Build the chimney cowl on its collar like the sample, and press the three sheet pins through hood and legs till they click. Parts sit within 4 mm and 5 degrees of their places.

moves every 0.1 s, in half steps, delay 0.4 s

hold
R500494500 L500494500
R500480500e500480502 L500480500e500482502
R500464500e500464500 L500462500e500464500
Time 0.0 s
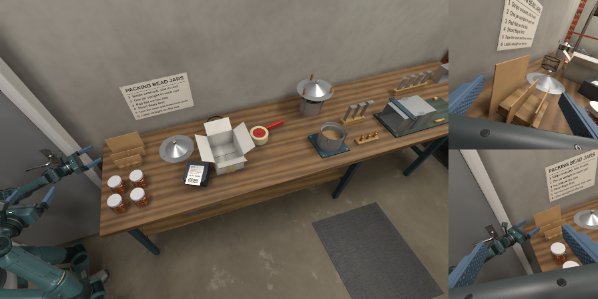C552 R326672347488530595599507511110e361722272 L315739438575507566566496425110e204758384

R500454500e500454500 L500452500e500454500
R500454500e502452500 L500454500e500454502
R500460500e500460498 L500462500e500458498
R500474500e495476497 L500476500e499468494
hold
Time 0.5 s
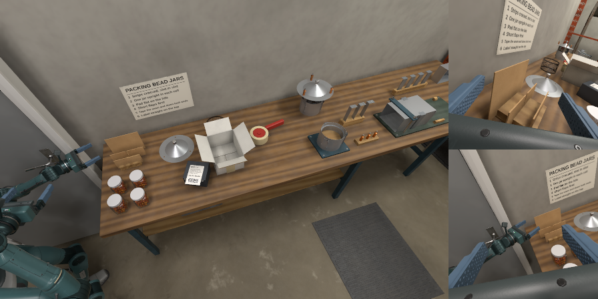C552 R326665347488530595599507511110e361715272 L315732438575507566566496425110e204752384

R500500500
hold
hold
hold
hold
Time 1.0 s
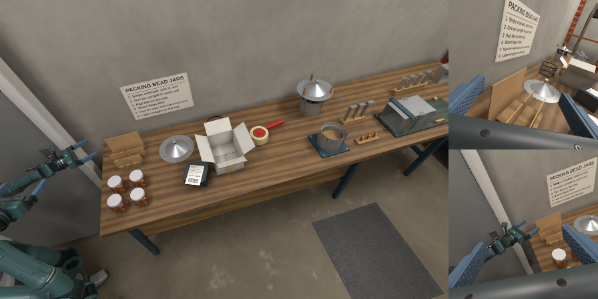C552 R326660347488530595599507511110e361710272 L315727438575507566566497425110e204746383

B501497500
B503492500
B504488500
B505484500
B506481500
B508478500
B509475500
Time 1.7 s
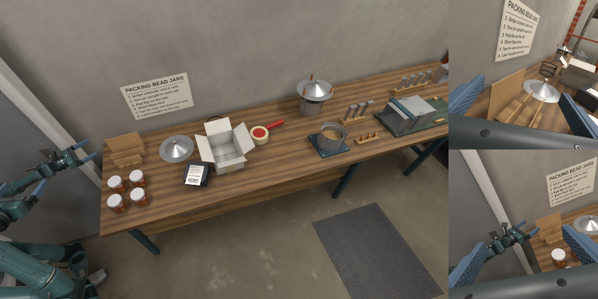C552 R328660346488530595599507511110e364710270 L316727437575507566566496425110e207746382

B510471500
B511469500
B512466500
B512464500
B513463500
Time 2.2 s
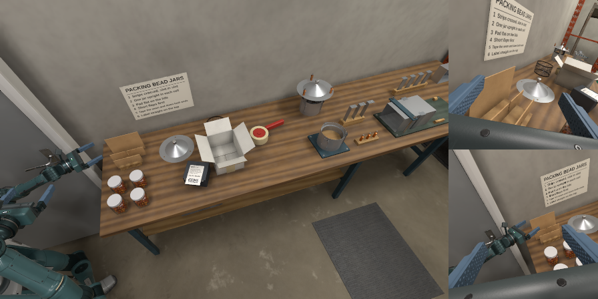C552 R338660340488530595599507511110e375710264 L327727431575507566566496425110e218746376

B513462500
B513461500
B514460499
B514460499
B514460500
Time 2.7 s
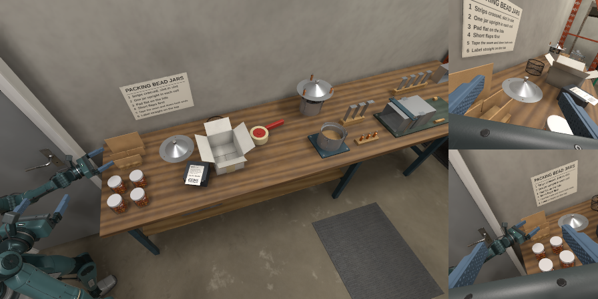C552 R355660330488530595599507511110e392710254 L344727421575507566566497425110e235746366

B513461500
B513462500
B513464500
B512466500
B511468500
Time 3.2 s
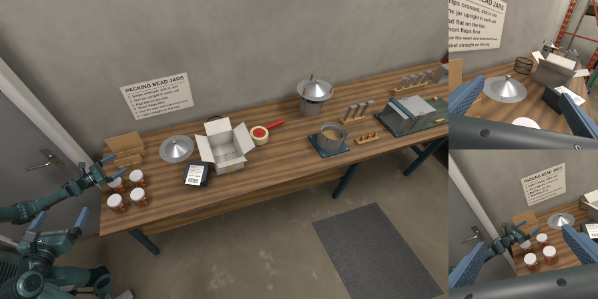C552 R375660319488530595599507511110e411710243 L363727410575507566566497425110e255746355

B510469500
B510472500
B508476500
B507480500
B506483500
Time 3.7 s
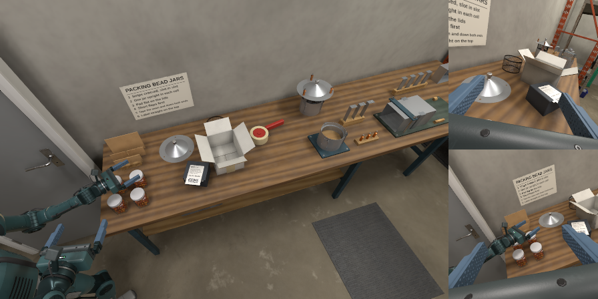C552 R391660310488530595599507511110e427710233 L380727400575507566566496425110e271746345

B505487500
B503490500
B502494500
hold
hold
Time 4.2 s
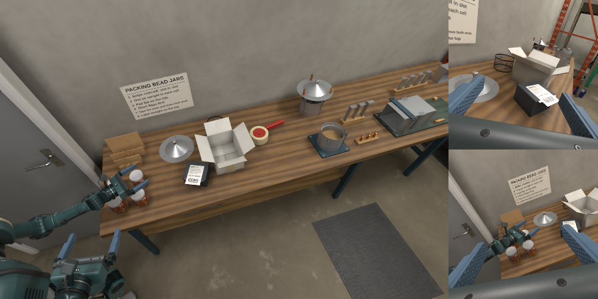C552 R402660303488530595599507511110e437710228 L390727394575507566566497425110e280746340

hold
hold
hold
hold
hold
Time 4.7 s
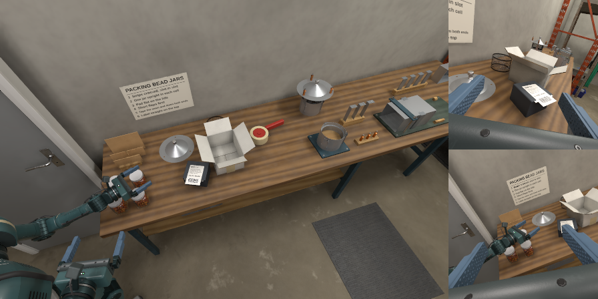C552 R404660302488530595599507511110e438710227 L392727393575507566566496425110e282746339

L476492513495498505460
L450486529488498510460
L425482544475494521460
L412482551463488529460e445422587
L407480549456486537460e458416583
L403480550454484539460e469414575
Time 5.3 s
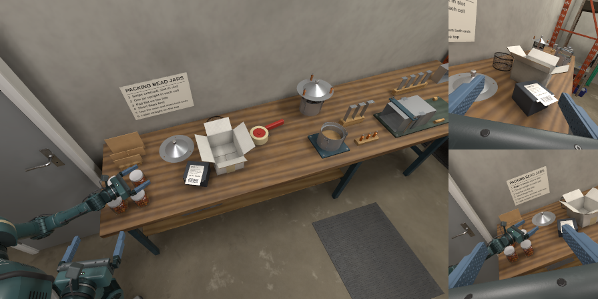C552 R404660302488530595599507511110e438710227 L388726396574512566567496426100e277742344

L403480548457482540460e479418565
L401480549459480540468e490426555
L401476547460478538500e498432545
L404476544466478535500e501440536
L425480534478486524500e498454523
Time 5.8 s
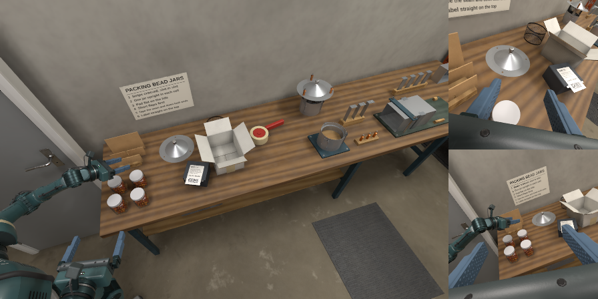C552 R404660302488530595599507511110e438710227 L363721409555557562578493438055e266721364

L448486526488492514500
L472492513
hold
hold
hold
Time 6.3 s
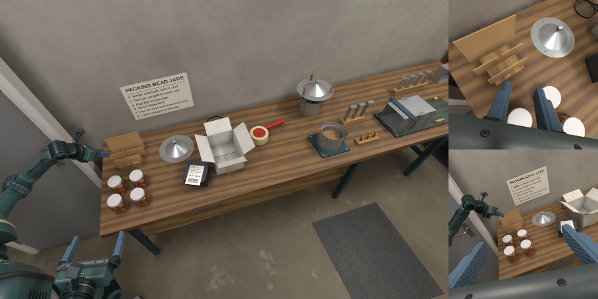C552 R404660302488530595599507511110e438710227 L342715419529581551587500451032e264708371

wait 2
B502499501
B507496501
L500500502 B512493502
B517489504
B522486505
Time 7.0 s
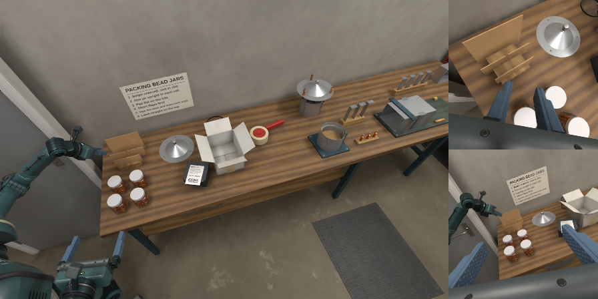C552 R404660302488530595599507511110e439710227 L341714419528582551587500451032e264707371

B527484506
B532481506
B536479508
B540476509
B544474509
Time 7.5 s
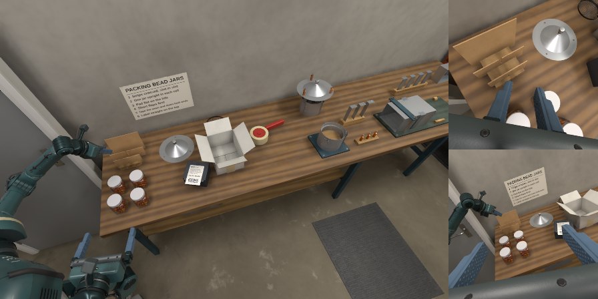C552 R414660305486530595599507512110e450710231 L349714422527582551588500453032e273707373

B548471510
B550470511
B554467512
B557466512
B559465512
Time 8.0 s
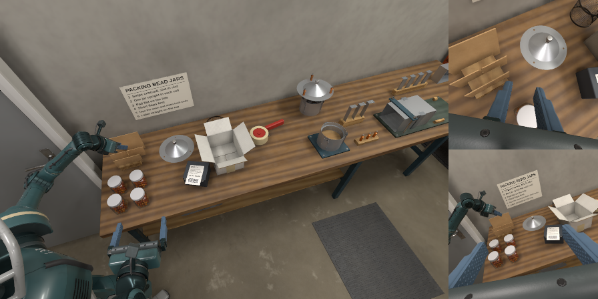C552 R437660313483530594599507515110e476710239 L369714427526582552590500455032e294707376

B561464513
B563463513
B565461514
B566461514
B566461514
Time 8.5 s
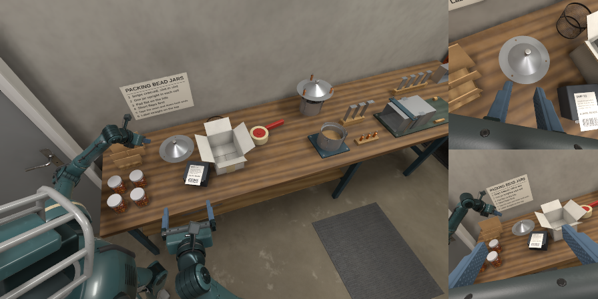C552 R469660325479530593598507520110e511710253 L396715436523582553591500460032e323707381

B565461514
B566461514
B564462514
B564462514
B562463513
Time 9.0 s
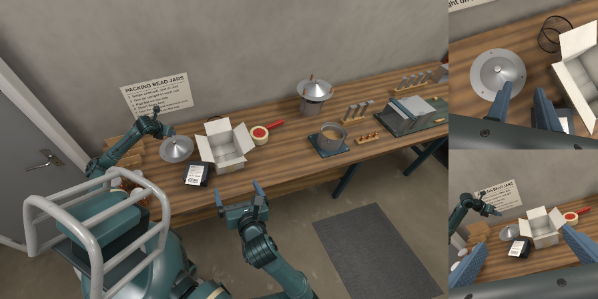C552 R505660340474530592597507525110e550710270 L426714447521582554593500464032e356707388

B561464513
B558465512
B556466512
B552469511
B549471511
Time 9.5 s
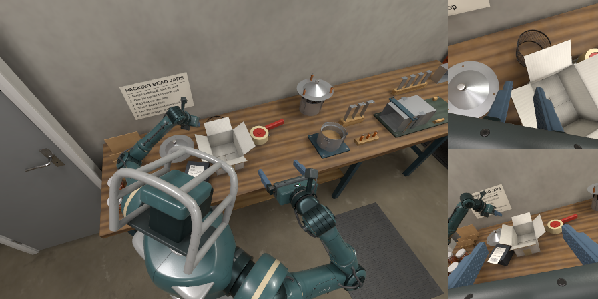C552 R538660356470530591595507529110e587710289 L454714459518582555595500469032e387707397

B545473510
B542475509
B538477508
B533480507
B529483506
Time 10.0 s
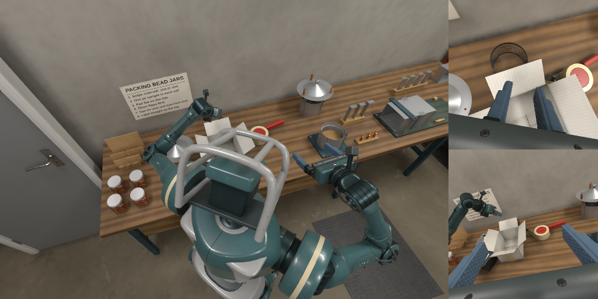C552 R565660371466530589594507533110e616710305 L477715470515582556596500473032e413707406

B524486505
B519488504
B514491503
B509494502
B504497501
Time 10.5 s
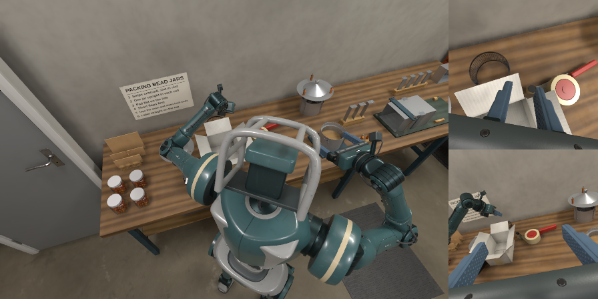C552 R582660381464530588593507536110e634710317 L491715478514582556597500475032e428707412

hold
hold
L474502511494496499500
L447510524485492497500
L426524530473484495500
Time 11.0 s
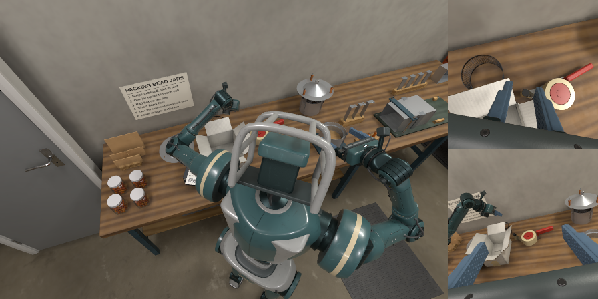C552 R586660383463530588593507536110e639710319 L494715479514582556597500476032e433707413

L416538530460476493500
L414548530455472496500e501474514
L416552530455472498500e510476521
L418558529455470500500e523484526
L423564526456470502500e535484534
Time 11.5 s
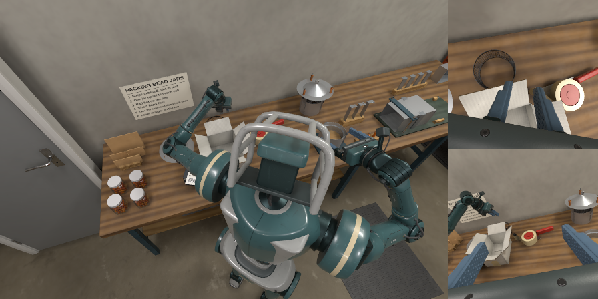C552 R586660383463530588593507536110e639710319 L480719485511590541599493488032e430704412

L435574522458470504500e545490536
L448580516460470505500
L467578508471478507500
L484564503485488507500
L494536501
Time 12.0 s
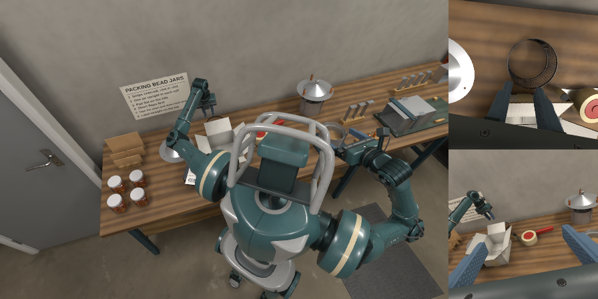C552 R586660383463530588593507536110e639710319 L460735492506600504598493517032e437700420

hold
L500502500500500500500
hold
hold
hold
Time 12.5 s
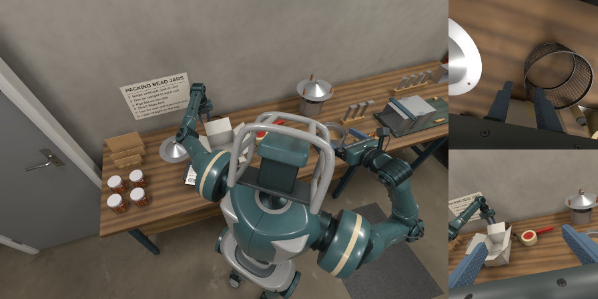C552 R586660383463530588593507536110e639710319 L455748492503599490596500528032e444701424

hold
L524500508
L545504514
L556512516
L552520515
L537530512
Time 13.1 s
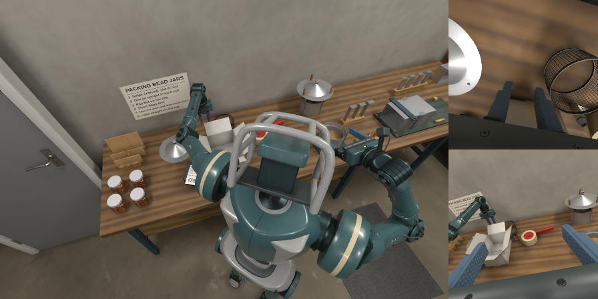C552 R586660383463530588593507536110e639710319 L456748493503599490596500529032e446701424

L520538507
L507544503
L502546500
L498542500
L500538500
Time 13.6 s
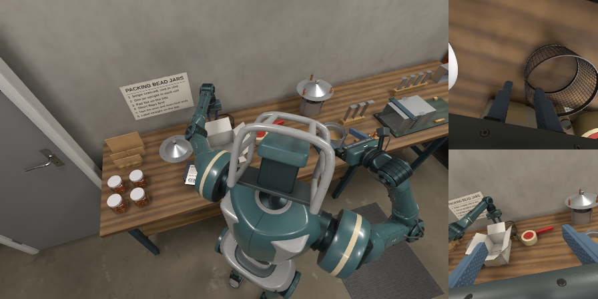C552 R586660383463530588593507536110e639710319 L467754496503599490596500528032e455702428

L500526500
hold
hold
L500498500500500500468
hold
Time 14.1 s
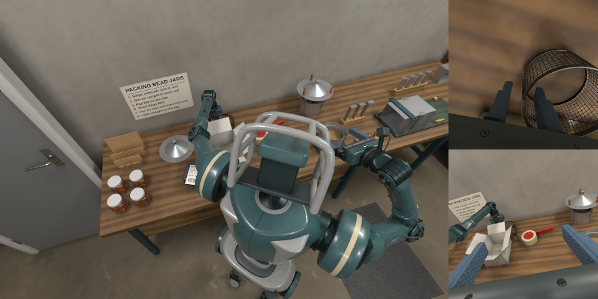C552 R586660383463530588593507536110e639710319 L468764496503599490596500528032e457705427

hold
hold
hold
hold
hold
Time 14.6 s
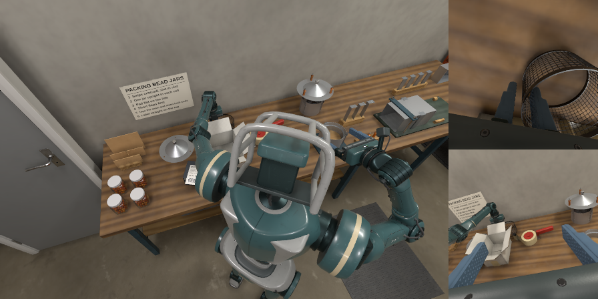C552 R586660383463530588593507536110e639710319 L467764496503599490596500528012e457705427

hold
L500478502500502500500
L500458502
L498444502
L500446502500494500500
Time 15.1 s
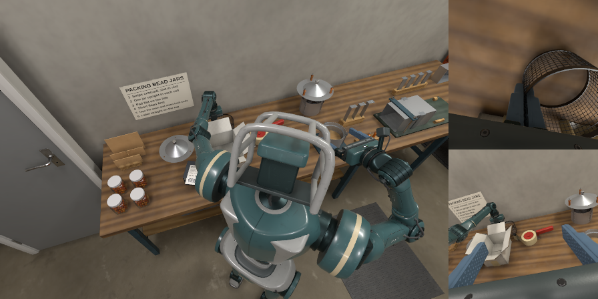C552 R586660383463530588593507536110e639710319 L467764496503599490596500528002e457705427

L503450504500472500500
L501458504500450500500
L500460502500440500500
L500458502500440498500
L502448502500460498500
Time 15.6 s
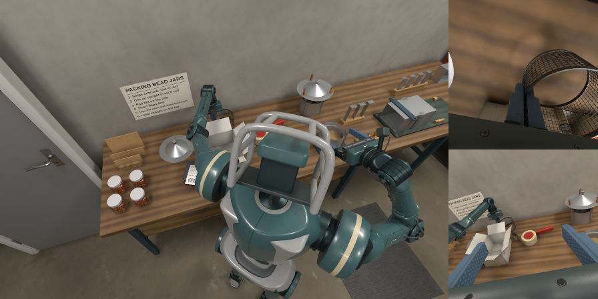C552 R586660383463530588593507536110e639710319 L468752497503599490594500535002e455702428

L502432502502486498500
L503412504509512496500
L503398504517528493500
L508392501521540492500
L520396498525546491500e469466498
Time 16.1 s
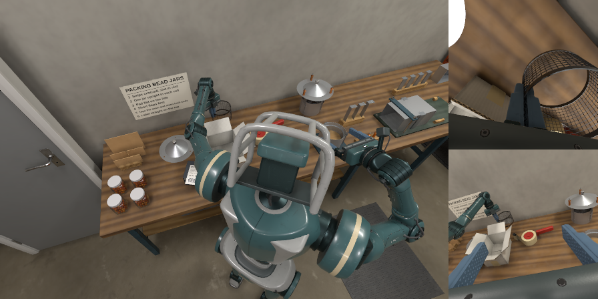C552 R586660383463530588593507536110e639710319 L468739498507599493573499568002e453699428

L549418491525550493500e466470492
L576446484526548495500e470480489
L598478478528548497500e478498490
L605502475528546497500e488514492
L607514474528546499500
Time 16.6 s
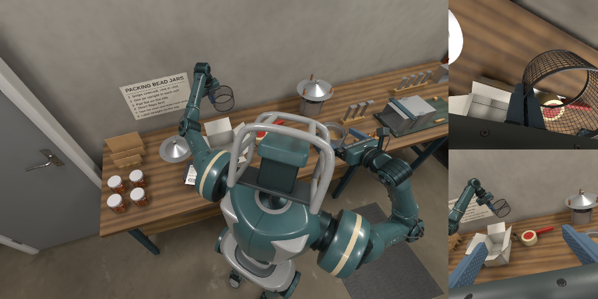C552 R586660383463530588593507536110e639710319 L473713497514599509591484538002e446691428

L609514476529546501500
L609512476531546502500
L605512475531544504500
L605512475532544506500
L605512475532542508500
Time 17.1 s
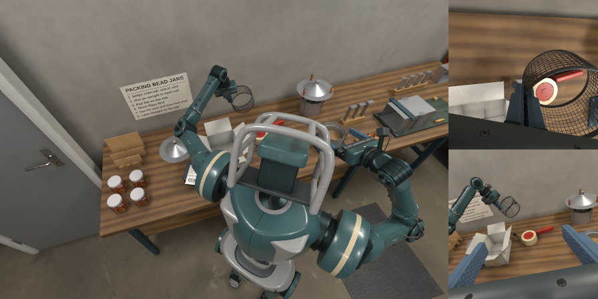C552 R586660383463530588593507536110e639710319 L500712491521594526598480491002e445694426

L603510475528536507500
L597510476523528506500
L578508480515518503500
L554506486506508501500
L527502493502502500500
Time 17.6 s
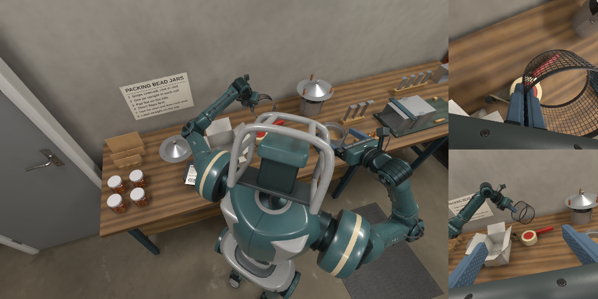C552 R586660383463530588593507536110e639710319 L528716485528586542587495452002e453700428

hold
hold
hold
B501499501
B501497502
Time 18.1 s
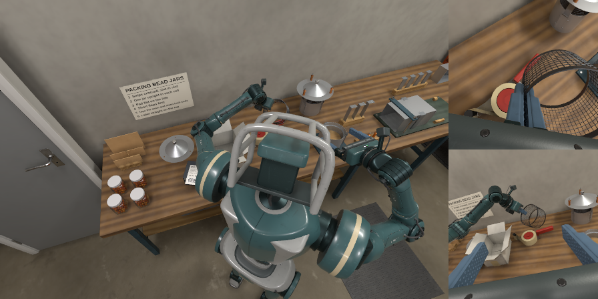C552 R586660383463530588593507536110e639710319 L540717482530584546583501444002e461701430

B502495505
B503492508
B505489511
B506486514
B508484516
B509481519
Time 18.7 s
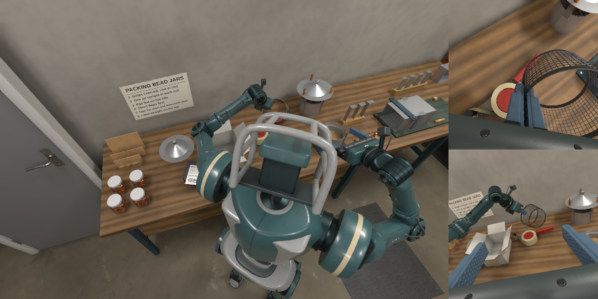C552 R587660383462530588592507537110e641710320 L540717482530584546584500445002e461701429

B509479521
B510476524
B512474526
B513472528
B514470530
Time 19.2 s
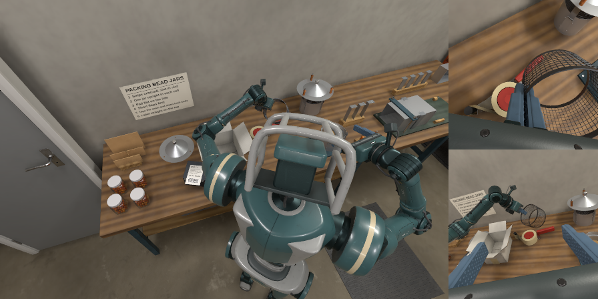C552 R592660386457530585590507543110e650710327 L539717481527584548587500451002e464701423

B515468532
B516466534
L502500500 B516465535
B516464536
B517462538
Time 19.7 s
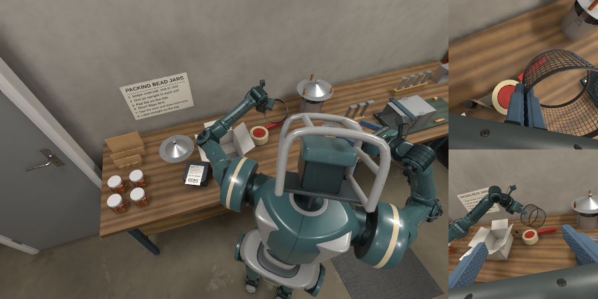C552 R601660391448530580585507552110e665710338 L538717480522584550592500460002e469701415

B518462539
B519461540
B519460540
B519460540
B519460540
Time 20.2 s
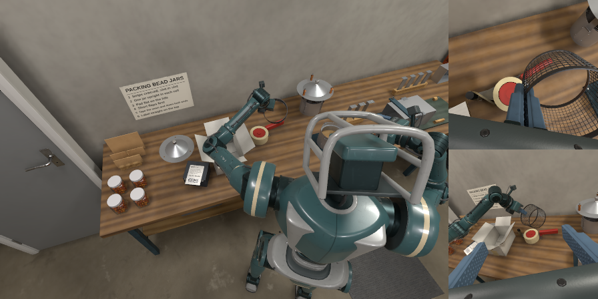C552 R611660398438530573577507563110e682710355 L537717478515584553596500473002e478701404

B519460541
B518460540
B518460540
B518460540
B519460540
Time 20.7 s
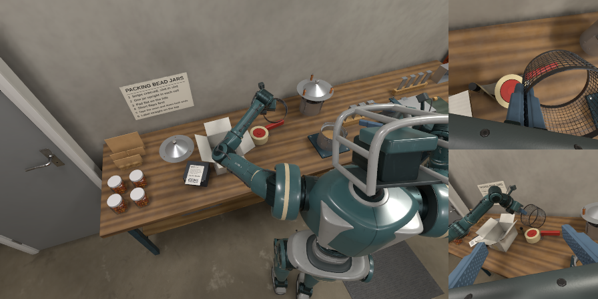C552 R621660409428530562567507574110e698710376 L536717477507584554599500487002e488701395

B518462538
B517463537
B516465536
B516466534
B515467533
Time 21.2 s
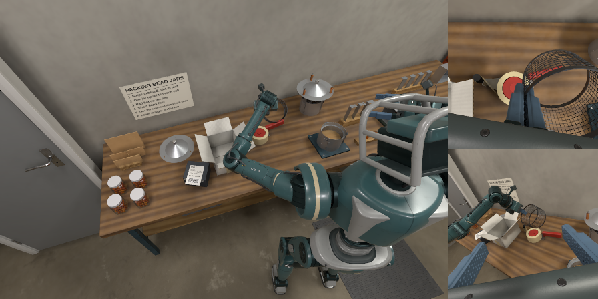C552 R630660420419530551555507583110e710710399 L535717475499584555600500502002e500701387

B514469531
B513471529
B513473527
B511475525
B510477523
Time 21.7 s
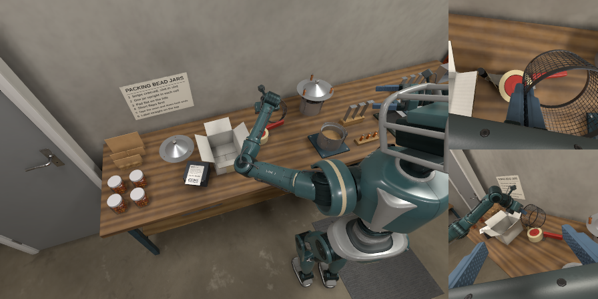C552 R636660431414530541545507589110e718710419 L535717473492584554599500514002e511701381

B509480520
B508483517
B507485515
B505487513
B504490510
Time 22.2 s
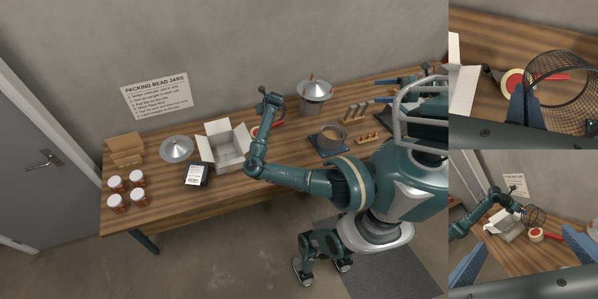C552 R639660438410530533536507593110e722710435 L535717472487584553597500523002e519701378

B503493506
B502496504
hold
hold
hold
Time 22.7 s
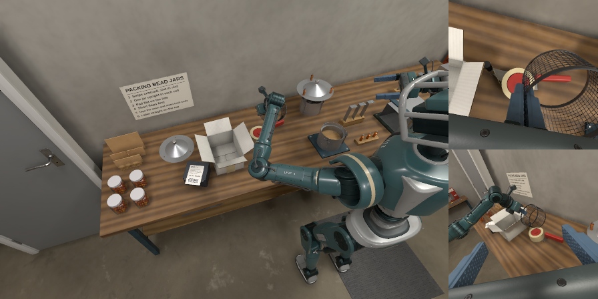C552 R640660442409530529533507594110e723710442 L535717471485584553596500527002e523701377

hold
hold
R507516525499500496460
R513536548496500489460
R520562565491500475460
R523580571489500463460
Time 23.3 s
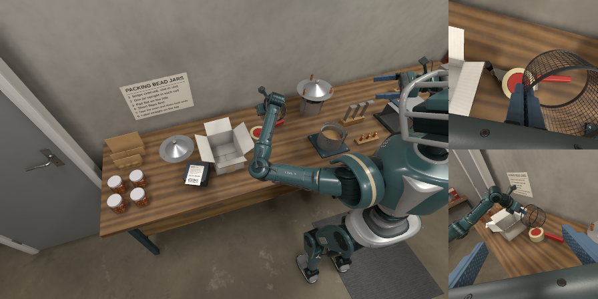C552 R640660442409530529532507594110e723710442 L535717471485584552596500528002e523701377

R523588571488500455460
R525590569489498451468e511482504
R527590568489496449500e502480510
R526588566491496451500e498476513
R526588566493492450500e505458517
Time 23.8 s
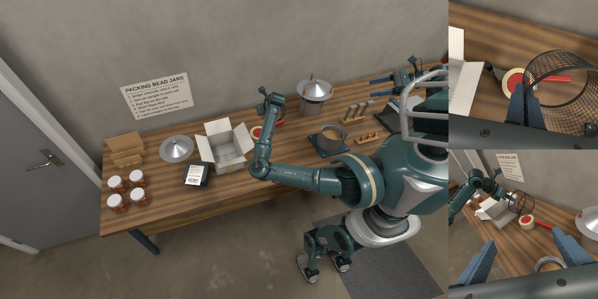C552 R644674457417549526533506594073e730711439 L535717471485584552596500528002e523701377

R526586566495486448500e509448519
R529586568497480448500e500450520
R529586568499474447500e486452523
R528584566499464449500e472458525
R528580562499454451500e466458525
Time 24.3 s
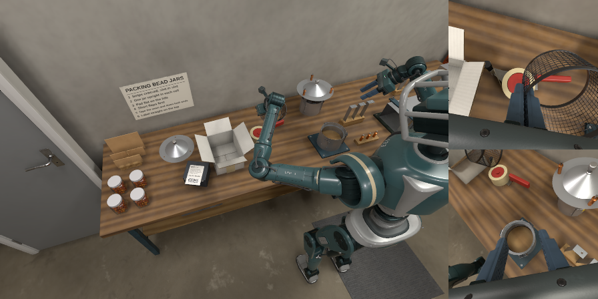C552 R651698474446582516529500596046e731702442 L535717471484584552596501528002e523702377

R525578558498448456500e455472522
R522574555497448464500
R516568546498460476500
R510558535497476486500
R503534518499490494500
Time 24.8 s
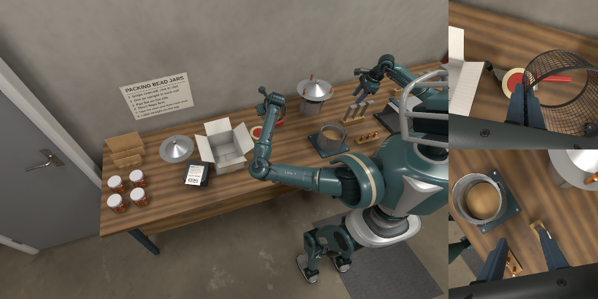C552 R659720492485599504496495600046e723692449 L535717471484584552596500528002e523701377

hold
hold
R500500500502500502500
hold
hold
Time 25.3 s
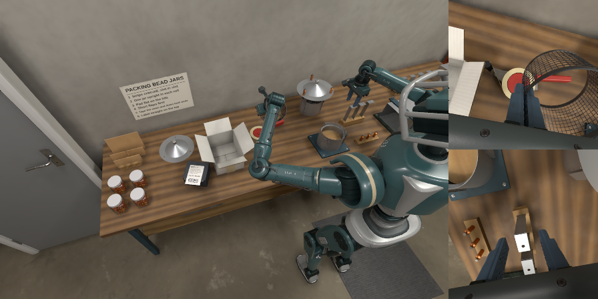C552 R663733501501600499471501596046e716692451 L535717471485584552596500528002e523701377

R507522493500504500500
R512546490498506500500
R511556492498506500500
R504552497
R500550498
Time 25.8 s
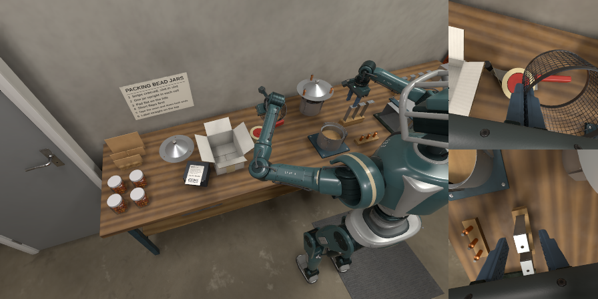C552 R662734501500600500471500596046e717693450 L535717471485584552596500528002e523701377

R498546498
R500528500
R500510500
hold
R500500500500500500460
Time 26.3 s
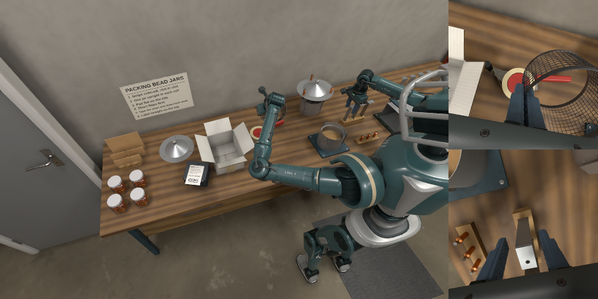C552 R664748499500600500474501597046e719699448 L535717471485584552596500528002e523702377

R500500500500500500460
R500500500500500500460
R500500500500500500465
hold
hold
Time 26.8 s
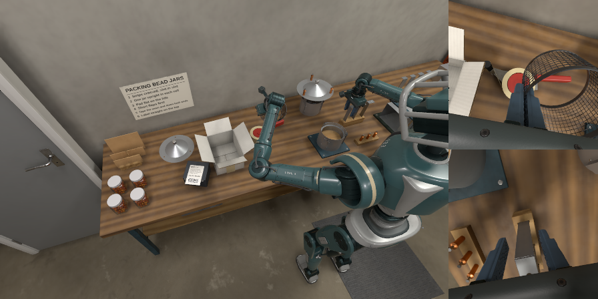C552 R664750499500600500474500597040e719699448 L535717471485584552596500528002e523701377

hold
hold
R500472500
R500444500
R500426500500502500500
R499422496500510500500
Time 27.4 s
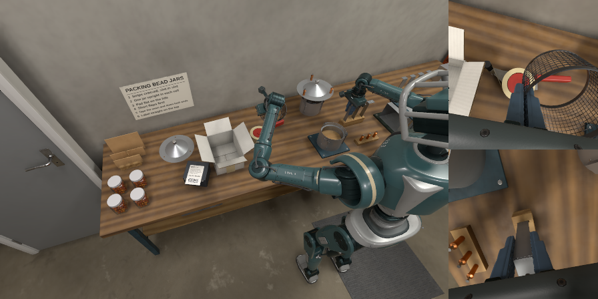C552 R664750499500600500474500597022e719699448 L535717471485584552596500528002e523702377

R492418491500534500500
R485418482500558500500e499456508
R477430474500570500500e500442510
R474444466500574500500e501442508
R466458459500576500500e495450507
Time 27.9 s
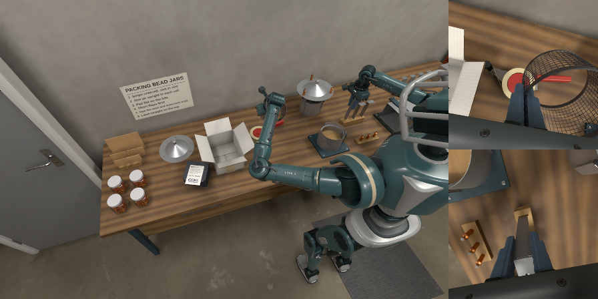C552 R664734499500600500480500598022e719692450 L535717471485584552596500528002e523701377

R462468456500576500500e491460506
R457474453500576500500e487472504
R456480449500576500500e487474504
R456488447500578502500e485482505
R456494449500576502500e478492504
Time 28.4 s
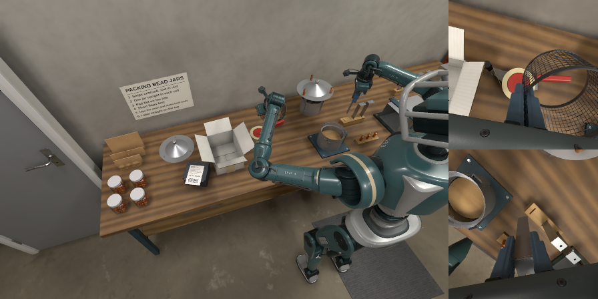C552 R657719491500600500543500590022e718679452 L535717471484584552596500528002e523702377

R456496449500576500500e476496504
R456496449500578500500
R454496449500576502500
R456496449500576502500
R456498449500576502500
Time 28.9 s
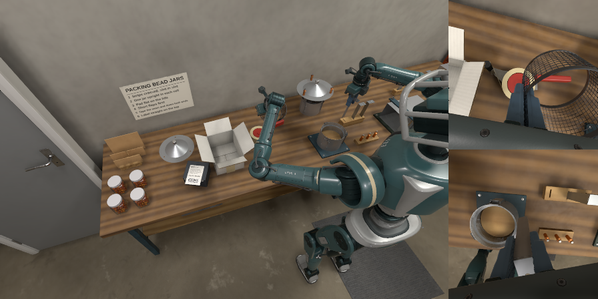C552 R645715477500600500590500543022e713675453 L535717471485584552596500528002e523702377

R454498447498576500500e464476503
R451500446498576500500e460470501
R453502445500574500500
R456512447500556502500
R459518455500536502500
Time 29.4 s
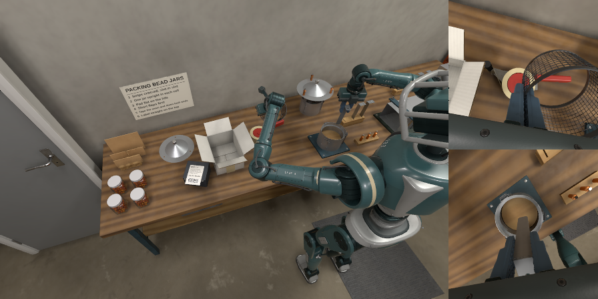C552 R633714464500600500597500476022e705673454 L535717471485584552596500528002e523702377

R475514472500518500500
hold
hold
R502500500
R500502500498500502500
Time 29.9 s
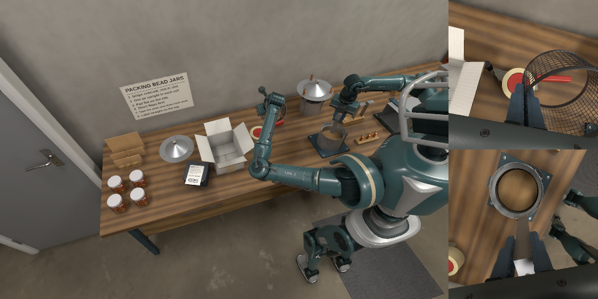C552 R621717451500600500574500433022e695672454 L535717471485584552596500528002e523702377

R495510505497504505500
R492520510493506505500
R494530509494506503500
R497534505
R498534502500500502500
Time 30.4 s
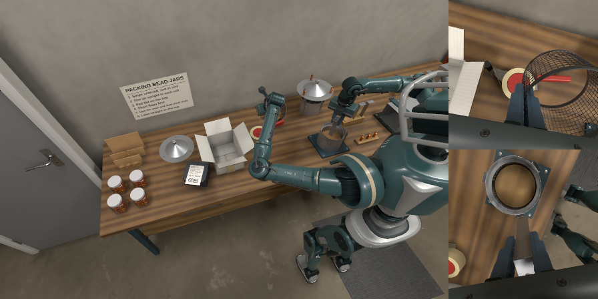C552 R621718451499600500573500432022e696673454 L535717471485584552596500528002e523702377

R500534500
R502544500
R500552500
R500556498
R500554500
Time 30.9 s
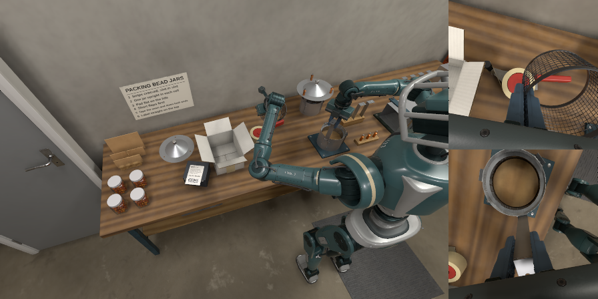C552 R620726452497600497571500429022e696678454 L535717471485584552596500528002e523702377

R500542500
R500530500
R500522500
R500518500
R500512498
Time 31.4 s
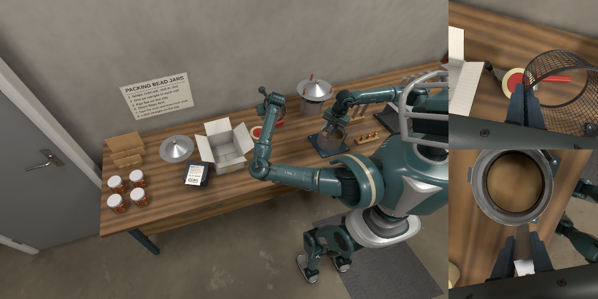C552 R620739453497600497571500429022e696685454 L535717471485584552596500528002e523702377

hold
hold
hold
R500500500
hold
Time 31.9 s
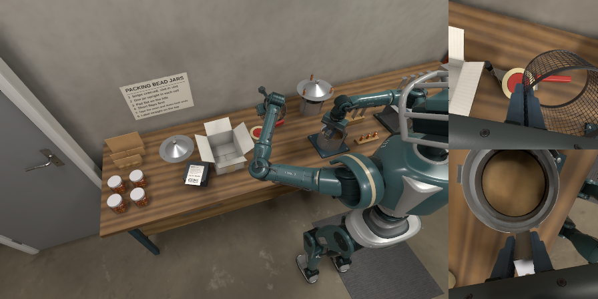C552 R620744453497600497571500429022e696687453 L535717471485584552596500528002e523702377

hold
hold
R500500500500500500525
hold
hold
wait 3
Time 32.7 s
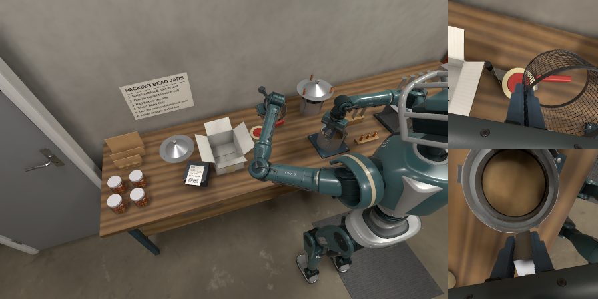C552 R620744453497600497571500429031e696687453 L535717471485584552596500528002e523702377

R500490500
R500468500
R500448500500500500478
R502438500
R514436508502496500500
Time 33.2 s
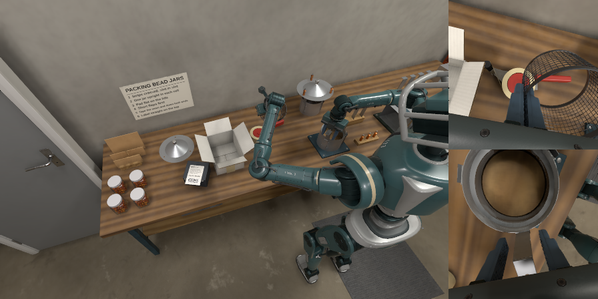C552 R620743453497600497571500429047e696686453 L535717471485584552596500528002e523702377

R540442527509486502500
R565458545517472503500
R582482558525460504500
R588500561531454502500
R589512563533452500500
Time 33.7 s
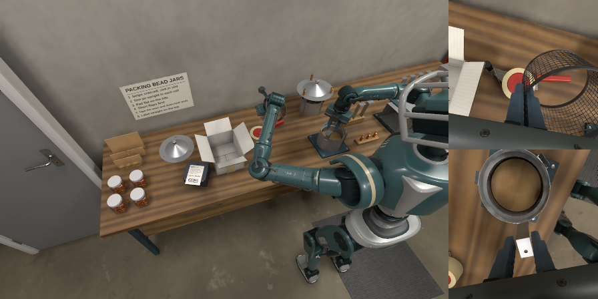C552 R623728455496600500574503433025e700679454 L534717471485584552596500528002e523702377

R589516563534452496500
R589518563535452494500
R589518563535452492500
R588518561535454490500e587502452
R588520561536456487500e584500446
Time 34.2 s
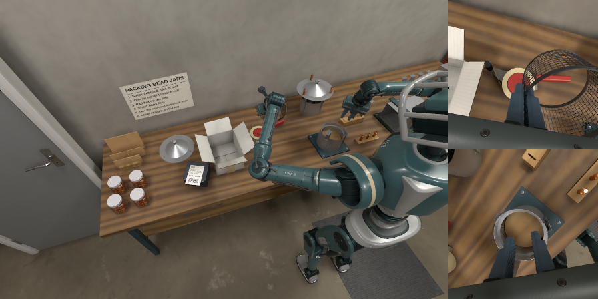C552 R646728471491597523594517469025e725678450 L535717471485584552596500528002e523702377

R586520560536458485500
R579524557530464486500
R563530543521478490500
R544528529511488494500
R521516513
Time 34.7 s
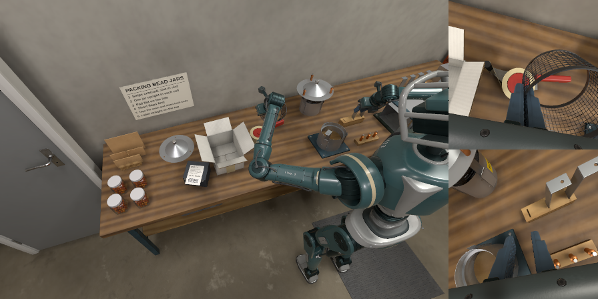C552 R670733487485586548599509514025e748679437 L535717471485584552596500528002e523702377

hold
R500500500
hold
R499506506
R494522521500502502500
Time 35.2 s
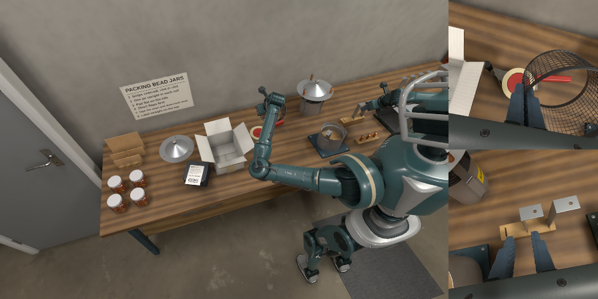C552 R680738494484582555597502526025e755681431 L535717471485584552596500528002e523702377

R492536532
R490542532500502502500
R491540528
R493538526
R494530521
R496516511
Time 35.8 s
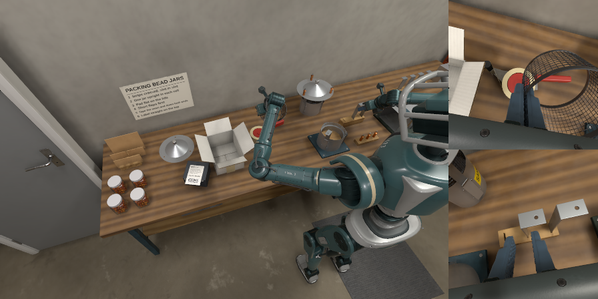C552 R678744499483582555597503525025e752683434 L535717471485584552596500528002e523702377

hold
hold
R502500500500500500476
hold
hold
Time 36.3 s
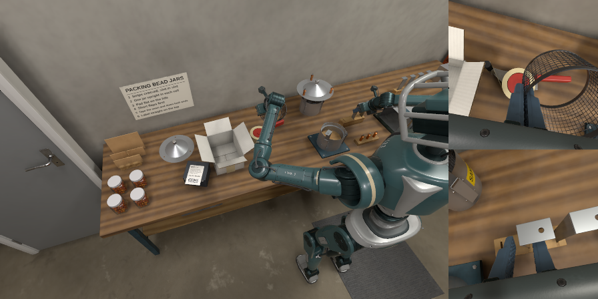C552 R677750503483582555597503525025e748686436 L535717471485584552596500528002e523702377

hold
hold
hold
hold
hold
R498474500e504484499
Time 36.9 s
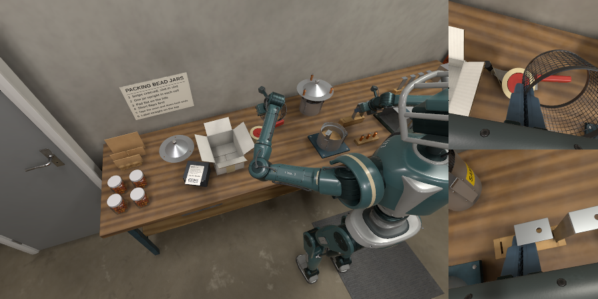C552 R678751503484582555597503525002e748686436 L535717471485584552596500528002e523702377

R498448500e509474496
R498432498500498500500e508472497
R493432495498494498500
R474434489493474493500
R456438482488452488500
R442448474485438486500
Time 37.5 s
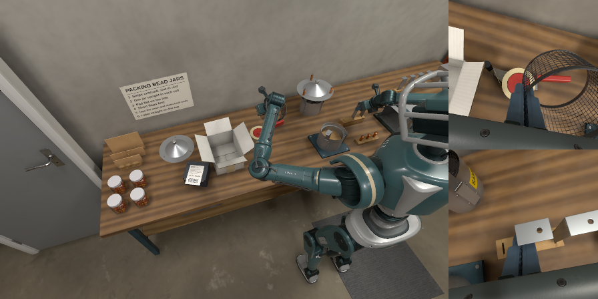C552 R677744503484582555597503525002e749682436 L535717471485584552596500528002e523702377

R436460471486434488500
R433470469486432492500
R431472470489428496500
R429474470492428499500
R429476468494430503500
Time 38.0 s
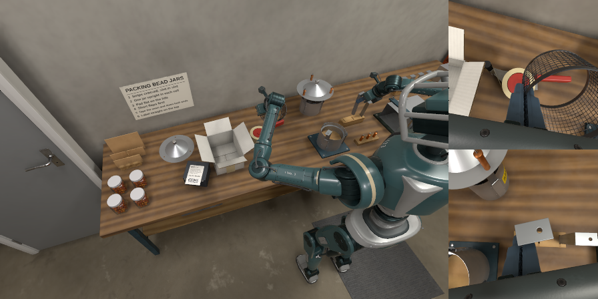C552 R667728499473588540582500557002e745676439 L535717471485584552596500528002e523702377

R429478468496430509500
R429478468499432514500
R427478469502430520500
R427482467502434520500
R432490472503450518500e452510517
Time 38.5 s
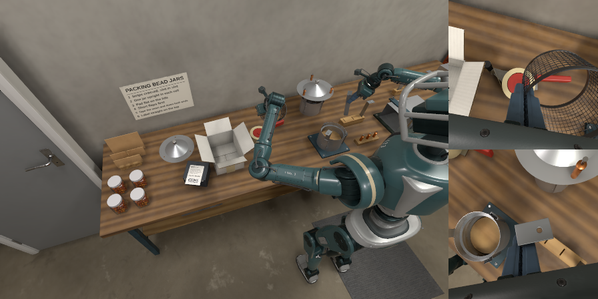C552 R648721491458590510532505595002e733676446 L535717471485584552596500528002e523702377

R443500476503470514500
R467502486501486508500
R489502496
hold
hold
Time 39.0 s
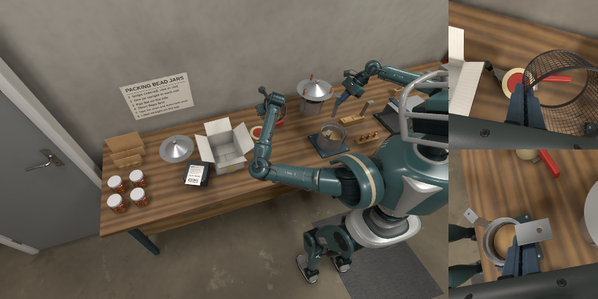C552 R630717483446583484478504598002e721679451 L535717471485584552596500528002e523702377

R502514498504498499500
R502526498506498501500
R502534498506498501500
R500532500
R500534498
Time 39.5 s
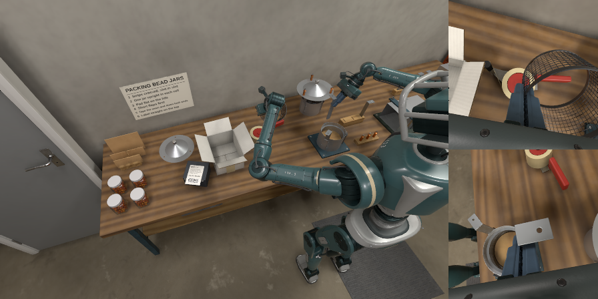C552 R627717482445581483474503597002e720680451 L535717471485584552596500528002e523702377

R500536498
R500544498
R500552498
R502570498
R504592497
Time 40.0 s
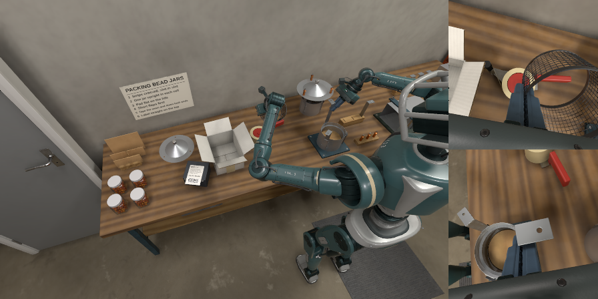C552 R627726481445582485473500596002e721684451 L535717471485584552596500528002e523702377

R496558501
R500530498
R501522496
R502524498
hold
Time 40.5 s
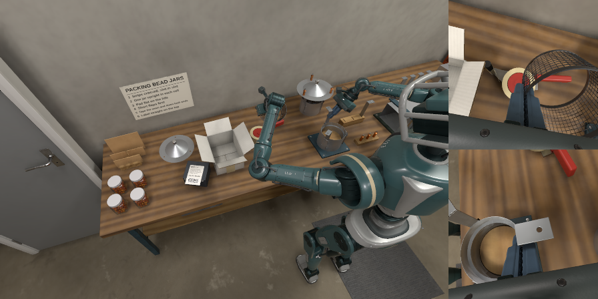C552 R627741482445582485473500596002e720691450 L535718472485584552596500528002e523702377

R500506498
hold
hold
R500500500500500500500
hold
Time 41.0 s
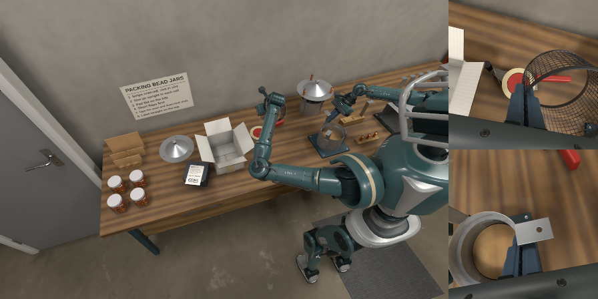C552 R627745481444582485473499596002e721693449 L535717471485584552596500528002e523702377

hold
hold
R500500500500500500522
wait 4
R511484504
R526466507
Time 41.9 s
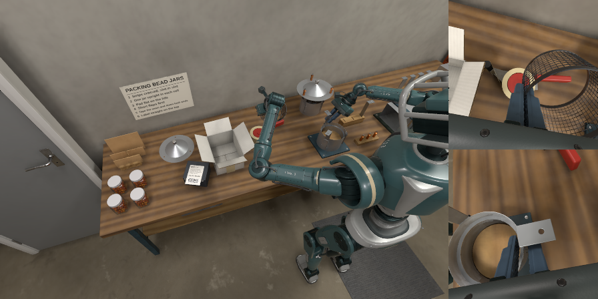C552 R627745481444582485473499596023e721693449 L535717471485584552596500528002e523702377

R541454511502500498500
R549452511504500497500
R570462518512504490500
R596480525523510482500
R611494529528518477500
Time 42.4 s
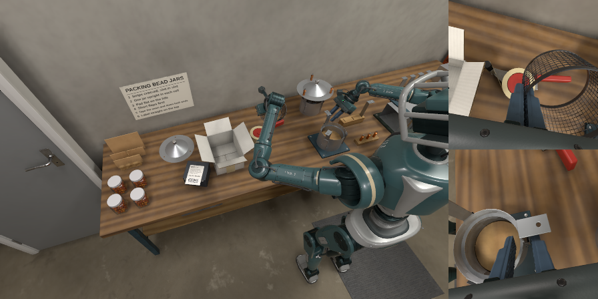C552 R632739482445582486473499596024e724690449 L535717471485584552596500528002e523702377

R616500532530528474500
R609502531524544477500
R599502529516560485500
R586502523507568495500
R571502520503574504500e537492469
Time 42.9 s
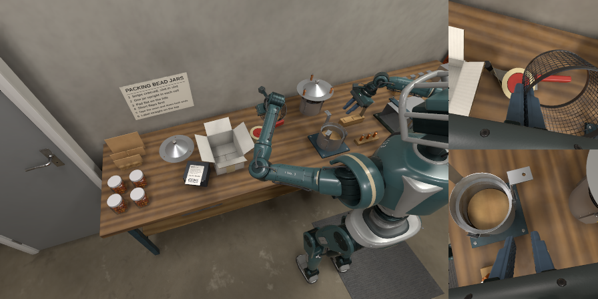C552 R657734489459591509485484597024e741682442 L535717471485584552596500528002e523702377

R554502517500572510500e526492477
R545502514499572514500
R539502511497572519500
R536502510496572523500
R534504508496570525500
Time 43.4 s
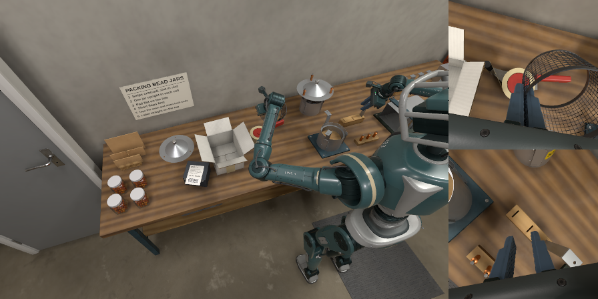C552 R678734495476591534542478588024e752680433 L535717471485584552596500528002e523702377

R534504508496568525500
R534512508496558523500
R536518508498544521500
R525514506498526513500
hold
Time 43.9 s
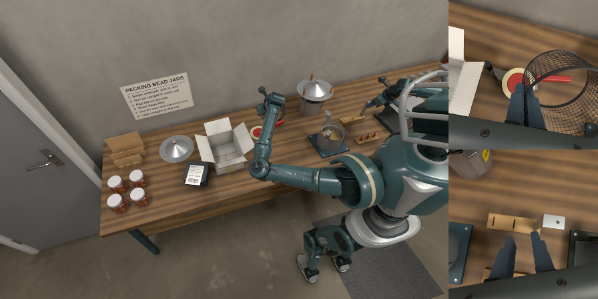C552 R688735497484588545589493545024e757681428 L535717471485584552596500528002e523702377

R500500502500502500500
hold
R500502500
R498516509
R494532521
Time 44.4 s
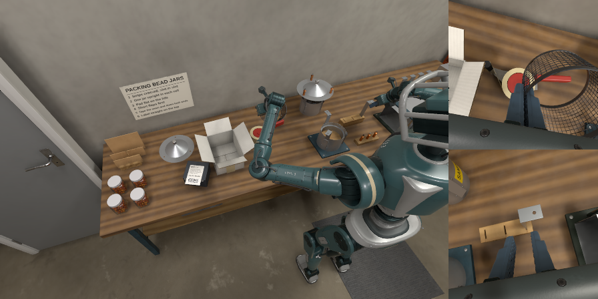C552 R693738498485587547597503525024e759682426 L535717471485584552596500528002e523702377

R491540526
R490540524e481510520
R494540521502500500500e483508517
R493536520
R496524513
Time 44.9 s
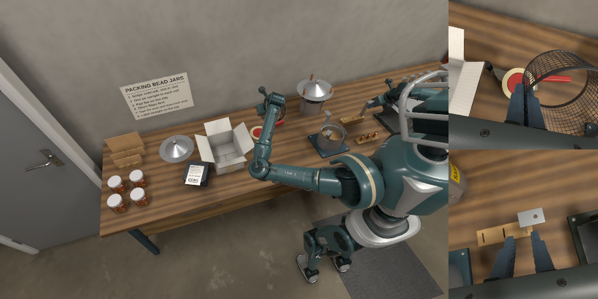C552 R692743502485587547597503525024e757684428 L535717471485584552596500528002e523702377

R497510507
hold
R500500500500500500476
hold
hold
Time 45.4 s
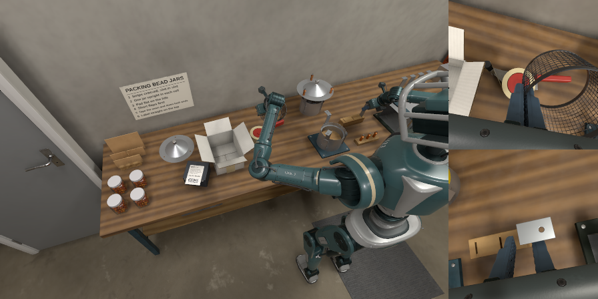C552 R691751506486587548597502525024e753686431 L535717471485584552596500528002e523702377

hold
hold
hold
hold
hold
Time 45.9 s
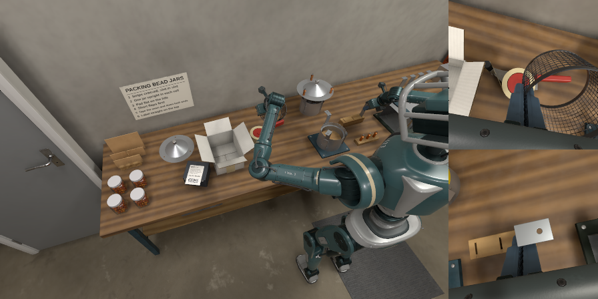C552 R691751506486587548597502525002e753686431 L535717471485584552596500528002e523702377

R500472498
R500444498
R497426496
R492424491500502500500
R472426471500510500500
R454430447498518500500
R438442430498524500500e476478525
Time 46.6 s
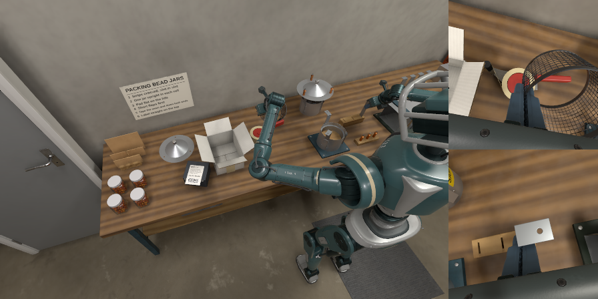C552 R691743506486587548597502525002e754684431 L535717471485584552596500528002e523702377

R433456423498528498500
R431468421498528498500
R428472420500528500500
R428474420500528502500
R428474420500526502500
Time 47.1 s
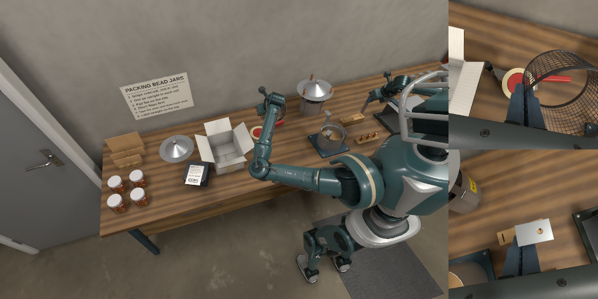C552 R680726494492587549599503512002e750679435 L535717471484584552596500528002e523702377

R428476418502526500500e403480550 Le500500498
R428482420502526500500e396458543
R438494430500518500500e406450529
R451504446500510500500e430450517
R475508472e458470506
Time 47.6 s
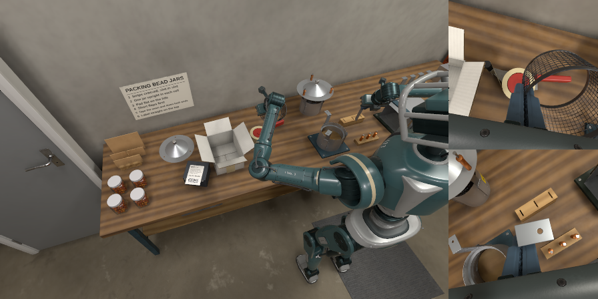C552 R661718473504587549599503487002e730676448 L535717471484584552596501528002e523702377

R492504489
hold
hold
R500516500499504496500e490494502
R498530498499508494500e476486502
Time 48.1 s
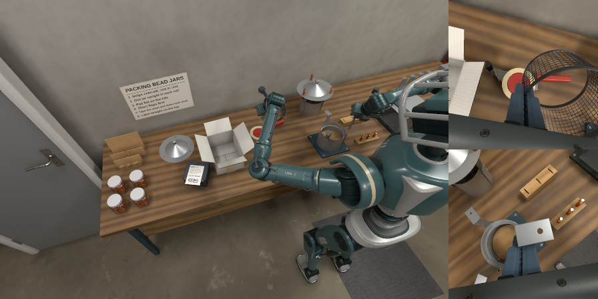C552 R648718459510586549597502476002e715666452 L535717471485584552596500528002e523702377

R498538498499506494500e480494504
R500538500
R500544500498500500500
R498550500
R500558498
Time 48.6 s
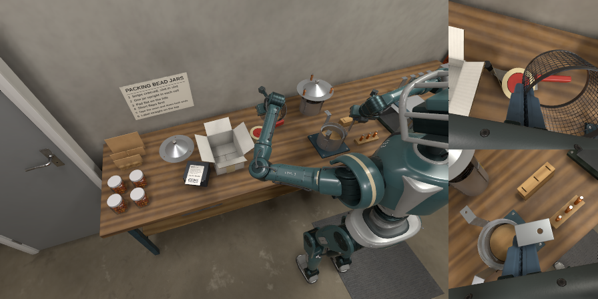C552 R648722459514586548596500472002e711665452 L535717471485584552596500528002e523702377

R500564498
R500556498
R500542498
R499530496
R499526496
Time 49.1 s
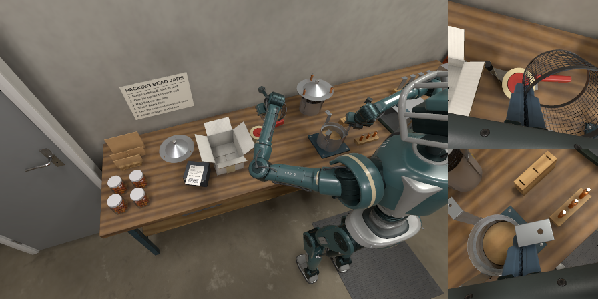C552 R648735459514586549596500472002e710673453 L535717471485584552596500528002e523702377

hold
R502506498
hold
hold
R502500498500500500522 L530486497498500498500
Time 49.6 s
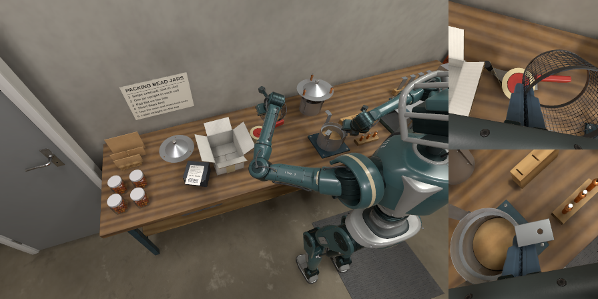C552 R648744459515586548596499472002e709678453 L535717471485584552596500528002e523702377

R499498496 L562474495492502499500
R497480486 L592472491484504499500
R494458479e490472502 L604482491477504496500e519494537
R495446472 L612488490473506495500e537464568
R501444471500498500500 L612490488469506496500e537446568
R519436482500492500500 L614492487468506494500e538438564
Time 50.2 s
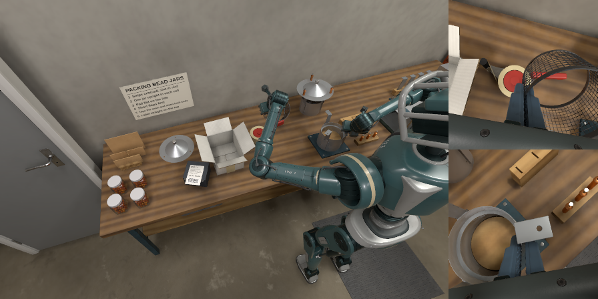C552 R648744458515586548596499472017e708677453 L543714471485586549596501527002e526700384

R537430501502486500500 L614492487470506493500e541436558
R550436531502480500500 L614492487470506493500e547434555
R557446555502476500500 L614492487470508493500e557436555
R557452569504474499500 L612494488472508493500
R556454573506474501500 L614496487472506491500
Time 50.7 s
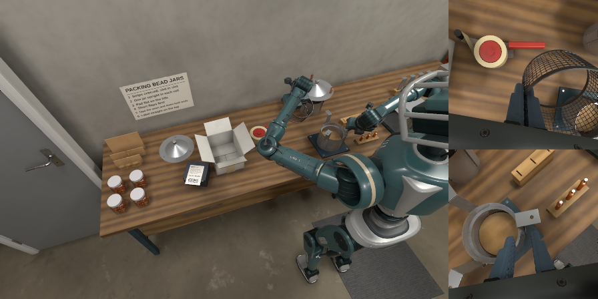C552 R649729453512586549597500476024e713667452 L572711468491596527598503521002e536687400

R556458573506476499500 L612504488472506491500
R558460573506476499500 L604514489476506492500
R560466574506476499500 L582530493483504495500
R562476572506478499500 L552540495491502498500
R554490561506484499500 L524528498
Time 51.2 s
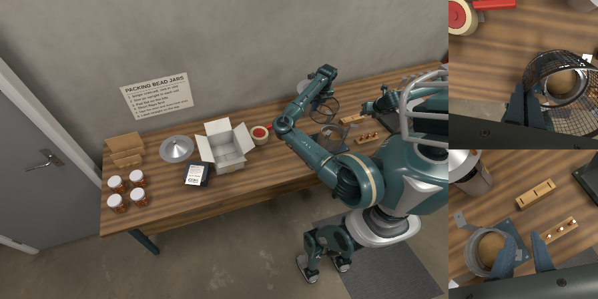C552 R664715468501585553600501498024e740664441 L601710465499600501599501515002e555679414

R541502545504490499500
R523504524 Le485426495
Re505502495 Le483428495
hold
hold
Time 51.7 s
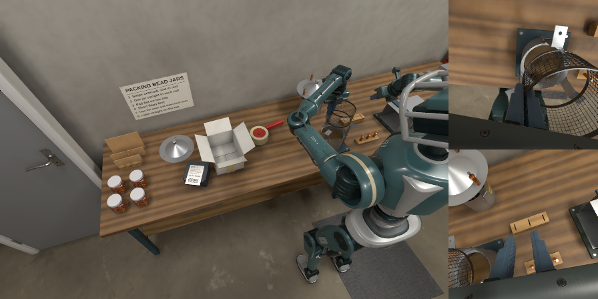C552 R679709486491582556599500516024e755667430 L617717463501599490599500512002e565682418

hold
hold
hold
L497514492
L496532487
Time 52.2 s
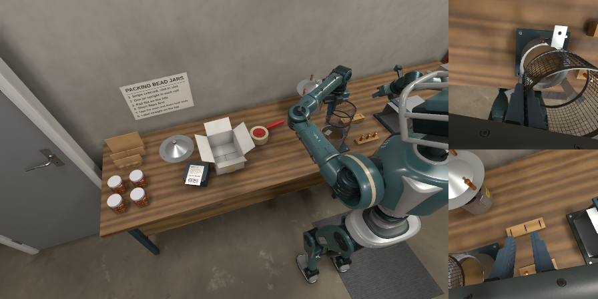C552 R681710487491582556599500517024e756668429 L617717463501600490599500512002e562673418

L496548489
L499552496
L500556500
L500554500
L500546500
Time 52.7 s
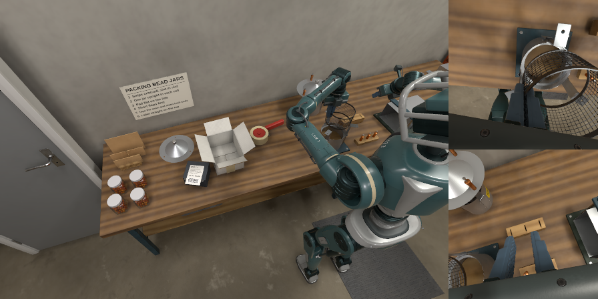C552 R681710487491582556599500516024e756668429 L616721462501600490599500512002e560677417

L500532500
L500516500
L500506500
hold
hold
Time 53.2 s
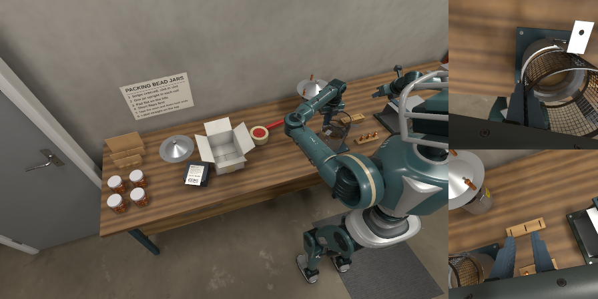C552 R681710487491582556599500516024e756668429 L616734461501600490599500512002e560683416

L502500500500500502500
L502500498
L502504498
L500506498
L500510500
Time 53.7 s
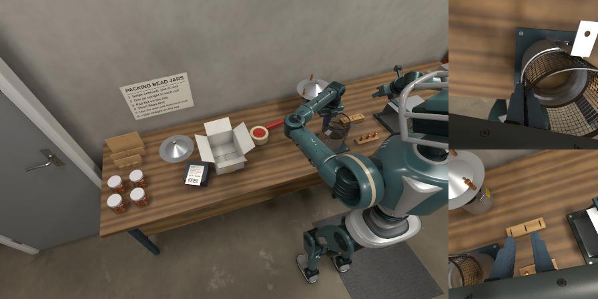C552 R681710487491582556599500516024e756668429 L616736461501600490599500512002e560684416

L500510500
L500510500e502500502
L500510500e502498502
L500510500
L500510500
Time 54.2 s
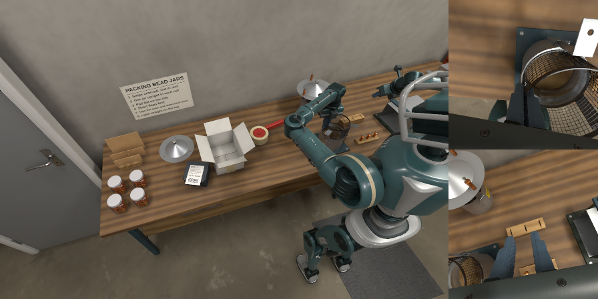C552 R681710487491582556599500516024e756668429 L616738461500600490599501512002e560685416

L500510500
L500510500
L500510500
L500510500
L500512500
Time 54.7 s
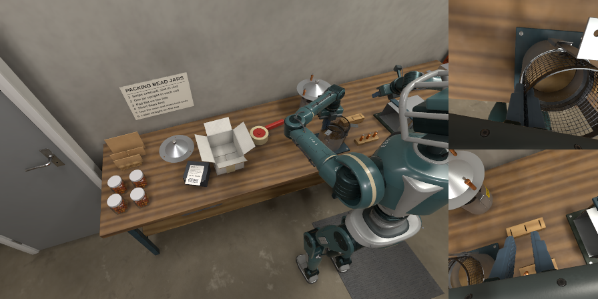C552 R681710487491582556599500516024e756667429 L616740461500600490599501512002e560685416

L500500500
hold
hold
hold
hold
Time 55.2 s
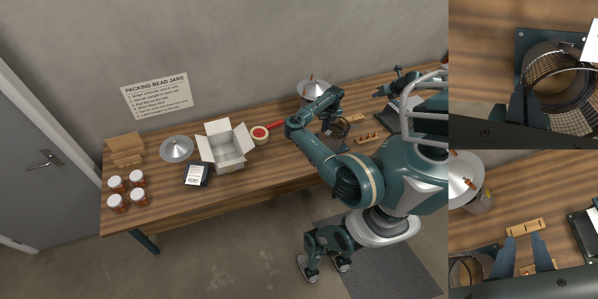C552 R681710487491582556599500516024e756667429 L616742461500600491599501512002e561686416

hold
L500500500500500500530
hold
hold
hold
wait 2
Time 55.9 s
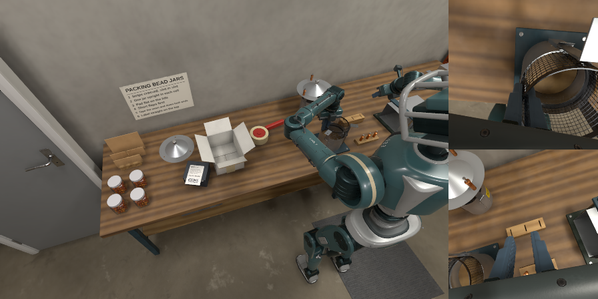C552 R681710487491582556599500516024e756667429 L616742461500600491599501512015e560686416

L502490500
L502466500
L500442500
L496430501502500502500
L481428506511500502500
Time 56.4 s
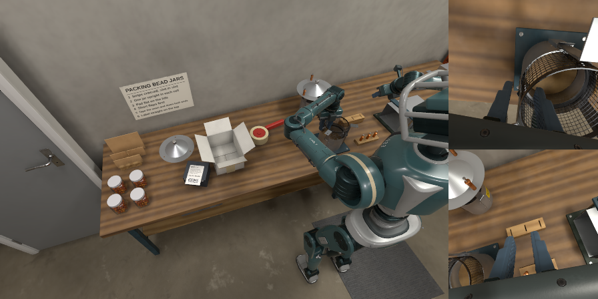C552 R681710487491582556599500516024e756667429 L616741461500600490599501512032e560686416

L450432517529500503500
L420444527545500504500
L398460531556502504500e397476437
L390476532558502504500
L388486535558502506500
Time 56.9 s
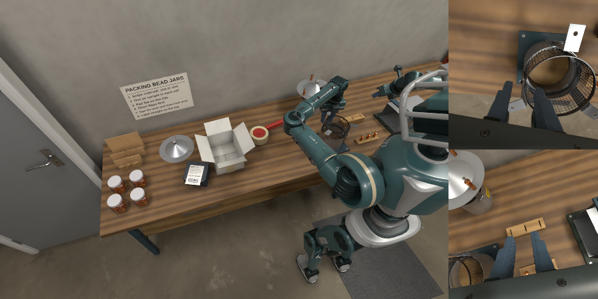C552 R681710488491582556599500516024e756667429 L612724463499600500599501512032e555677415

L396494531552502505500
L415508524537502503500
L440516515523500504500
L471510507
hold
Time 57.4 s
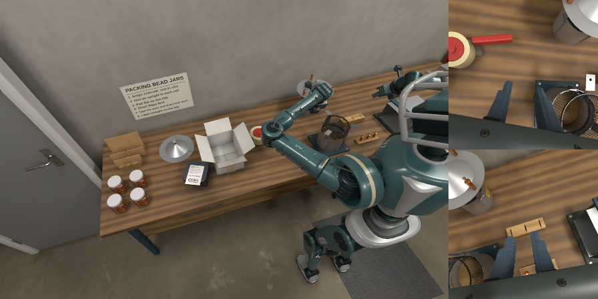C552 R681710487491582556599500517024e756668429 L585717471495587548599500511032e531676396

hold
hold
hold
B500502500
B500504499
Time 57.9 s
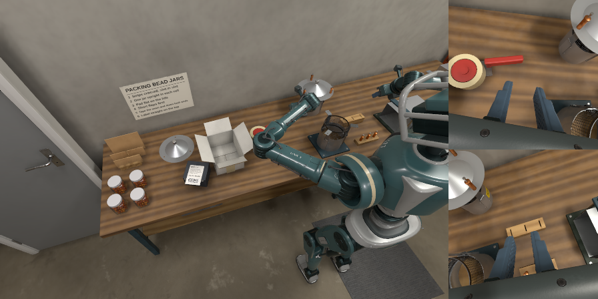C552 R681710487491582556599500516024e756668429 L577719473494582557599500511032e526679390

B500507499
B500510498
B499513498
B499516497
B499518497
B499520497
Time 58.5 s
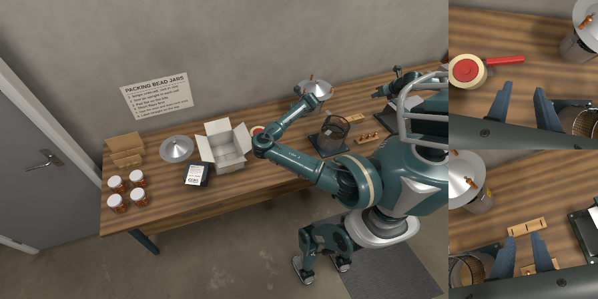C552 R679710487491582556599500516024e753668428 L574719472494582557599500510032e524679389

B499522496
B499525496
B499527495
B499529495
B499531495
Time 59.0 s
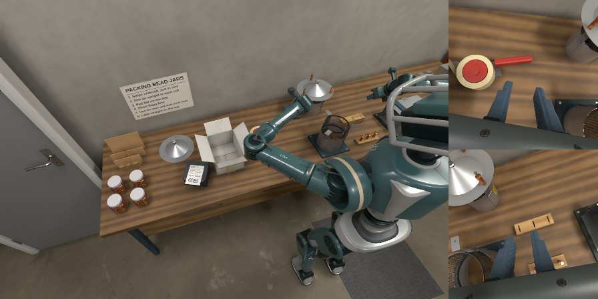C552 R672710483491582556599500515024e745668424 L567719470494582557600500509032e515679388

B499532495
B499534494
B499535493
B499536494
B499538494
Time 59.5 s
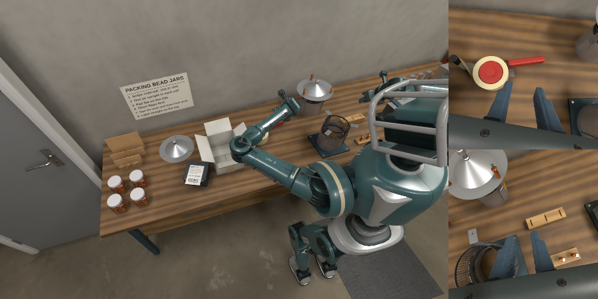C552 R659710478492582557599500513024e732668417 L554719467495582557600500507032e501679385

B499539493
B498540493
B498541493
B498542493
B499541493
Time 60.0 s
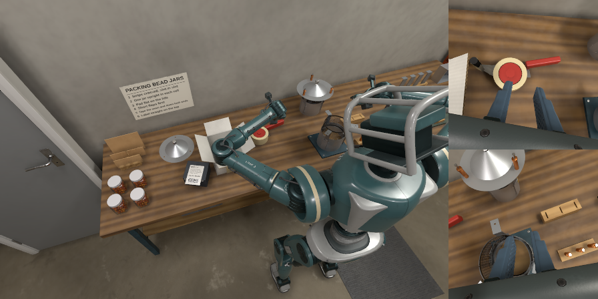C552 R644710472494582557599500511024e715668409 L538719463497582557600500505032e483679383

B499541493
B499542493
B499541493
B499541493
B498540493
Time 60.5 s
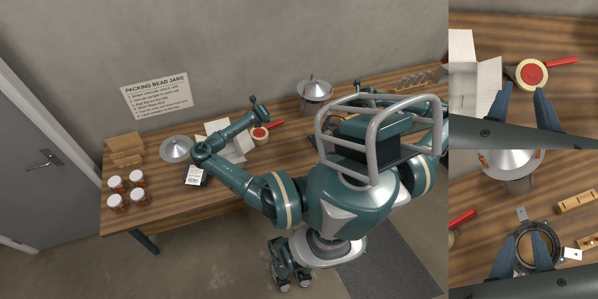C552 R626710465495582557600500508024e696668401 L521719459498582557600500502032e464679381

B498540493
B499538493
B499538494
B499536494
B499535494
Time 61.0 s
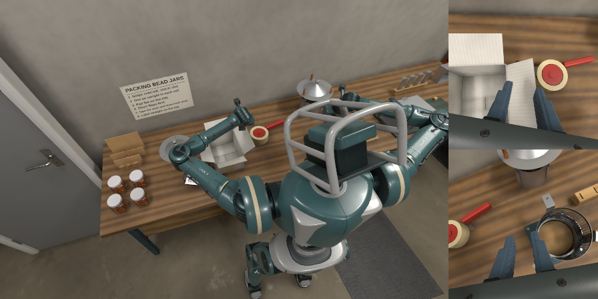C552 R609710459497582557600500506024e677668393 L503719456500582557600500500032e444679379

B499533494
B498532494
B498531495
B499528495
B500526496
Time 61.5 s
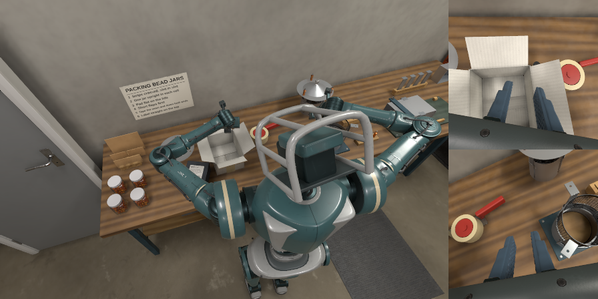C552 R593710454498582557600500503024e660668387 L488719453501582557600500498032e427679378

B499524496
B499522497
B499519497
B500516497
B500514497
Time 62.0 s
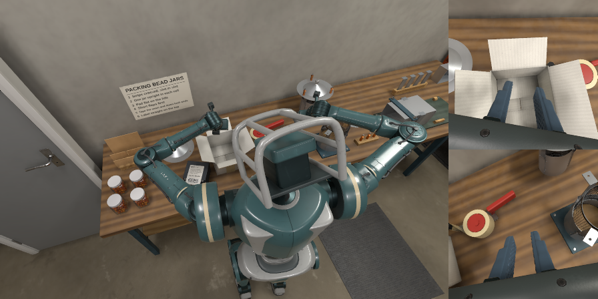C552 R581710451499582557600500502024e646668382 L475719452502582557600500496032e413679377

B499512498
B499509498
B500506499
B500504499
hold
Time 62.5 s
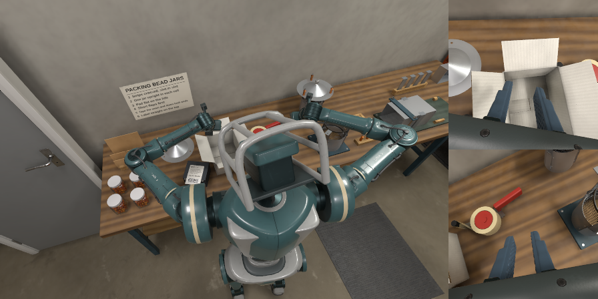C552 R574710449500582557600500501024e639668379 L469719451503582557600500495032e406679377

hold
hold
hold
hold
hold
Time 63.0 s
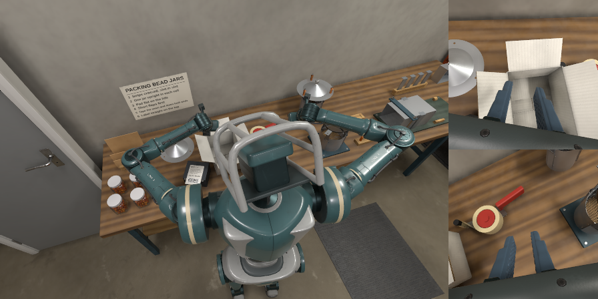C552 R573710448500582557600500500024e637668379 L467719451503582557600500495032e404679377

L469500510500500500513
L437502522500498500500
L410514531502496500500
L402528532502494500500
L396538533502494500500
L399538535502494500500
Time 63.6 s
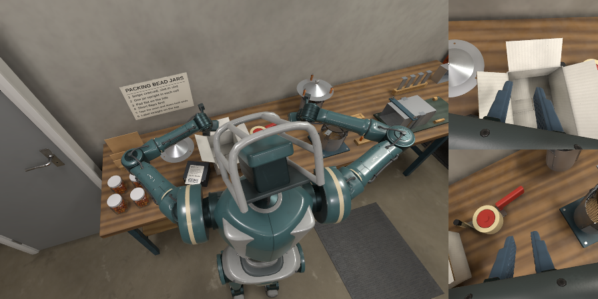C552 R573710448500582557600500500024e637668379 L463719452503582557600501495038e401679374

L399540535502494500500
L401542534502494500500
L404548532502492500500
L406556531502492500500
L420566527502494500500
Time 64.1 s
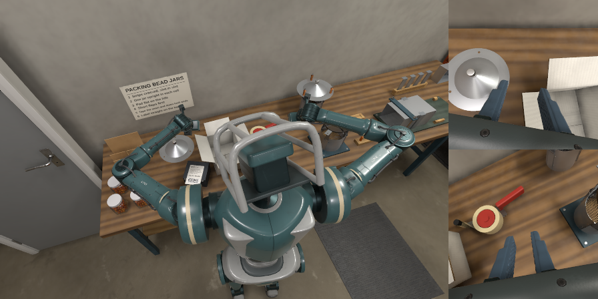C552 R573710448500582557600500500024e637668379 L437727460500581558600500500045e395683366

L431578523502494502500e507522505
L454576516
L475564509502498500500
L492540501
L498514500
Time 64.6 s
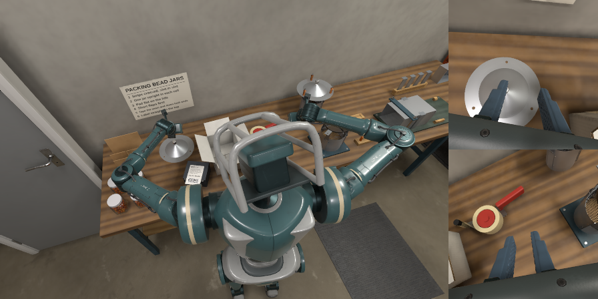C552 R573710448500582557600500500024e637668379 L414742468497581559600499505045e395689364

hold
hold
hold
hold
L502526500
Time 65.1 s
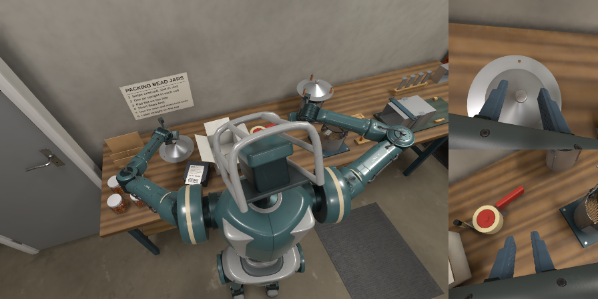C552 R573710448500582557600500500024e637668379 L409754470496580560600500507045e396692365

L502550500
L502560498498500502500
L500546500
L500526500
L500510500
hold
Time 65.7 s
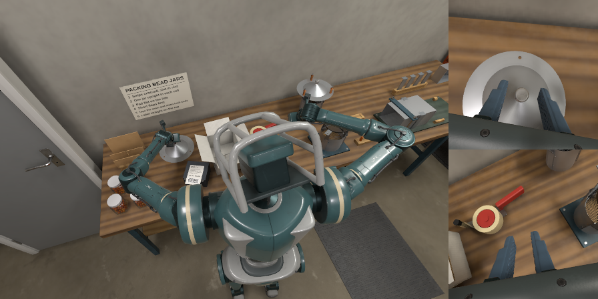C552 R573710448500582557600500500024e637668379 L409762470496580560600500507045e398695366

L500500500500500498460
L500498500500500498460
L500498500500500500460
L500500500500500500465
hold
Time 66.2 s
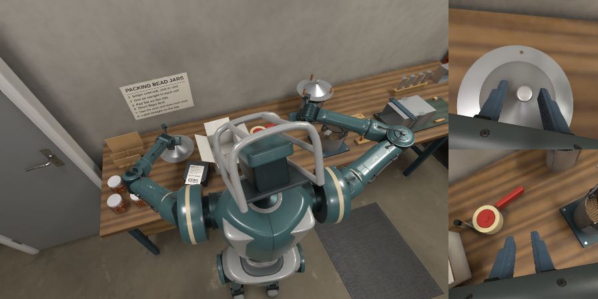C552 R573710448500582557600500500024e637668379 L409765470496580559600500507044e399697367

hold
hold
hold
L500470500
L500436500
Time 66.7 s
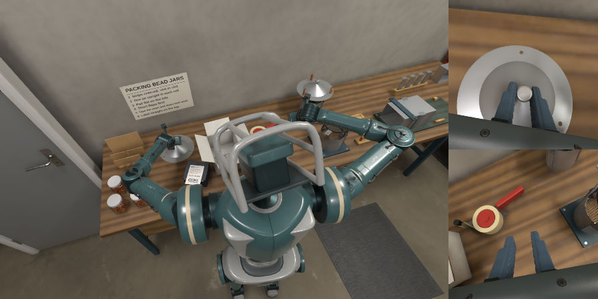C552 R573710448500582557600500500024e637668379 L409765470496580559600500507021e399697367

L500402502
L500392498500502500500
L500388500
L500390500500504500500e489456496
L504390497e491456496
L507390493500504502500e493458495
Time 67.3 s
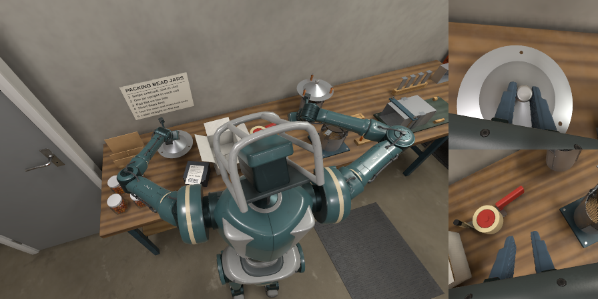C552 R573710448500582557600500500024e637668379 L409748469496581559600500506021e396690365

L518392485e493464493
L528400475502504500500e487464486
L543420458
L557438443500502500500
L568468429500504500500
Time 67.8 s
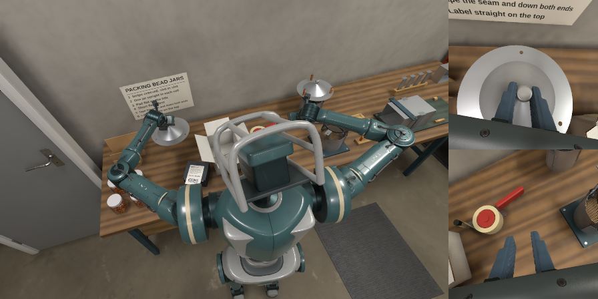C552 R573710448500582557600500500024e637667379 L411719468497581559600501504021e393679363

L574492426
L562514438
L545524455
L524520477
L509508492
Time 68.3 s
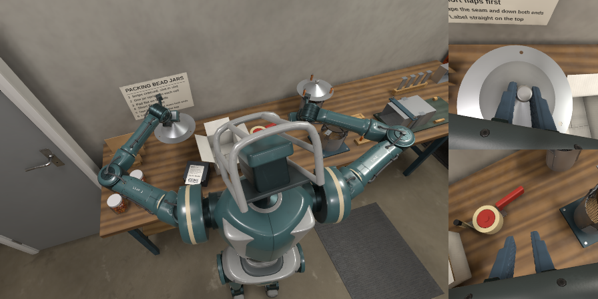C552 R573710448500582557600500500024e637668379 L426706453499580560600500501021e389675356

hold
hold
hold
B500498500
B500495501
B500492502
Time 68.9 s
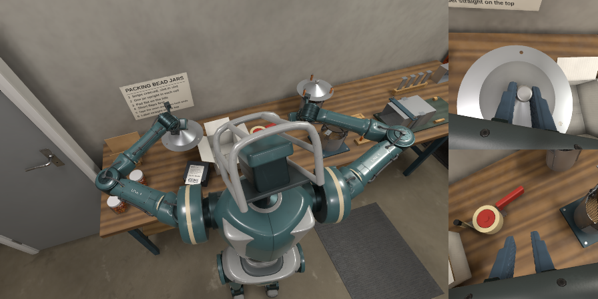C552 R573710448500582557600500500024e637668379 L432709447499580560600500501021e388676354

B500489502
B501487502
B501484503
B501482504
B500480504
B501477504
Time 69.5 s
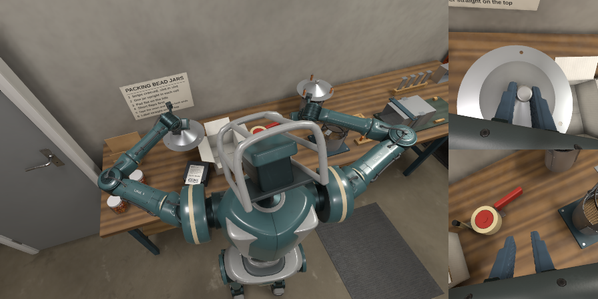C552 R576710449500582557600500501024e641668380 L435709447499580560600500501021e393676354

B501475504
B501473505
B501471506
B501469506
B501467506
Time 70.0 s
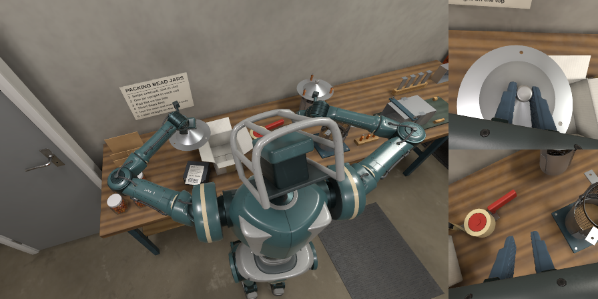C552 R584710451499582557600500502024e651668384 L443709447498580560600500503021e403676354

B501466506
B501465507
B501464507
B502462507
B502460507
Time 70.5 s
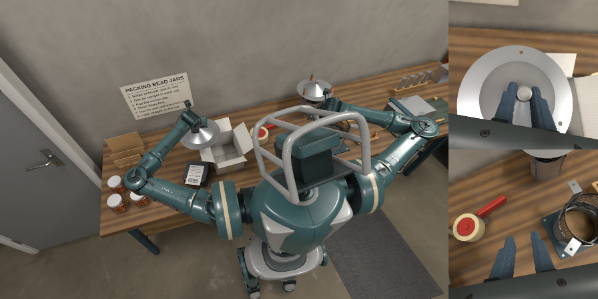C552 R597710455498582557600500504024e666668389 L457709449497580560600500505021e418676354

B502459508
B501459508
B501459508
B501459508
B502458508
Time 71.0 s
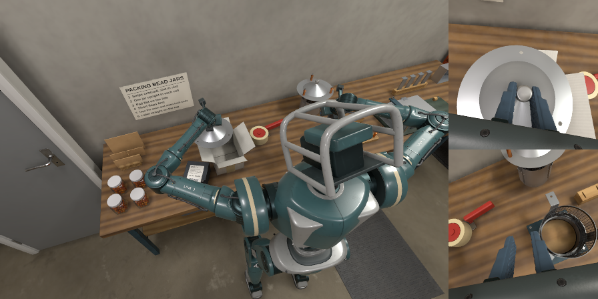C552 R613710461496582557600500507024e684668396 L473710450496580560600500507021e437676355

B502458508
B502458508
B501459508
B501460507
B501461507
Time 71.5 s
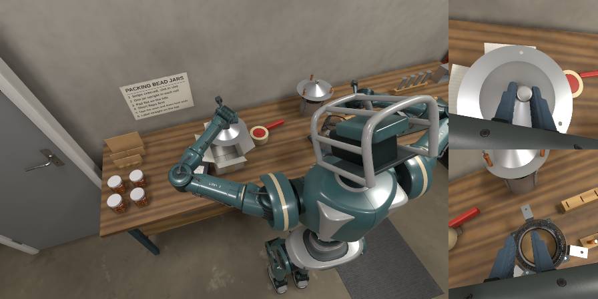C552 R630710467494582557600500510024e703668405 L490709452494580560599500510021e458676356

B502461507
B502462508
B501463507
B501465507
B501466506
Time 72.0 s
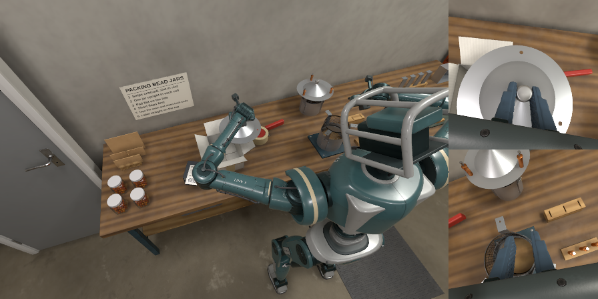C552 R647710473493582557599500513024e721668413 L507709455492580559599500513021e477676358

B501468506
B501469505
B501471505
B501474505
B501476505
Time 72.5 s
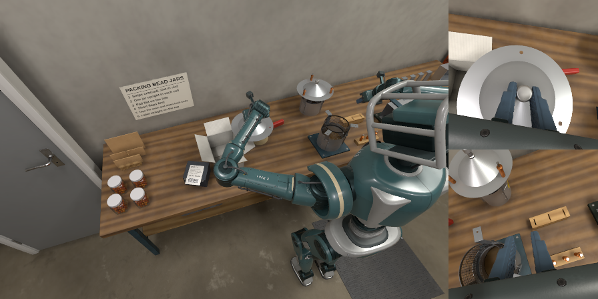C552 R662710480491582557599500515024e737668421 L523709458491580559599500515021e495676360

B501478505
B501480504
B501483503
B500485502
B500488502
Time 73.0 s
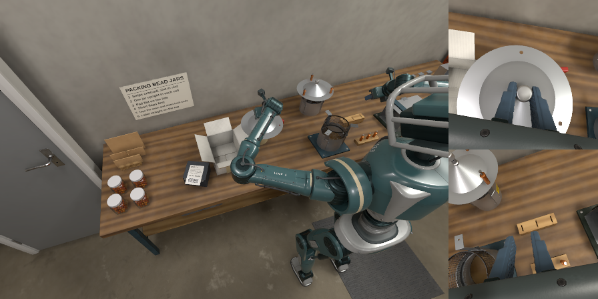C552 R673710485490582556599500517024e748668427 L534709460490580559599500517021e507676361

B500490502
B500493502
B500496501
hold
hold
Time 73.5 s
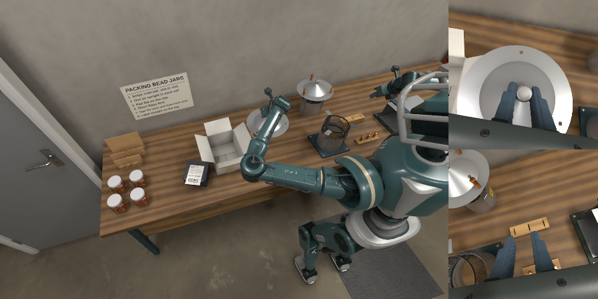C552 R679710487490582556598500518024e755668430 L541709461489580559598500518021e514676362

hold
hold
hold
L532492496
L566486492
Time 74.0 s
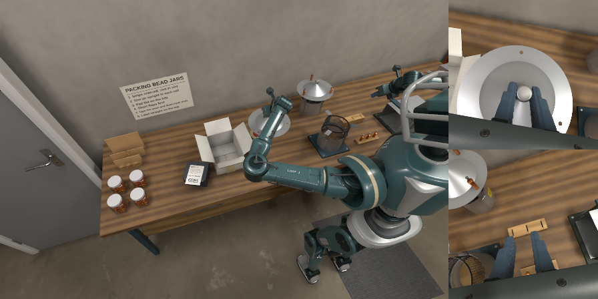C552 R680710488490582556598500518024e755668431 L542709461489580559598500518021e515676362

L596490491500502500500
L608500488500504500500
L612508488500504500500
L612512488500504500500
L614514487500504500500
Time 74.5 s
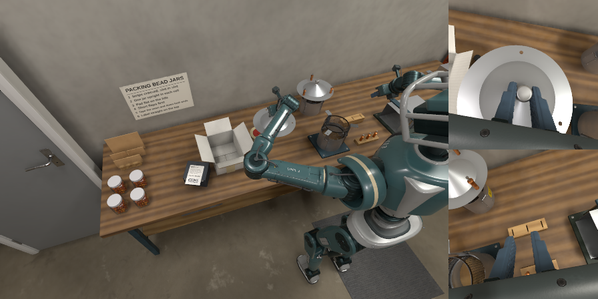C552 R680710488490582556598500518024e755668431 L553708460489580559598500518021e517675367

L614514487500504500500e542494574
L612514488500504500500
L610512490500504500500
L612516488500504498500
L606520489500504498500
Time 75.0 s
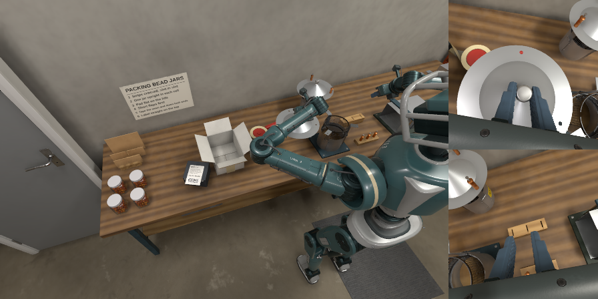C552 R680710488490582556598500518024e755668431 L583711457491580559599500515021e525675385

L590526490
L568528492500502500500
L536518496
hold
L500500500
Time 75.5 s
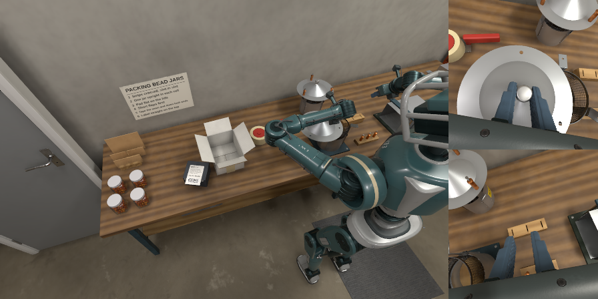C552 R680710488490582556598500518024e755668431 L610716455493580559599500512021e542676404

hold
L502498502
L518500511
L537500524
L548502530500500502500
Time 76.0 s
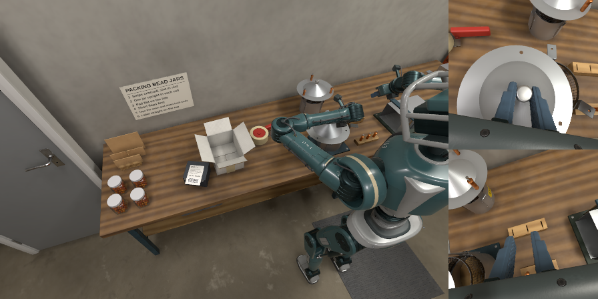C552 R680710488490582556598500518024e755668431 L615719454493580559599500512021e545678407

L550502531
L548502530
L546502528
L532506521
L518508511
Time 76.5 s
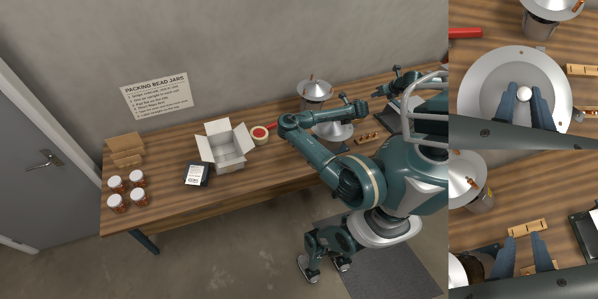C552 R680710488490582556598500518024e756668431 L624719460492580559599501512021e554678412

L507512505
L502514500
L500510500
hold
hold
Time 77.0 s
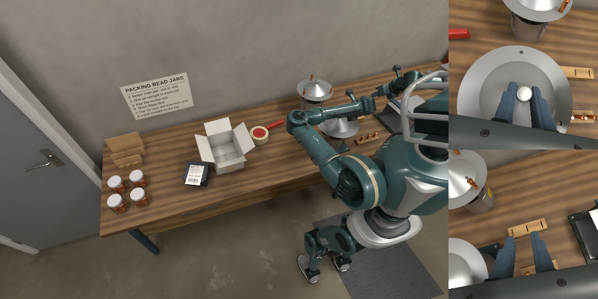C552 R680710488490582556598500518024e755668431 L631721465493580559599500512021e562679416

hold
Re498510502
Re499526504
Re501536504
R500500502e497540507
Re497544507 Le502500500
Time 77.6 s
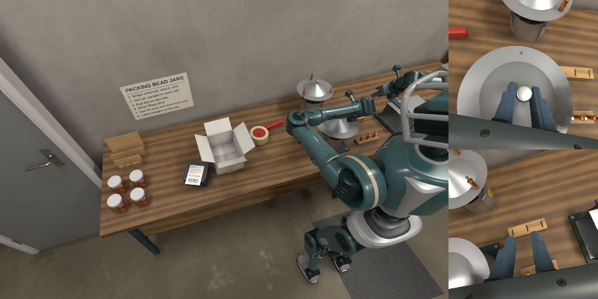C552 R680710488490582556598500518024e755668431 L631722465493580560599500512021e562679416

Re493542505
Re491544506
R500498502e491546506
Re491550504
Re487552504
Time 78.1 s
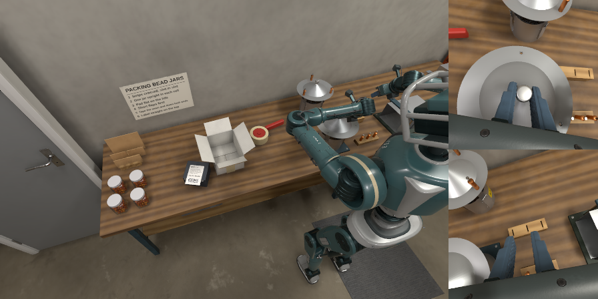C552 R680710488490582556598500518024e755679432 L631722465493580560599500512021e562679416

R500500502502502502500e484550503
Re480554504
R500498502e474556505
Re472560503
Re466562502
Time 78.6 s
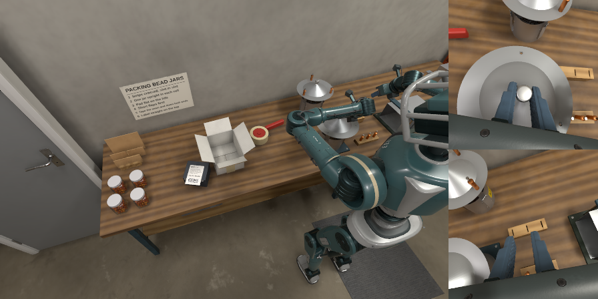C552 R680710488490582556598500518024e752691433 L631722465493580560599500512021e562679416

Re458564504
R500500502e452564503
R502500502500502500500e447562499
R502500502e457546500
Re480520500
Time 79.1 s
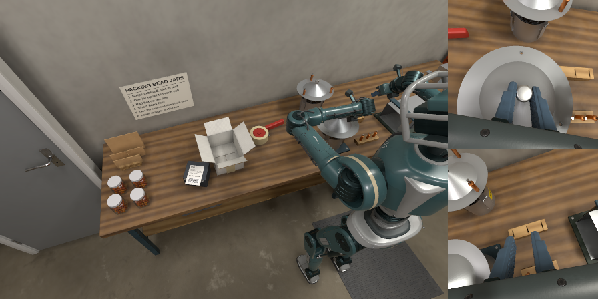C552 R680710488489582556598500519024e743707434 L631722465493580560599500512021e562679416

hold
hold
hold
L500500500500500500500
hold
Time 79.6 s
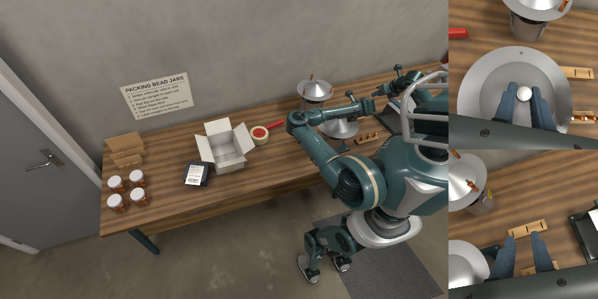C552 R680710488490582556598500518024e735716434 L631722465493580560599500512021e562679416

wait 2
R512526488500494500503e540496474 L500500500500500500524
R524554477498488498500e582482450 L500496500
R533582468498480498500e602480424 L502476500498500500500
R534596465498476498500e593486410 L500452498
R532602466498472500500 L489430496
R529602468498470500500 L475420494500498500500
R529602468498470500500 L443430488500496500500
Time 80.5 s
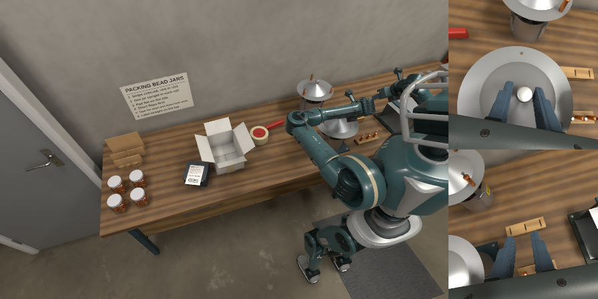C552 R683717485487582555597499523024e749714425 L631721465493580560599500512039e562678416

R527600471498474500500 L414452483498494500500
R522590476500480500500 L391478481498494500500
R513570483500488500500 L389500480498494500500
R507540493500494500500 L388514478498494500500
R504516497 L386520478496494501500
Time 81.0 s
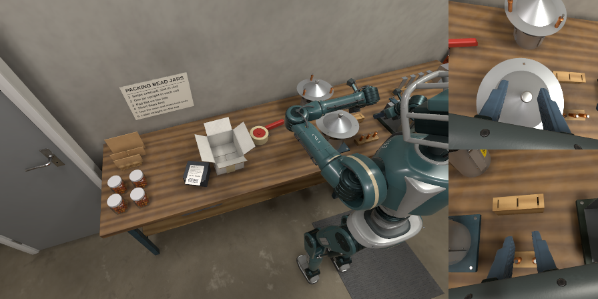C552 R692744477474583549588500547027e766707403 L623704463492580559599500514045e553670411

L386522478496494499500
L389522480498494498500
L389526480498492500500
L395528481
L409532482498496500500
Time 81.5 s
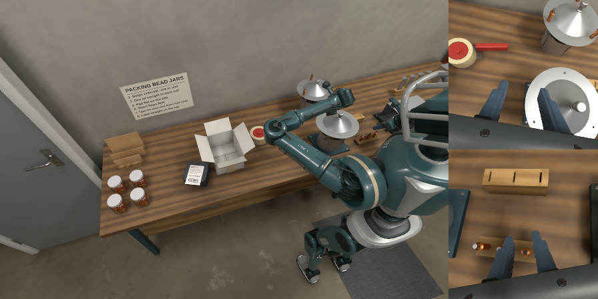C552 R695756474470583547584500554027e768707399 L594705457489581557598500519045e531674393

L432532486
L464522492500498500500
R500502500
L500500502
hold
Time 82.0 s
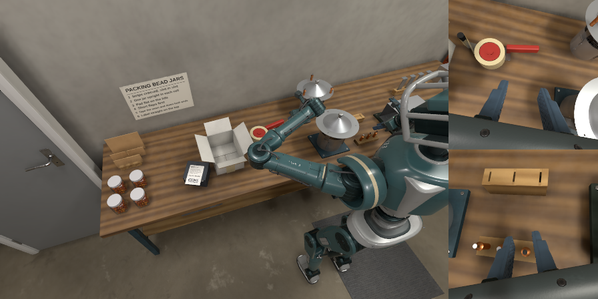C552 R695756474470583547584500554027e768707399 L567712452487582555597500523045e518679372

R500502498
R502514489
R505526483500500502500
R506536487
R503540493
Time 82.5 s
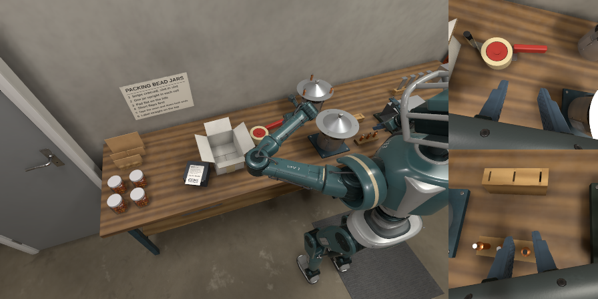C552 R695756474470583547584500554027e768707399 L564714452486582555597500524045e518679370

R500542498
R500538500
R500522500
R500508500
hold
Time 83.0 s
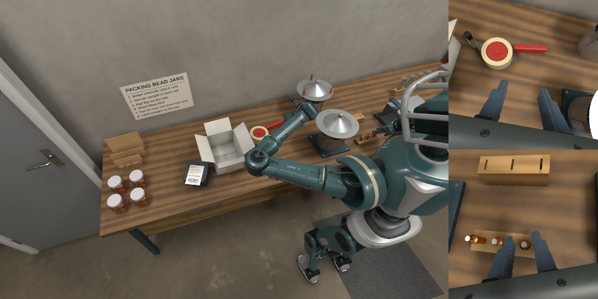C552 R696765471470583547584500554027e768710395 L564714452486582555597500524045e518679370

R500500500500500500473
hold
hold
hold
hold
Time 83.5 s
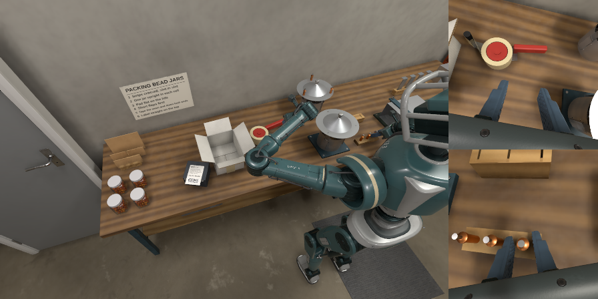C552 R696769471470583547584500554026e767712395 L564714452486582555597500524045e518679370

hold
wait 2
R498470500
R496440501500498500500
R488412502500492498500
R476402504497484496500
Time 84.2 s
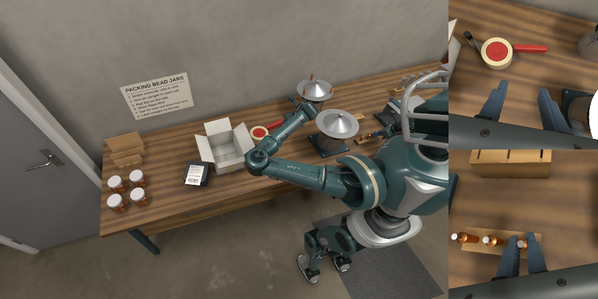C552 R696769471470583547584500554012e767712395 L564714452486582555597500524045e518679370

R459400508497478496500
R443404512498472498500
R430416517498472498500
R416424521498470498500
R407434523500470500500
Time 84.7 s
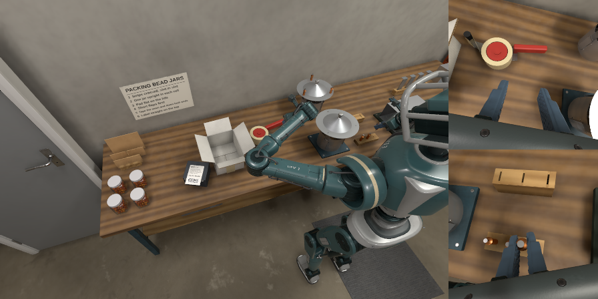C552 R691747472467584543579499562012e768703403 L564714452486582555597500524045e518679370

R403440524500470500500
R401444524500470502500
R399444525502470502500
R398448523503472504500
R397454525503472504500
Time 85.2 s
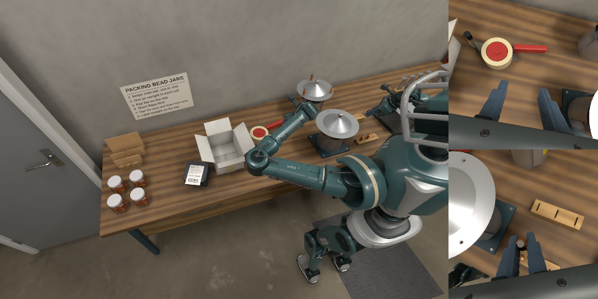C552 R668728477458585531559500581012e750713424 L564714452486582555597500524045e518679370

R395472525503472504500
R401494524503476504500e411498535
R428524517503484504500
R459546510501492504500
R487538504
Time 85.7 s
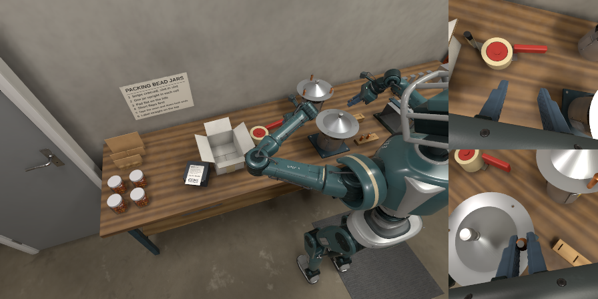C552 R641716483449584519535500594012e725711442 L564714452486582555597500524045e518679370

hold
hold
hold
R488504502
R476506504
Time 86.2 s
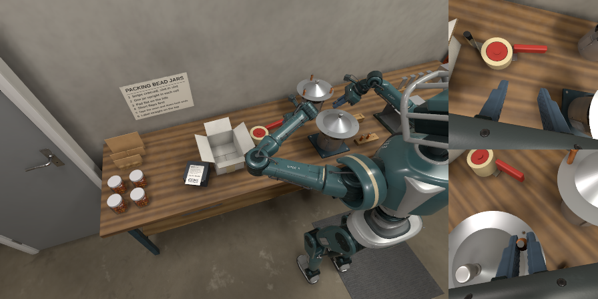C552 R631723486446583516528500596012e717714443 L564714452486582555597500524045e518679370

R470508505
R473508507
R483508505
R494510501
R500516500
R502518500
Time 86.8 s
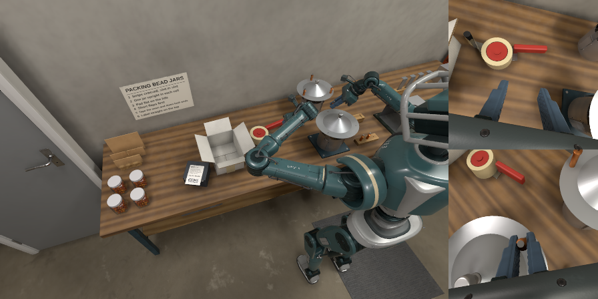C552 R626724486446583515528500596012e712714444 L564714452486582555597500524045e518679370

R500522500
R500526500
R502532500
R502536500
R502536500
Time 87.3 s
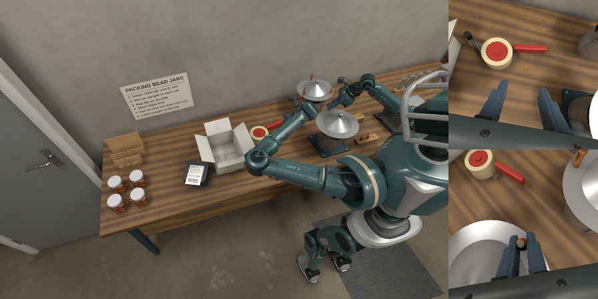C552 R625727487446583516528500596012e712716443 L564714452486582555597500524045e518679370

hold
hold
R502514498
R502504498
R500502500
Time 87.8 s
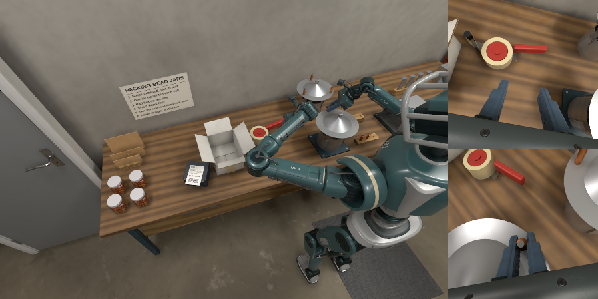C552 R625730487444581517528499596012e713717442 L564714451486582555597500524045e518679370

R500500500498500498514
R500500500500500498500
R500500500
hold
R500494500
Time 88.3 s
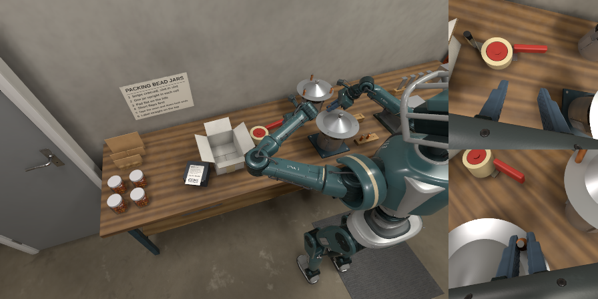C552 R625730487446583516528500596012e713716443 L564714452486582555597500524045e518679370

R500474500
R502450500
R515442495
R534446488500502500500
R565460480498510498500e546494494
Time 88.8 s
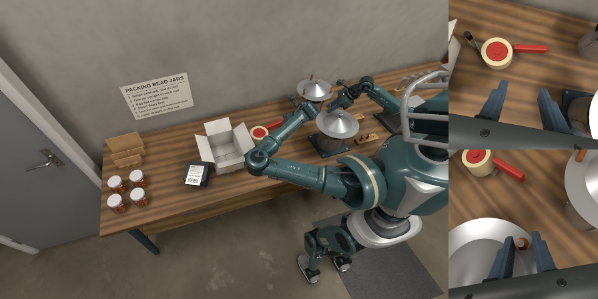C552 R625729487447583516528500596026e712715444 L564714452486582555597500524045e518679370

R590472471497518496500e566502482
R604494467497524494500
R606512466495526495500
R600534468495528497500
R594554471497528496500
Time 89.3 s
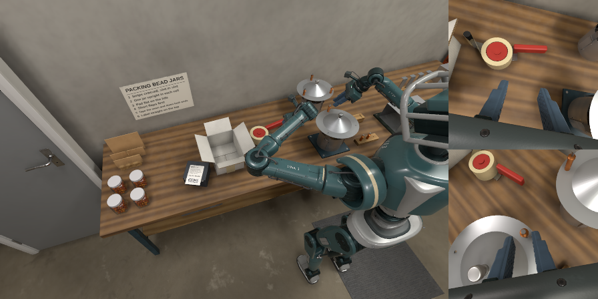C552 R635716484448583518533500595026e721712443 L564714452486582555597500524045e518679370

R585570474498528498500
R577578476498528498500
R571584477498528498500
R567586478500528498500
R565588480500526500500
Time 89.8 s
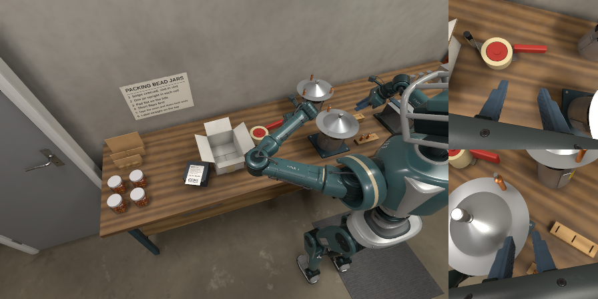C552 R661723476456585528555501584026e745714428 L564714452486582555597500524045e518679370

R562588481500524502500
R550580485500518502500
R534562488500510500500
R519538494
hold
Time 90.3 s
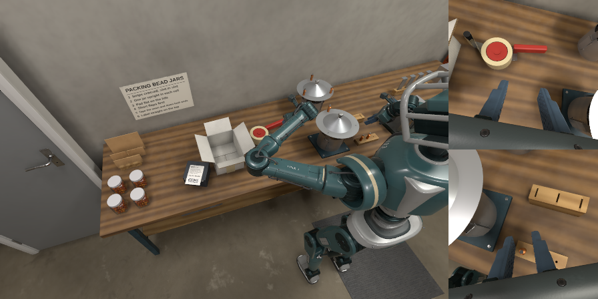C552 R679746470465586537574501568026e763711408 L564714452486582555597500524045e518679370

hold
hold
R498526500502500502500
R498550500504500501500
R498558498504500501500
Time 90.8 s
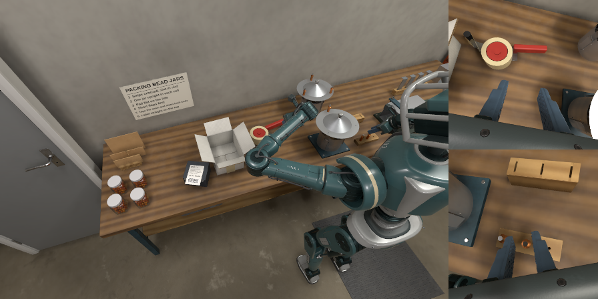C552 R686757468467586540578501563026e766709404 L564714452486582555597500524045e518679370

R500548500
R500530498
R500510500
hold
R500500500500500500474
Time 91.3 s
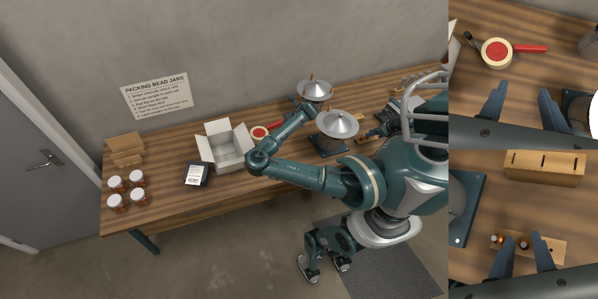C552 R685766468466584542578500563026e764714401 L564714452486582555597500524045e518679370

hold
hold
hold
hold
hold
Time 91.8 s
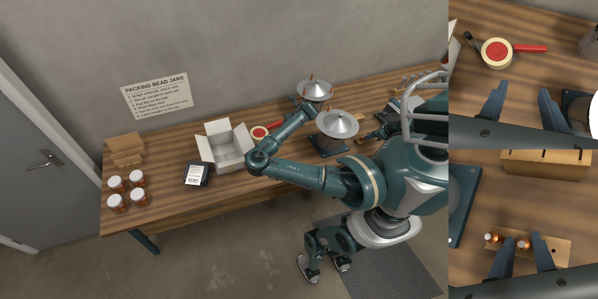C552 R685769468466584542578500563018e764715400 L564714452486582555597500524045e518679370

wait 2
R500472500
R500442500
R500414498500498500500
R498402498500496498500
R491394496500494498500
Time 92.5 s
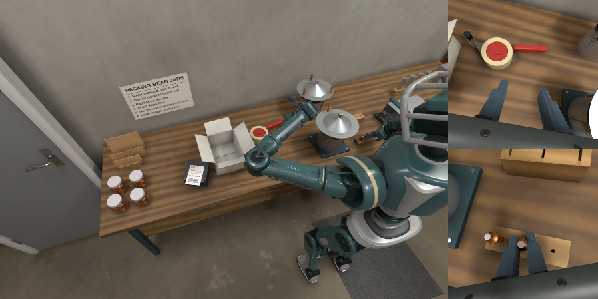C552 R685767468466584542578500563012e764714401 L564714452486582555597500524045e518679370

R480394493500494500500
R463402486500494500500
R446410481500494500500
R431428476500492500500
R418442472500492500500
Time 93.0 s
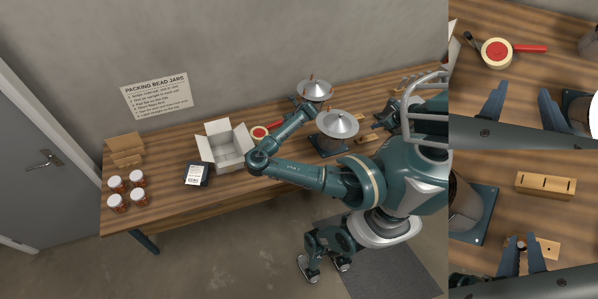C552 R683741467465584541576500565012e767704407 L564714452486582555597500524045e518679370

R407456470500494500500
R401468467500494500500
R398476466500494502500e393514572
R398480464500492502500e405484570
R400482463500492502500e410468565
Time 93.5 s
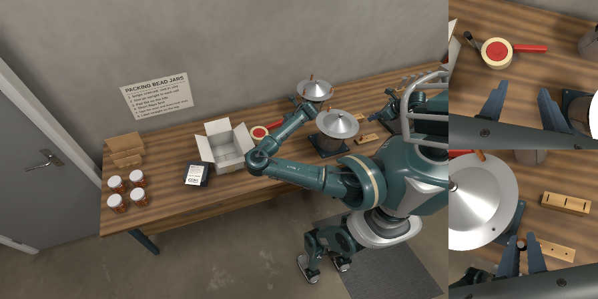C552 R664723461463585538572500570012e748714426 L564714452486582555597500524045e518679370

R398486464500492502500e407462560
R396494464498492502500e405460548
R402504465498494500500e411468537
R426520473e432492517
R450534483500498502500
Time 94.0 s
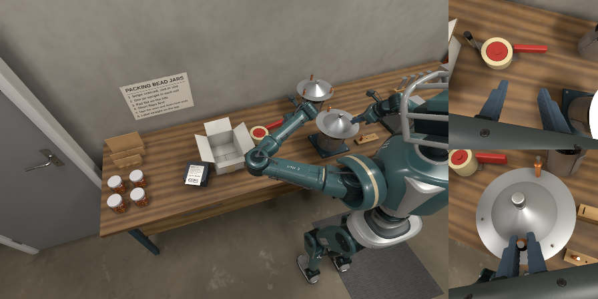C552 R637718451460584537567499574012e722711444 L564714452486582555597500524045e518679370

R476526492
R493510497
hold
hold
R490502510
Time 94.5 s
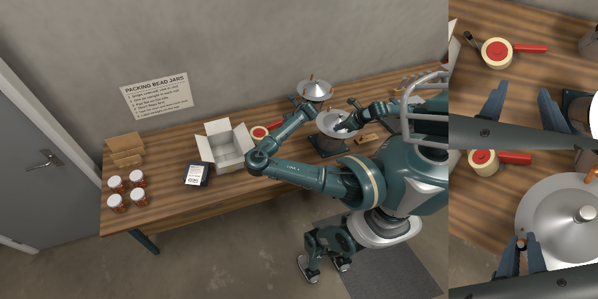C552 R620723445459584535565500576012e706709448 L564714452486582555597500524045e518679370

R479504518
R474506523
R475506521
R486510513
R494512503
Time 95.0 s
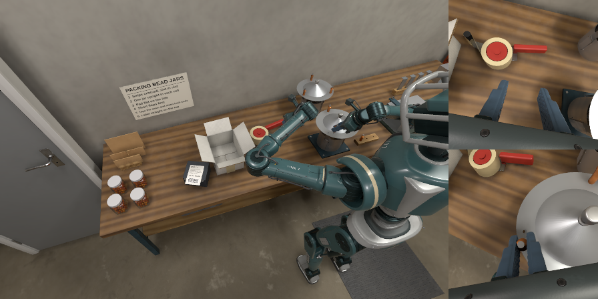C552 R618724447459584535565500576012e705709448 L564714452486582555597500524045e518679370

R500516500
R500518500
R500522500
R500526500
R502534500
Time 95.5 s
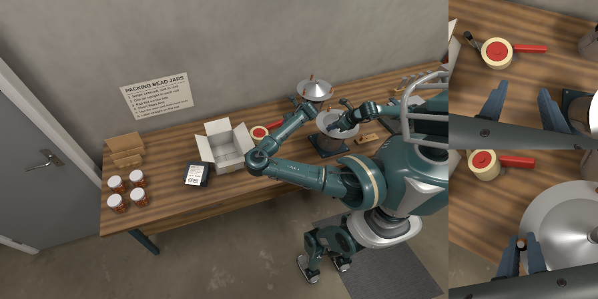C552 R614727450459584535565500576012e704710447 L564714452486582555597500524045e518679370

R502538500
R502536500
hold
hold
R502516500
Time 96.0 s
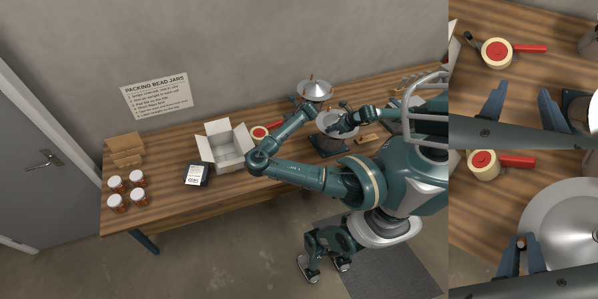C552 R614730450457583537565500576012e705712446 L564714451486582555597500524045e518679370

R502504500
R500500500
R500498500498500498514
hold
hold
R500500500
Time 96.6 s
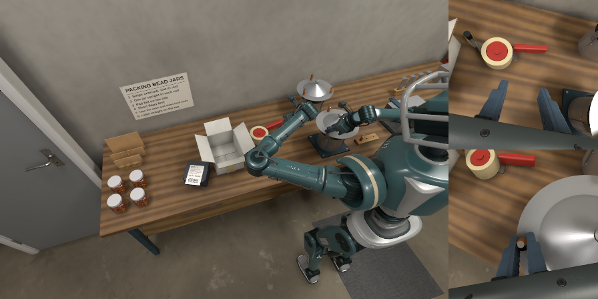C552 R614730450459584535565500576012e705712447 L564714452486582555597500524045e518679370

R500496500
R500474500
R502450500
R506436501
R517434505500502498500
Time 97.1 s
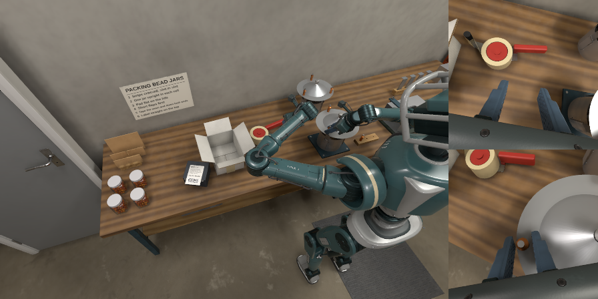C552 R614730450459584535565500576026e705711447 L564714452486582555597500524045e518679370

R551448513497508496500e533456514
R586468523495514497500e576456506
R607492527495520497500e600476492
R609508529493522497500
R609518529493524495500
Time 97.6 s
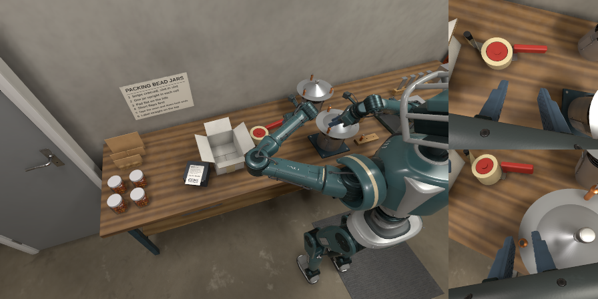C552 R619715451460585535567500575026e705703450 L564714452486582555597500524045e518679370

R607522529493524495500
R605530528495524495500
R604538526495524497500
R594552524497524496500
R583566521497524496500
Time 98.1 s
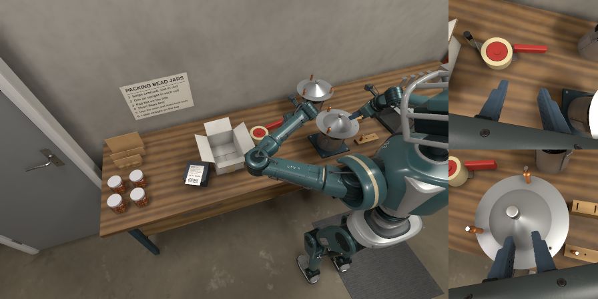C552 R647716458470588538580502560026e731700444 L564714452486582555597500524045e518679370

R566582516497524496500
R551594513498526498500
R532604508498524498500
R517604505498520498500
R507586503500514500500
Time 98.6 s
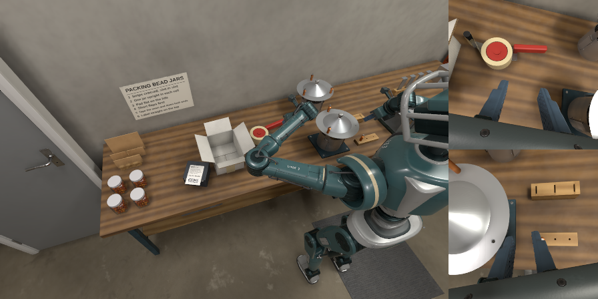C552 R671731464481589540591501541026e753700429 L564714452486582555597500524045e518679370

R502566500
R500534500
hold
R500500500
hold
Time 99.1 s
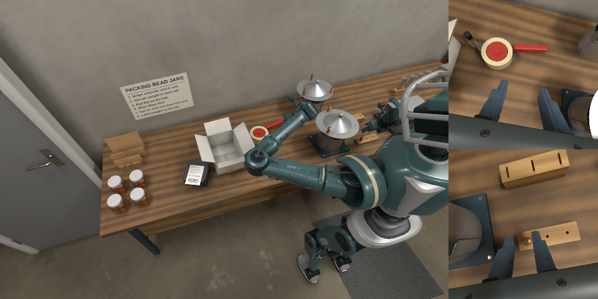C552 R676755466488590542596500526026e755707423 L564714452486582555597500524045e518679370

R500504500
R500524500502500500500
R500548500504500501500e501512492
R500556498504500501500e499514492
R500550500
R498530500
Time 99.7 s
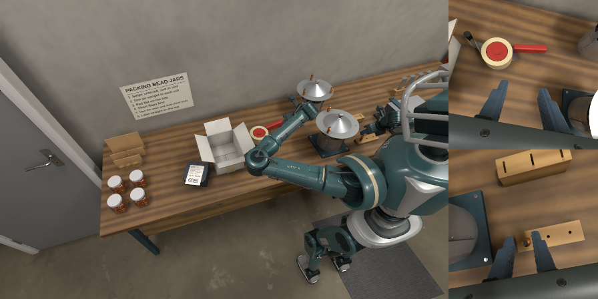C552 R676759466488590543596500526026e755708422 L564714452486582555597500524045e518679370

hold
hold
R502498498500500500474
hold
R500500500
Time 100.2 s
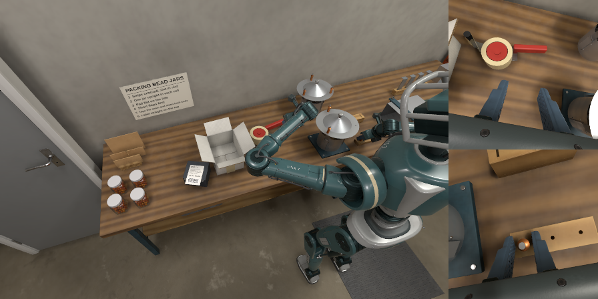C552 R676769466488589545596500527026e754711421 L564714452486582555597500524045e518679370

hold
hold
hold
R498474500
R498444500
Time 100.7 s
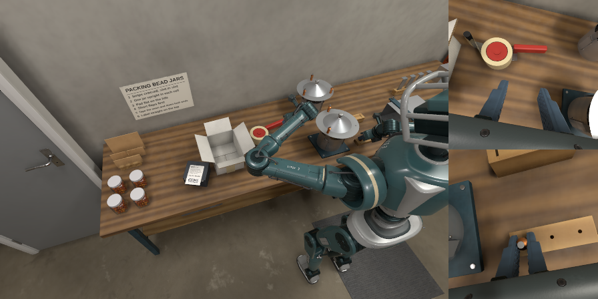C552 R676769465488589544596500526012e754711421 L564714452486582555597500524045e518679370

R498418498500494500500
R498406498500490500500
R493398495500486500500
R486398490500484498500
R473402485500482498500
R462410479500484500500e469480542
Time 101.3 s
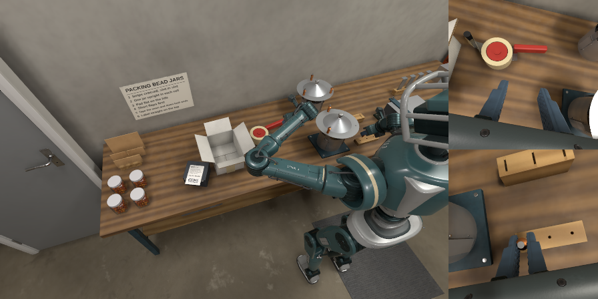C552 R675753465486589544595500530012e756706423 L564714452486582555597500524045e518679370

R448420469500484500500e450492552
R436438463500484500500e433504557
R439462464502488500500
R450486471
R470498483500498500500
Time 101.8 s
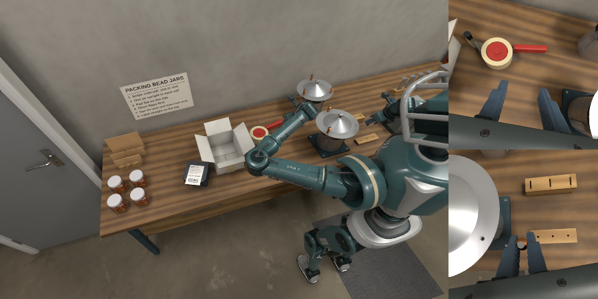C552 R667728460480589541590500544012e750700432 L564714452486582555597500524045e518679370

hold
hold
hold
hold
hold
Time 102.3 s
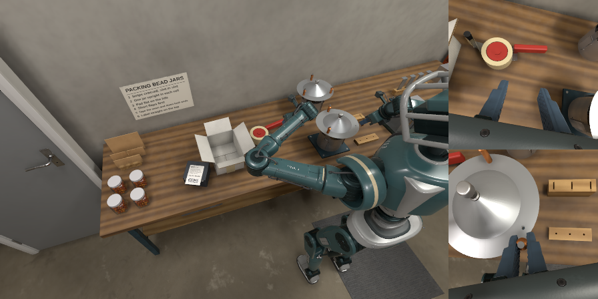C552 R656723454478589541587499549012e737703440 L564714452486582555597500524045e518679370

R494504511
R488508523
R484510525
R484510523
R490510514
R497512505
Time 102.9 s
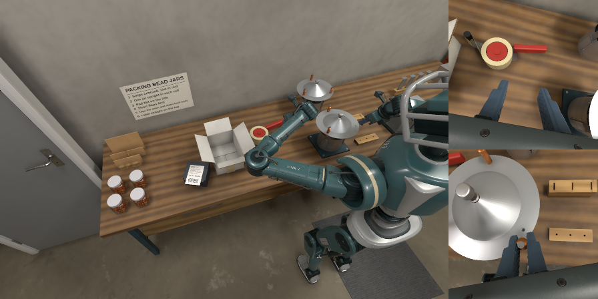C552 R655724456478589540587500549012e737703440 L564714452486582555597500524045e518679370

R500514500
R500518500
R500524500
R500530500
R500536498498500500500
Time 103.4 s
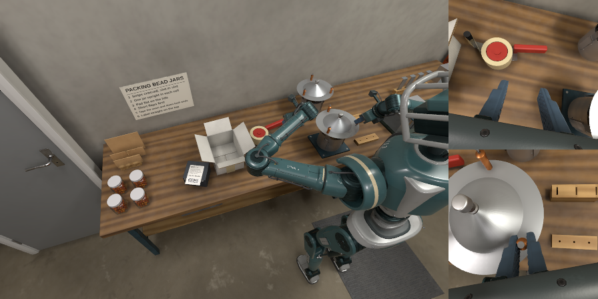C552 R653727459478589541587499549012e736704440 L564714452486582555597500524045e518679370

R500542498
R500536498
hold
hold
hold
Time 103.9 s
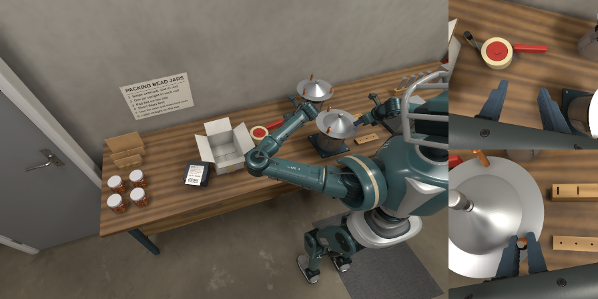C552 R653730460477587543587500548012e737706439 L564714451486582555597500524045e518679370

R500516500
R500504500
R500502500
R502500498496500499514
R502500498498500498500
hold
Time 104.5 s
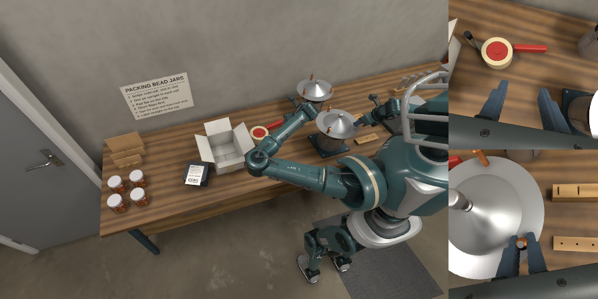C552 R653731460477587543587500549012e737706439 L564714451486582555597500524045e518679370

hold
R500496500
R500474500
R502450500
R505432503500502500500
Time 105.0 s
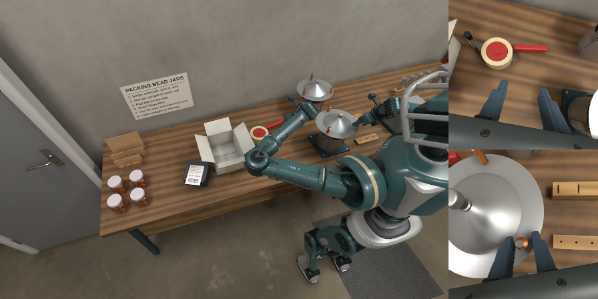C552 R653731459478589541587500549026e736706439 L564714452486582555597500524045e518679370

R512426508502506500500e498450521
R538432521504516501500e527438505
R570446538506526501500e554448484
R592466548509530502500
R597488551509530504500
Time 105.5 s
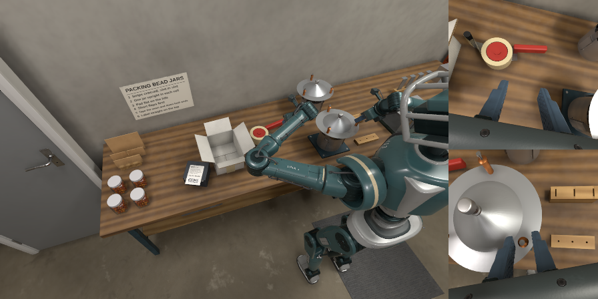C552 R654719460478589541588500548026e735699443 L564714452486582555597500524045e518679370

R581510544509524504500
R559520532507516503500
R531516517
R511506506
hold
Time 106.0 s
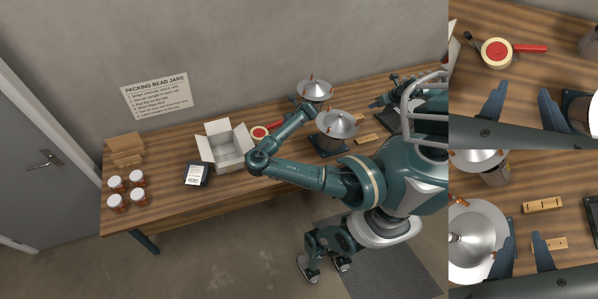C552 R674709470486585551596500526026e752691433 L564714452486582555597500524045e518679370

hold
R500500500
hold
hold
hold
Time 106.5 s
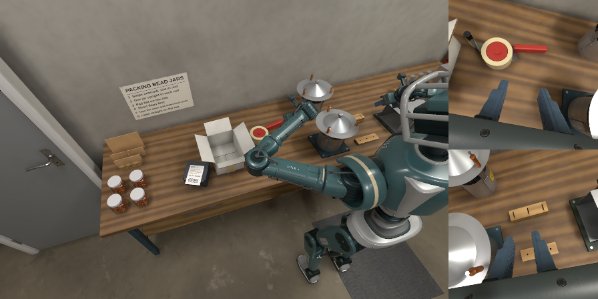C552 R680712473488584553598500522026e756691430 L564714452486582555597500524045e518679370

hold
hold
hold
hold
hold
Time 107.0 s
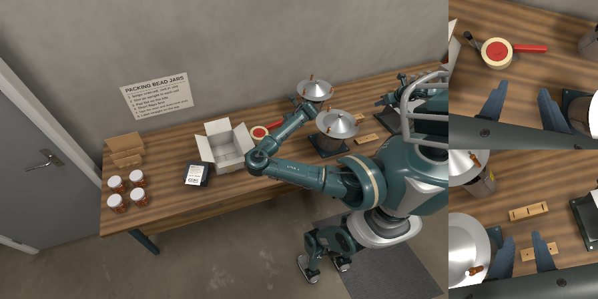C552 R680712474488584553598500522026e756691430 L564714452486582555597500524045e518679370

hold
hold
hold
hold
hold
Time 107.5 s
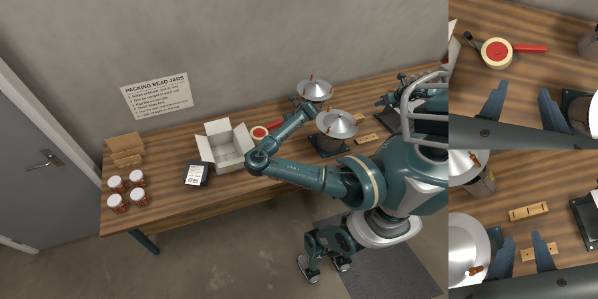C552 R680712474488584553598500522026e756691430 L564714452486582555597500524045e518679370

done
